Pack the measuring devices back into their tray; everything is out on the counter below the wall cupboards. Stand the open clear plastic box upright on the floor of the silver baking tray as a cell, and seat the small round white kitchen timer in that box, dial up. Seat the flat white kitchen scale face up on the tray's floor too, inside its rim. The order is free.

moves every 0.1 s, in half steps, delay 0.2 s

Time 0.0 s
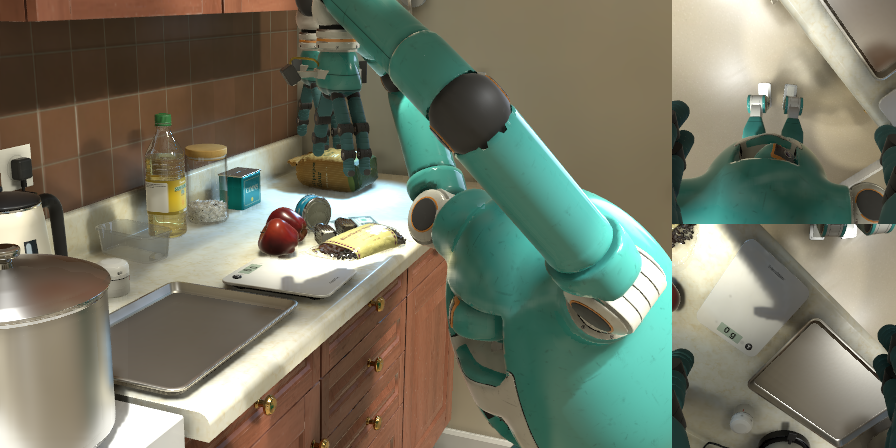C516 R494564627499600500536500407126t500425646i512574647m488574647e537541677 L504559552500600500464501593126t500575645i512426647m488426647e542536498

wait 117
R497512505498484501500 L498514515504490499500
R497526511496468501500 L493528533508480500500
R493540519492450500500 L489546552512468498500
R491550524490438501500e461568552 L486558565515458495500
R492550523490438503500e472566544 L485562567517458495500
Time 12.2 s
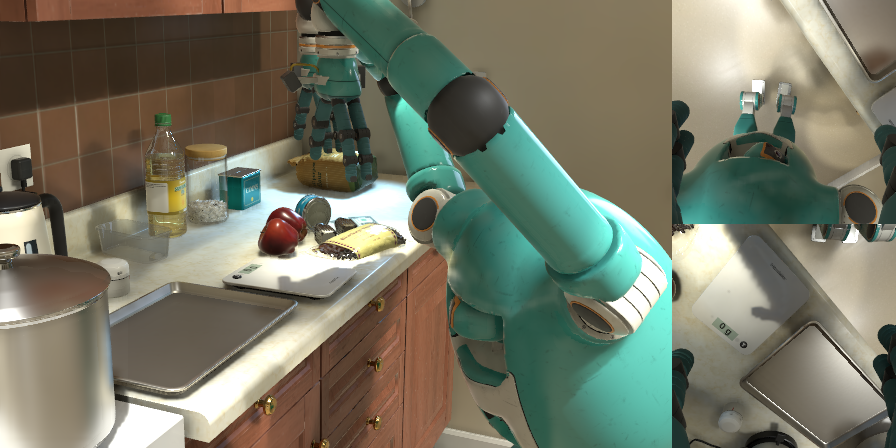C516 R494566628499600499547499412126t500425646i512574647m488574647e535545680 L504562555501600503457498590126t500575645i512426647m488426647e541537498

R495544518493444504500e478560536 L488558564517460495500
R495542516493448504500e488550529 L490556562517460493500
R493542517493448504500e518528526 L488556562516460491500
R495542516492446507500e548506519 L488556564516460491500e471530513
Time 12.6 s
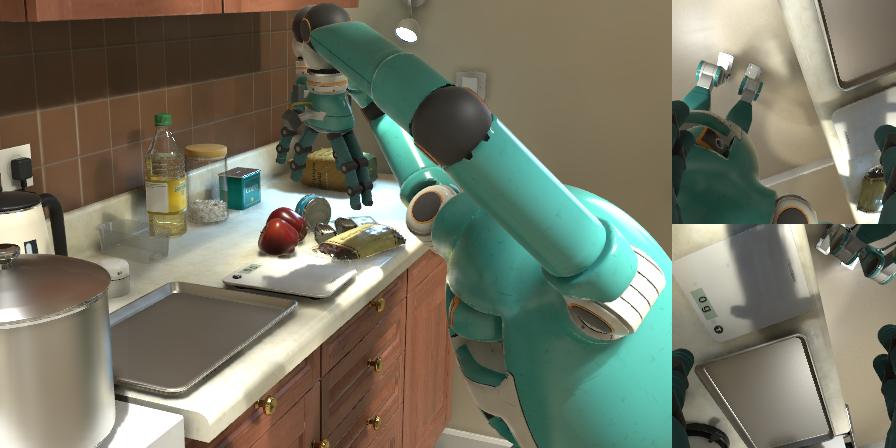C516 R493577633499600491581495442126t500425646i512574647m488574647e528560690 L501576570502599514431491572126t500575645i512426647m488426647e537541500

R496546520492442509500e558504518 L487562569515456489500e467536516
R492552523490436509500 L483570576519452486500
R491556526489432512500 L482576585520450483500
R491558526488430514500 L483578587521448481500
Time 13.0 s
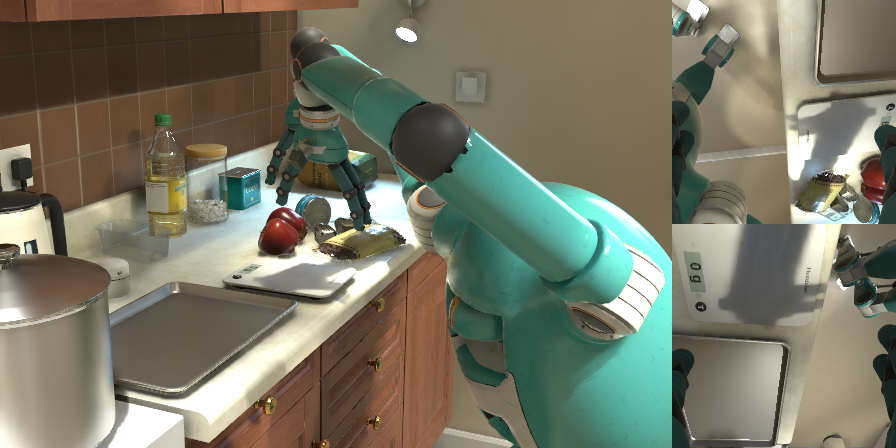C516 R491587636500599485598497480126t500425646i512574647m488574647e535564695 L498589585502596526411490545126t500575645i512426647m488426647e531547504

R493556525488430516500e531532518 L484576584521448479500
R492556523489430518500e526536517 L484576584520450477500
R491556524489430520500e527530513 L483572581520454475500
R491556526489430520500e526528511 L486566569518460478500
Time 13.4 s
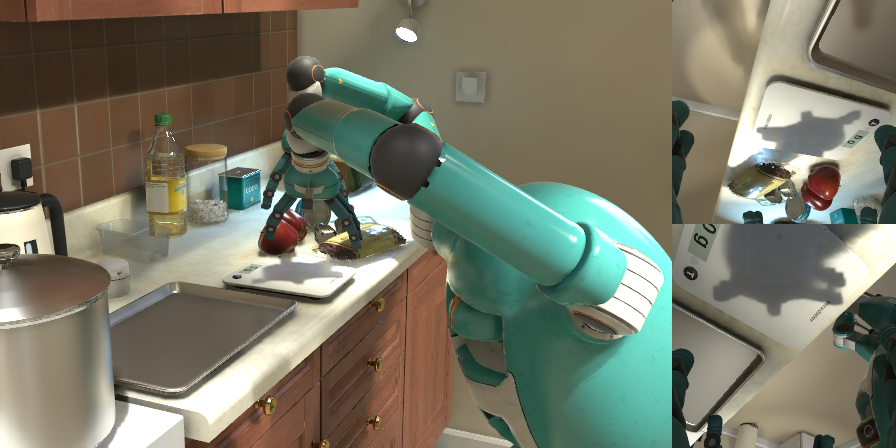C516 R489599642500597476594508532126t500425646i512574647m488574647e544569699 L495605604503591541400500506126t500575645i512426647m488426647e525554512

R492554523490432522500e524528509 L490550555516468483500
R492552521490436522500 L491534538510478486500
R493544519491448519500 L494520521506488492500
R496532514494462514500
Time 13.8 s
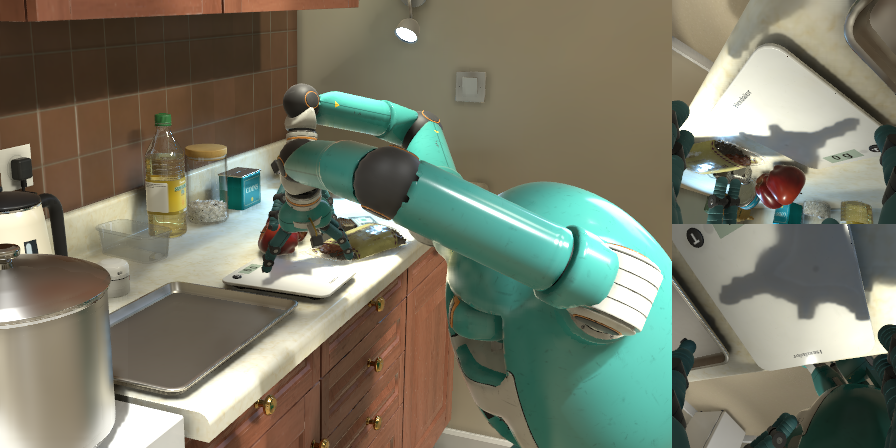C516 R488612647501595468563525574126t500425646i512574647m488574647e550576702 L492619620503584554404518477126t500575645i512426647m488426647e521562520

R499516509497478509500
R499506502
L500500500
hold
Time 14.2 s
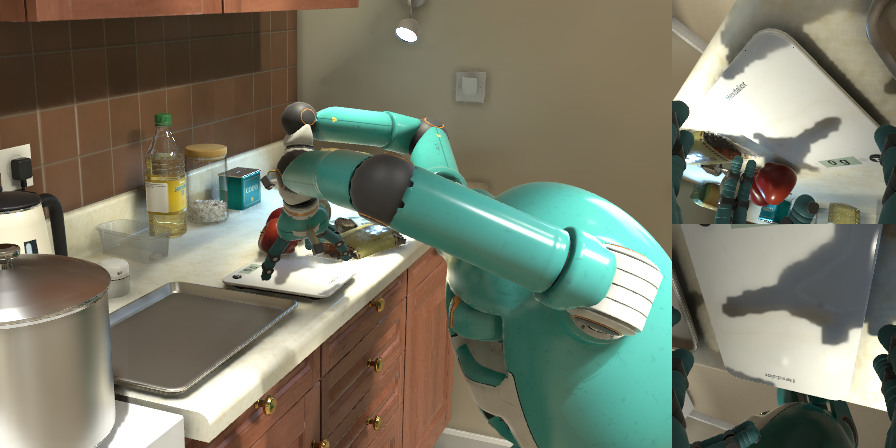C516 R487619650501593463535534587126t500425646i512574647m488574647e553579702 L491622622503583556407522472126t500575645i512426647m488426647e520564522

hold
hold
hold
hold
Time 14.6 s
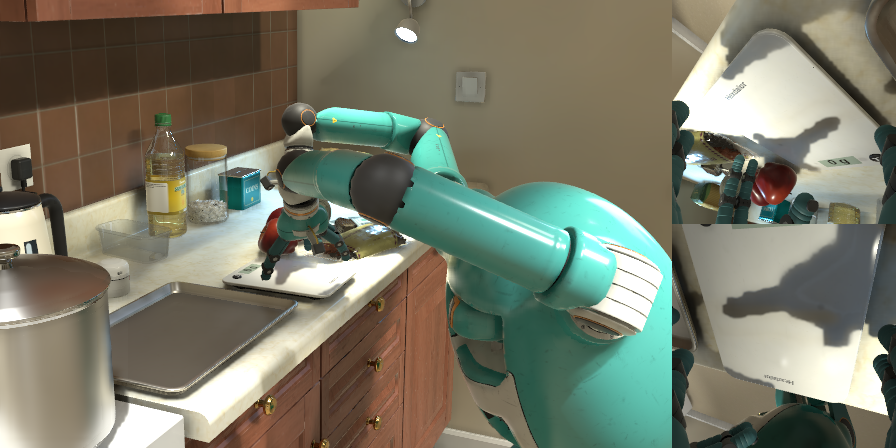C516 R486619650500593463535534587126t500425646i512574647m488574647e553579702 L491622622503583556406522473126t500575645i512426647m488426647e520564522

hold
hold
hold
hold
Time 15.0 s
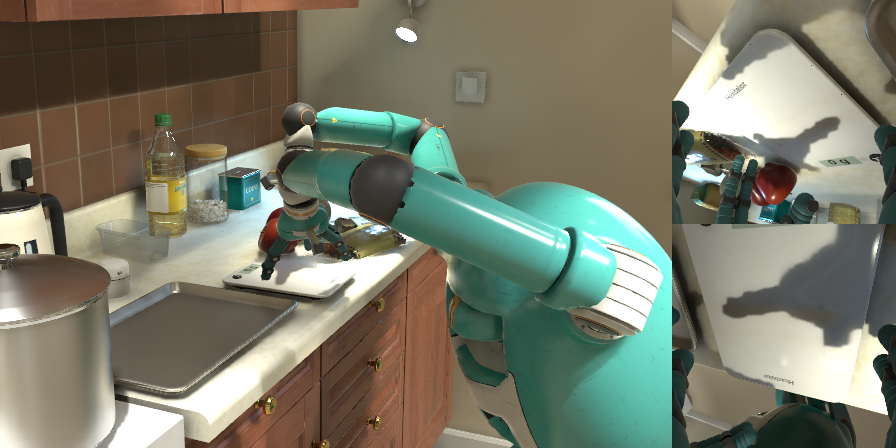C516 R486619650500593463535534587126t500425646i512574647m488574647e553579702 L491622622503583556406522473126t500575645i512426647m488426647e520564522

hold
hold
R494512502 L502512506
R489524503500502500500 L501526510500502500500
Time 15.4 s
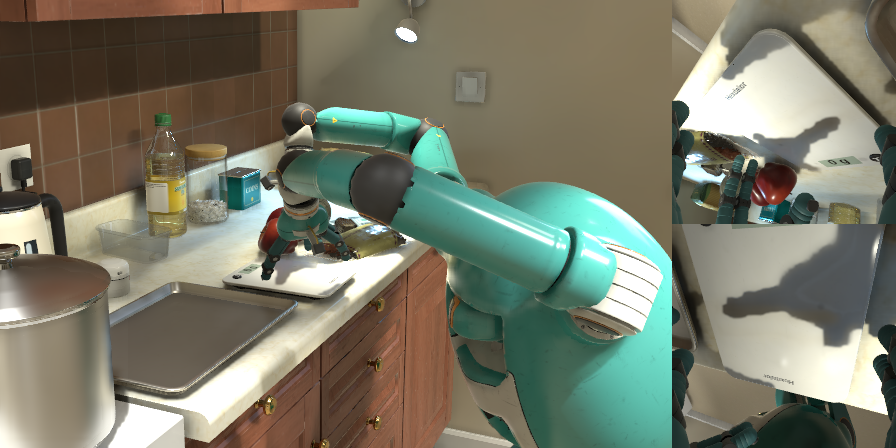C516 R486619650500593463535534587126t500425646i512574647m488574647e553579702 L491622622503583556406522473126t500575645i512426647m488426647e520564522

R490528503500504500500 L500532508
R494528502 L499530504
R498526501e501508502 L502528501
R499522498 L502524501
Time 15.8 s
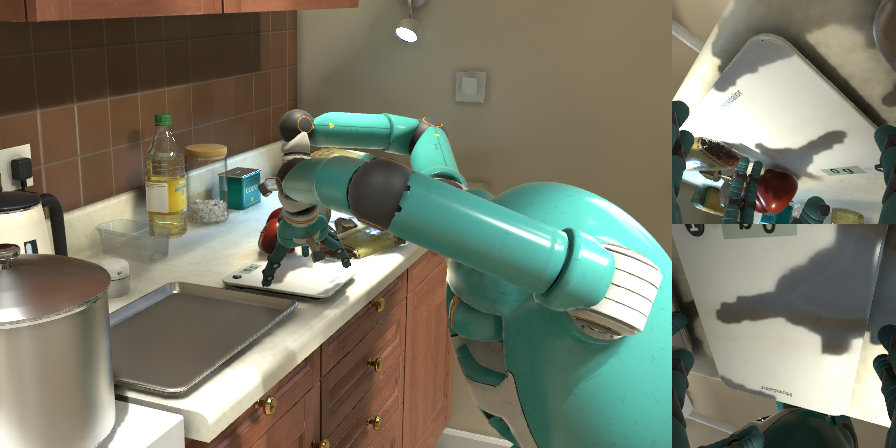C516 R485624651500593463536534587126t500425646i512574647m488574647e552579702 L492626624504583556406522474126t500575645i512426647m488426647e519567523

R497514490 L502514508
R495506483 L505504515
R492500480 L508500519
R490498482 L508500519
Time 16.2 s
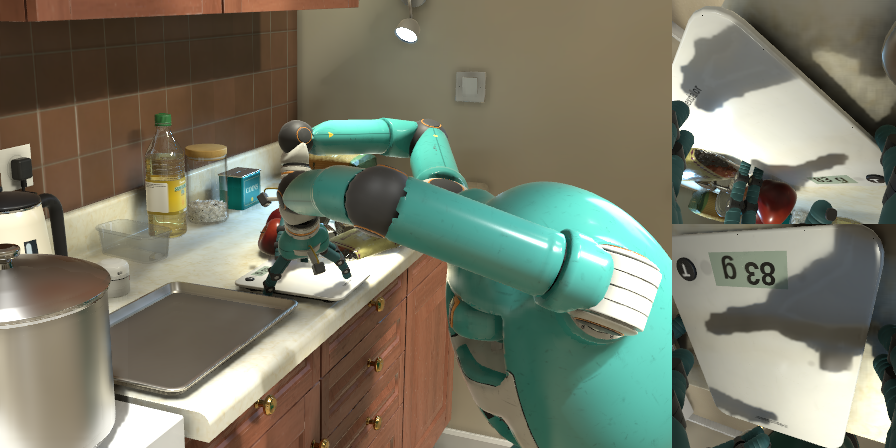C516 R484628650500593463536534587126t500425646i512574647m488574647e552580703 L492631625504583556406522473126t500576645i512426647m488426647e519569524

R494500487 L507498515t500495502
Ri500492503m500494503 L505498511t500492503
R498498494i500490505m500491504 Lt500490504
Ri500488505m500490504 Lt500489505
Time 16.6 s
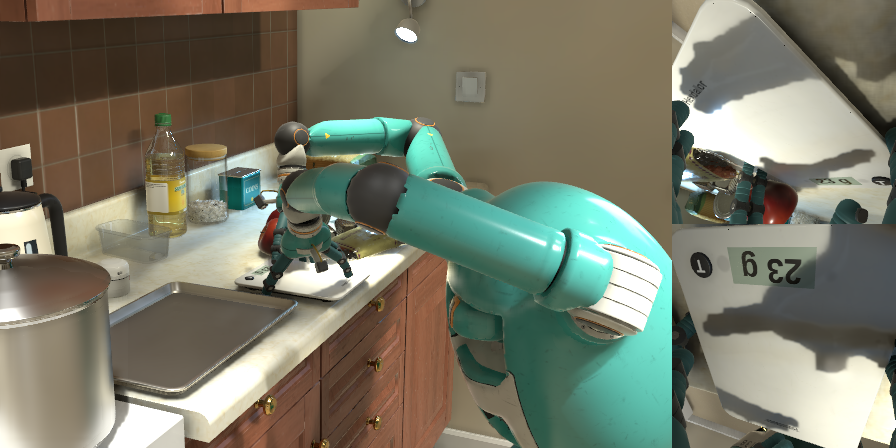C516 R483628647500593464537533587126t500425646i512582643m488580644e549579702 L493631627503583555407522472126t500582642i512426647m488426647e519568526

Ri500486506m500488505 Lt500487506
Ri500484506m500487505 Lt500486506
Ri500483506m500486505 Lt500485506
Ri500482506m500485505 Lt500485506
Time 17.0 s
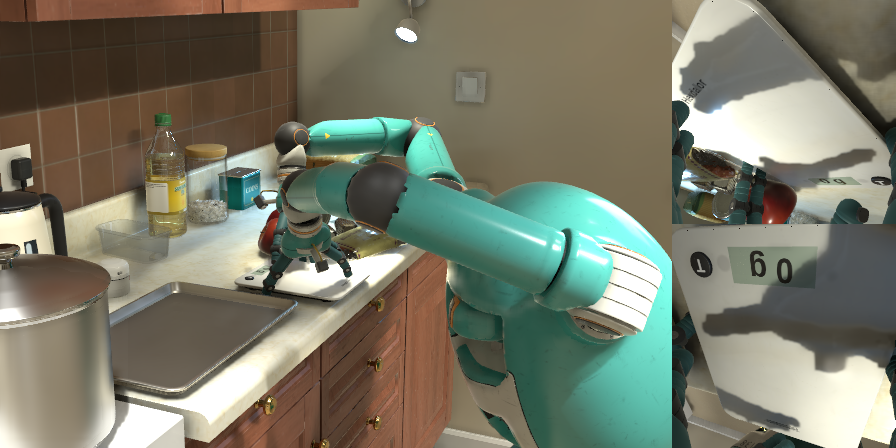C516 R483628647500593464537533587126t500425645i512581643m488580644e549579702 L493631627503583555407522471126t500581643i512426647m488426647e519568527

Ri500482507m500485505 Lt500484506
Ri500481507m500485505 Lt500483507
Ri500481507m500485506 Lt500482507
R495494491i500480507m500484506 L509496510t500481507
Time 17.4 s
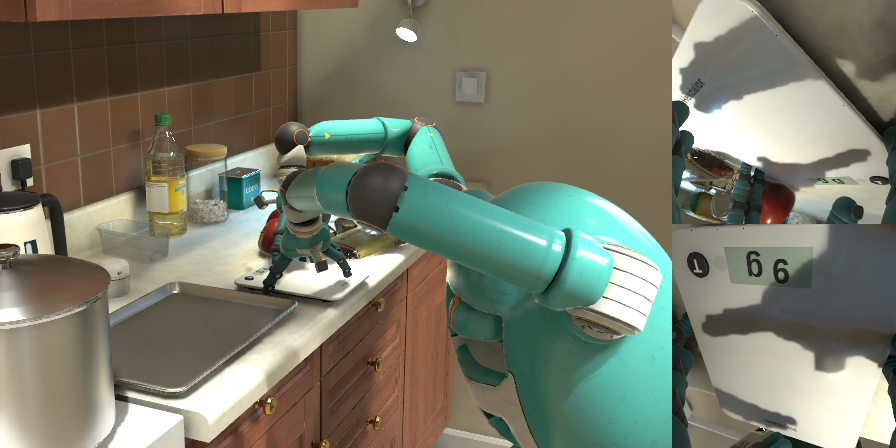C516 R483629647500594465537533587126t500425646i512579644m488578645e549579702 L492631627502584555407522471126t500580643i512426647m488426647e519568527

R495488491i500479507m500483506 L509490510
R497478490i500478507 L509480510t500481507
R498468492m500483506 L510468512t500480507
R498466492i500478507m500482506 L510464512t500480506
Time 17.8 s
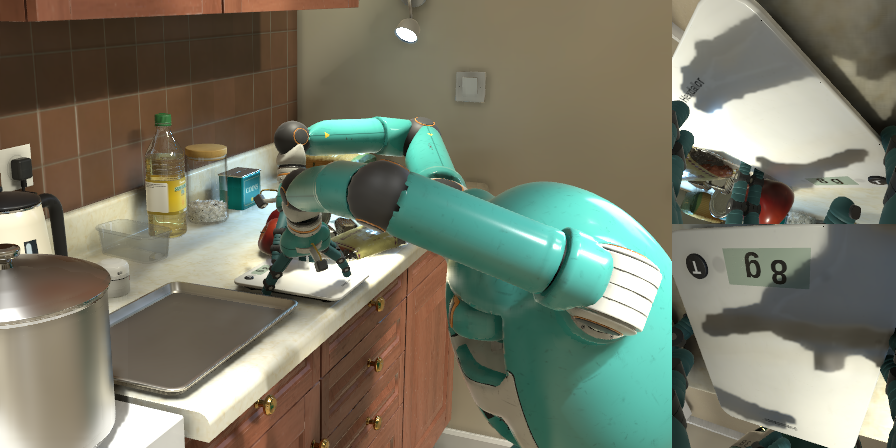C516 R483628647500594465537533587126t500425646i512578645m488577646e549579702 L492631627502584555407522470126t500579644i512426647m488426647e519567526

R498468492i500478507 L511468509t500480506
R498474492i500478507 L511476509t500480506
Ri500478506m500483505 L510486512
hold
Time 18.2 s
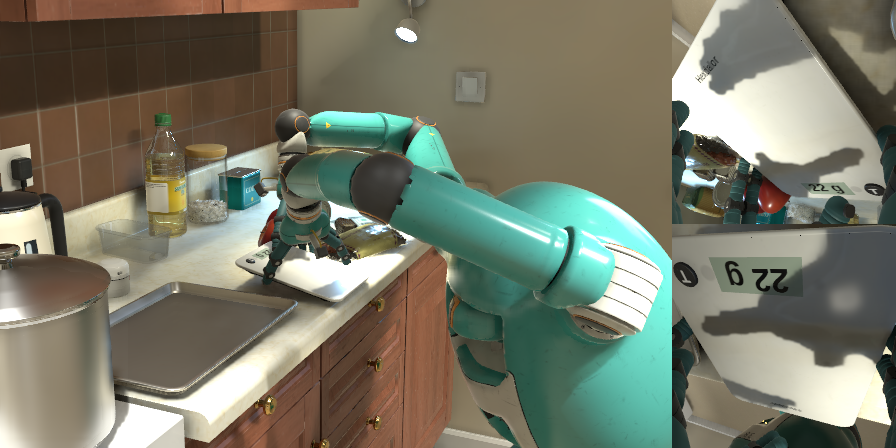C516 R483621648500594465537533587126t500425646i512576646m488575646e548578702 L492625626502584555407521470126t500576645i512426647m488426647e521565526

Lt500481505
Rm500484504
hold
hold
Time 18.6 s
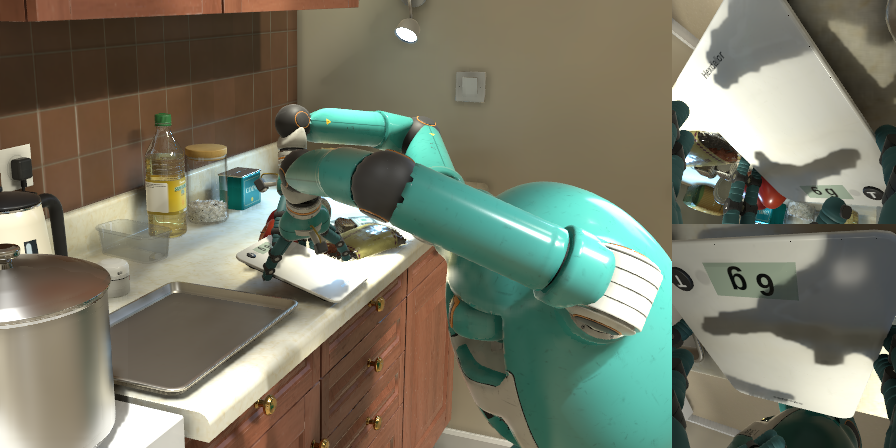C516 R483620648500594465537532587126t500425646i512574647m488574647e548578702 L492623626502584555407522470126t500575645i512426647m488426647e521564526

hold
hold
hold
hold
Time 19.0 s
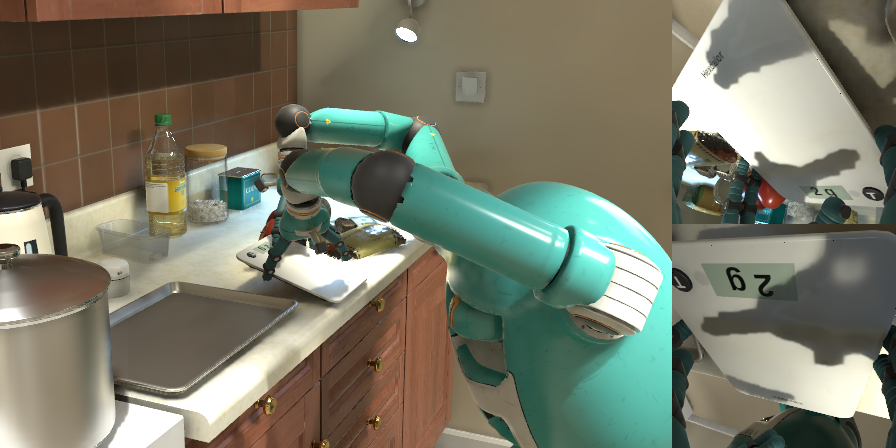C516 R483620648500594465537532587126t500425646i512573647m488573647e548578702 L492623626502584554407522470126t500575645i512426647m488426647e521564526

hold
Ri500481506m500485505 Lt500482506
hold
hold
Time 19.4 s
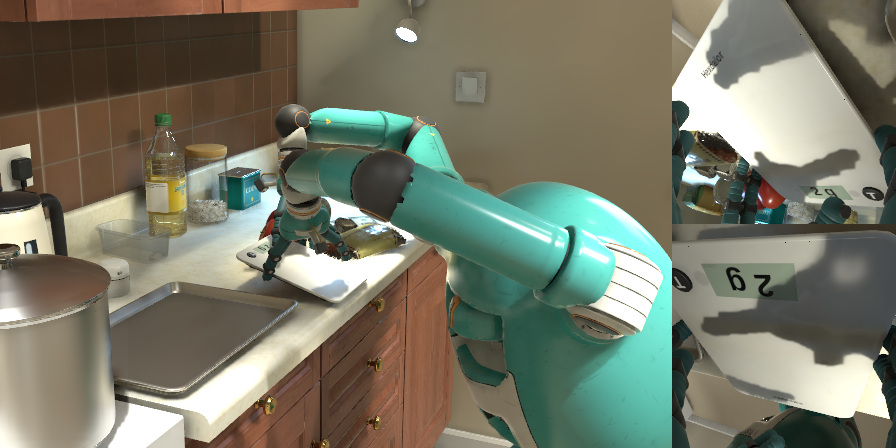C516 R483620648500594465537532587126t500425646i512573647m488573647e548578702 L492623626502584554407522470126t500575645i512426647m488426647e521564526

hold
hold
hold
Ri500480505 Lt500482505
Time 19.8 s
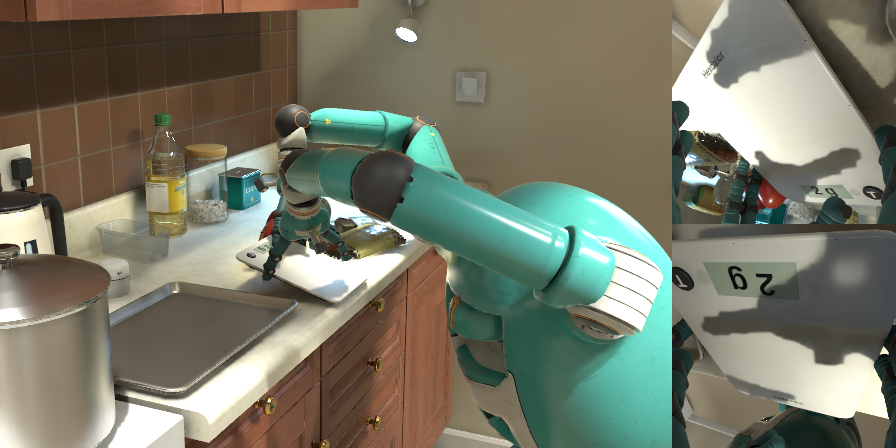C516 R483620648500594465537532587126t500425646i512574647m488574647e548578702 L492623626502584555407522470126t500575646i512426647m488426647e521564526

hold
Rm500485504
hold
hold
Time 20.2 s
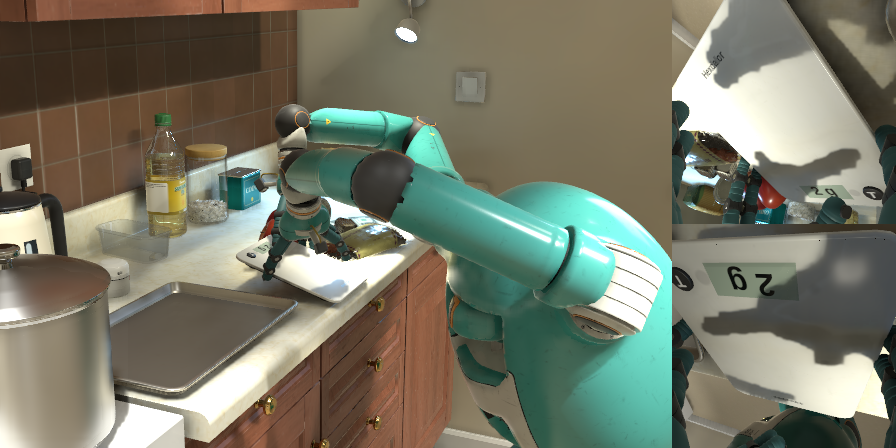C516 R483620648500594465537532587126t500425646i512574646m488574647e548578702 L492623626502584555407522470126t500575645i512426647m488426647e521564526

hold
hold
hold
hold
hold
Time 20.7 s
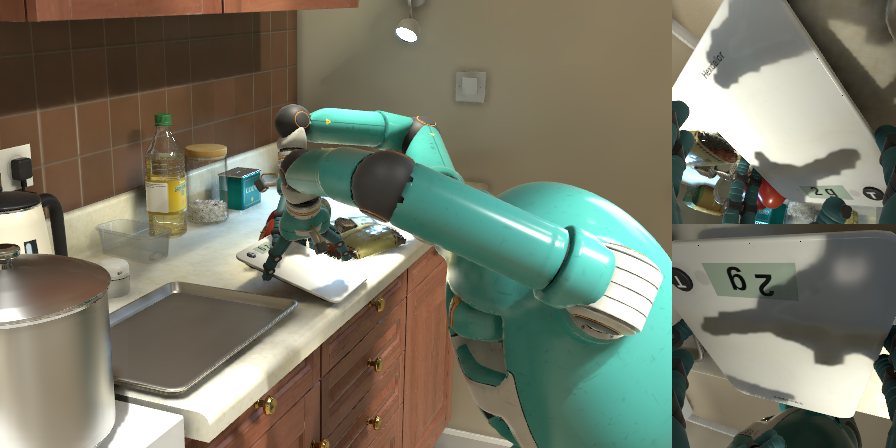C516 R483620648500594465537532587126t500425646i512574646m488574647e548578702 L492623626502584555407522470126t500575645i512426647m488426647e521564526

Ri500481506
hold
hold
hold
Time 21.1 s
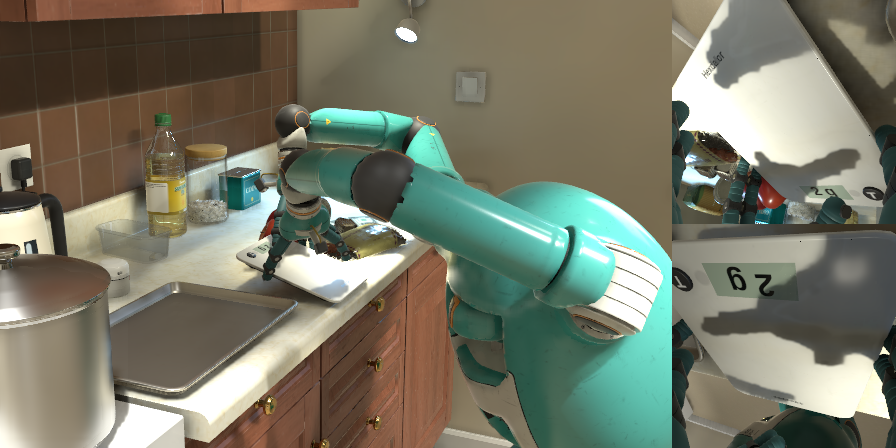C516 R483620648500594465537532587126t500425646i512574646m488574647e548578702 L492623626502584555407522470126t500575645i512426647m488426647e521564526

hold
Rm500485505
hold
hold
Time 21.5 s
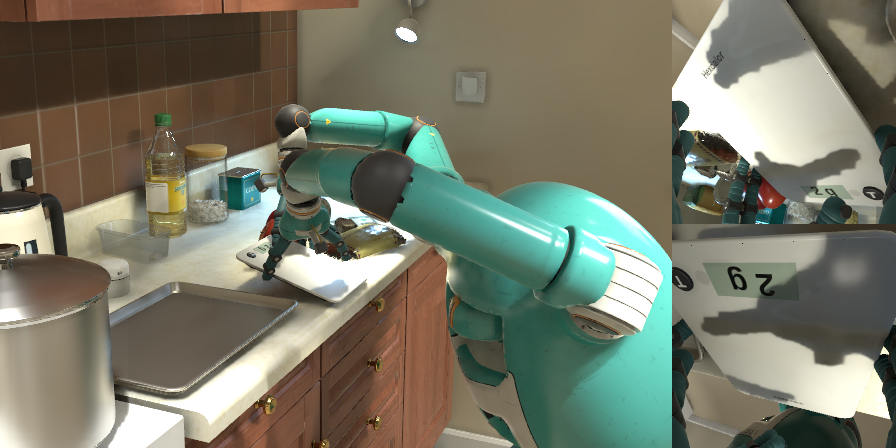C516 R483620648500594465537532587126t500425646i512574647m488574646e548578702 L492623626502584555407522470126t500575645i512426647m488426647e521564526

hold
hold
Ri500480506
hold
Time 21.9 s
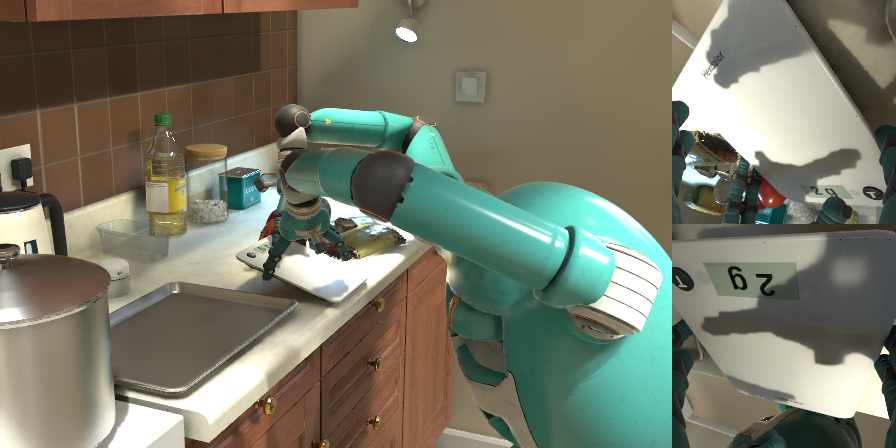C516 R483620648500594465537532587126t500425646i512574647m488574647e548578702 L492623626502584555407522470126t500575645i512426647m488426647e521564526

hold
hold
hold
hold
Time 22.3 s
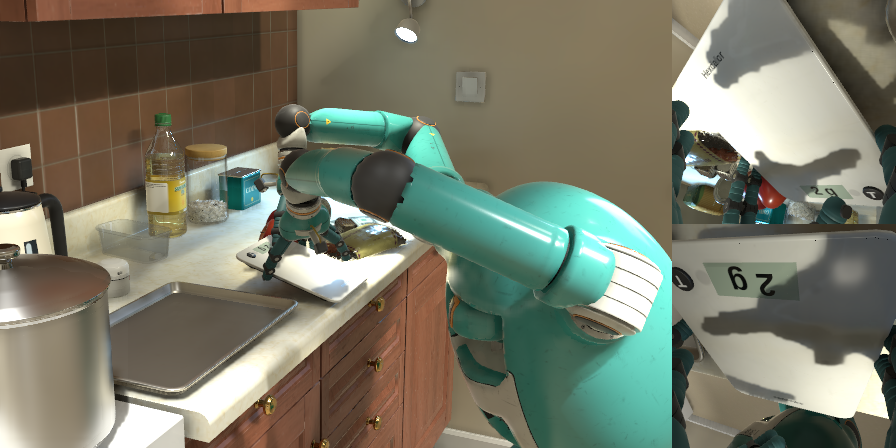C516 R483620648500594465537532587126t500425646i512574647m488574647e548578702 L492623626502584555407522470126t500575645i512426647m488426647e521564526

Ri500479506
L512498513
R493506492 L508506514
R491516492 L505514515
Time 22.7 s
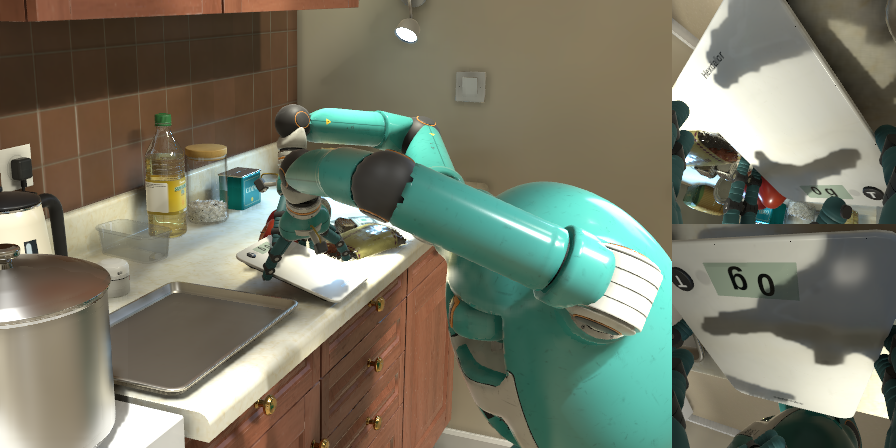C516 R483620648500594465537532587126t500425646i512574647m488574647e548578702 L492623626502584555407522470126t500575645i512426647m488426647e521564526

R489524493i500479505 L503524516t500483505
R489528493e494508502 L503530516
R489526493 L505526515
R491520492m500485504 L506518513
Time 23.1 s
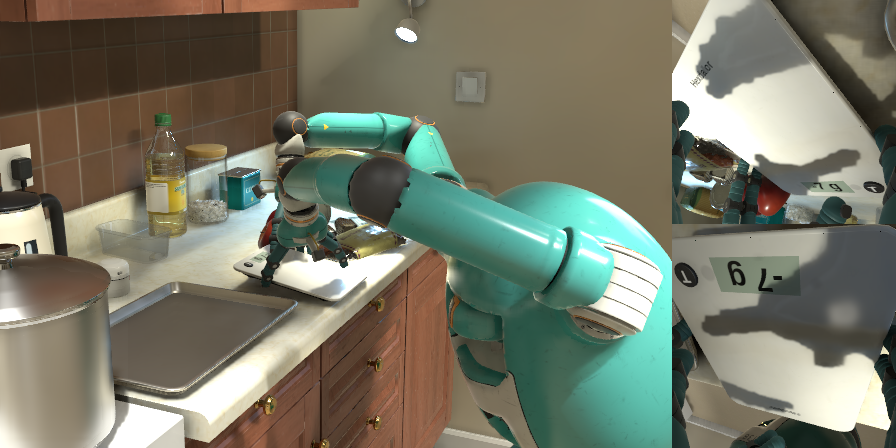C516 R482624648501594465537532587126t500425646i512574647m488574647e548578702 L490627626502584555407522470126t500575646i512426647m488426647e520566526

R497510497 L505512509
R501504502 L503506503
R502500506i500481505 L503502497t500485505
R502498506i500484505m500489503 L503500495
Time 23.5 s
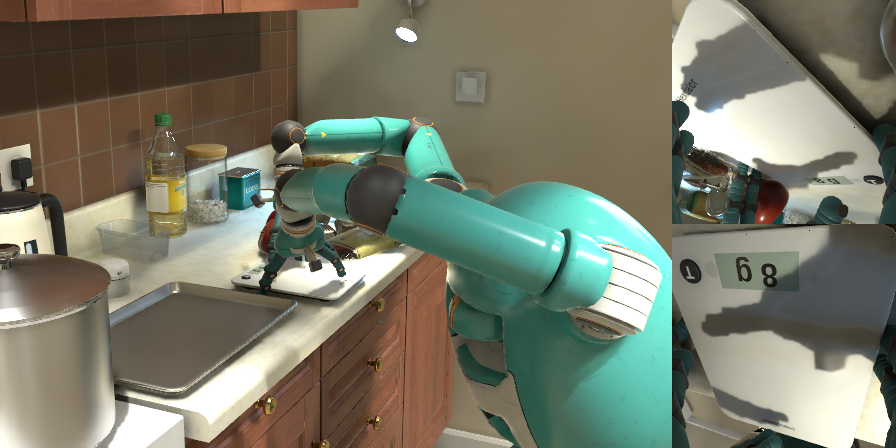C516 R482628649501594465537533587126t500425646i512571647m488571647e548579702 L489631626502584555407522470126t500573646i512426647m488426647e519569527

R502498506i500487504m500492503 L503500495t500489504
R504498505i500491503m500496502 L503500497t500492502
R503498503i500495502m500499501 L504498499t500495501
R504498501i500498500m500502499 L506498498t500498500
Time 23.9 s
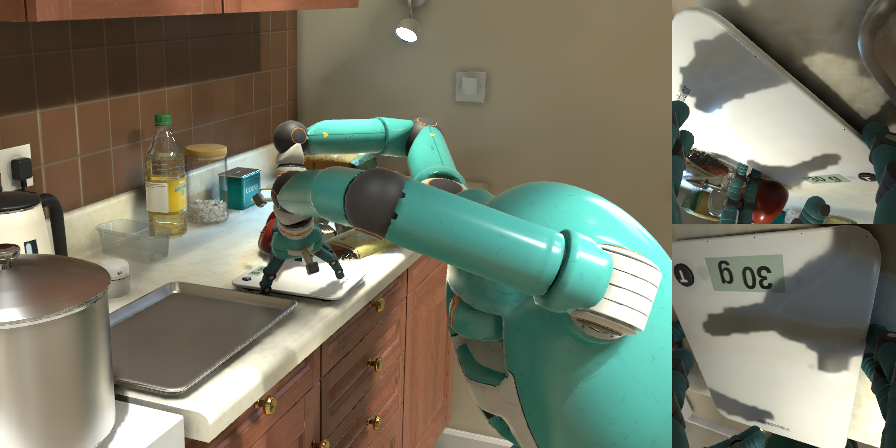C516 R482628651500593464537534587121t500425646i512563650m488564650e550579702 L489631624503583555406522472124t500567649i512426647m488426647e518570525

R515498495i500501500m500504499 L513500496t500501500
R528498487i500503499m500508497 L524500489500504500500t500502499
R533500484i500505498m500508497 L529500485t500503499
R529502485i500505498 L525500486500502500500t500504499
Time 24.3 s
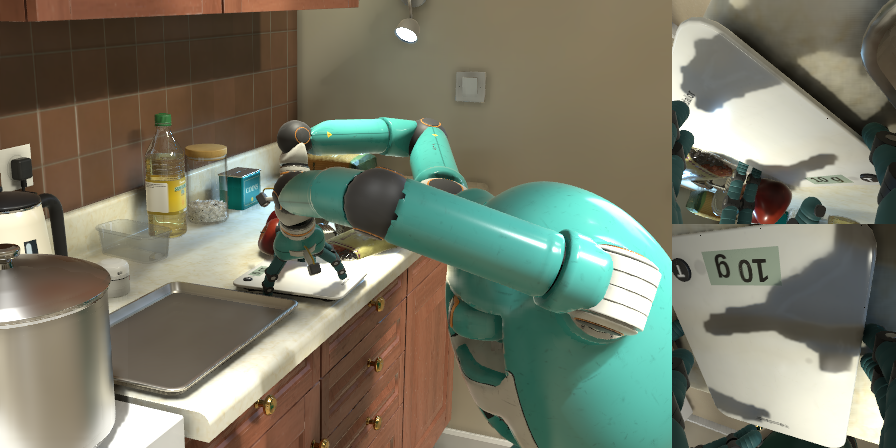C516 R485628651500593464536534587123t500425646i512564650m488566649e552579702 L491631623504583556406522473125t500568648i512426647m488426647e518569523

R516500491i500507497 L514502492t500506498
R505500496i500506498 Lt500505498
Ri500505498m500501500 L499500498
Lt500502499
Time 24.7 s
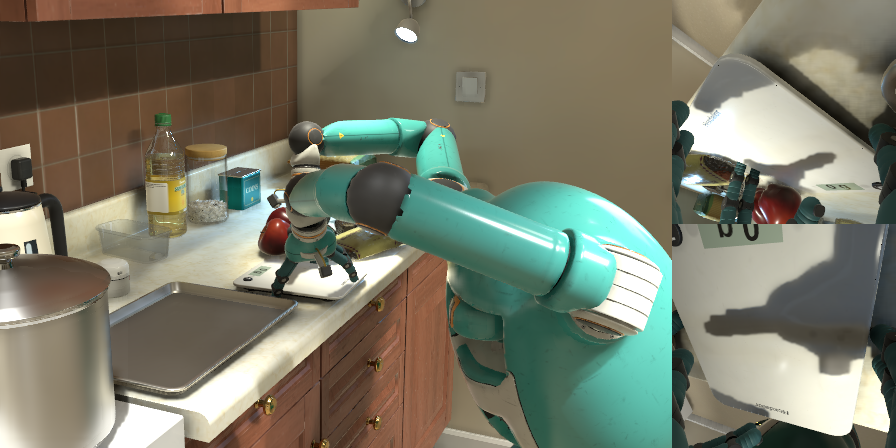C516 R490628648499593463536534587126t500425645i512570648m488573647e556580702 L495631621504583556406522475126t500572647i512426647m488426647e519567520

hold
hold
hold
hold
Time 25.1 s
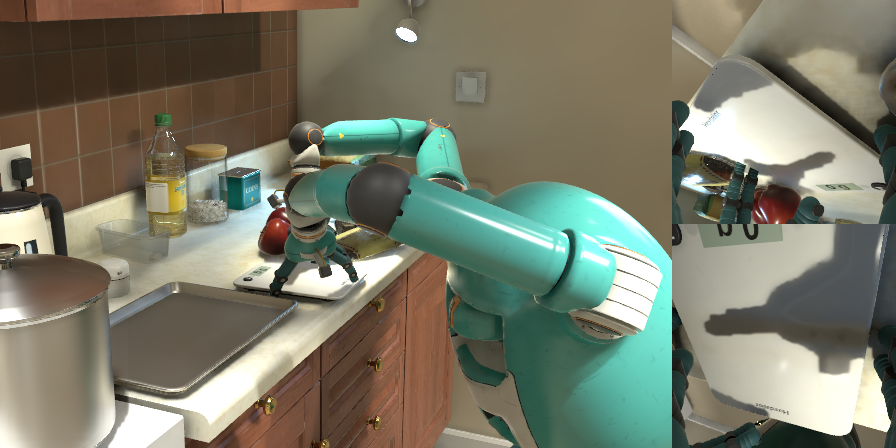C516 R490628648500593463536534587126t500425645i512574647m488574647e556580702 L495631621504583556406522475126t500575646i512426647m488426647e519567519

hold
hold
hold
hold
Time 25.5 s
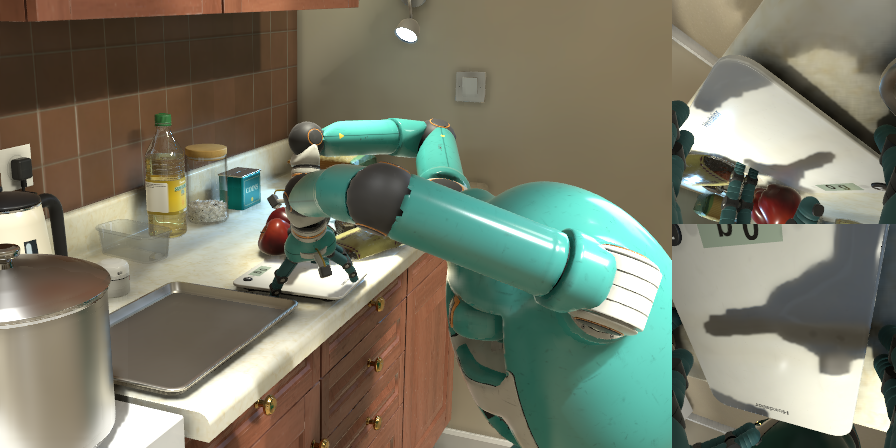C516 R490628648500593463536534587126t500425645i512574646m488574647e556580702 L495631621504583556406522475126t500575645i512426647m488426647e519567519

hold
hold
hold
hold
hold
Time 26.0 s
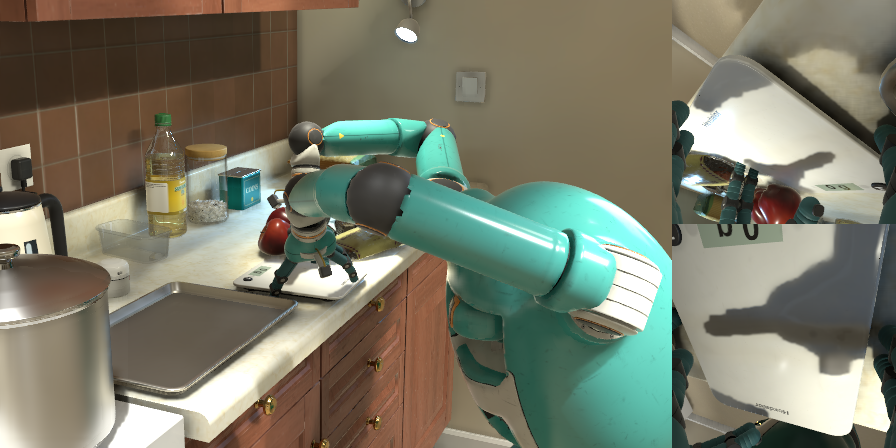C516 R490628648500593463536534587126t500425645i512574646m488574647e556580702 L495631621504583556406522475126t500575645i512426647m488426647e519567519

hold
hold
hold
hold
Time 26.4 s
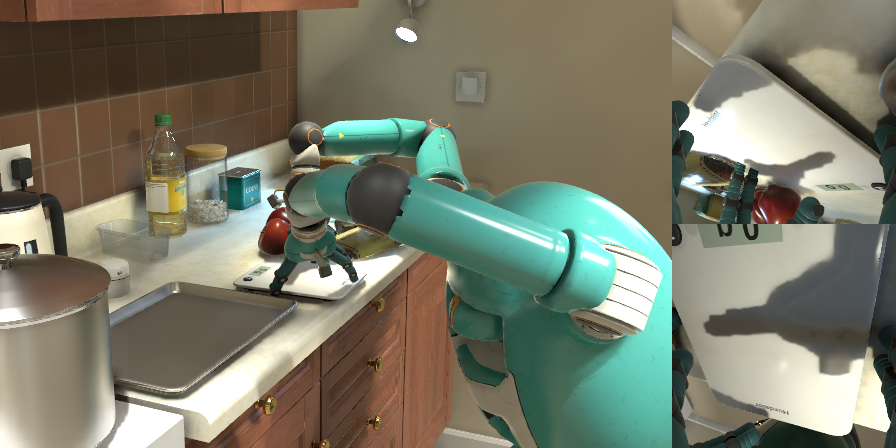C516 R490628648500593463536534587126t500425645i512574646m488574647e556580702 L495631621504583556406522475126t500575645i512426647m488426647e519567519

hold
hold
hold
hold
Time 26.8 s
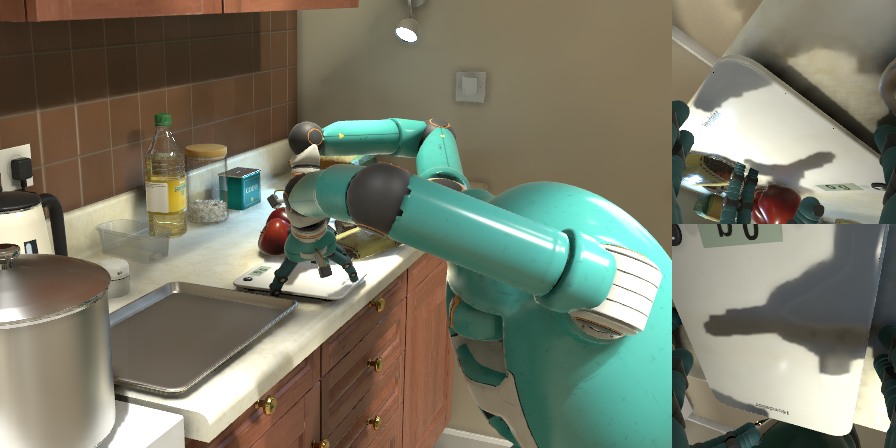C516 R490628648500593463536534587126t500425645i512574646m488574647e556580702 L495631621504583556406522475126t500575645i512426647m488426647e519567519

hold
hold
hold
hold
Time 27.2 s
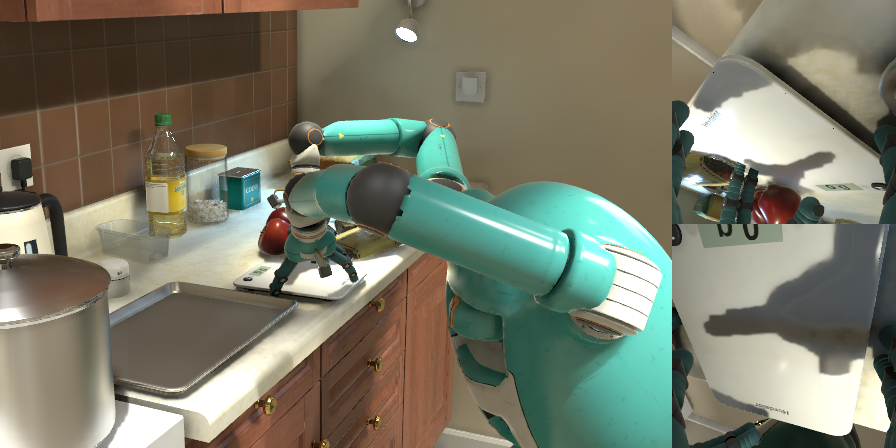C516 R490628648500593463536534587126t500425645i512574646m488574647e556580702 L495631621504583556406522475126t500575645i512426647m488426647e519567519

hold
hold
hold
hold
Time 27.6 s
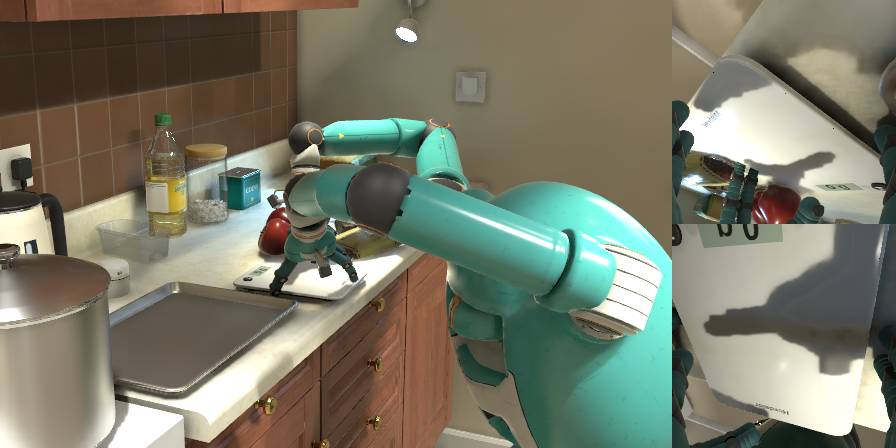C516 R490628648500593463536534587126t500425645i512574646m488574647e556580702 L495631621504583556406522475126t500575645i512426647m488426647e519567519

hold
hold
hold
hold
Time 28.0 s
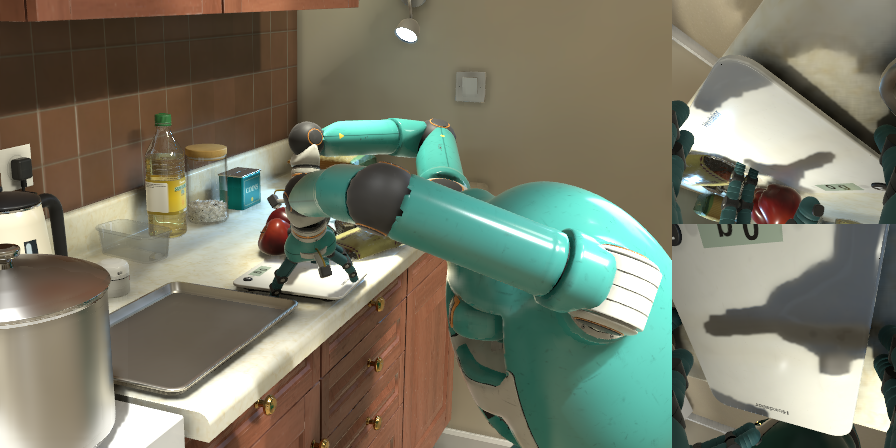C516 R490628648500593463536534587126t500425645i512574646m488574647e556580702 L495631621504583556406522475126t500575645i512426647m488426647e519567519

hold
hold
hold
hold
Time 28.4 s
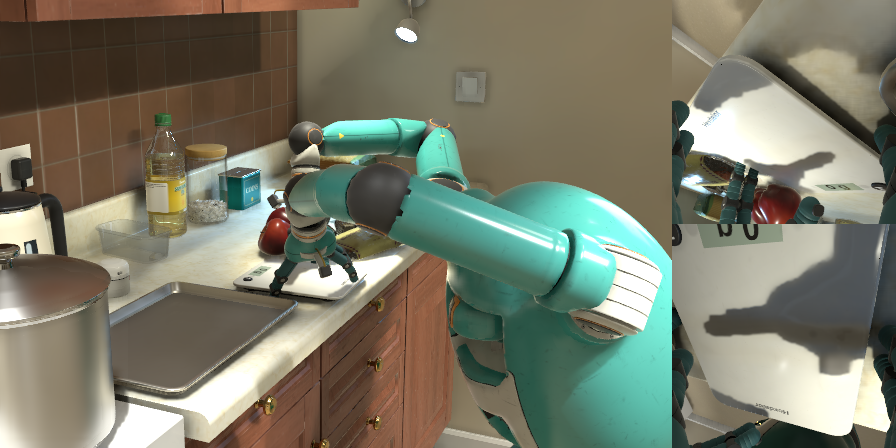C516 R490628648500593463536534587126t500425645i512574646m488574647e556580702 L495631621504583556406522475126t500575645i512426647m488426647e519567519

hold
hold
hold
hold
hold
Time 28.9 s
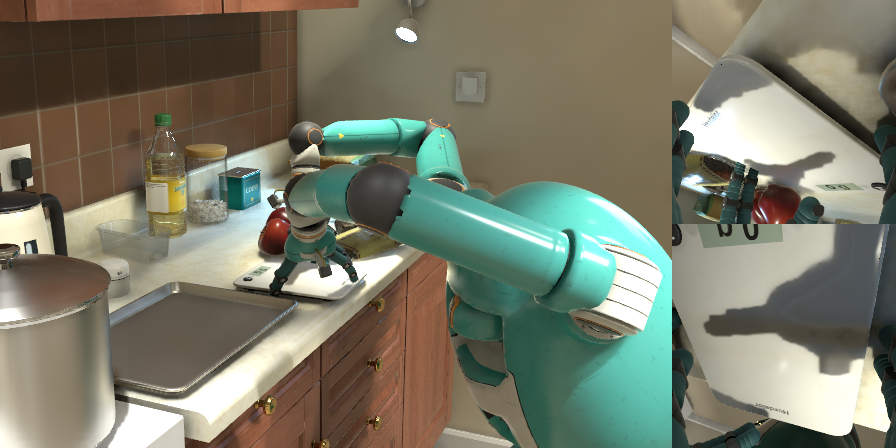C516 R490628648500593463536534587126t500425645i512574646m488574647e556580702 L495631621504583556406522475126t500575645i512426647m488426647e519567519

hold
hold
hold
hold
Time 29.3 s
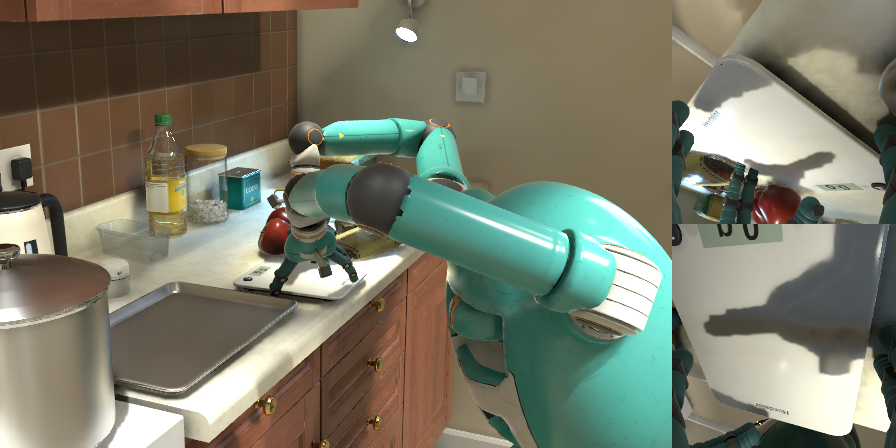C516 R490628648500593463536534587126t500425645i512574646m488574647e556580702 L495631621504583556406522475126t500575645i512426647m488426647e519567519

hold
R499500496500498500500 L510500505500496500500
R498500492500494500500 L518500511500492500500
R496500487 L515500516
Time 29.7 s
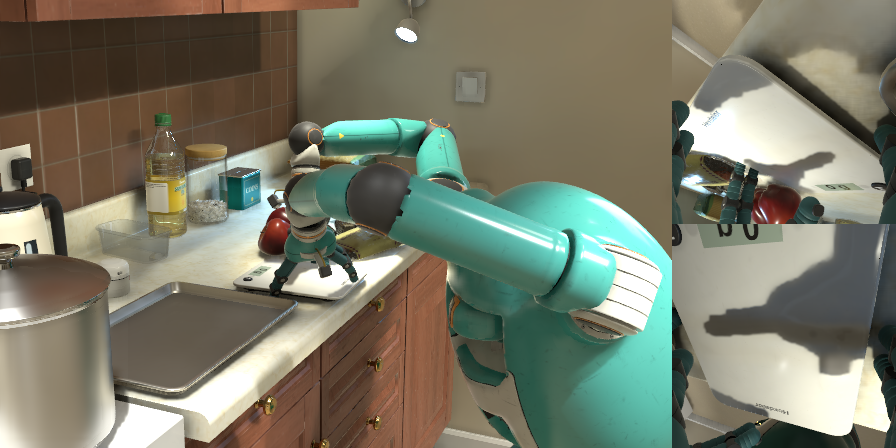C516 R490628648500593463536534587126t500425645i512574646m488574647e556580702 L495631621504583556406522475126t500575645i512426647m488426647e519567519

R495500483 L510500518
R493500483e482506501 L508500519
R493500483e484504501 L508500519
Ri500494503m500495502 L505500515t500495502
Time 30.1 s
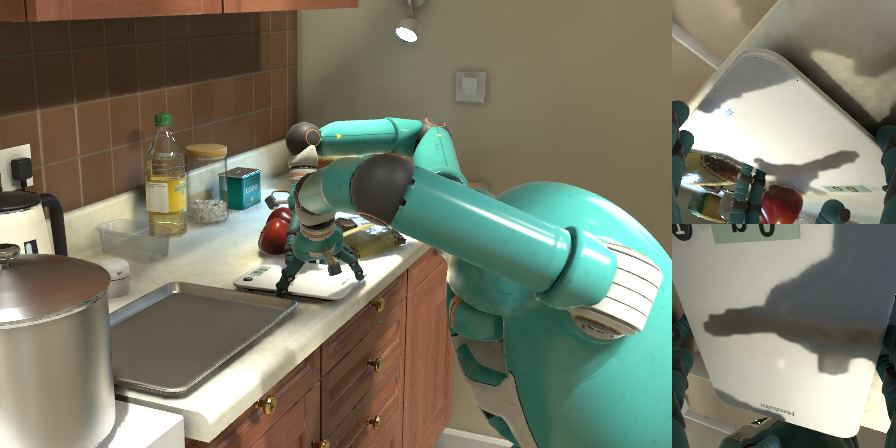C516 R489628646501593464534534588126t500425645i512576646m488576646e554579702 L498631623502583555407522471126t500577645i512426647m488426647e520564522

Ri500491504m500492503 Lt500492504
Ri500488505m500490504 L504498507t500489505
Ri500486506m500488505 Lt500488506
Ri500485506m500487505 Lt500486506
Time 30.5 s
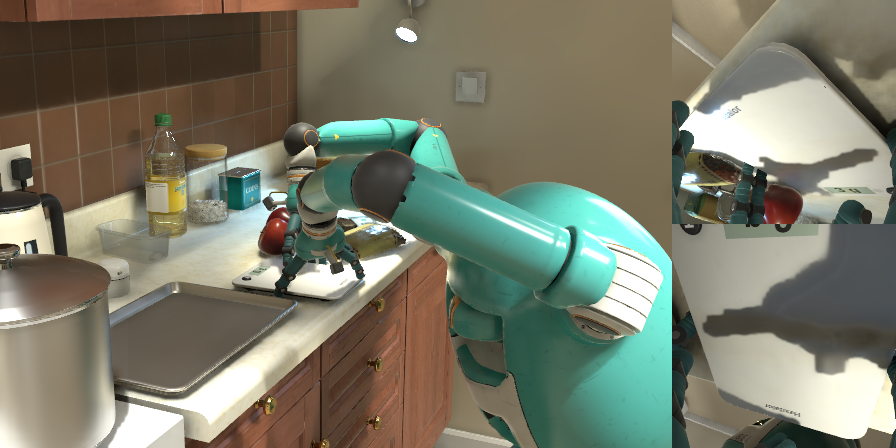C516 R488628644501593464534533588126t500425645i512582643m488581643e552579702 L498632625501584555407522469126t500582642i512426647m488426647e521564524

Ri500483507m500485506 Lt500485506
Ri500482507m500484506 Lt500484506
R498498492i500481507m500484506 Lt500484506
Ri500480507m500483506 Lt500483506
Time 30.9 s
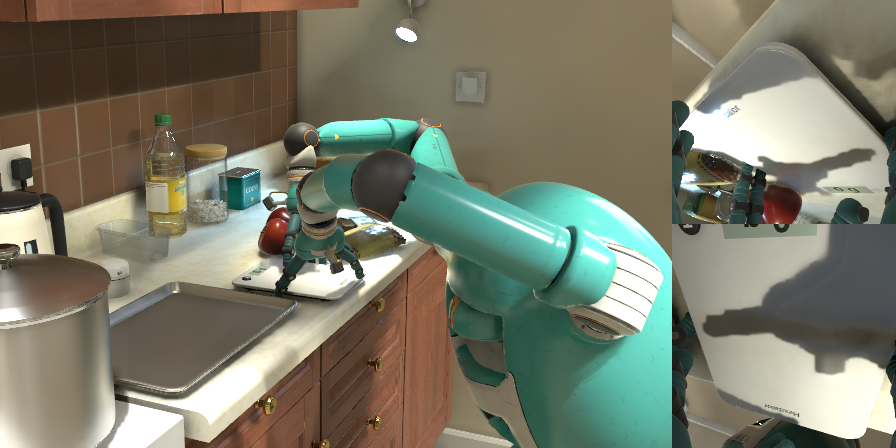C516 R488628644501593464534533588126t500425645i512581643m488580644e552579702 L498632625501584555407521469126t500581643i512426647m488426647e521564524

Ri500479507m500482506 Lt500483506
Ri500478508m500481507 Lt500482506
Ri500478508 Lt500481507
R497494490i500477508m500481507 L510492512t500481507
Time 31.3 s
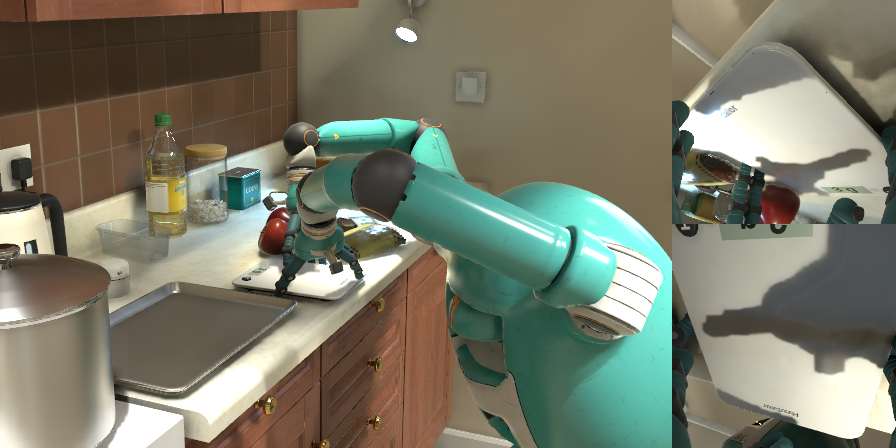C516 R488628644501594465534533588126t500425646i512579644m488578645e552579702 L498632624501584555408521468126t500579644i512426647m488426647e521563524

R497486490m500480506 L510486512t500480507
R497474490i500477507 L510474512t500479507
R497466490i500477507m500480506 L510466512
R498466492i500477506 L510464512t500478507
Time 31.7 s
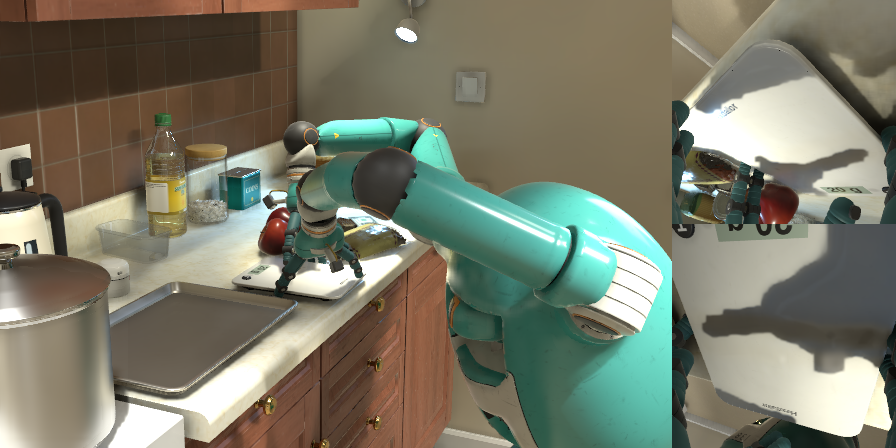C516 R488627645501594465534533588126t500425646i512577646m488576646e552579702 L498631624500584554408521468126t500579644i512426647m488426647e521563523

R500470492i500477506 L510468512t500477507
R498482492m500481505 L508480512
R497492490 L508490512t500477507
hold
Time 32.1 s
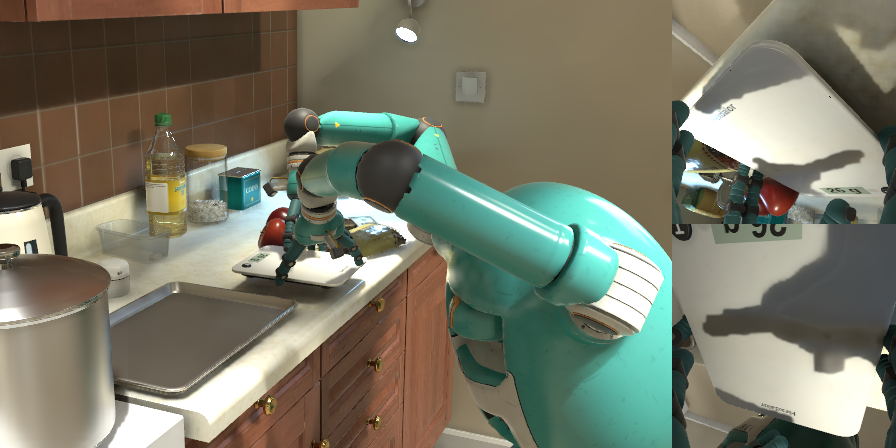C516 R488621645501594465535532588126t500425646i512574647m488574647e551579702 L498624624500584554408521467126t500577645i512426647m488426647e522560523

hold
hold
Rm500483505
hold
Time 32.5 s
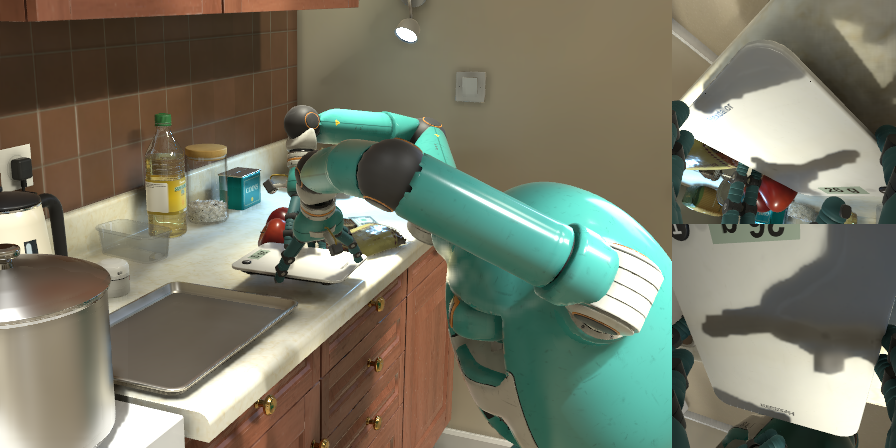C516 R488620645501594465535532588126t500425646i512573647m488573647e551579702 L497623624500584554408521467126t500575645i512426647m488426647e522560522

R493498483 L507496508
R481498470i500480505m500484505 L494498495
R465498454 L478498477
R449498436496502501500e424494492 L461498460504512499500
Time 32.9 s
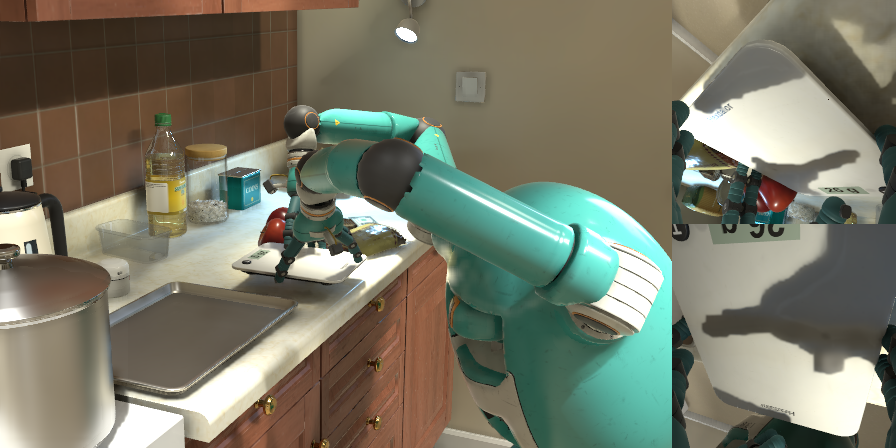C516 R488620645501594465535532588126t500425646i512574647m488573647e551579702 L497623623500584554408521467126t500575645i512426647m488426647e522560522

R441498424496504501500 L450498446
R436496419 L446498441504512501500
R435496415495502504500 L446496439504512501500
R435496415495504504500 L445498437
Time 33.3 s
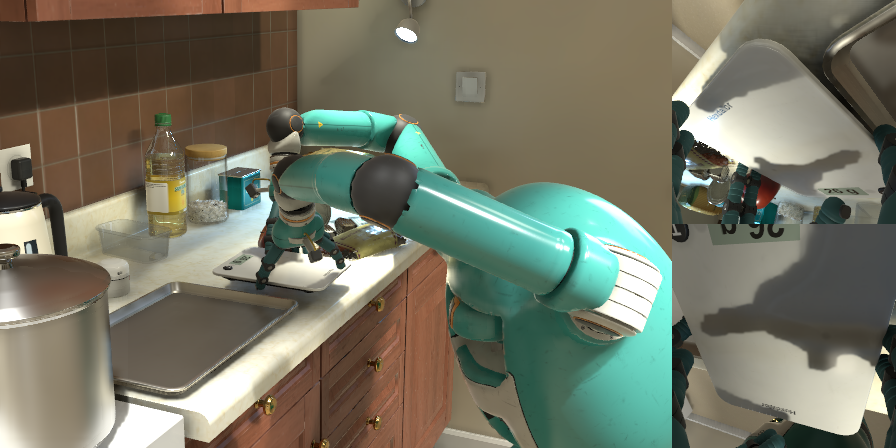C516 R479620634501594465536532588126t500425646i512574647m488574647e536577700 L487623613501584554408522468126t500574646i512426647m488426647e520564514

R433496416 L446498439502512499500t500481505
R433496416497504503500m500484504 L444498440
R435498415 L444498440504512501500t500482505
R435496417495502504500i500481505e422500444 L446498441504512501500t500483504
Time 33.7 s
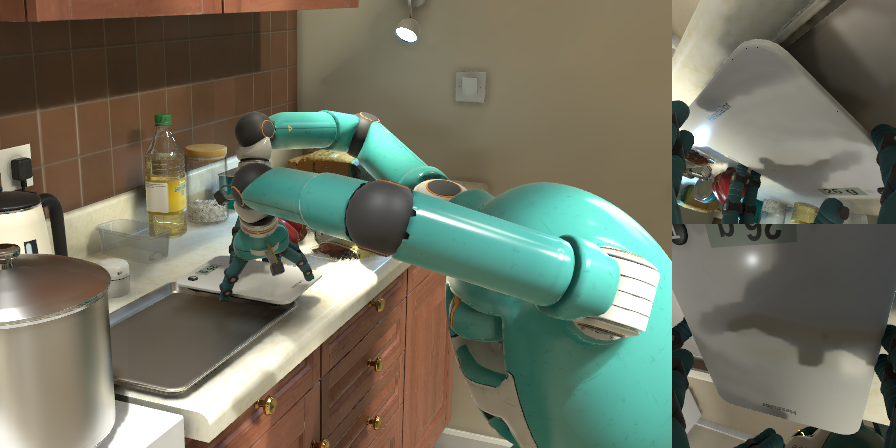C516 R465620619501594465537532587126t500425646i512573647m488573647e515575693 L473623596502584554407522471126t500573646i512426647m488426647e518570505

R441498424495502504500m500485504 L453500448504512499500t500484504
R454500437495504504500i500482505 L466502462502512499500t500485504
R467508454 L480510481t500486504
R481514472i500483505m500486504 L495518497
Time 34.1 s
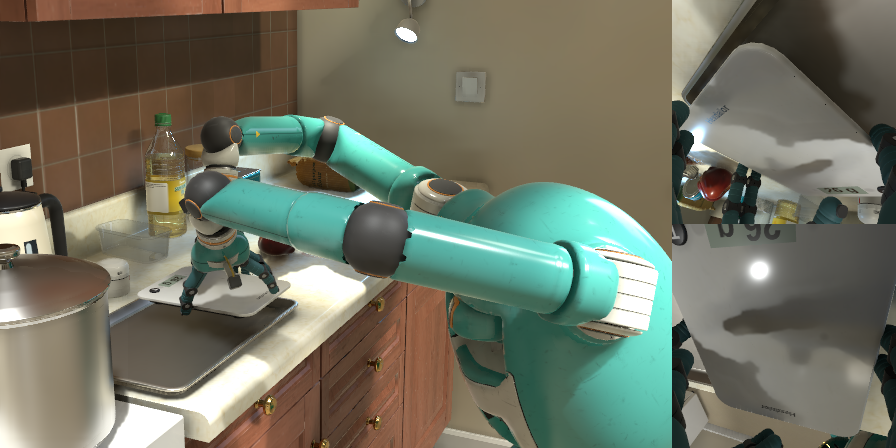C516 R452620603500594465539532586126t500425646i512572647m488573647e498576681 L460623581504584555406522473126t500572647i512426647m488426647e517576503

R491522484 L505526509t500487504
R497524489i500484505 L508528514
R497522490m500487504 L511524515t500487504
Lt500487504
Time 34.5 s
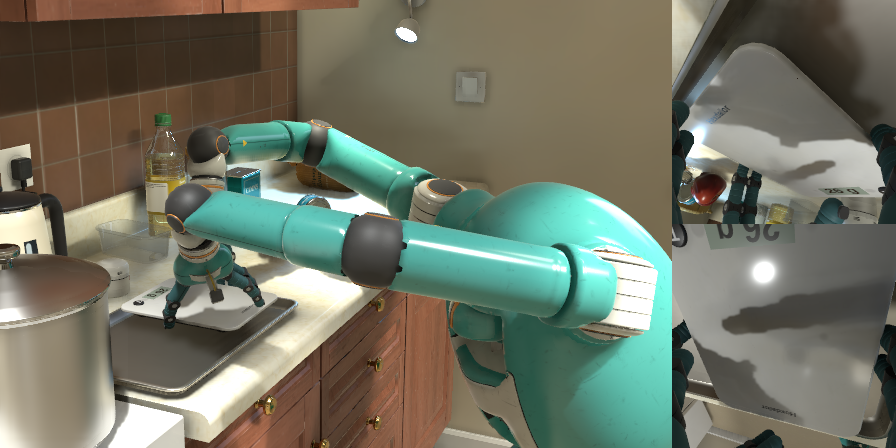C516 R448624598499594465540532586126t500425646i512572647m488573647e494577677 L455627576504584554406522473126t500573646i512426647m488426647e516580503

Ri500484505 Lt500487504
Lt500488504
R497496490
Ri500485505m500487505 Lt500488504
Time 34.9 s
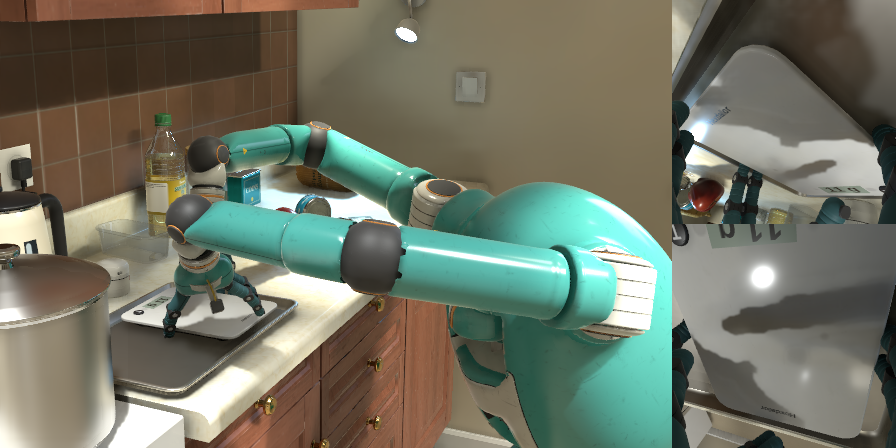C516 R448628598499594465540532586126t500425646i512573647m488573647e494578677 L455630576504584554406521474126t500574646i512426647m488426647e516581502

R498496494 L507500510t500488504
R502496501 L504500505
R504496505m500488504 L502500499
R504498505 L501500496
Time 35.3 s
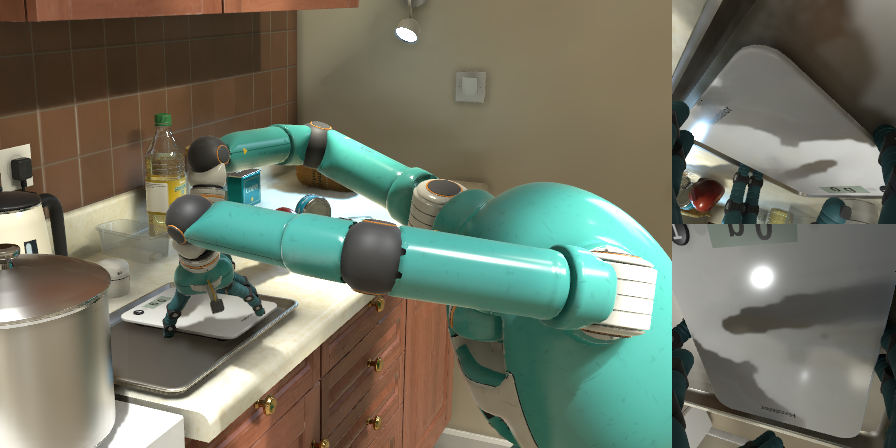C516 R448628598499594465540533586126t500425646i512573647m488573647e494578678 L456630576504584554406521474126t500574646i512426647m488426647e516581502

R503498503i500491502m500493502 L500500494t500491503
R503496503i500494501m500496501 L500500494t500494502
R503496503i500497500m500498500 L500500494t500497501
Ri500500499m500501499 L498500492t500499500
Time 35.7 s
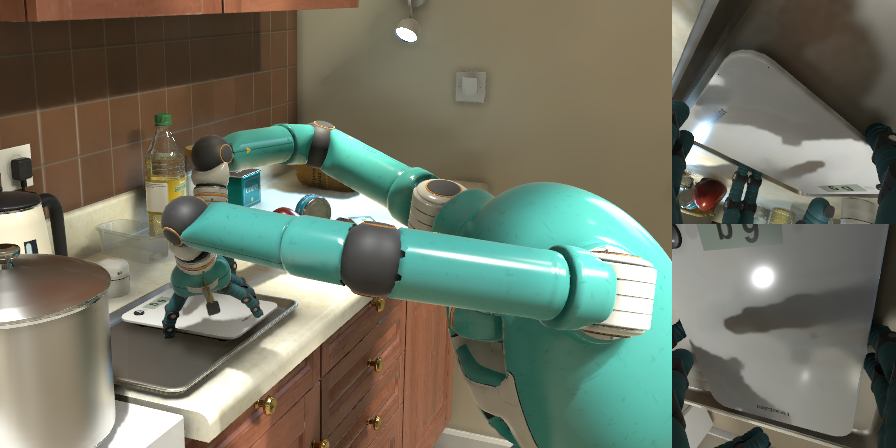C516 R449628600498593464540534585123t500425646i512565650m488566650e496578679 L455630574505583555405521476126t500569648i512426647m488426647e516582502

R501496502i500502499m500503498 L498498492t500501499
R501494502i500504499m500507498 L497494490t500504498
R501482504i500507498m500508497 L498482492t500507498
R502468506i500507498m500506498 L498468494t500507498
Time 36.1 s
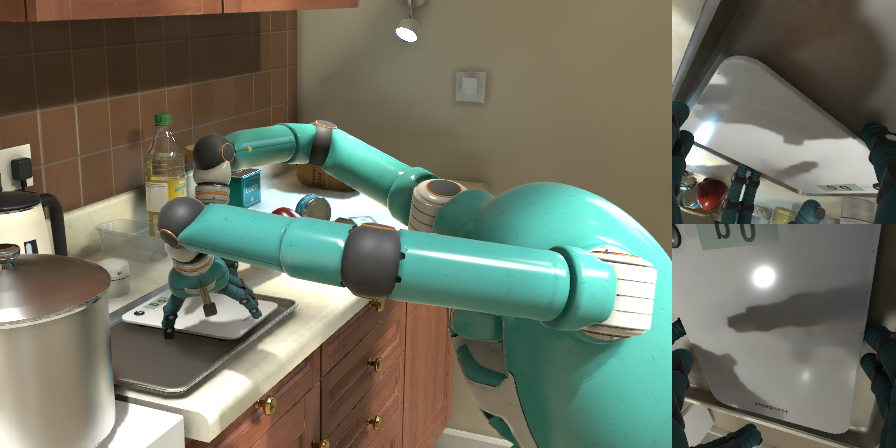C516 R449627601498593463540534585123t500425646i512565649m488566649e497577680 L454630573506583555405522477124t500567648i512426647m488426647e516582502

R502458508i500506498 L499458498
R504452505 L499452498
R502464501 L500464500
R500486500 L500486500
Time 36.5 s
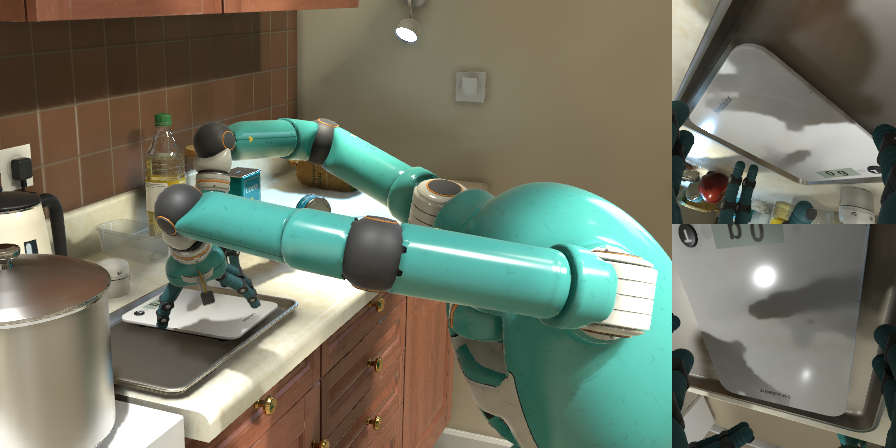C516 R449621602498593463540534585126t500425646i512572647m488573647e497576680 L454624571506583555405522477126t500574646i512426647m488426647e516580503

hold
hold
hold
hold
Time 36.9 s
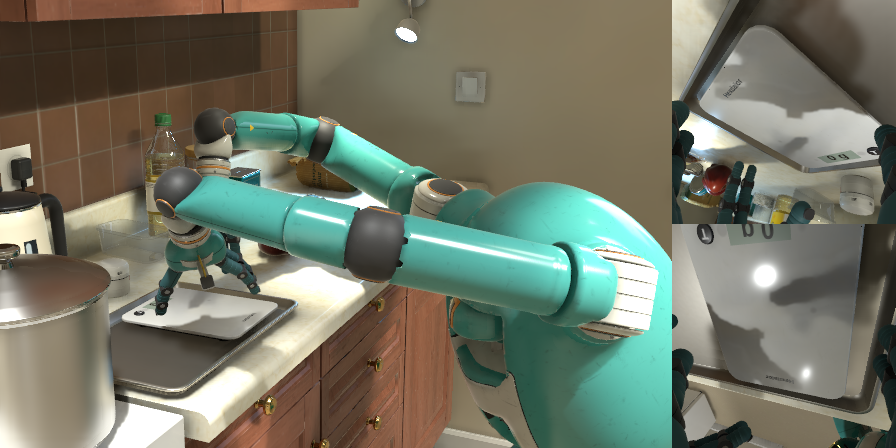C516 R450616602498593463540534585126t500425645i512574647m488573647e497576680 L454619571506583555405522477126t500575646i512426647m488426647e516578504

hold
hold
hold
hold
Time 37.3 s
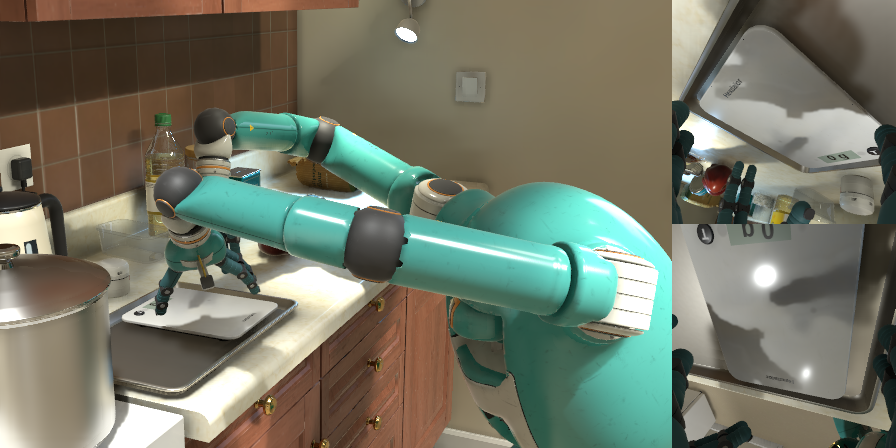C516 R450616602498593463540534585126t500425645i512574647m488573647e497576680 L454619571506583555405522477126t500575646i512426647m488426647e516578504

hold
hold
hold
hold
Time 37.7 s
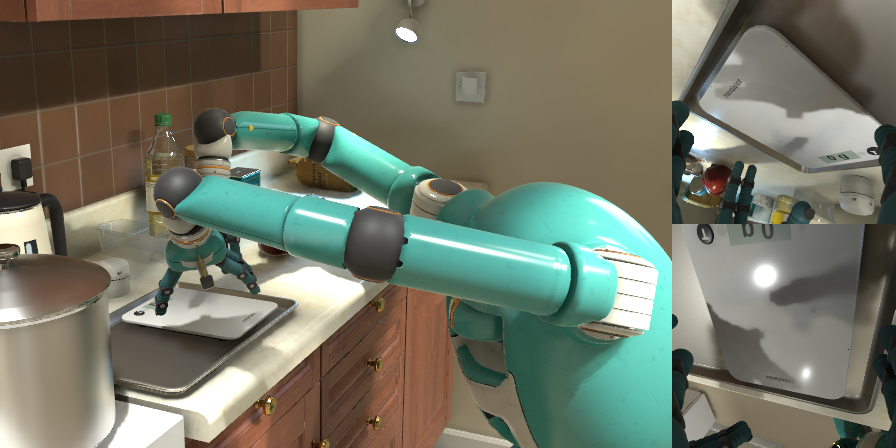C516 R450616602498593463540534585126t500425645i512574647m488573647e497576680 L454619571506583555405522477126t500575646i512426647m488426647e516578504

hold
hold
hold
hold
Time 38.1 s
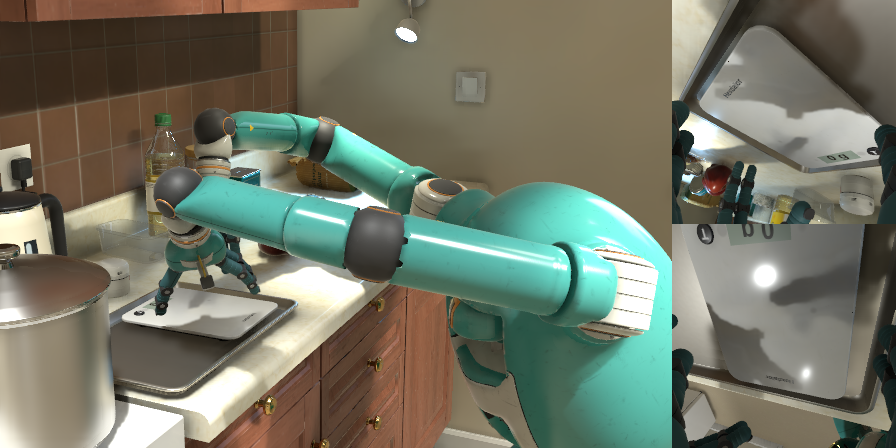C516 R450616602498593463540534585126t500425645i512574647m488573647e497576680 L454619571506583555405522477126t500575646i512426647m488426647e516578504

hold
hold
hold
hold
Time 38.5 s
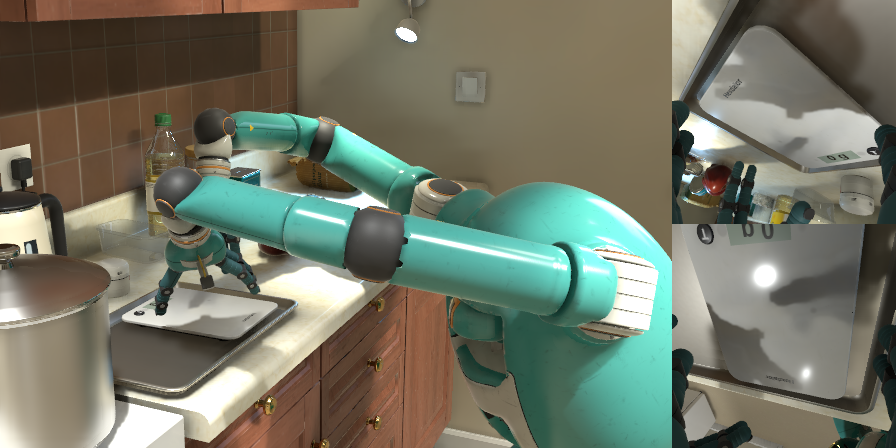C516 R450616602498593463540534585126t500425645i512574647m488573647e497576680 L454619571506583555405522477126t500575646i512426647m488426647e516578504

hold
hold
hold
hold
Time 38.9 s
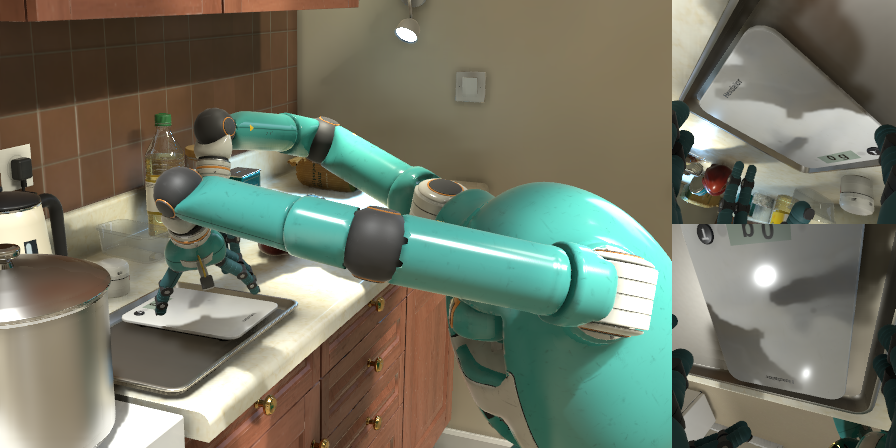C516 R450616602498593463540534585126t500425645i512574647m488573647e497576680 L454619571506583555405522477126t500575646i512426647m488426647e516578504

hold
hold
hold
hold
hold
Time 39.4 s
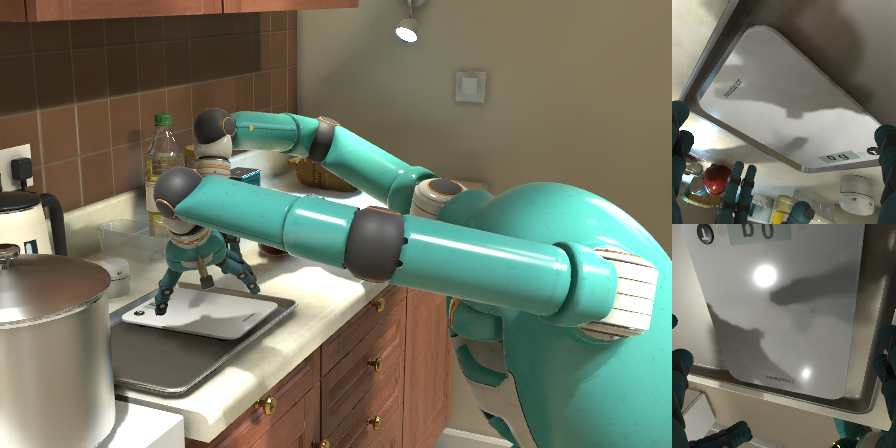C516 R450616602498593463540534585126t500425645i512574647m488573647e497576680 L454619571506583555405522477126t500575646i512426647m488426647e516578504

hold
hold
hold
hold
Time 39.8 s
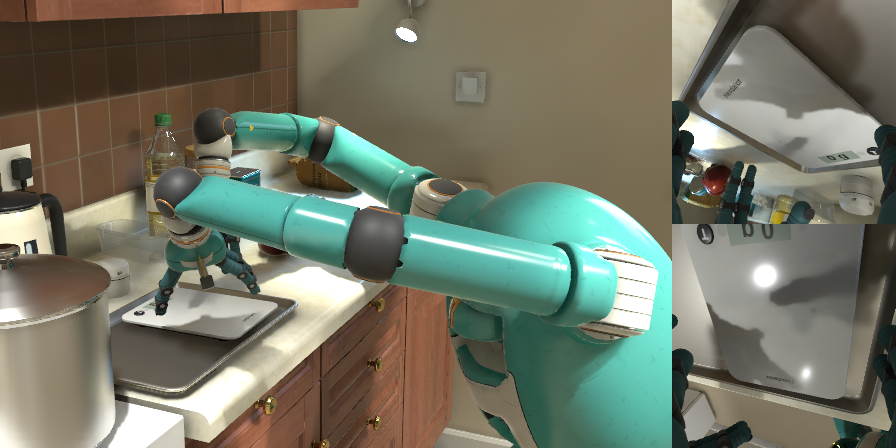C516 R450616602498593463540534585126t500425645i512574647m488573647e497576680 L454619571506583555405522477126t500575646i512426647m488426647e516578504

hold
hold
hold
hold
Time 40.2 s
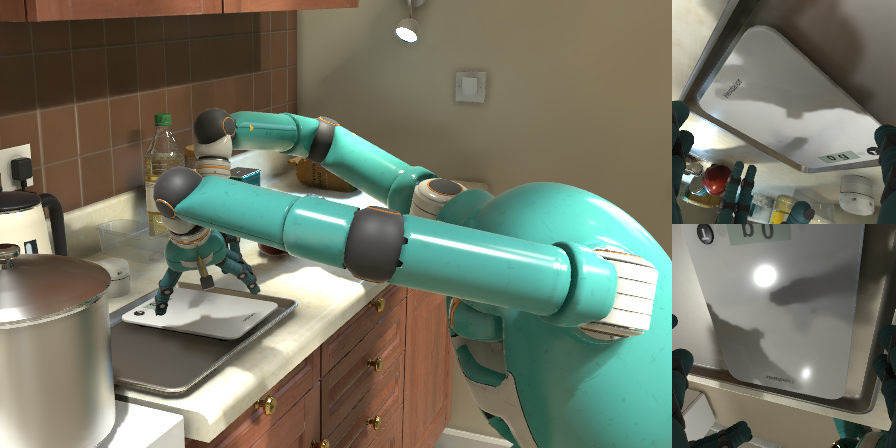C516 R450616602498593463540534585126t500425645i512574647m488573647e497576680 L454619571506583555405522477126t500575646i512426647m488426647e516578504

hold
hold
hold
hold
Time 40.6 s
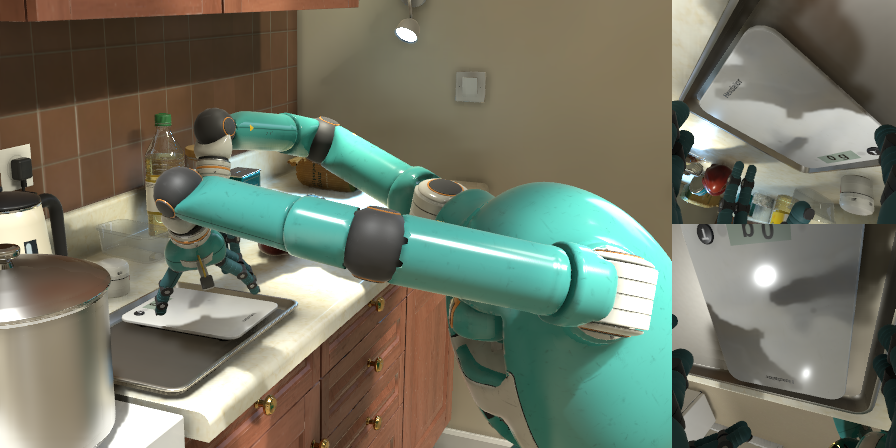C516 R450616602498593463540534585126t500425645i512574647m488573647e497576680 L454619571506583555405522477126t500575646i512426647m488426647e516578504

hold
R490496522t500505500i500495500m500495500 L507496481
R478492544502500501500 L517490459
R467488569511504509500t500505500i500496500m500496500 L529486437e523480426
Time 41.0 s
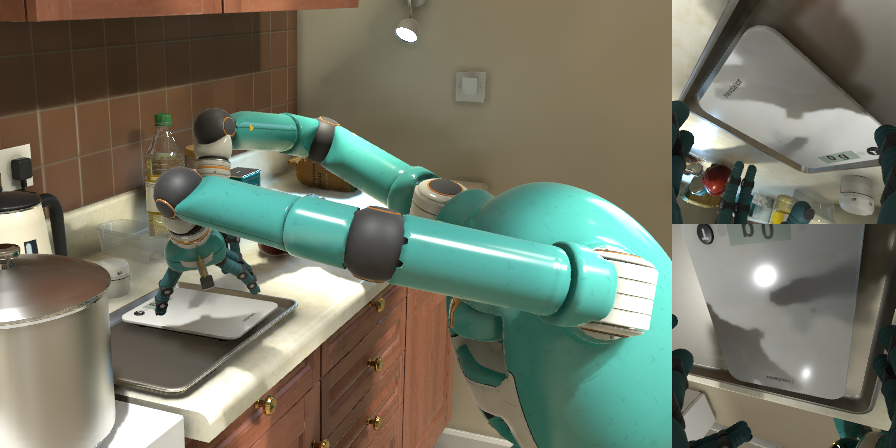C516 R449616602498593463540534585126t500425645i512573647m488573647e497576680 L454619571506583555405522477126t500575646i512426647m488426647e516578504

R458486588522510516500t500504500i500496500m500496500e519492515 L538484417e536476412
R452484602529512520500t500504500 L544482403
R448486610535514525500t500502501 L548482396
R446494612537514526500t500511503i500491502m500491502 L549486393
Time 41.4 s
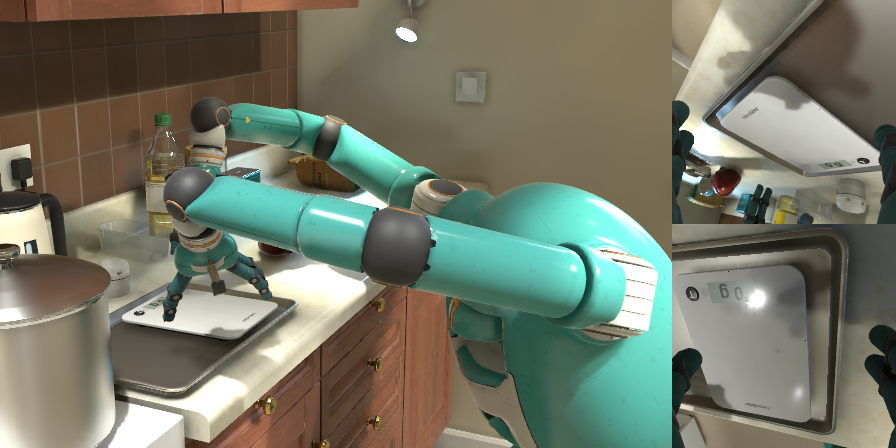C516 R442614617491595471541530586119t500431646i512568647m488567647e500575683 L460616558506583555405522477126t500575646i512426647m488426647e521574489

R445494613535516527500t500502500i500499500m500498500 L548486391
R446496611536516529500t500510501i500492501m500492501 L549488393
R448500610536514529500t500498499i500501499m500501499 L549490393
R450504603533514526500t500495499i500504499m500504499 L549494393
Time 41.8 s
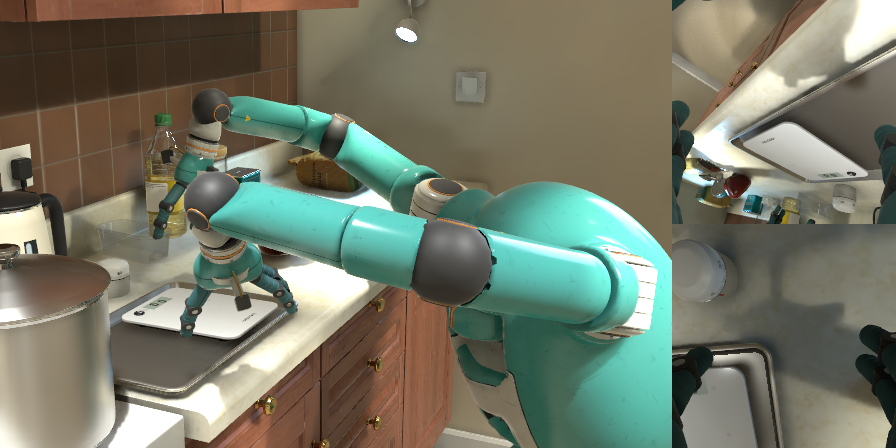C516 R429611645469595502547513587106t500438647i512562648m488561648e505575686 L472613532505583555405521477126t500575646i512426647m488426647e534572468

R455506593530512524500t500493498m500506499 L549496393e565502445
R466504567522508518500m500504499 L549496393e565496453
R478504544514506512500 L549498393
R488504522509504508500 L544502403
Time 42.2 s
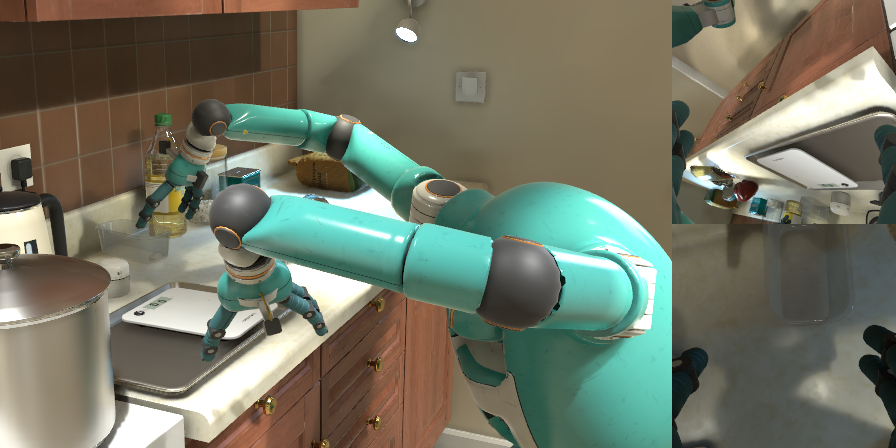C516 R419611667454585527553502585112t500435646i512564647m488564647e508576689 L482611508505583555405522477126t500575646i512426647m488426647e548572453

L537504416
R500500500 L527502437
R500500500 L517502459
L509500481
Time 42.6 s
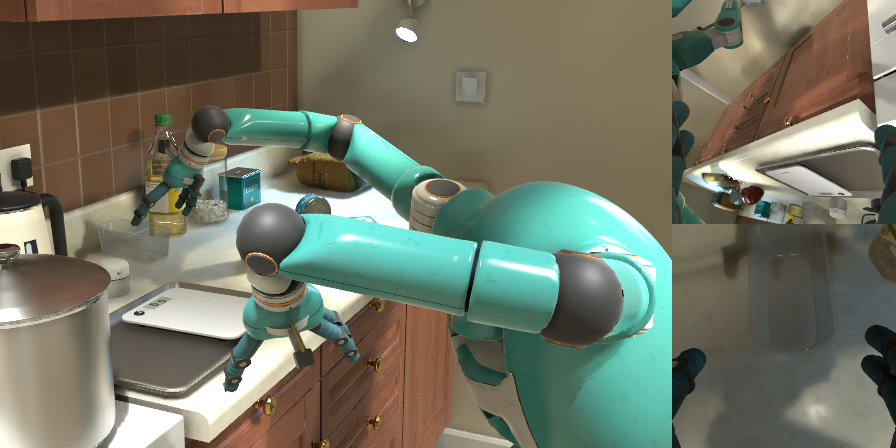C516 R416612672451581532555500583113t500434645i512565647m488565647e509576689 L491611488506583556405522477126t500575646i512426647m488426647e561573445

hold
hold
hold
hold
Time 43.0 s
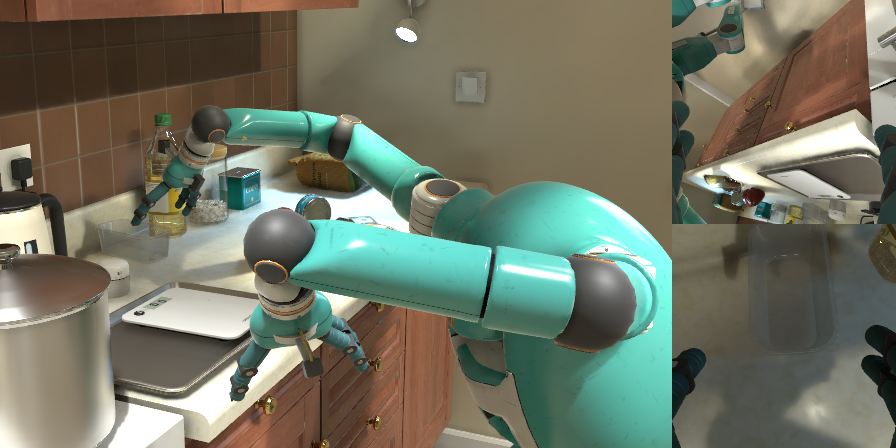C516 R416612672451581532555500583113t500434645i512565647m488565647e509576689 L493611484506583555405522477126t500575646i512426647m488426647e564574444

hold
L500500500
hold
hold
hold
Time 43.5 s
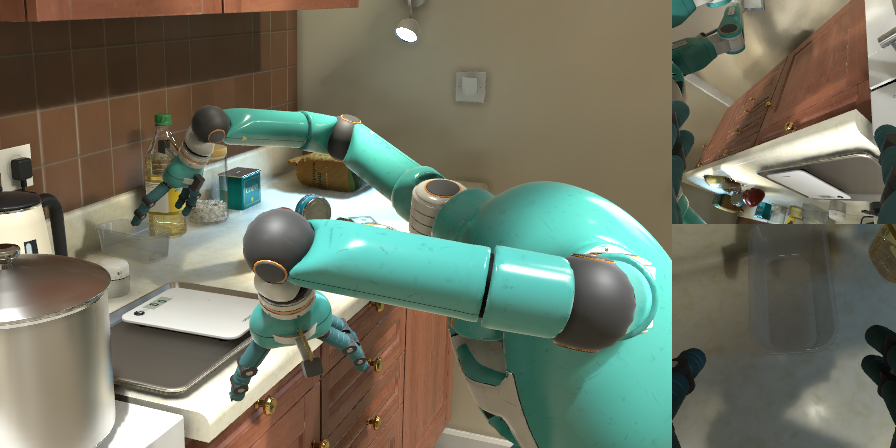C516 R416612672451581532555500583113t500434645i512565647m488565647e509576689 L493611484506583555405522477126t500575646i512426647m488426647e564574444

hold
hold
hold
hold
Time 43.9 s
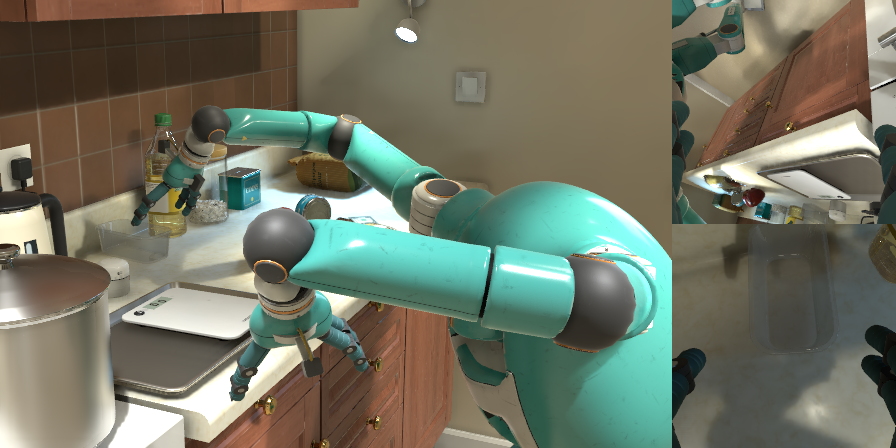C516 R416612672451581532555500583113t500434645i512565647m488565647e509576689 L493611484506583555405522477126t500575646i512426647m488426647e564574444

hold
hold
hold
hold
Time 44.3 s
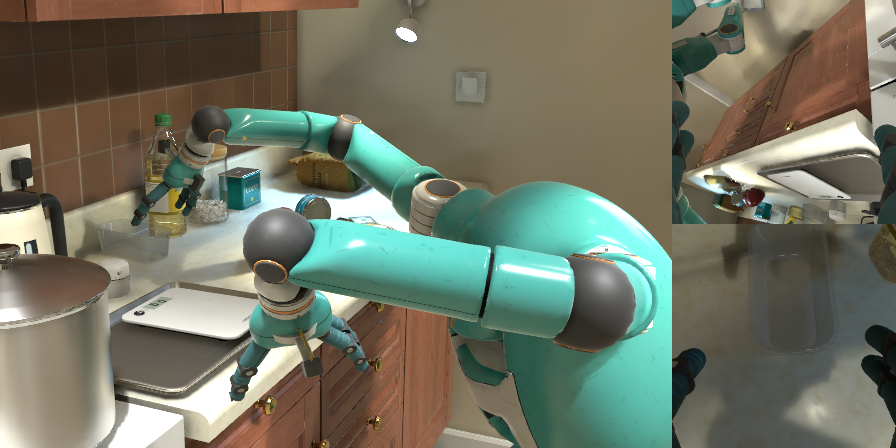C516 R416612672451581532555500583113t500434645i512565647m488565647e509576689 L493611484506583555405522477126t500575646i512426647m488426647e564574444

hold
hold
hold
hold
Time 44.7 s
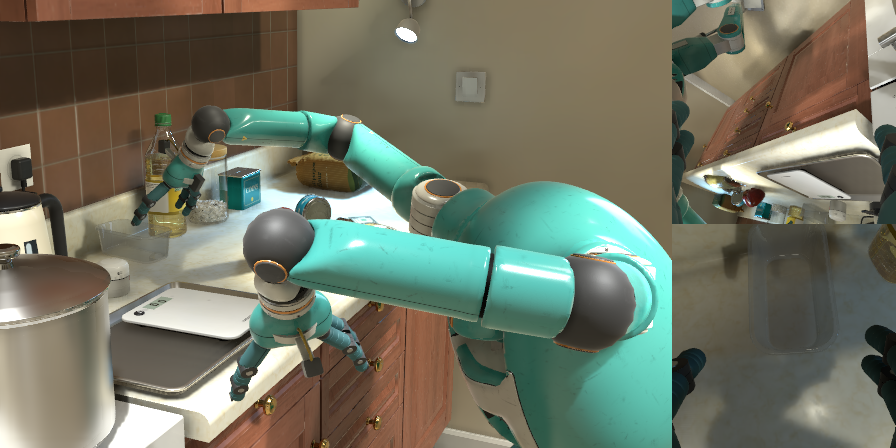C516 R416612672451581532555500583113t500434645i512565647m488565647e509576689 L493611484506583555405522477126t500575646i512426647m488426647e564574444

hold
hold
hold
hold
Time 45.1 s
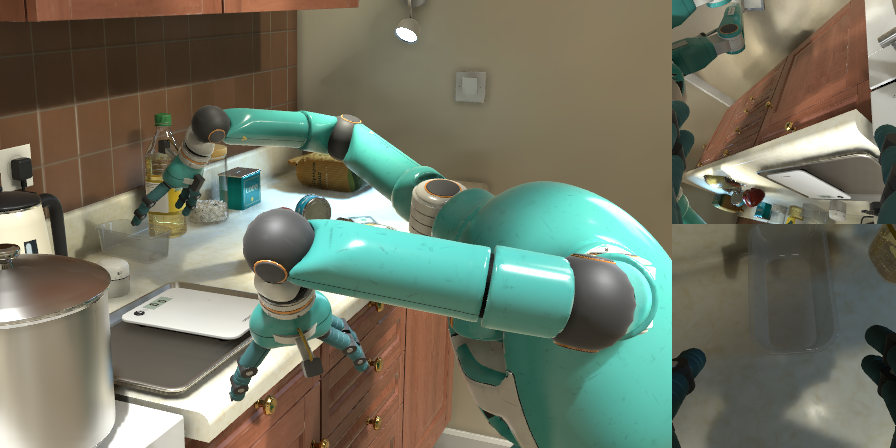C516 R416612672451581532555500583113t500434645i512565647m488565647e509576689 L493611484506583555405522477126t500575646i512426647m488426647e564574444

hold
hold
hold
hold
hold
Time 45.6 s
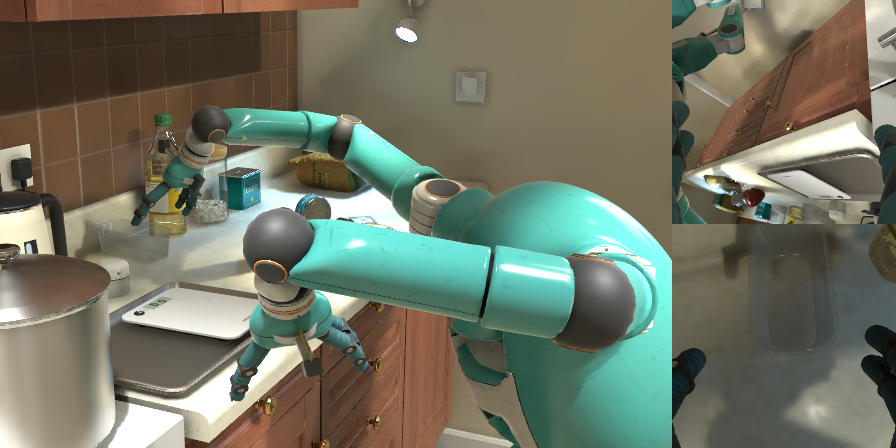C516 R416612672451581532555500583113t500434645i512565647m488565647e509576689 L493611484506583555405522477126t500575646i512426647m488426647e564574444

hold
hold
hold
hold
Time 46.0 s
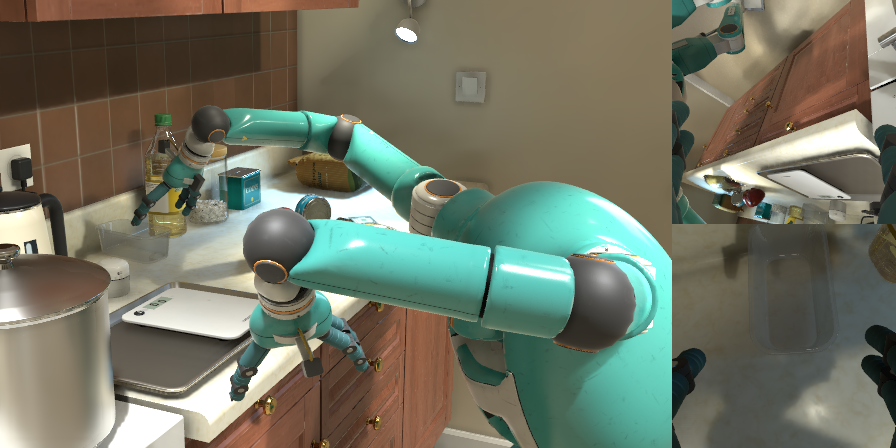C516 R416612672451581532555500583113t500434645i512565647m488565647e509576689 L493611484506583555405522477126t500575646i512426647m488426647e564574444

hold
hold
hold
hold
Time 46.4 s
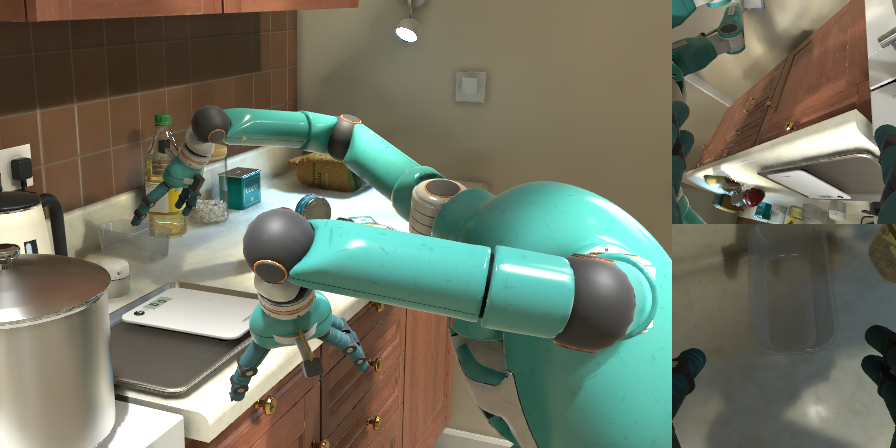C516 R416612672451581532555500583113t500434645i512565647m488565647e509576689 L493611484506583555405522477126t500575646i512426647m488426647e564574444

hold
hold
hold
hold
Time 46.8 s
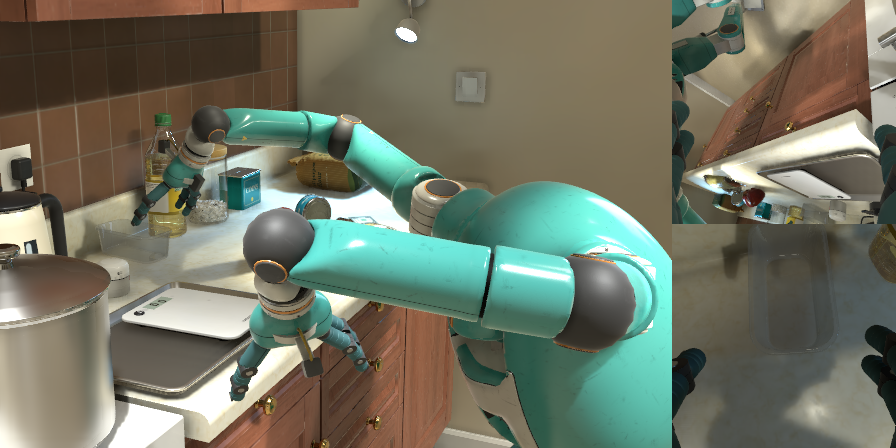C516 R416612672451581532555500583113t500434645i512565647m488565647e509576689 L493611484506583555405522477126t500575646i512426647m488426647e564574444

hold
hold
hold
hold
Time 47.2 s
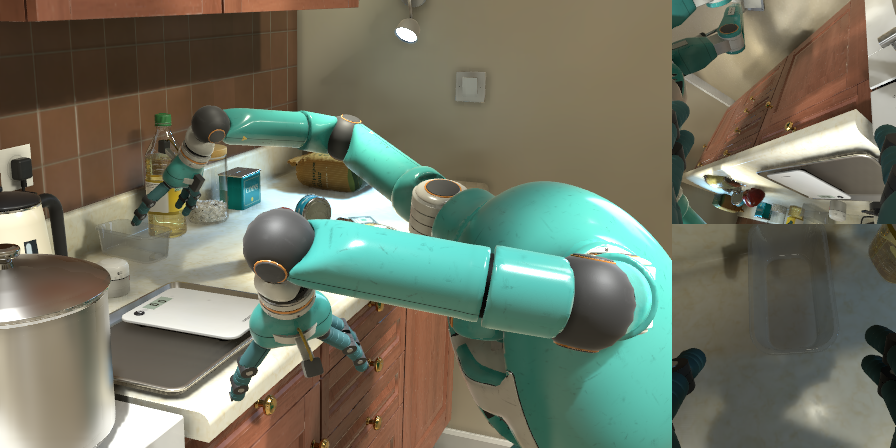C516 R416612672451581532555500583113t500434645i512565647m488565647e509576689 L493611484506583555405522477126t500575646i512426647m488426647e564574444

hold
hold
hold
hold
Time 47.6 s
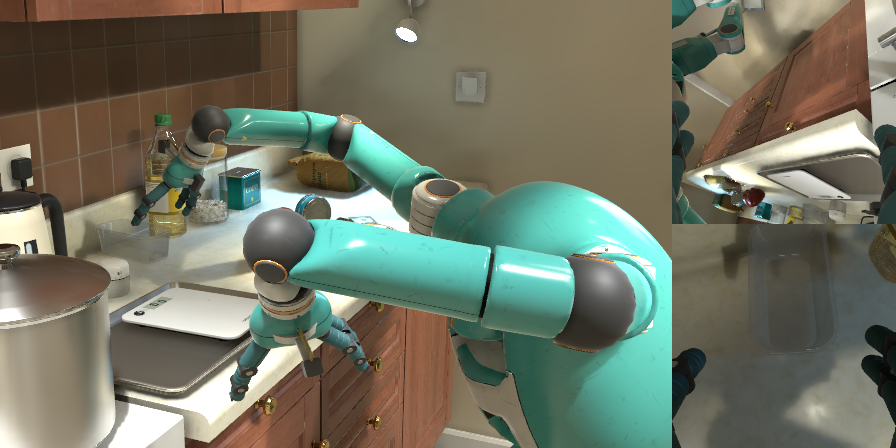C516 R416612672451581532555500583113t500434645i512565647m488565647e509576689 L493611484506583555405522477126t500575646i512426647m488426647e564574444

hold
hold
hold
hold
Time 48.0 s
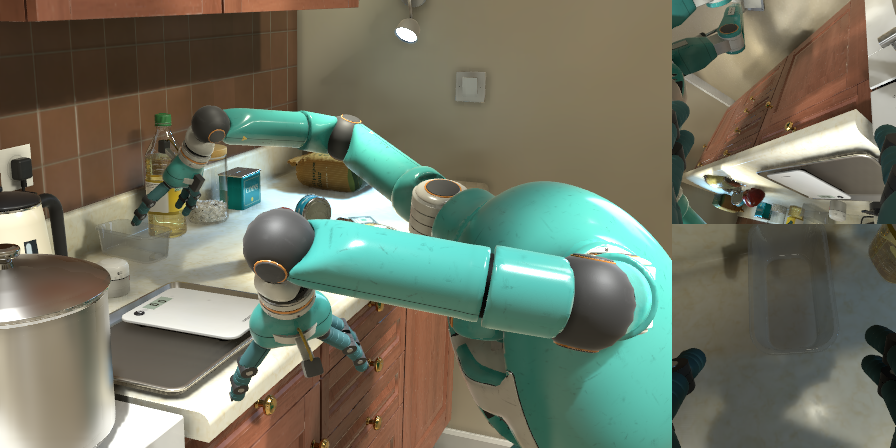C516 R416612672451581532555500583113t500434645i512565647m488565647e509576689 L493611484506583555405522477126t500575646i512426647m488426647e564574444

hold
hold
hold
hold
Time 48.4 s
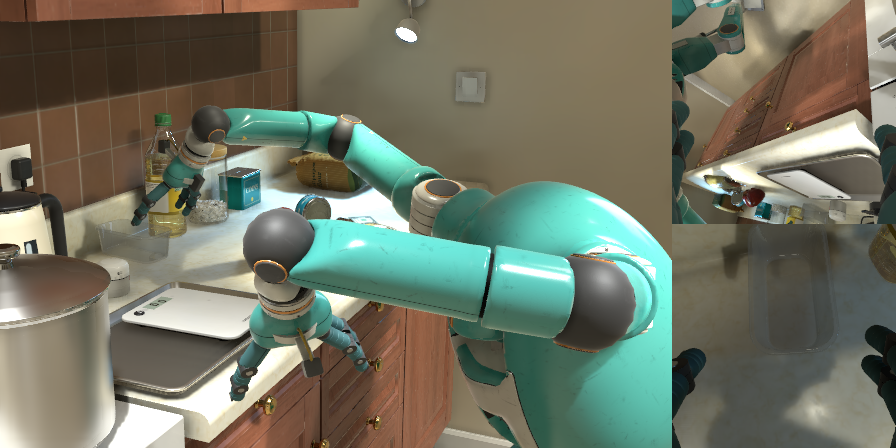C516 R416612672451581532555500583113t500434645i512565647m488565647e509576689 L493611484506583555405522477126t500575646i512426647m488426647e564574444

hold
hold
hold
hold
hold
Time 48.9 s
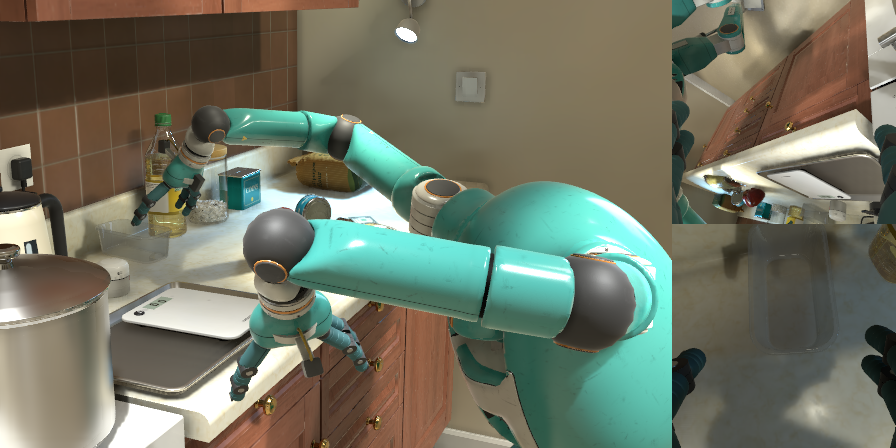C516 R416612672451581532555500583113t500434645i512565647m488565647e509576689 L493611484506583555405522477126t500575646i512426647m488426647e564574444

hold
hold
hold
hold
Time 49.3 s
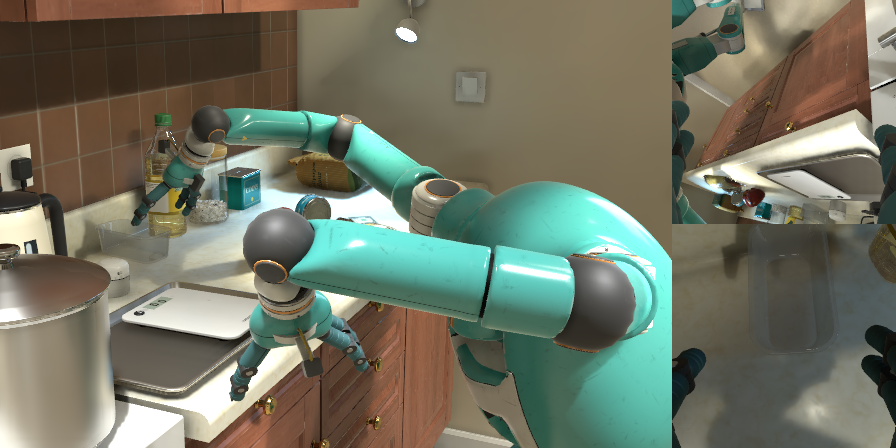C516 R416612672451581532555500583113t500434645i512565647m488565647e509576689 L493611484506583555405522477126t500575646i512426647m488426647e564574444

hold
hold
hold
hold
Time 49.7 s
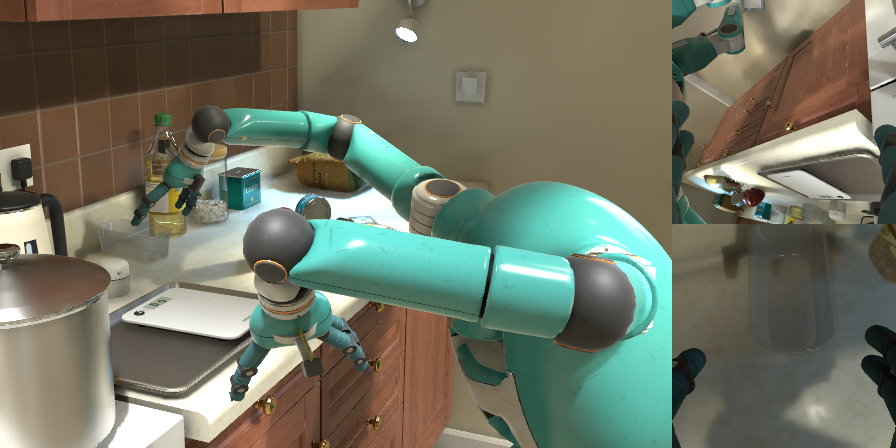C516 R416612672451581532555500583113t500434645i512565647m488565647e509576689 L493611484506583555405522477126t500575646i512426647m488426647e564574444

hold
hold
hold
hold
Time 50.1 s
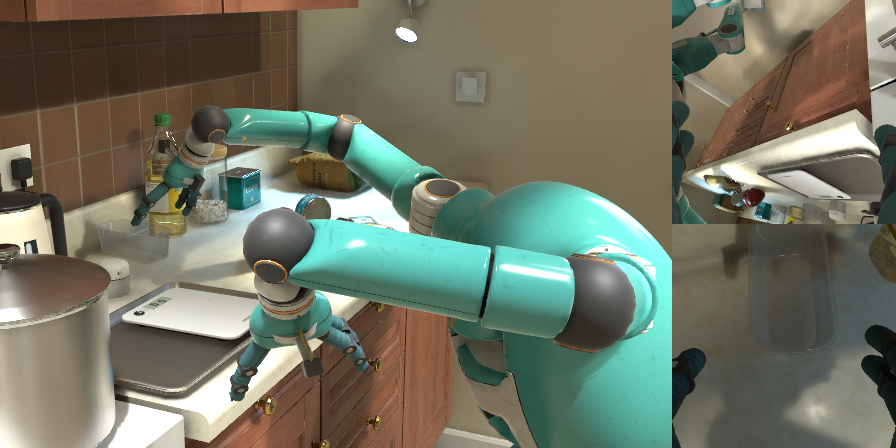C516 R416612672451581532555500583113t500434645i512565647m488565647e509576689 L493611484506583555405522477126t500575646i512426647m488426647e564574444

hold
hold
hold
hold
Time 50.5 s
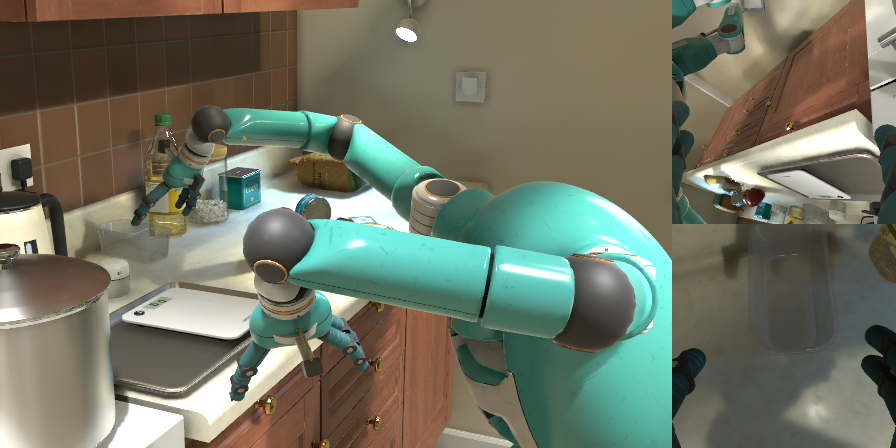C516 R416612672451581532555500583113t500434645i512565647m488565647e509576689 L493611484506583555405522477126t500575646i512426647m488426647e564574444

hold
hold
hold
hold
hold
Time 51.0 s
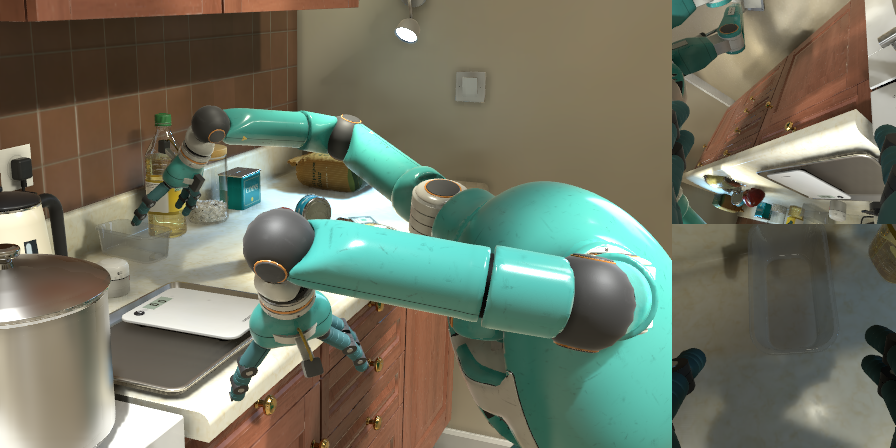C516 R416612672451581532555500583113t500434645i512565647m488565647e509576689 L493611484506583555405522477126t500575646i512426647m488426647e564574444

hold
hold
hold
hold
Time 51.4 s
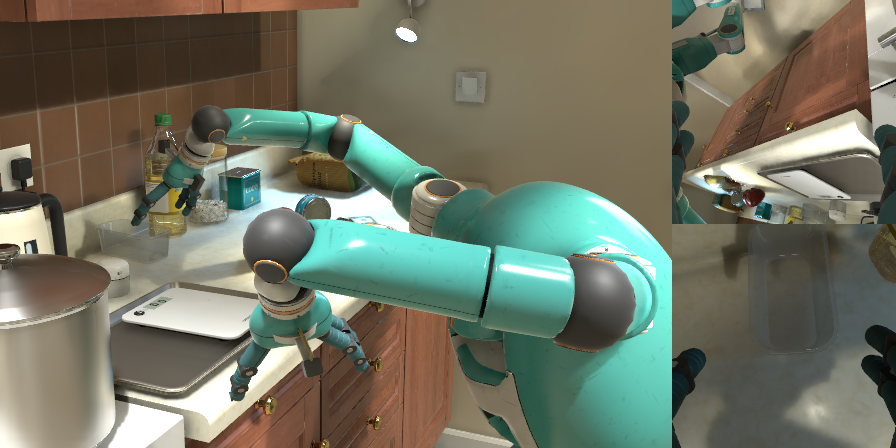C516 R416612672451581532555500583113t500434645i512565647m488565647e509576689 L493611484506583555405522477126t500575646i512426647m488426647e564574444

hold
hold
hold
hold
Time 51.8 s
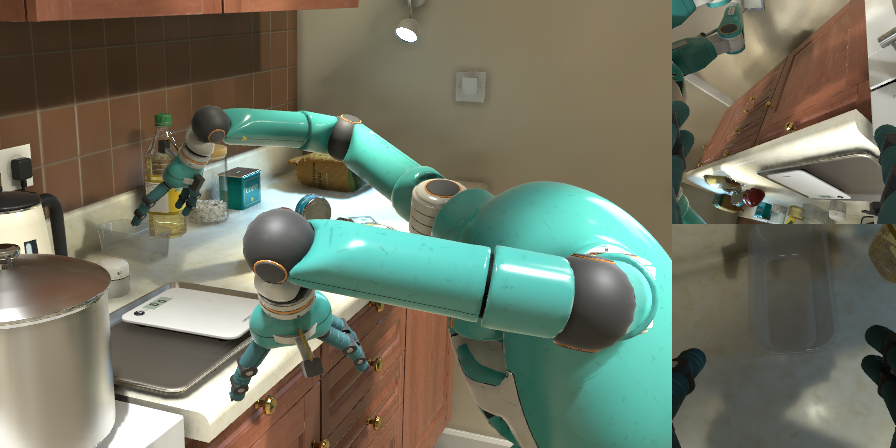C516 R416612672451581532555500583113t500434645i512565647m488565647e509576689 L493611484506583555405522477126t500575646i512426647m488426647e564574444

hold
hold
R489506512500498500500
R477512526500496500500
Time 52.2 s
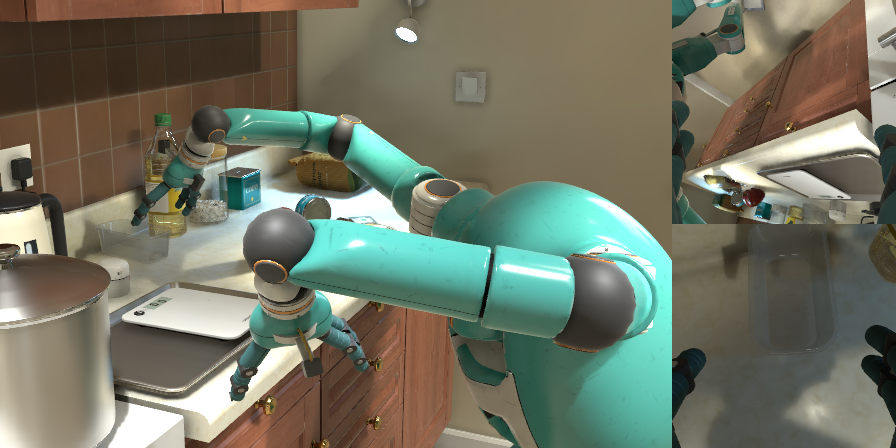C516 R416612672451581532555500583113t500434645i512565647m488565647e509576689 L493611484506583555405522477126t500575646i512426647m488426647e564574444

R467520535500496500500
R461524537500496500500
R465532529500496500500
R472540519
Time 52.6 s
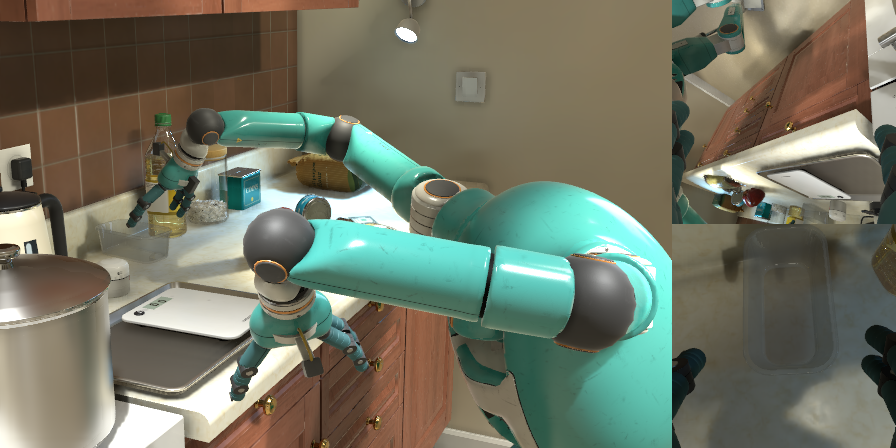C516 R412614677450581531553500585113t500434645i512565647m488565647e508576689 L493611484506583555405522477126t500575646i512426647m488426647e564574444

R477544515
R477542513
R481538512
R486530508
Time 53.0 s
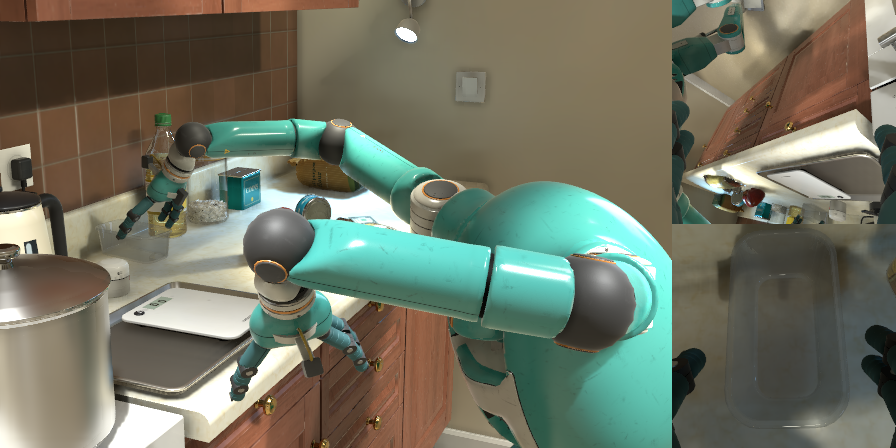C516 R405622682450581531552500586113t500434645i512565647m488565647e505578687 L493611484506583555405522477126t500575646i512426647m488426647e564574444

R493516504
hold
hold
hold
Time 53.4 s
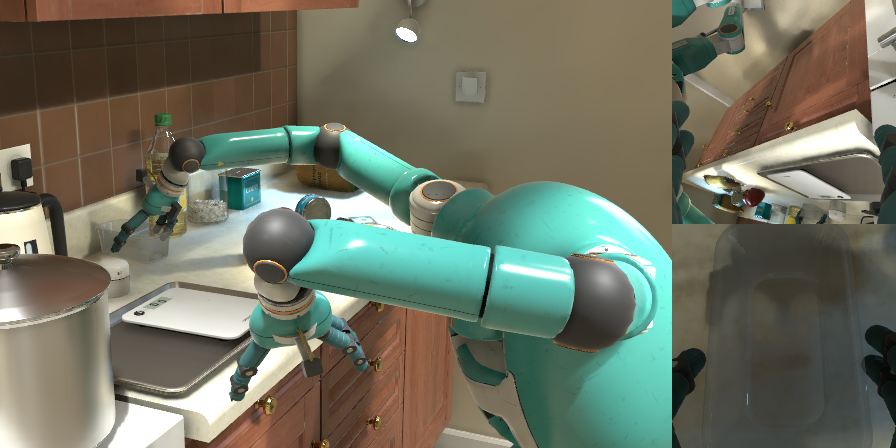C516 R402629684450581531552499586113t500434645i512565647m488565647e503580686 L493611484506583555405522477126t500575646i512426647m488426647e564574444

Rt500509500i500493500m500491500
Rt500513500i500489500m500488500
Ri500489500m500488500
Rt500507500i500489500m500488500
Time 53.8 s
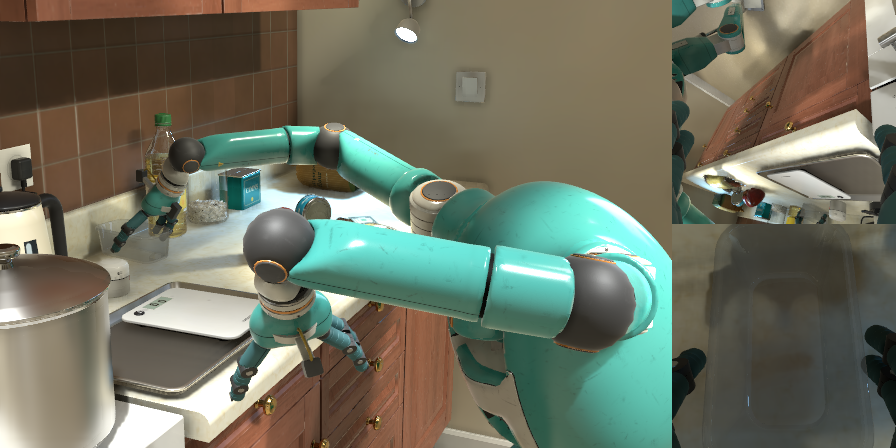C516 R402629684450581531552500586110t500436646i512563647m488563647e503580686 L493611484506583555405522477126t500575646i512426647m488426647e564574444

Rt500504500i500489500m500488500
Rt500504500i500489500m500488500
Rt500506500i500489500m500488500
Rt500498500i500494500m500501500
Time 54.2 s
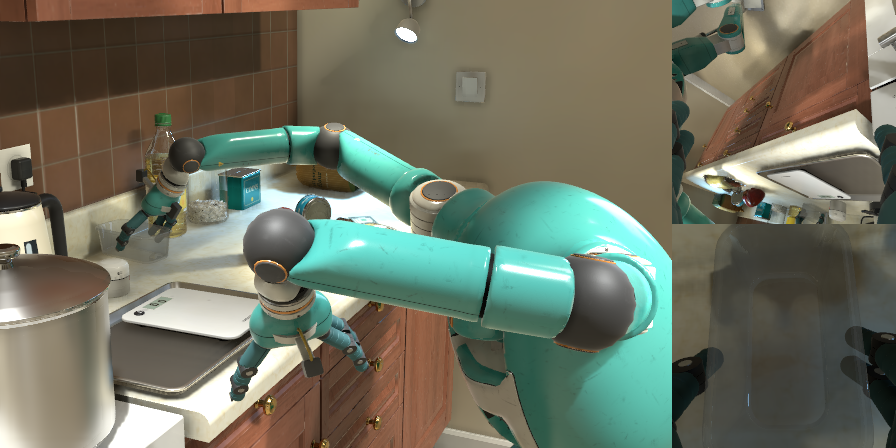C516 R402629684450581531552500586083t500448646i512549647m488547647e503580686 L493611484506583555405522477126t500575646i512426647m488426647e564574444

Rt500502501i500498500m500497500
Rt500508500i500495499m500493499
Rt500515500i500492499m500490499
Rt500513500i500491499m500490499
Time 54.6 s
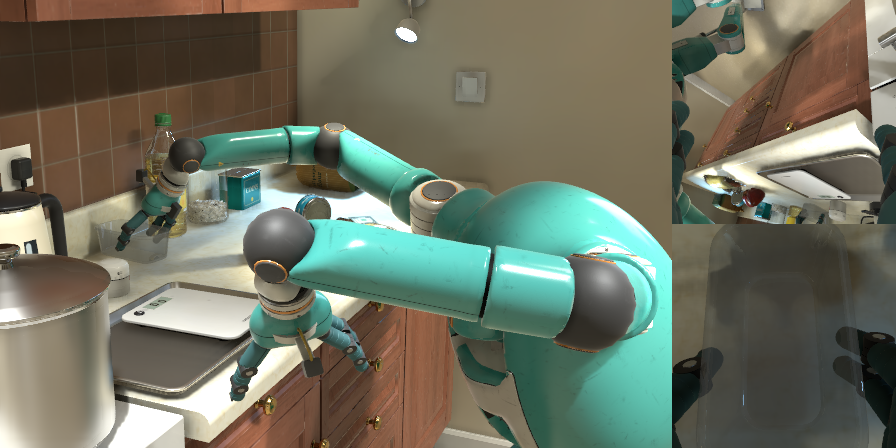C516 R402629684450581531552500586080t500447645i512545647m488544647e503580686 L493611484506583555405522477126t500575646i512426647m488426647e564574444

R502488499t500514500i500487499m500487499
R506468494t500513499i500486499m500486499
R512454490
R512454492i500487499
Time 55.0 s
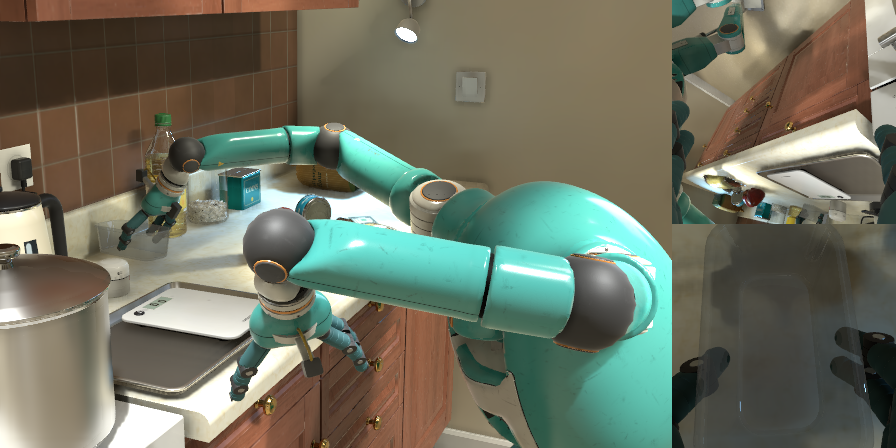C516 R402628684450581531552500586073t500452646i512543647m488541646e503580686 L493611484506583555405522477126t500575646i512426647m488426647e564574444

R509466495
hold
hold
hold
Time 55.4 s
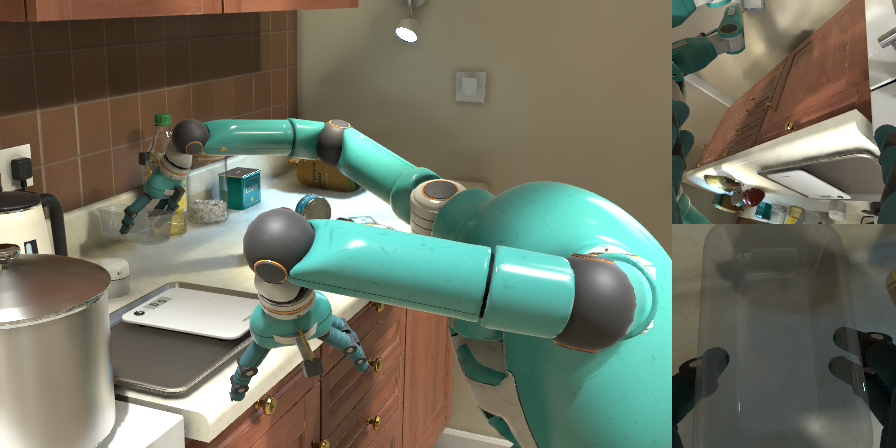C516 R404619682450581531552500586072t500452645i512542647m488540646e504578687 L493611484506583555405522477126t500575646i512426647m488426647e564574444

R509494483
R522486462
R535480437500498500500
R546476417
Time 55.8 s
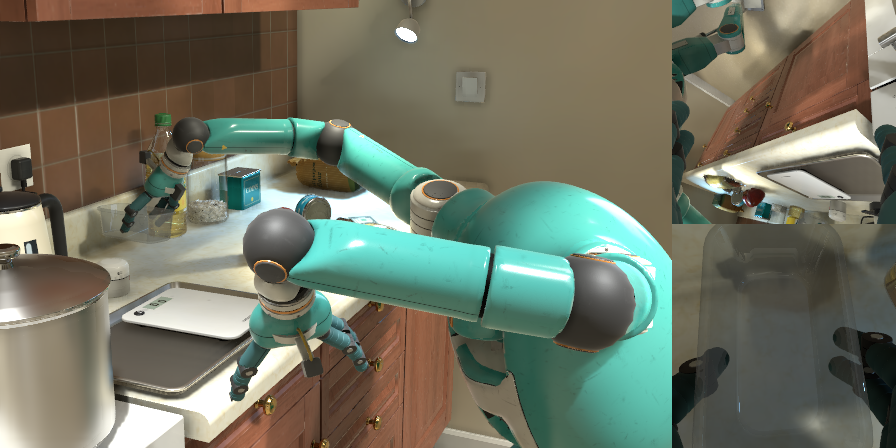C516 R405619680450581531552500586072t500452645i512542647m488540646e505578687 L493611484506583555405522477126t500575646i512426647m488426647e564574444

R551474405500496500500
R552474396
R550476391500498500500
R546480390500496500500
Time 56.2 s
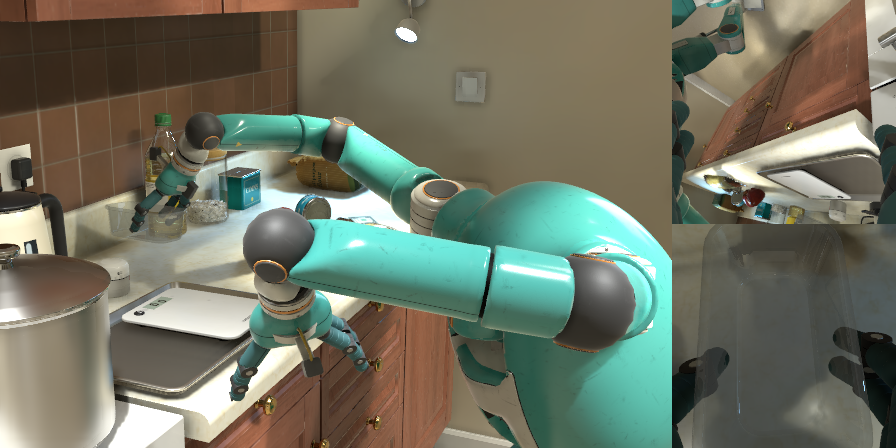C516 R414613663449581530550500587072t500451645i512542647m488540646e505577687 L493611484506583555405522477126t500575646i512426647m488426647e564574444

R543484389e457496461
R540488385499498498500e449492449
R535490383499496498500
R532494384
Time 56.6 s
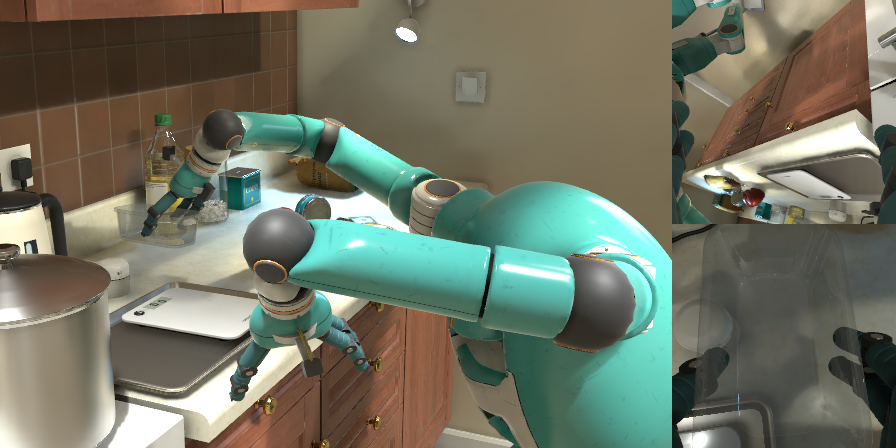C516 R423609642448580529548500588072t500451645i512542647m488540646e498576681 L493611484506583555405522477126t500575646i512426647m488426647e564574444

R527500383500496500500
R522502380e448488413
R518508382500496500500e461468407
R514510381e471460404
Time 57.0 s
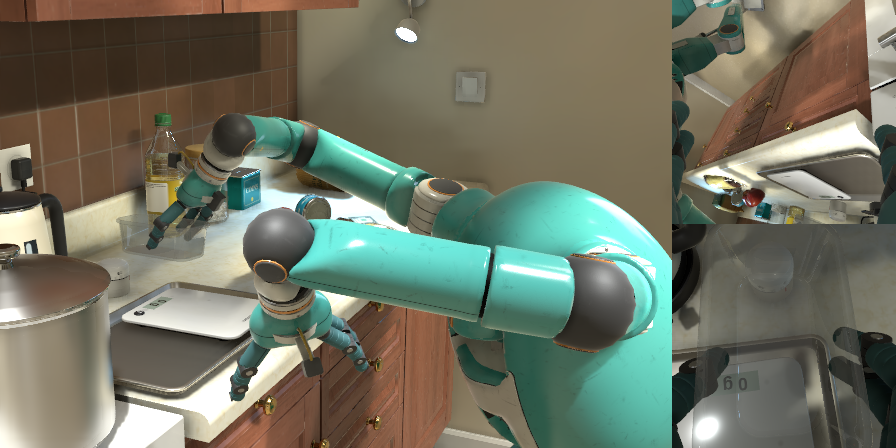C516 R432608613448581527546500589072t500451645i512542647m488540646e486576666 L493611484506583555405522477126t500575646i512426647m488426647e564574444

R510514382500496500500e475468397
R506518381499496498500e482472393
R500524383499496498500e486484393
R498524384500496500500
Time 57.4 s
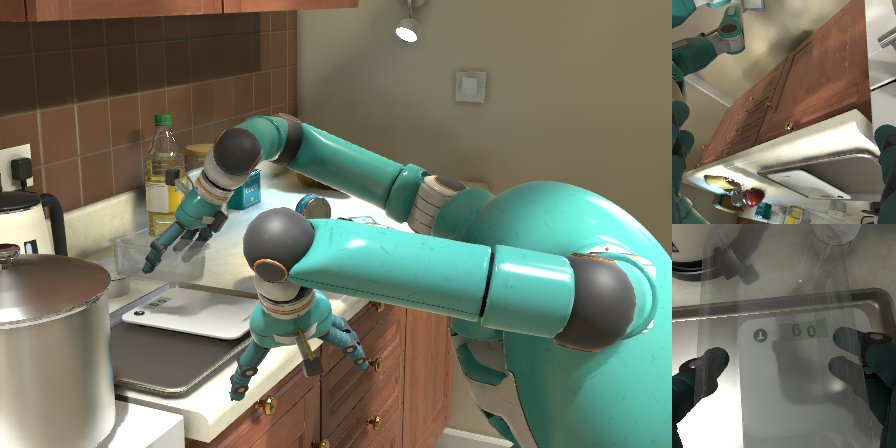C516 R435610586447581526544500590072t500451645i512542647m488540646e478569644 L493611484506583555405522477126t500575646i512426647m488426647e564574444

R495526393
R492528411498496501500
R493528437
R497526461
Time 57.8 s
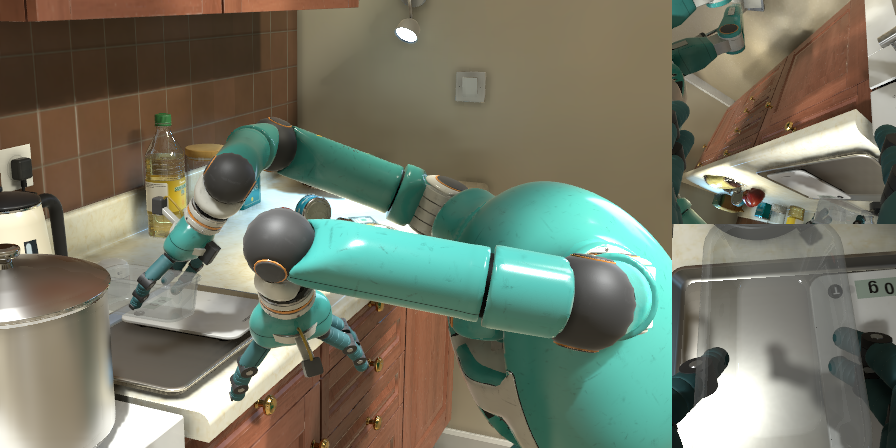C516 R434616561447581525542499591072t500451645i512542647m488540646e476568620 L493611484506583555405522477126t500575646i512426647m488426647e564574444

R499528482
R500532494
R500532500
R500528500
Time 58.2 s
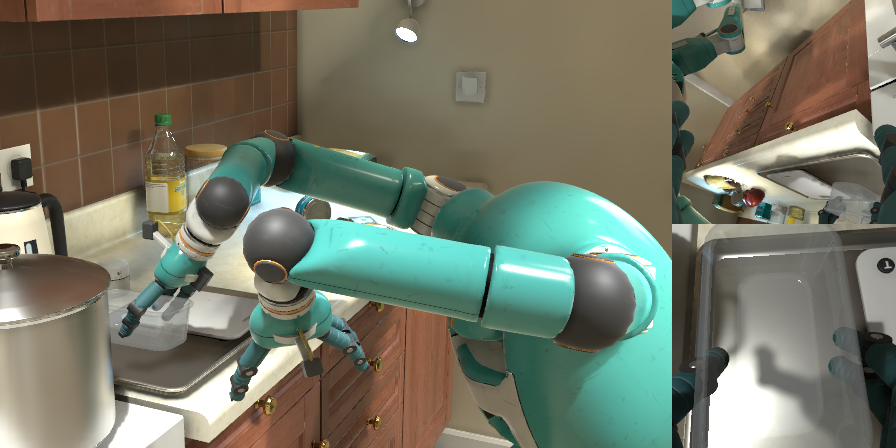C516 R433622551447581524541500591072t500451645i512542647m488540646e475572611 L493611484506583555405522477126t500575646i512426647m488426647e564574444

R500516500
hold
hold
R501500502t500510500i500491499m500491499
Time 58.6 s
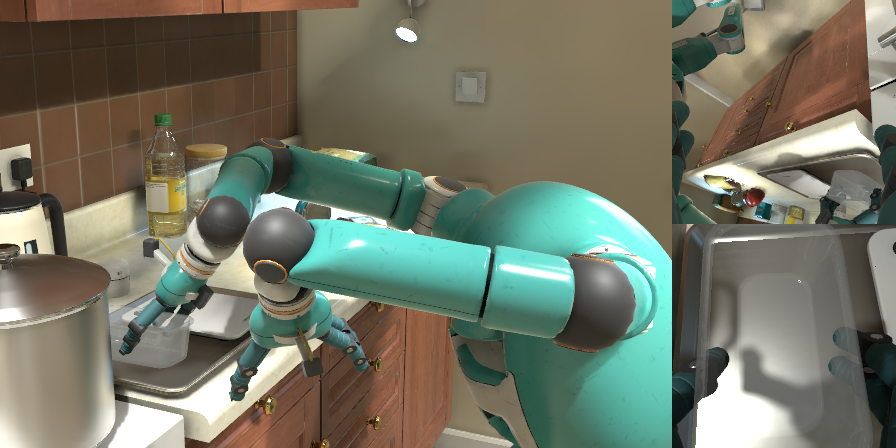C516 R433628551447581524541500591072t500451645i512542647m488540646e474575611 L493611484506583555405522477126t500575646i512426647m488426647e564574444

Rt500503500i500497500m500497500
Rt500499500i500501500m500501500
Rt500498500i500502500m500502500
Rt500497500i500503500m500503500
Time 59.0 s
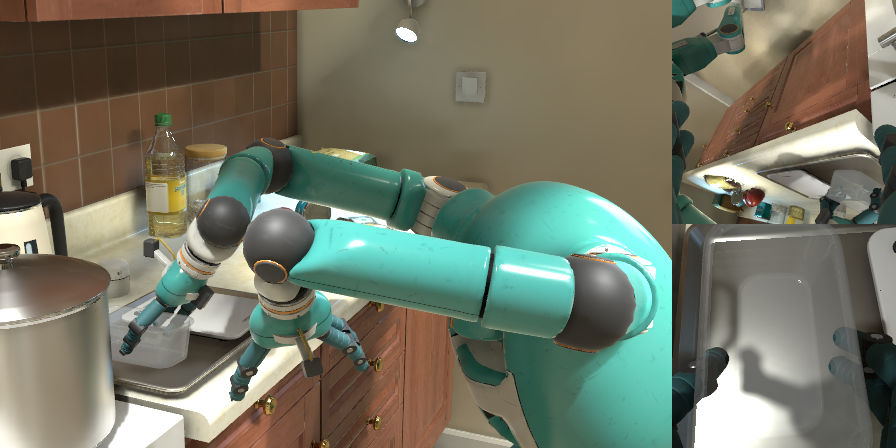C516 R433628551447581524540500591073t500451645i512543647m488541647e474575611 L493611484506583555405522477126t500575646i512426647m488426647e564574444

Rt500496500i500504500m500504500
Rt500487500i500513500m500515500
Rt500487500i500514500m500516500
Rt500492500m500512500
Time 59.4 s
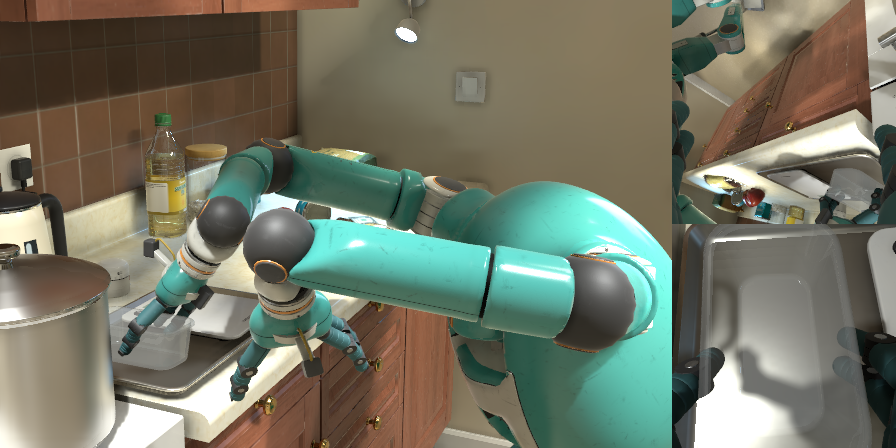C516 R433628551447581524541500591080t500447645i512546647m488544647e474575611 L493611484506583555405522477126t500575646i512426647m488426647e564574444

Rt500501500
hold
hold
R500498500
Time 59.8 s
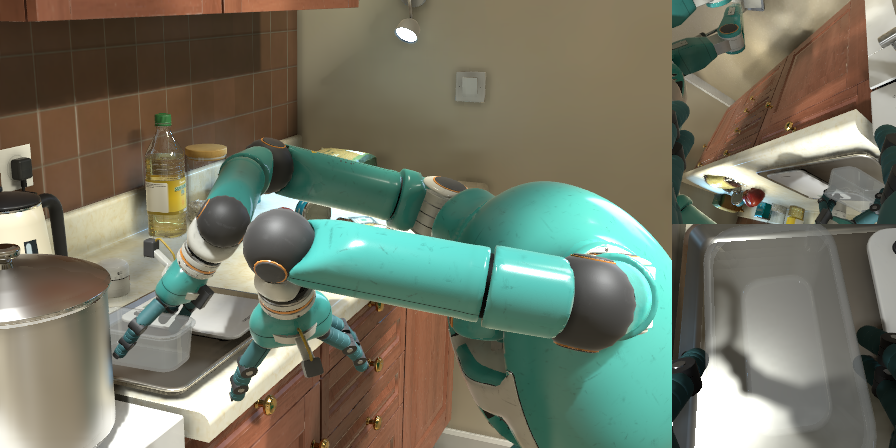C516 R433628551447581524541500591105t500437645i512559647m488559647e474575611 L493611484506583555405522477126t500575646i512426647m488426647e564574444

R504484499
R507468496
R509454495
R511446495
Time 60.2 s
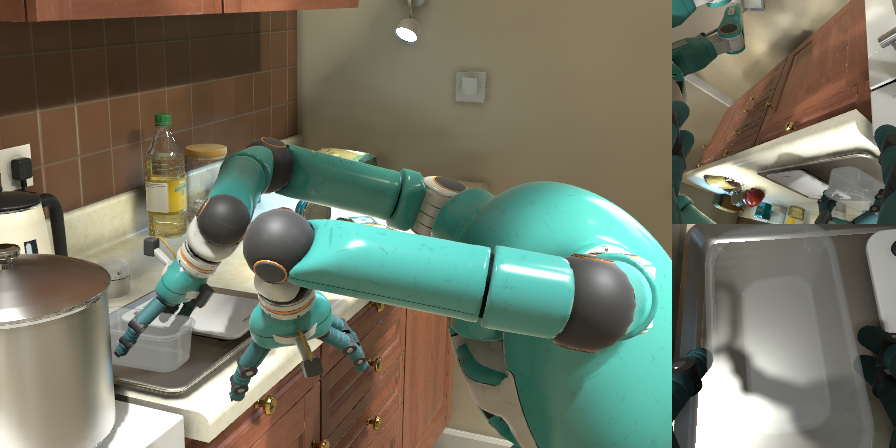C516 R433626551447581524540500591102t500439645i512560647m488559647e475574611 L493611484506583555405522477126t500575646i512426647m488426647e564574444

R511454497
R508468498
R504484499
hold
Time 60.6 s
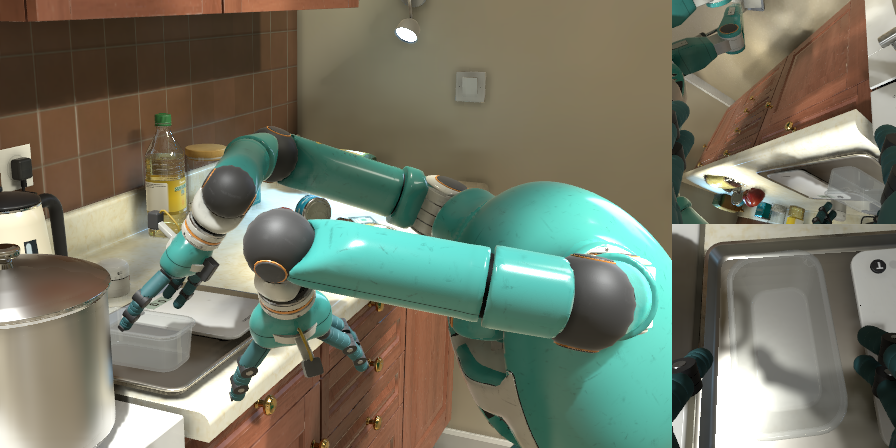C516 R436616550447581523540500591102t500439645i512560647m488559647e476569610 L493611484506583555405522477126t500575646i512426647m488426647e564574444

hold
hold
hold
hold
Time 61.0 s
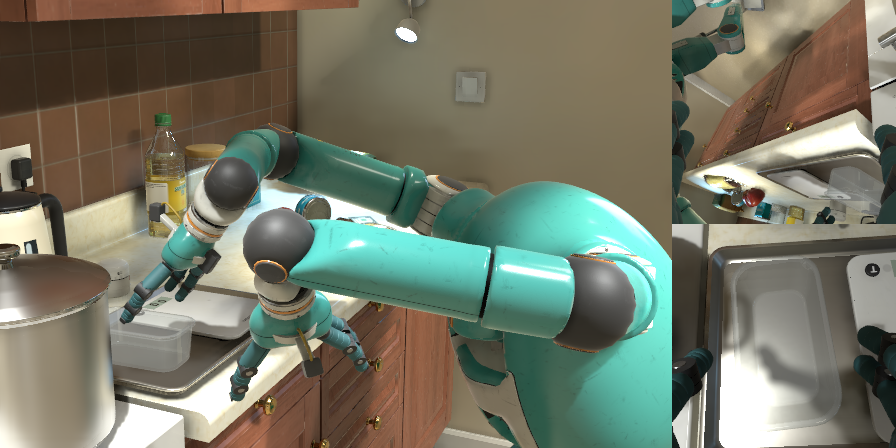C516 R436614550447581524541500591102t500439645i512560647m488559647e477568610 L493611484506583555405522477126t500575646i512426647m488426647e564574444

hold
hold
hold
hold
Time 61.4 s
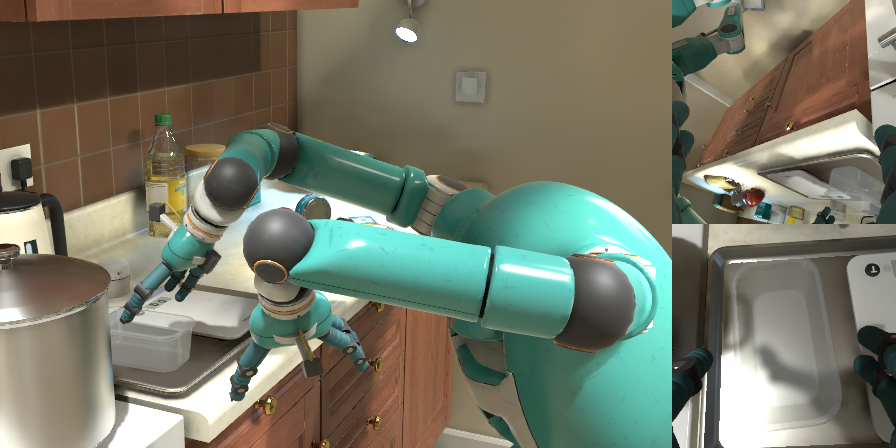C516 R436614550447581524541500591102t500439645i512560647m488559647e477568610 L493611484506583555405522477126t500575646i512426647m488426647e564574444

hold
hold
hold
hold
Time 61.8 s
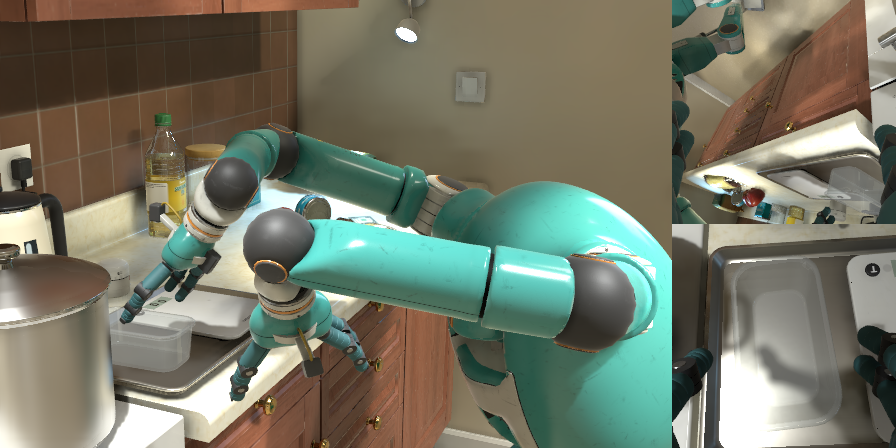C516 R436614550447581524541500591102t500439645i512560647m488559647e477568610 L493611484506583555405522477126t500575646i512426647m488426647e564574444

hold
hold
hold
hold
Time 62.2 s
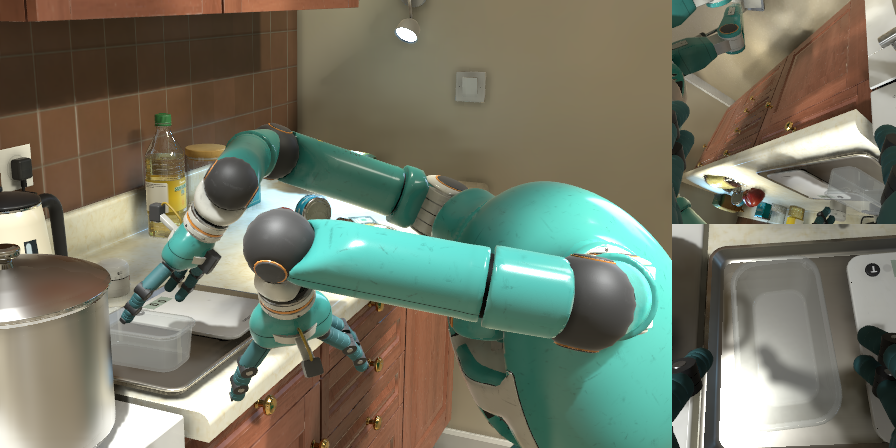C516 R436614550447581524541500591102t500439645i512560647m488559647e477568610 L493611484506583555405522477126t500575646i512426647m488426647e564574444

hold
hold
hold
hold
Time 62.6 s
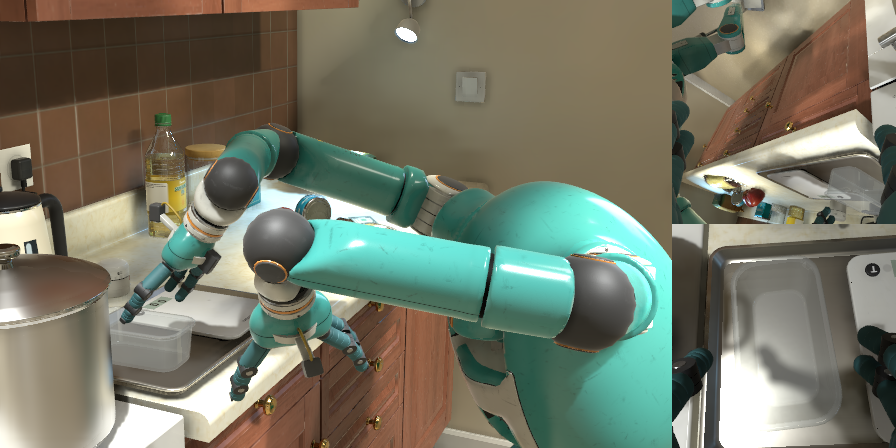C516 R436614550447581524541500591102t500439645i512560647m488559647e477568610 L493611484506583555405522477126t500575646i512426647m488426647e564574444

hold
hold
hold
hold
hold
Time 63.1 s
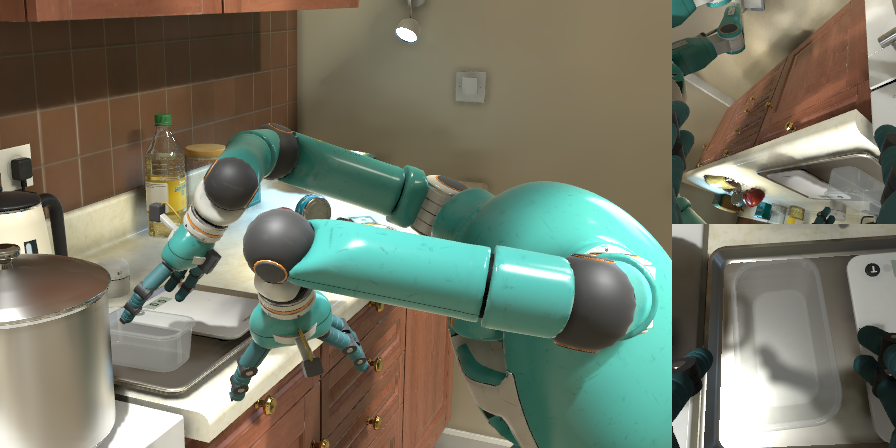C516 R436614550447581524541500591102t500439645i512560647m488559647e477568610 L493611484506583555405522477126t500575646i512426647m488426647e564574444

hold
hold
hold
hold
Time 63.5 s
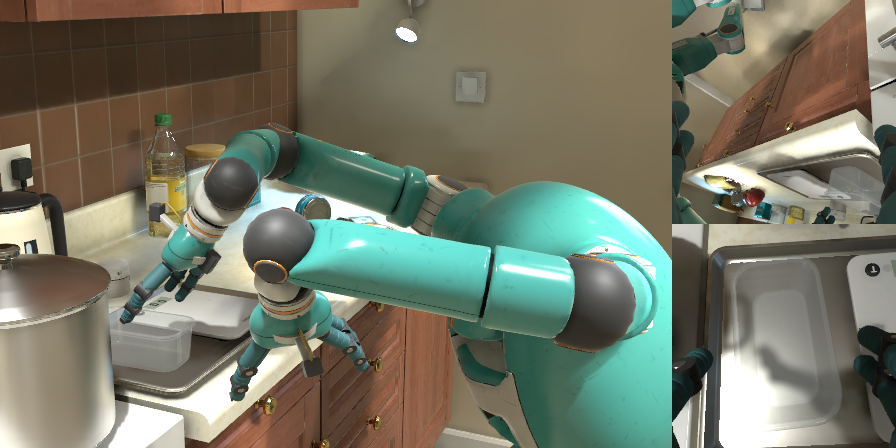C516 R436614550447581524541500591102t500439645i512560647m488559647e477568610 L493611484506583555405522477126t500575646i512426647m488426647e564574444

hold
hold
hold
hold
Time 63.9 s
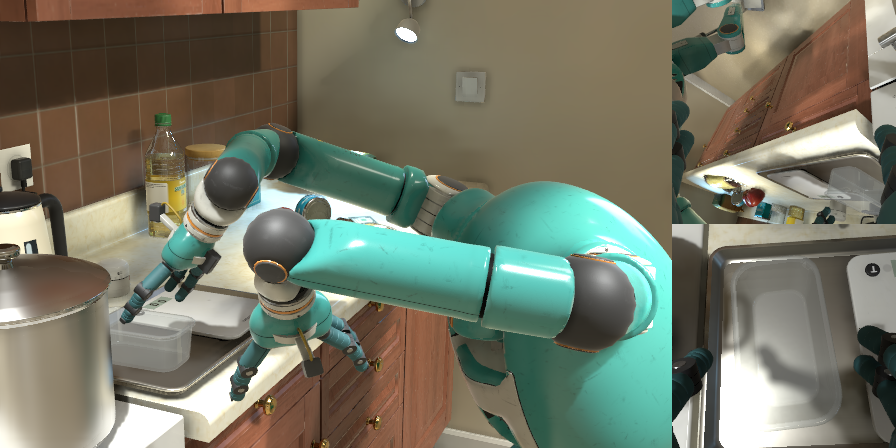C516 R436614550447581524541500591102t500439645i512560647m488559647e477568610 L493611484506583555405522477126t500575646i512426647m488426647e564574444

hold
hold
hold
hold
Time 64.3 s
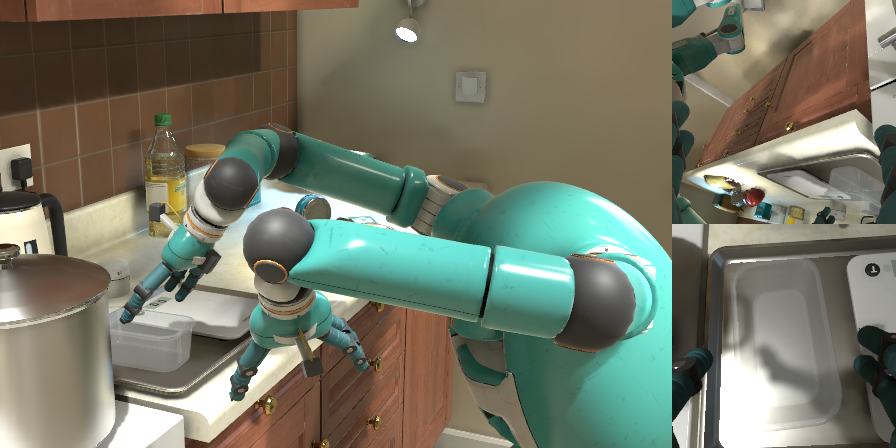C516 R436614550447581524541500591102t500439645i512560647m488559647e477568610 L493611484506583555405522477126t500575646i512426647m488426647e564574444

hold
hold
hold
hold
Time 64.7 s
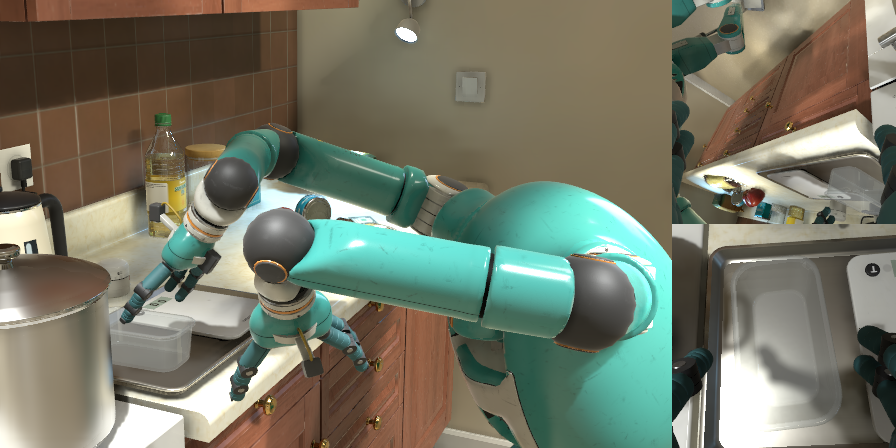C516 R436614550447581524541500591102t500439645i512560647m488559647e477568610 L493611484506583555405522477126t500575646i512426647m488426647e564574444

hold
hold
hold
hold
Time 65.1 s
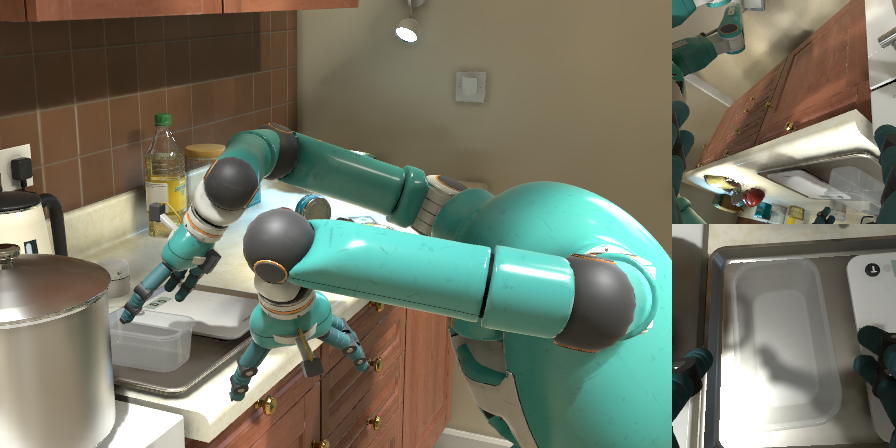C516 R436614550447581524541500591102t500439645i512560647m488559647e477568610 L493611484506583555405522477126t500575646i512426647m488426647e564574444

hold
hold
hold
hold
hold
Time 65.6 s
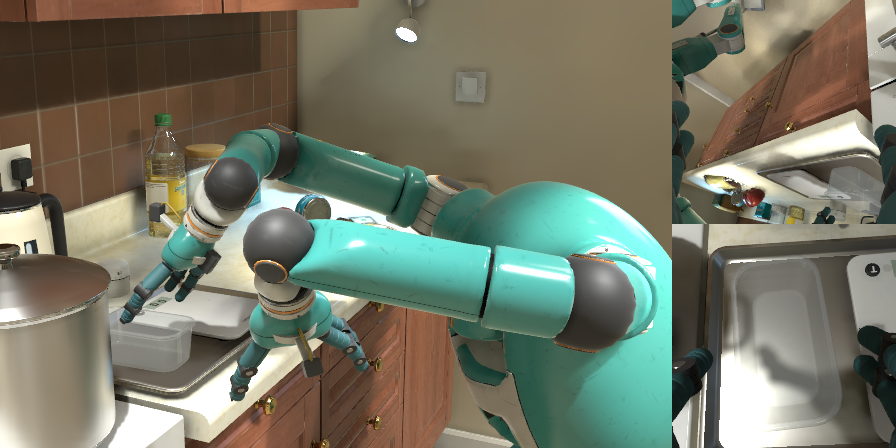C516 R436614550447581524541500591102t500439645i512560647m488559647e477568610 L493611484506583555405522477126t500575646i512426647m488426647e564574444

hold
R493496519t500507500i500496500m500496500
R485494540
R476492566501496498500i500496500m500496500
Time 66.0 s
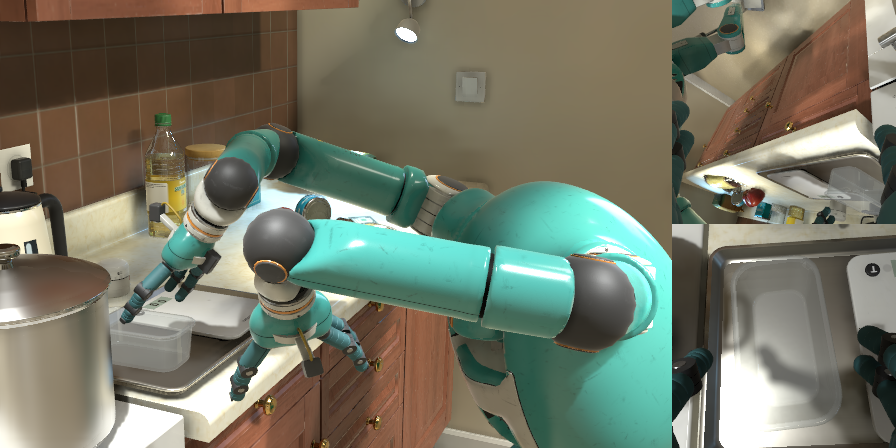C516 R436614550447581524541500591102t500439645i512560647m488559647e477568610 L493611484506583555405522477126t500575646i512426647m488426647e564574444

R469490585500490494500i500496500m500496500
R464490601499486490500i500496500m500496500e503496606
R462492608498484488500t500501500i500496500m500496500e511498612
R460492610498482488500t500498500i500500499m500499500e519502611
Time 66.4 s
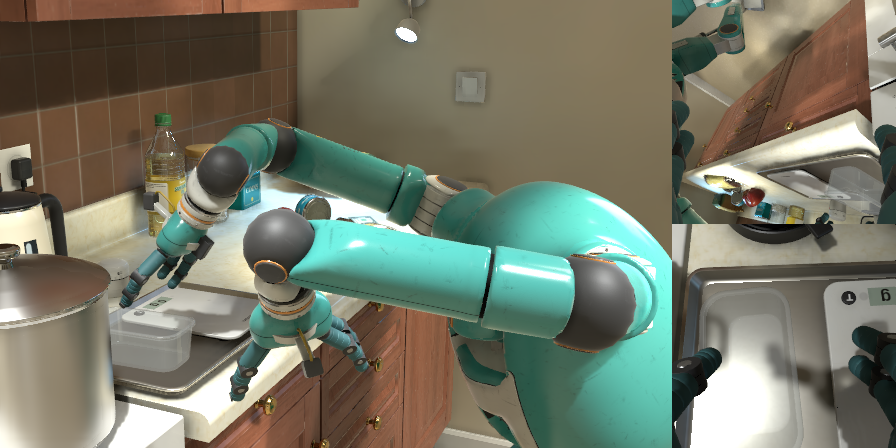C516 R431612563447582522537499593091t500446645i512555647m488555647e476568623 L493611484506583555405522477126t500575646i512426647m488426647e564574444

R461492612497482489500t500503500i500497500m500497500
R460494610497482489500t500502500i500499500m500499500
R460496610498482488500t500504500i500496500m500497500
R460500610499482490500t500501500i500499500m500501500
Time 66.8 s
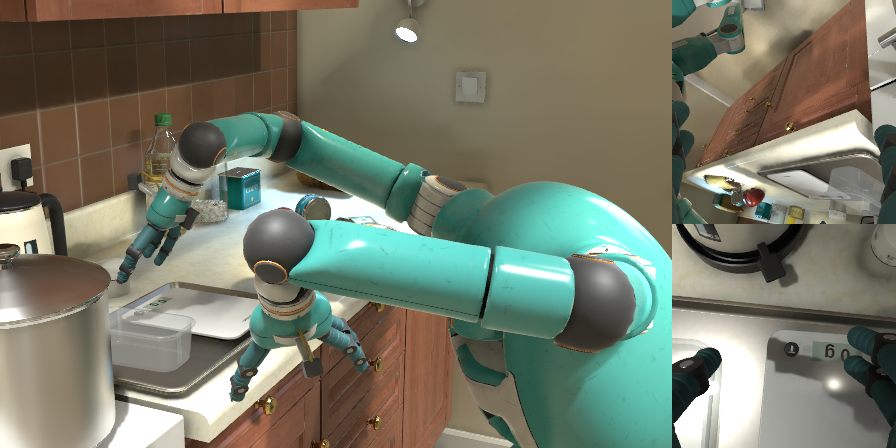C516 R423611587453587514524498597088t500446645i512552646m488552647e479569647 L493611484506583555405522477126t500575646i512426647m488426647e564574444

R462502608497482490500t500499500i500501500m500501500
R465500598495482491500t500499500i500501500m500501500
R467502585498484492500
R476502564498490494500
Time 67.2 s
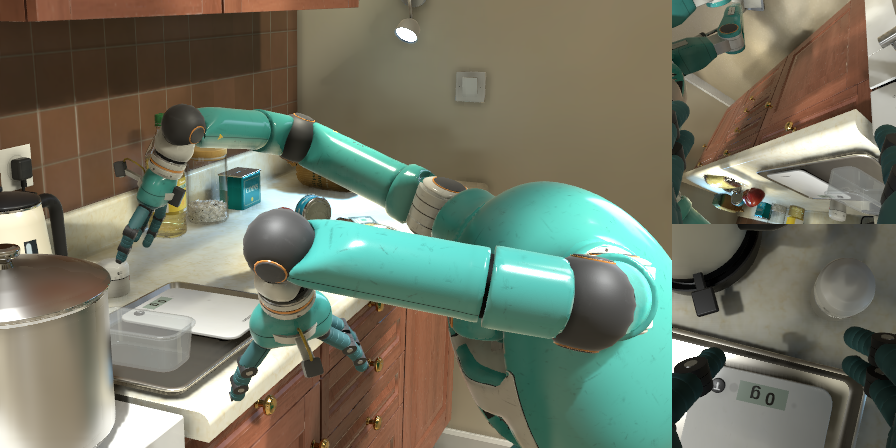C516 R415610612459591506511498599084t500449645i512550647m488551647e486572664 L493611484506583555405522477126t500575646i512426647m488426647e564574444

R485502540499494496500
R494500521500496500500
R498500507
hold
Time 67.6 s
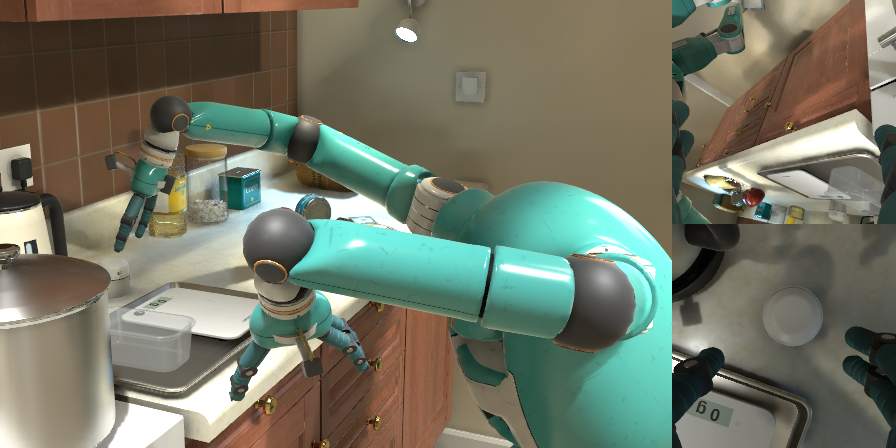C516 R409611626463593501502500600085t500448645i512551647m488551647e489574670 L493611484506583555405522477126t500575646i512426647m488426647e564574444

hold
hold
hold
hold
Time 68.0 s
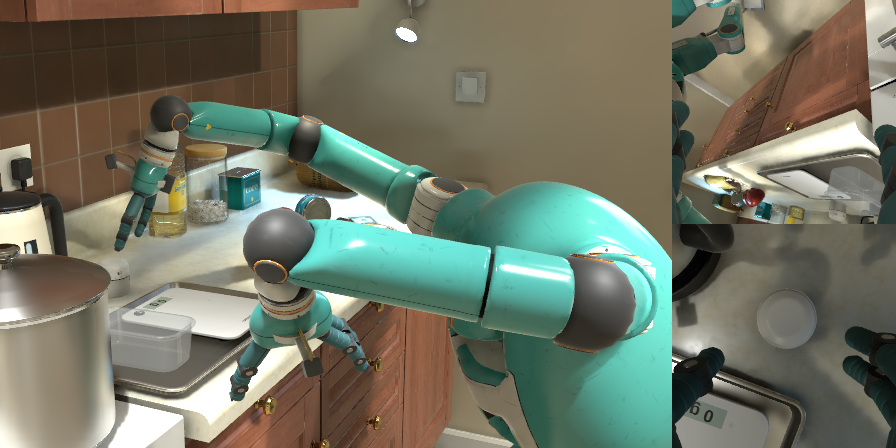C516 R409611627462593500501500600085t500448645i512551647m488551647e489574670 L493611484506583555405522477126t500575646i512426647m488426647e564574444

hold
hold
hold
hold
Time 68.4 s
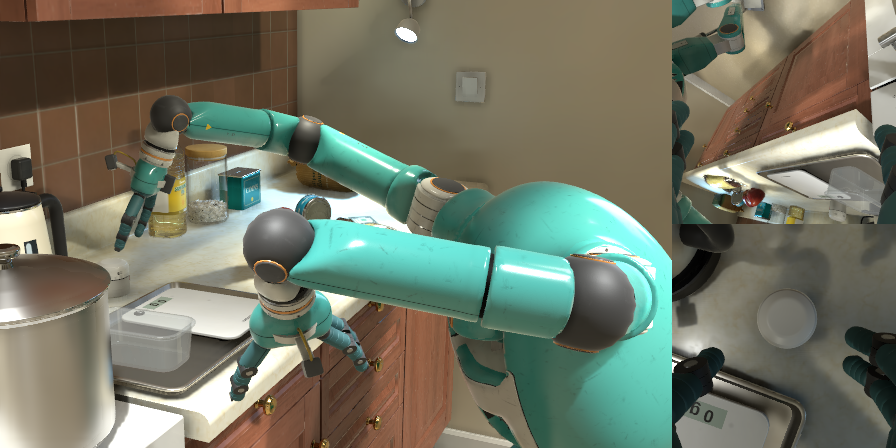C516 R409611627462593500501500600085t500448645i512551647m488551647e489574670 L493611484506583555405522477126t500575646i512426647m488426647e564574444

hold
hold
hold
hold
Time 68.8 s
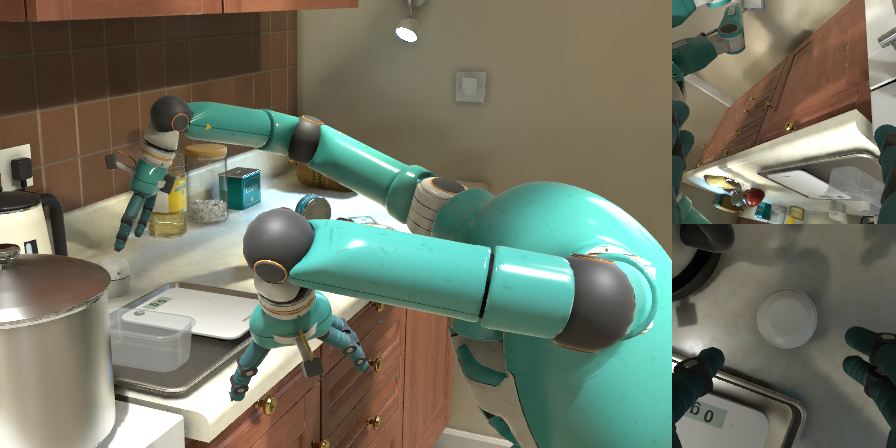C516 R409611627462593500501500600085t500448645i512551647m488551647e489574670 L493611484506583555405522477126t500575646i512426647m488426647e564574444

hold
hold
hold
hold
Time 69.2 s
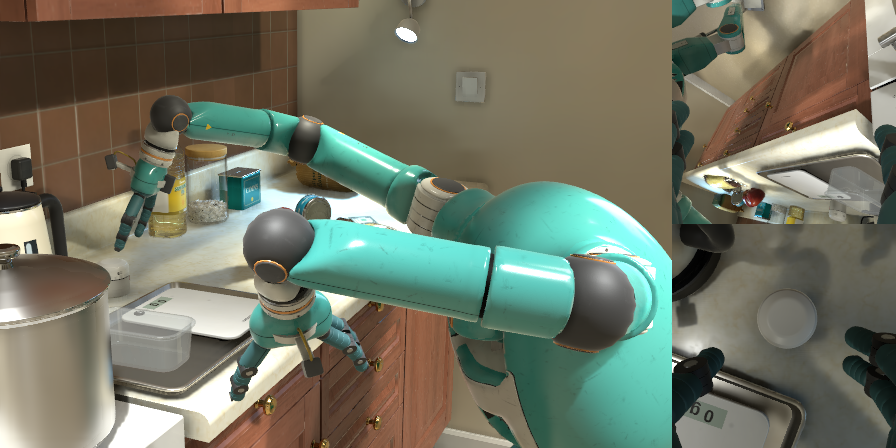C516 R409611627462593500501500600085t500448645i512551647m488551647e489574670 L493611484506583555405522477126t500575646i512426647m488426647e564574444

R490514503e499498498
R480528504e494502494
R476538503e489508491
R476542503500502500500
R480542502
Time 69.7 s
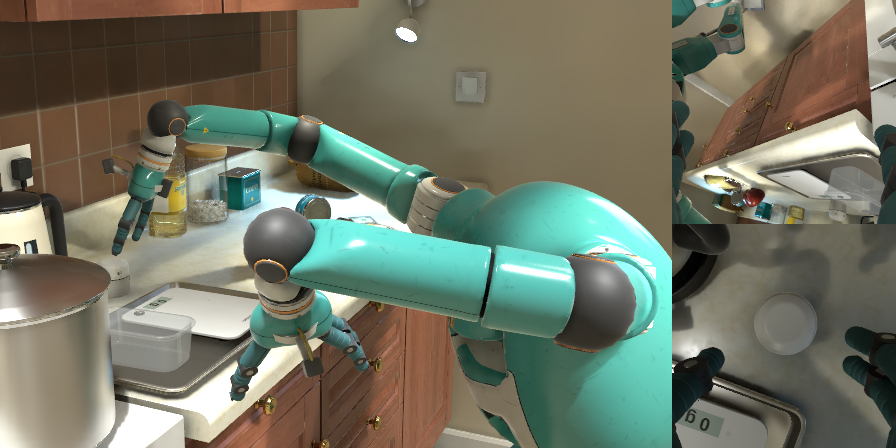C516 R407614628462593500501500600085t500448645i512551647m488551647e489574669 L493611484506583555405522477126t500575646i512426647m488426647e564574444

R484540501500500500500
R485534500
R489528499
R496516499
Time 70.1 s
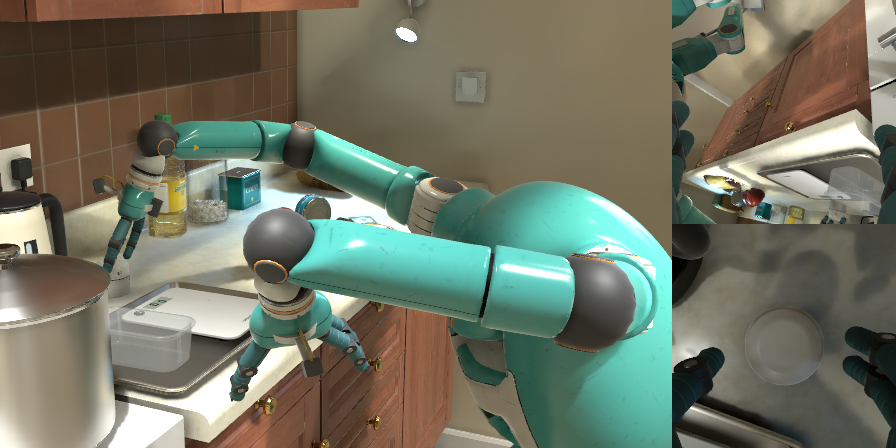C516 R403623628463593501502500600085t500448645i512551647m488551647e486577668 L493611484506583555405522477126t500575646i512426647m488426647e564574444

hold
R500500500
hold
hold
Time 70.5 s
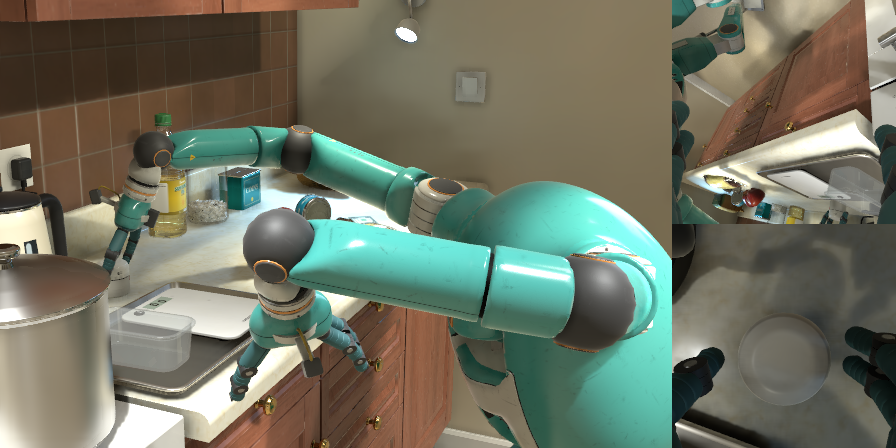C516 R401627628463593501502500600085t500448645i512551647m488551647e486578667 L493611484506583555405522477126t500575646i512426647m488426647e564574444

Rt500503500i500497500m500498500
Rt500512500i500489500m500490500
Rt500512500i500488500m500488500
Rt500509500i500488500m500488500
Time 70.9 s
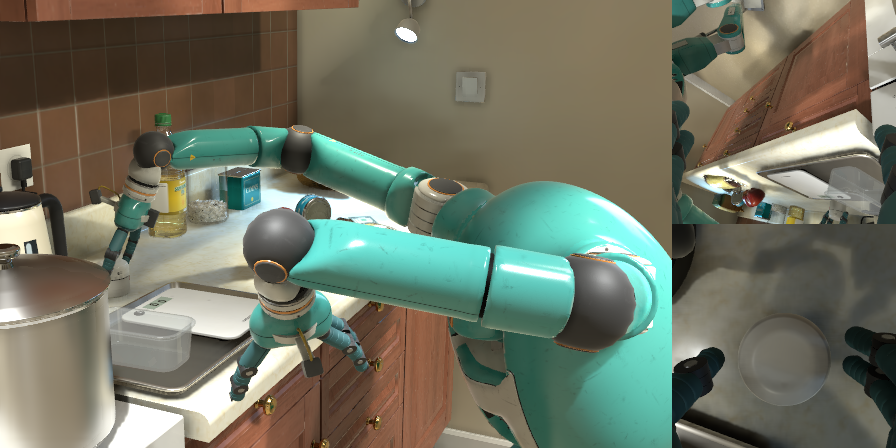C516 R401627628463593501502500600085t500448645i512550647m488551647e486578667 L493611484506583555405522477126t500575646i512426647m488426647e564574444

Rt500505500i500488500m500488500
Rt500505500i500488500m500488500
Rt500511500i500488500m500492500
Rt500504499i500499499m500499499
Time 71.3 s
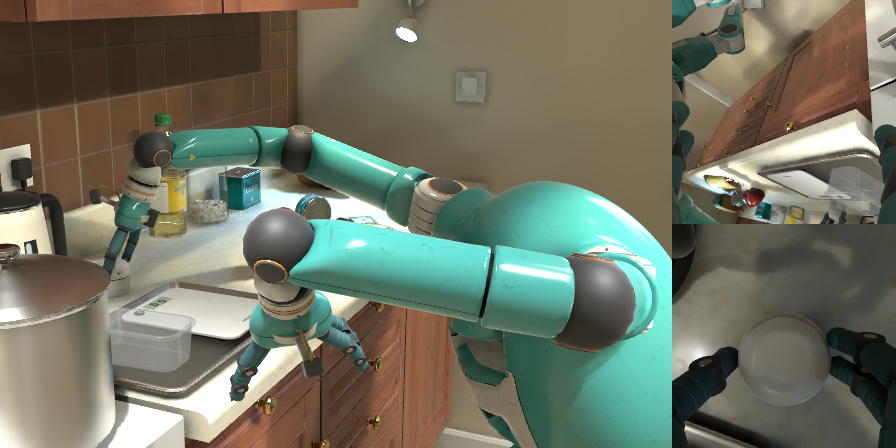C516 R401627628463593501502500600059t500460646i512536647m488537647e486578667 L493611484506583555405522477126t500575646i512426647m488426647e564574444

Rt500510499i500497499m500496499
Rt500514497i500492498m500491498
R500498500i500490498
R506484500t500514497i500488498m500488498
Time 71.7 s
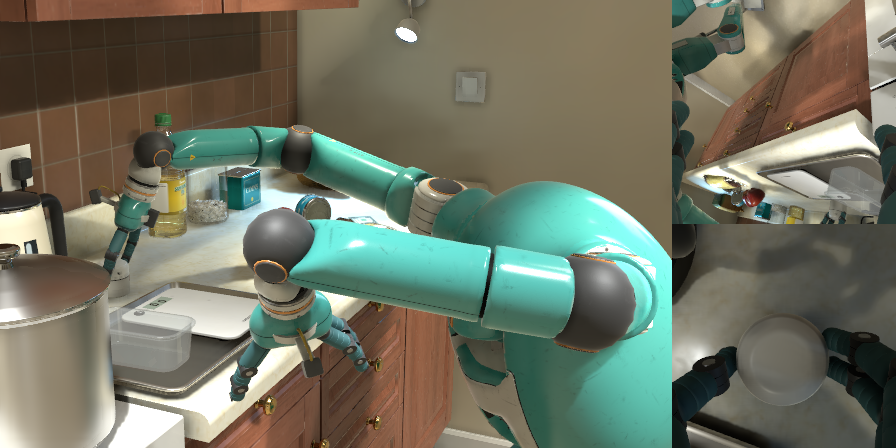C516 R401627628463593501502500600055t500462646i512534647m488535647e486578667 L493611484506583555405522477126t500575646i512426647m488426647e564574444

R516464497
R525448486500490500500
R529442470500480500500
R530452447500466500500
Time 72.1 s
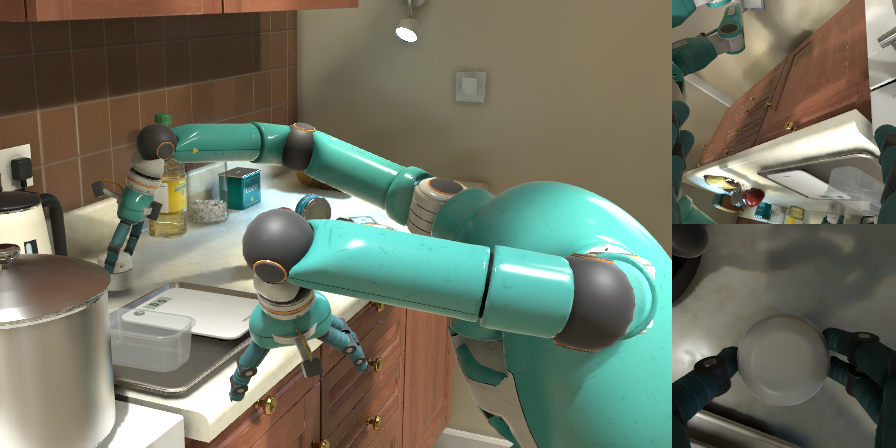C516 R403622627463593500501500600054t500463645i512534647m488535647e486577668 L493611484506583555405522477126t500575646i512426647m488426647e564574444

R529466424500452500500
R531474411500444500500e492488481
R530476407500444500500
R531478403500444500500
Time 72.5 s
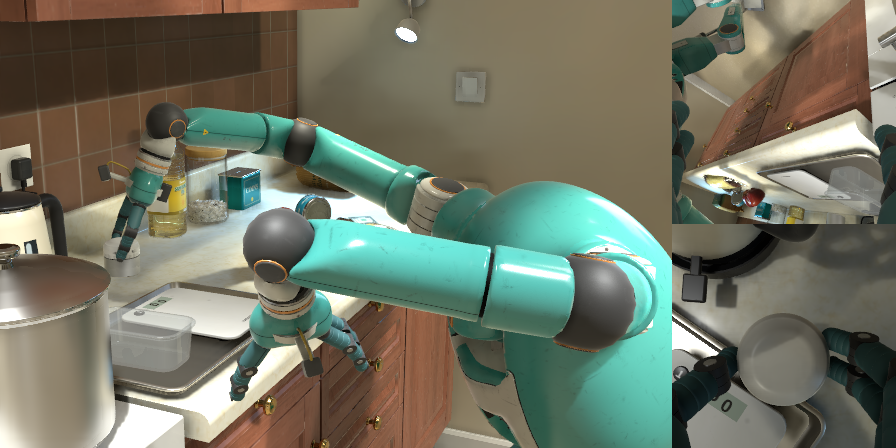C516 R410613614464593489471500596054t500463645i512534647m488535647e487574667 L493611484506583555405522477126t500575646i512426647m488426647e564574444

R532482400500444500500
R534486398499444498500
R534488393499444498500
R534490391498444501500e475496439
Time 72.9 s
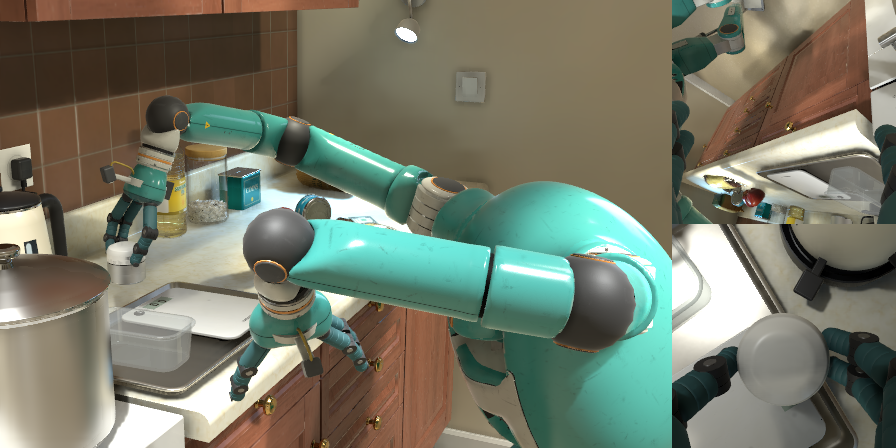C516 R417608592472593476434499575054t500462645i512534647m488535647e483573660 L493611484506583555405522477126t500575646i512426647m488426647e564574444

R535492389498444501500e477496432
R533494394498448501500e477500425
R530500405500456500500e482500428
R523498426500466500500e488502441
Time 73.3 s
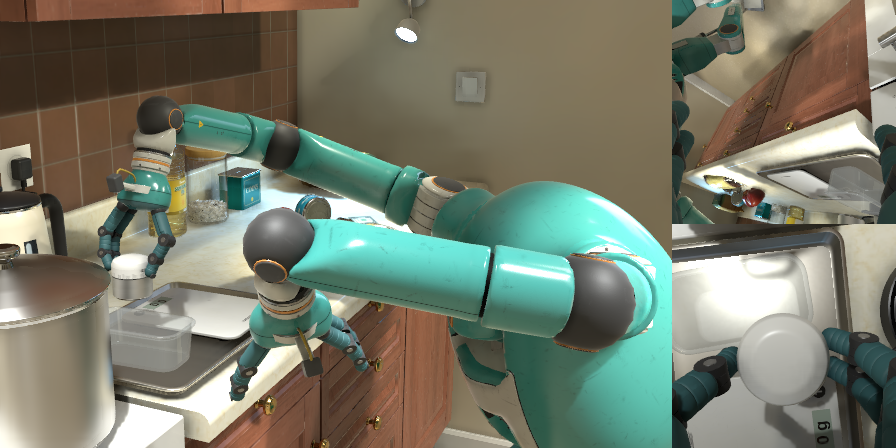C516 R425607567485593466409500541054t500462645i512534647m488535647e477572646 L493611484506583555405522477126t500575646i512426647m488426647e564574444

R516498451498478501500e492504461
R508500477500488500500e498500480
R502498493e500500494
hold
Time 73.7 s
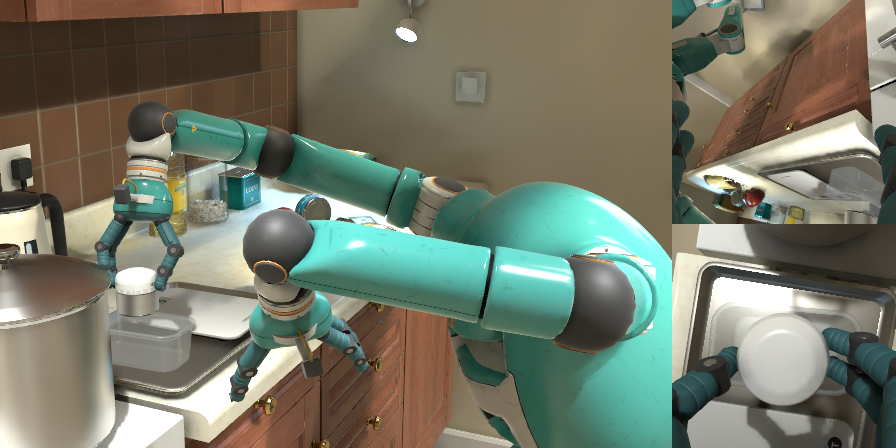C516 R429607552493593463402500519054t500462645i512534647m488535647e475573633 L493611484506583555405522477126t500575646i512426647m488426647e564574444

R500502500
R500500500498500501500
hold
hold
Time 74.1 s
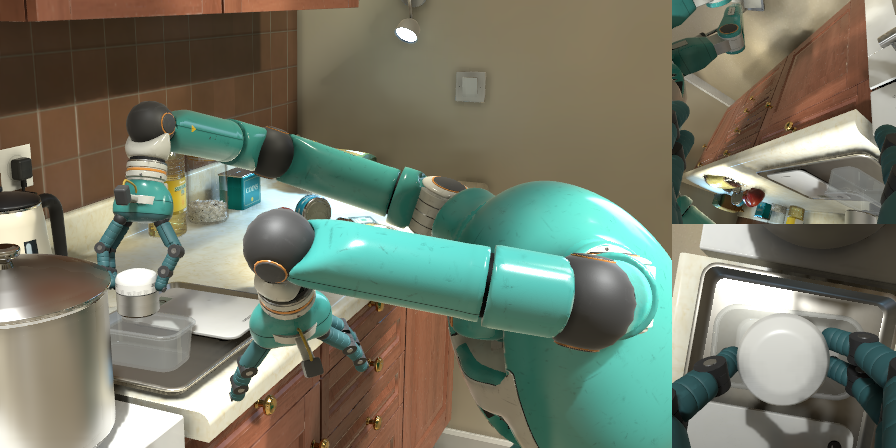C516 R429607552493593463402500518054t500462645i512534647m488535647e474573632 L493611484506583555405522477126t500575646i512426647m488426647e564574444

hold
hold
hold
hold
hold
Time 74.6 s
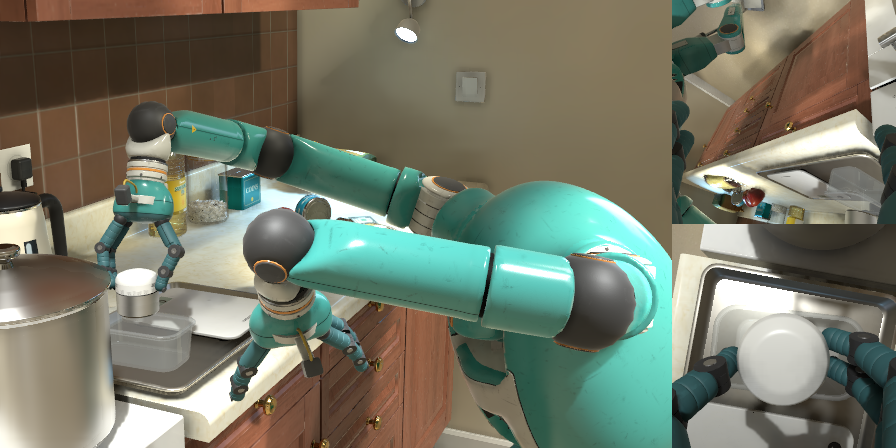C516 R429607552493593463402500518054t500462645i512534647m488535647e474573632 L493611484506583555405522477126t500575646i512426647m488426647e564574444

R500498500
hold
hold
hold
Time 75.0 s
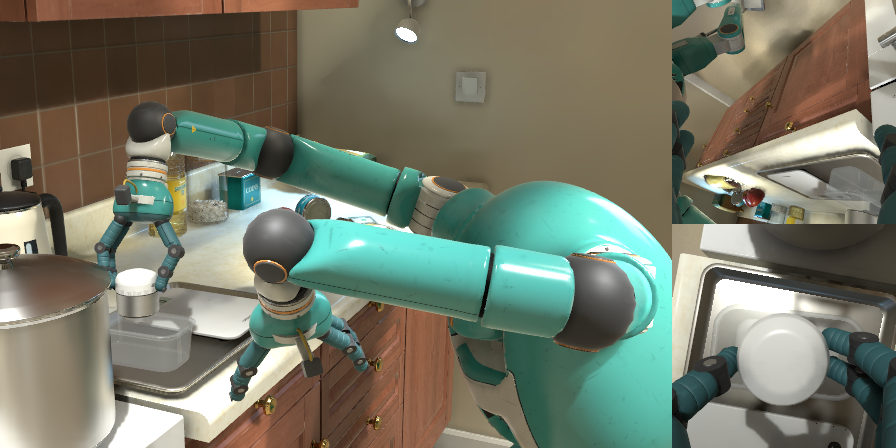C516 R429607552493593463402500518054t500462645i512534647m488535647e474573632 L493611484506583555405522477126t500575646i512426647m488426647e564574444

hold
hold
hold
hold
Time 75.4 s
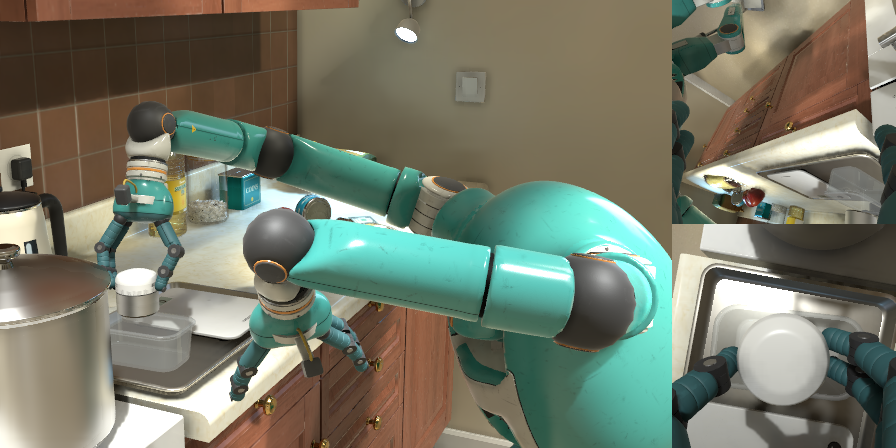C516 R429607552493593463402500518054t500462645i512534647m488535647e474573632 L493611484506583555405522477126t500575646i512426647m488426647e564574444

hold
hold
hold
hold
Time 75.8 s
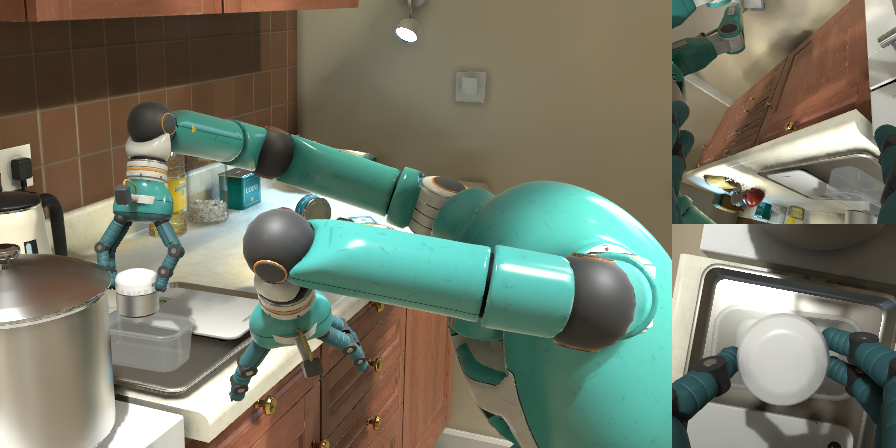C516 R429607552493593463402500518054t500462645i512534647m488535647e474573632 L493611484506583555405522477126t500575646i512426647m488426647e564574444

hold
hold
hold
hold
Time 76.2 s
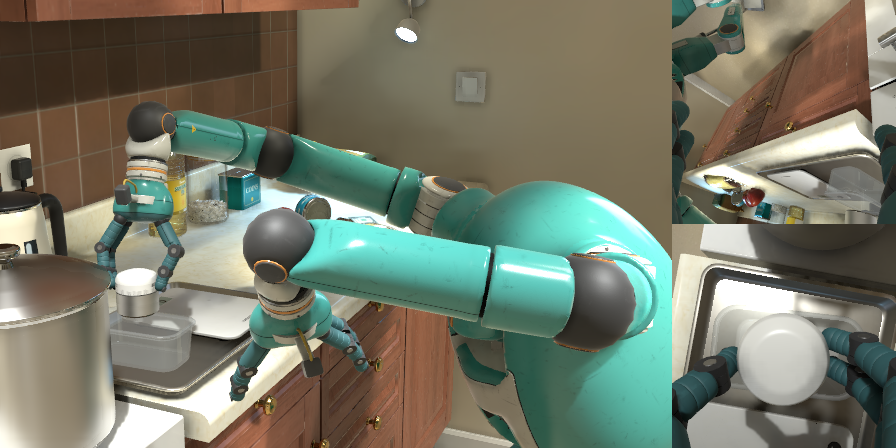C516 R429607552493593463402500518054t500462645i512534647m488535647e474573632 L493611484506583555405522477126t500575646i512426647m488426647e564574444

hold
hold
hold
hold
hold
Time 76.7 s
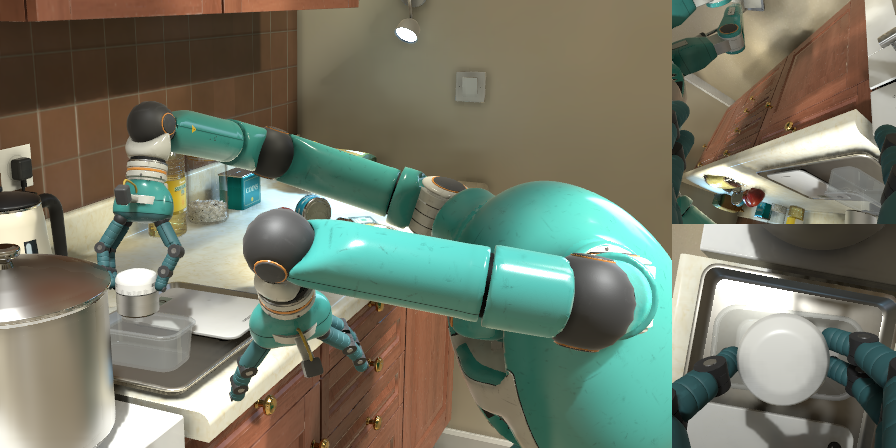C516 R429607552493593463402500518054t500462645i512534647m488535647e474573632 L493611484506583555405522477126t500575646i512426647m488426647e564574444

hold
hold
hold
hold
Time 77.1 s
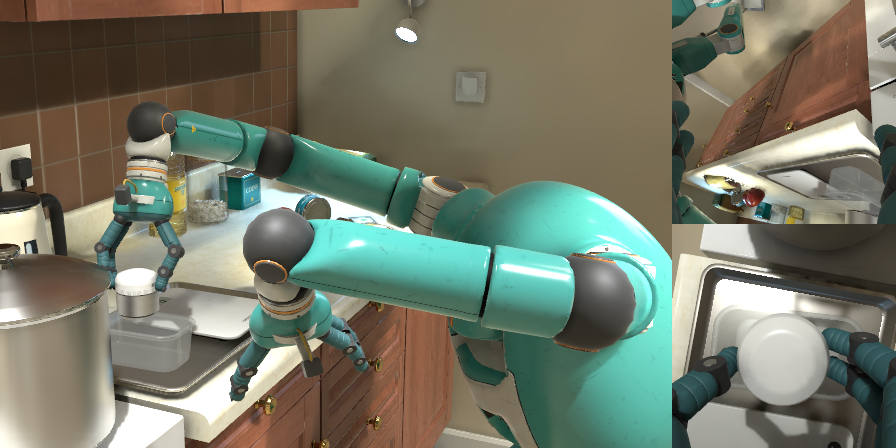C516 R429607552493593463402500518054t500462645i512534647m488535647e474573632 L493611484506583555405522477126t500575646i512426647m488426647e564574444

hold
hold
hold
hold
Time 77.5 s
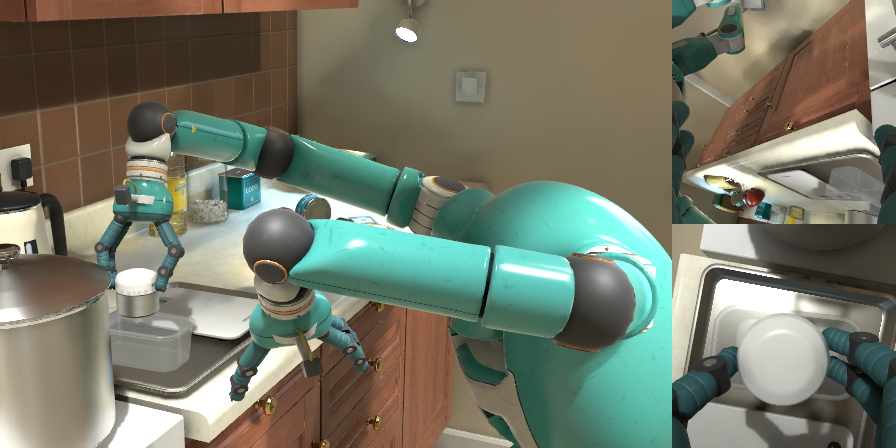C516 R429607552493593463402500518054t500462645i512534647m488535647e474573632 L493611484506583555405522477126t500575646i512426647m488426647e564574444

hold
hold
R500516500
R501532502
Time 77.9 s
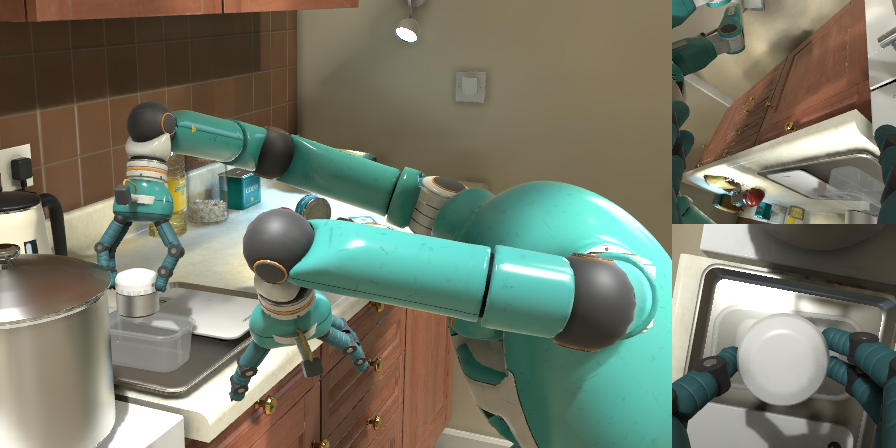C516 R429607552493593463402500518054t500462645i512534647m488535647e474573632 L493611484506583555405522477126t500575646i512426647m488426647e564574444

R499536502
R498532501
R500532500
R502532499
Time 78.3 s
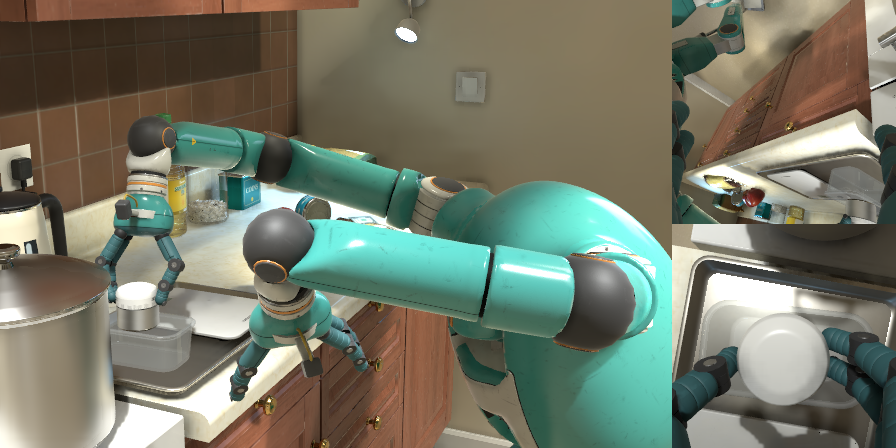C516 R429613552493593463402500518054t500462645i512534647m488535647e474576634 L493611484506583555405522477126t500575646i512426647m488426647e564574444

R500532500
R500530500
R500528500
R500526500
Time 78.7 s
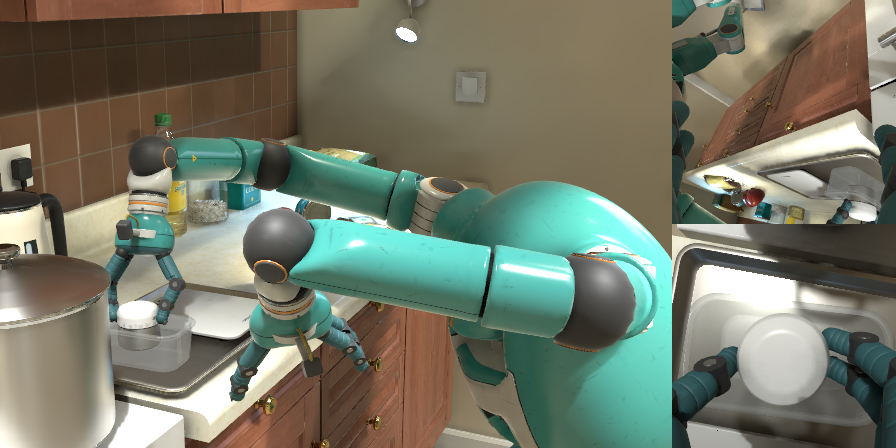C516 R429621552493593463402500518054t500462645i512534647m488535647e473579635 L493611484506583555405522477126t500575646i512426647m488426647e564574444

R501514502
hold
hold
hold
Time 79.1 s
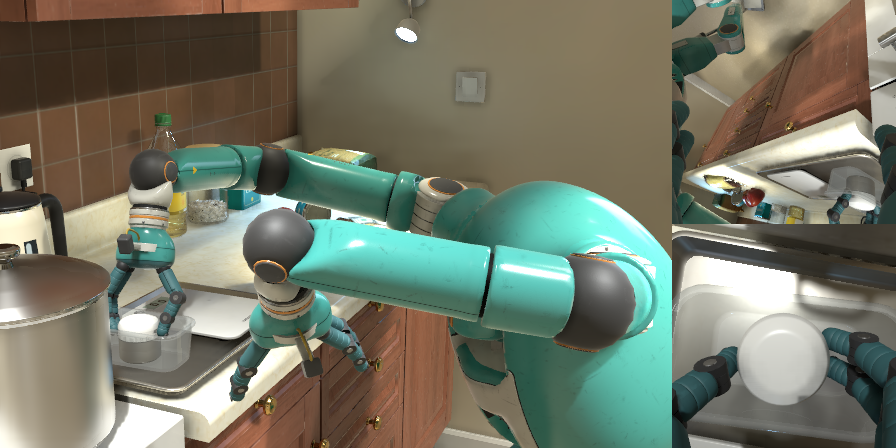C516 R429625552493593463402500518054t500462645i512534647m488535647e473581636 L493611484506583555405522477126t500575646i512426647m488426647e564574444

R500500500t500511498i500491498m500491498
Rt500504500i500496500m500496500
Rt500499500i500501500m500501500
Rt500498500i500502500m500502500
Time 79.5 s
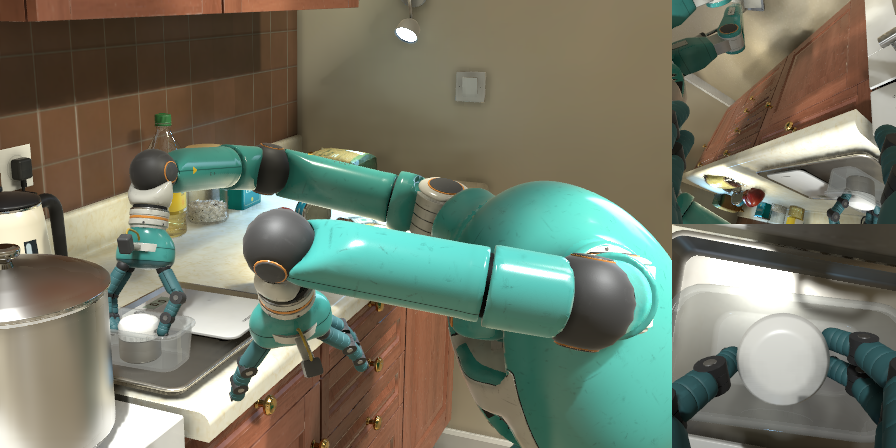C516 R429625552493593463402500518054t500462645i512534647m488535647e473582636 L493611484506583555405522477126t500575646i512426647m488426647e564574444

Rt500497500i500503500m500503500
Rt500496500i500504500m500504500
Rt500491500i500511500m500510500
Rt500493500
Rt500496500
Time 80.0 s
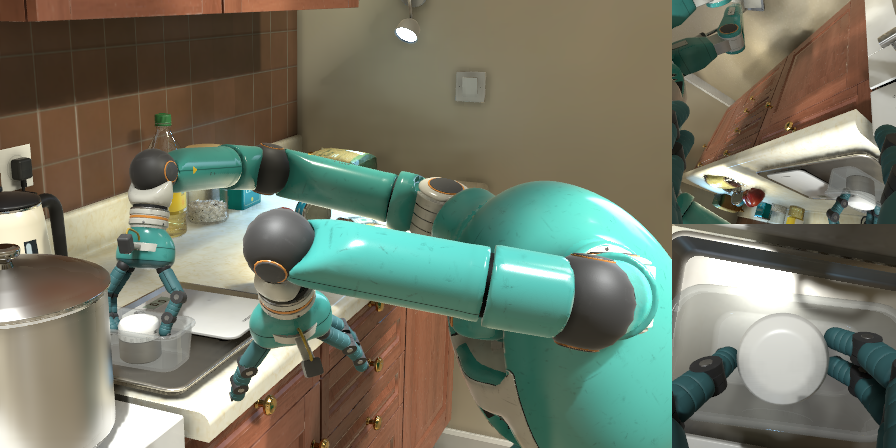C516 R429625552493593463402500518061t500458646i512537647m488538647e473581636 L493611484506583555405522477126t500575646i512426647m488426647e564574444

hold
R500498500
R500480500
R501460502
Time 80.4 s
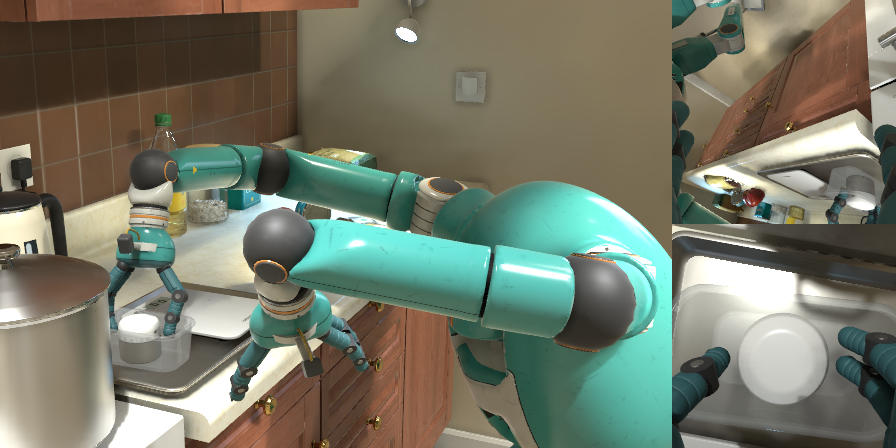C516 R429625552493593463402500518076t500452646i512546647m488546647e473581636 L493611484506583555405522477126t500575646i512426647m488426647e564574444

R504444513
R506436527e511468515
R508434546e516466531
R510434560
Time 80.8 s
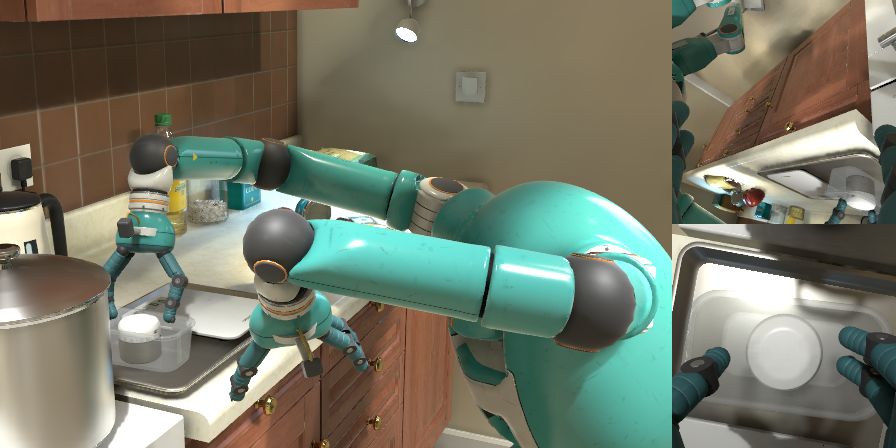C516 R430617553493593463402500518077t500452646i512546647m488546647e473578636 L493611484506583555405522477126t500575646i512426647m488426647e564574444

R510446553
R507464538
R503482518
hold
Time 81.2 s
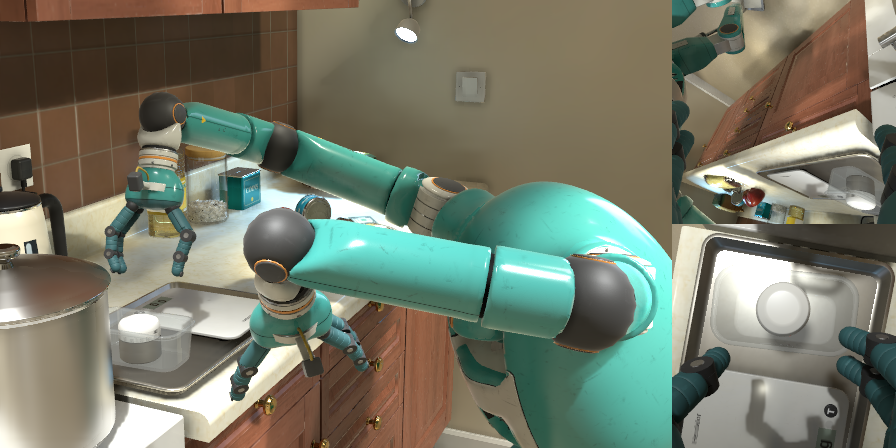C516 R432604565493592462402500518077t500452646i512546647m488546647e477572644 L493611484506583555405522477126t500575646i512426647m488426647e564574444

R500500500
hold
hold
hold
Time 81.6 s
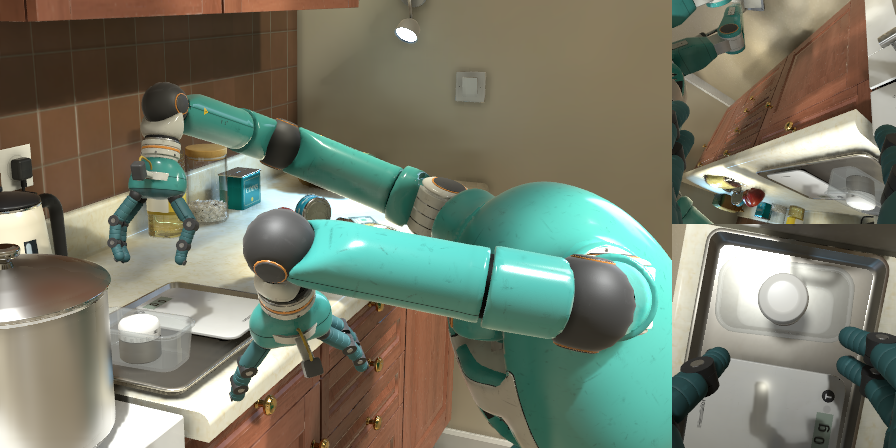C516 R432601567493593463402500518077t500452646i512546647m488546647e478572645 L493611484506583555405522477126t500575646i512426647m488426647e564574444

hold
hold
hold
hold
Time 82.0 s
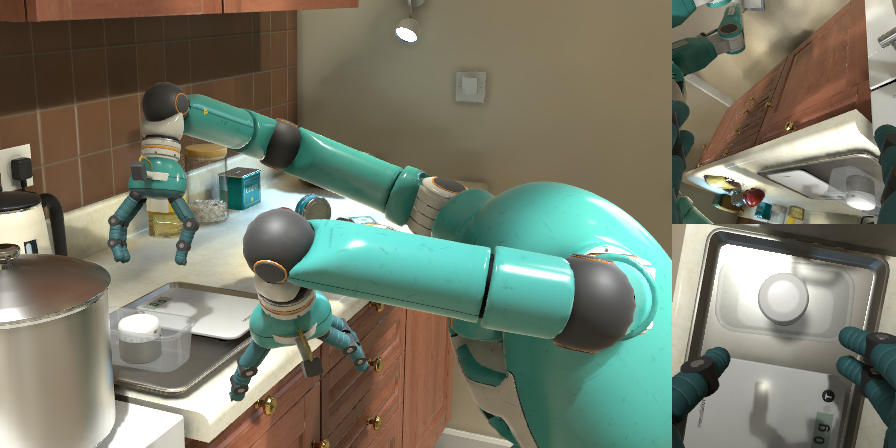C516 R432601567493593463402500518077t500452646i512546647m488546647e478572645 L493611484506583555405522477126t500575646i512426647m488426647e564574444

hold
hold
hold
hold
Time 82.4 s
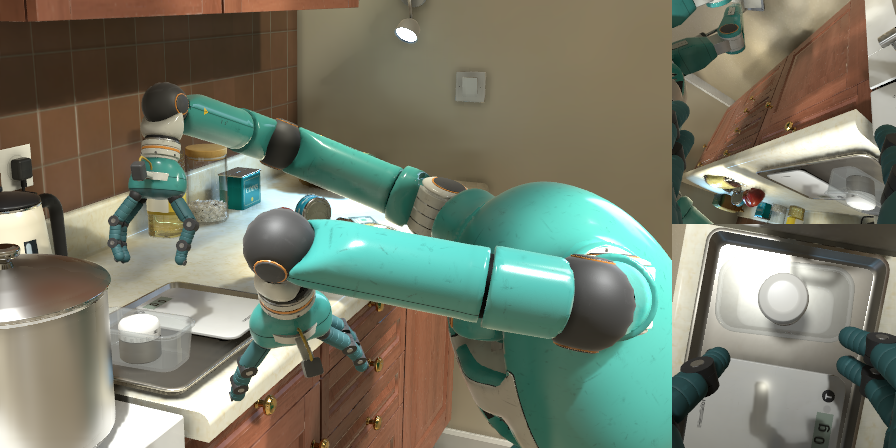C516 R432601567493593463402500518077t500452646i512546647m488546647e478572645 L493611484506583555405522477126t500575646i512426647m488426647e564574444

hold
hold
hold
hold
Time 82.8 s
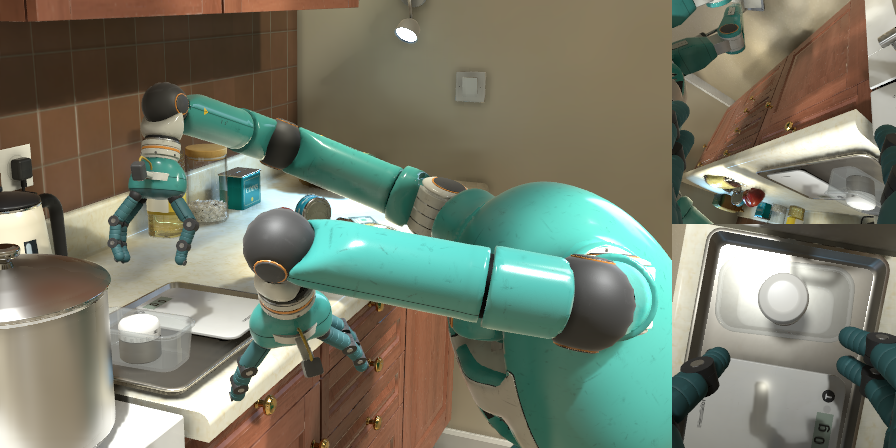C516 R432601567493593463402500518077t500452646i512546647m488546647e478572645 L493611484506583555405522477126t500575646i512426647m488426647e564574444

hold
hold
hold
hold
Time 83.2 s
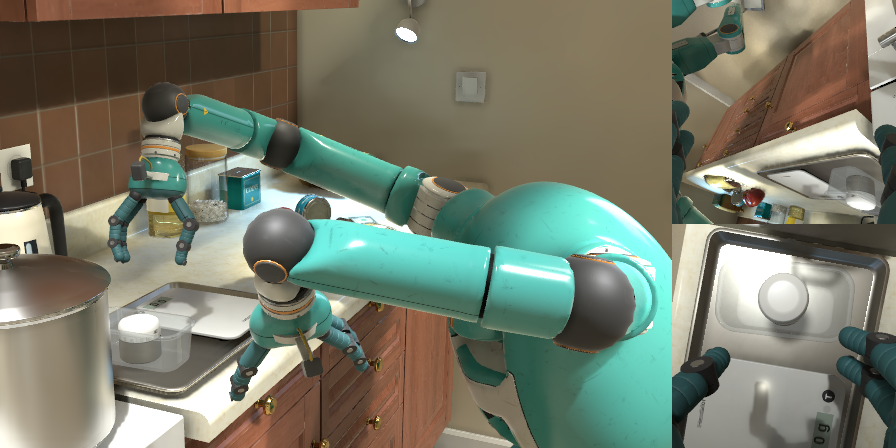C516 R432601567493593463402500518077t500452646i512546647m488546647e478572645 L493611484506583555405522477126t500575646i512426647m488426647e564574444

done
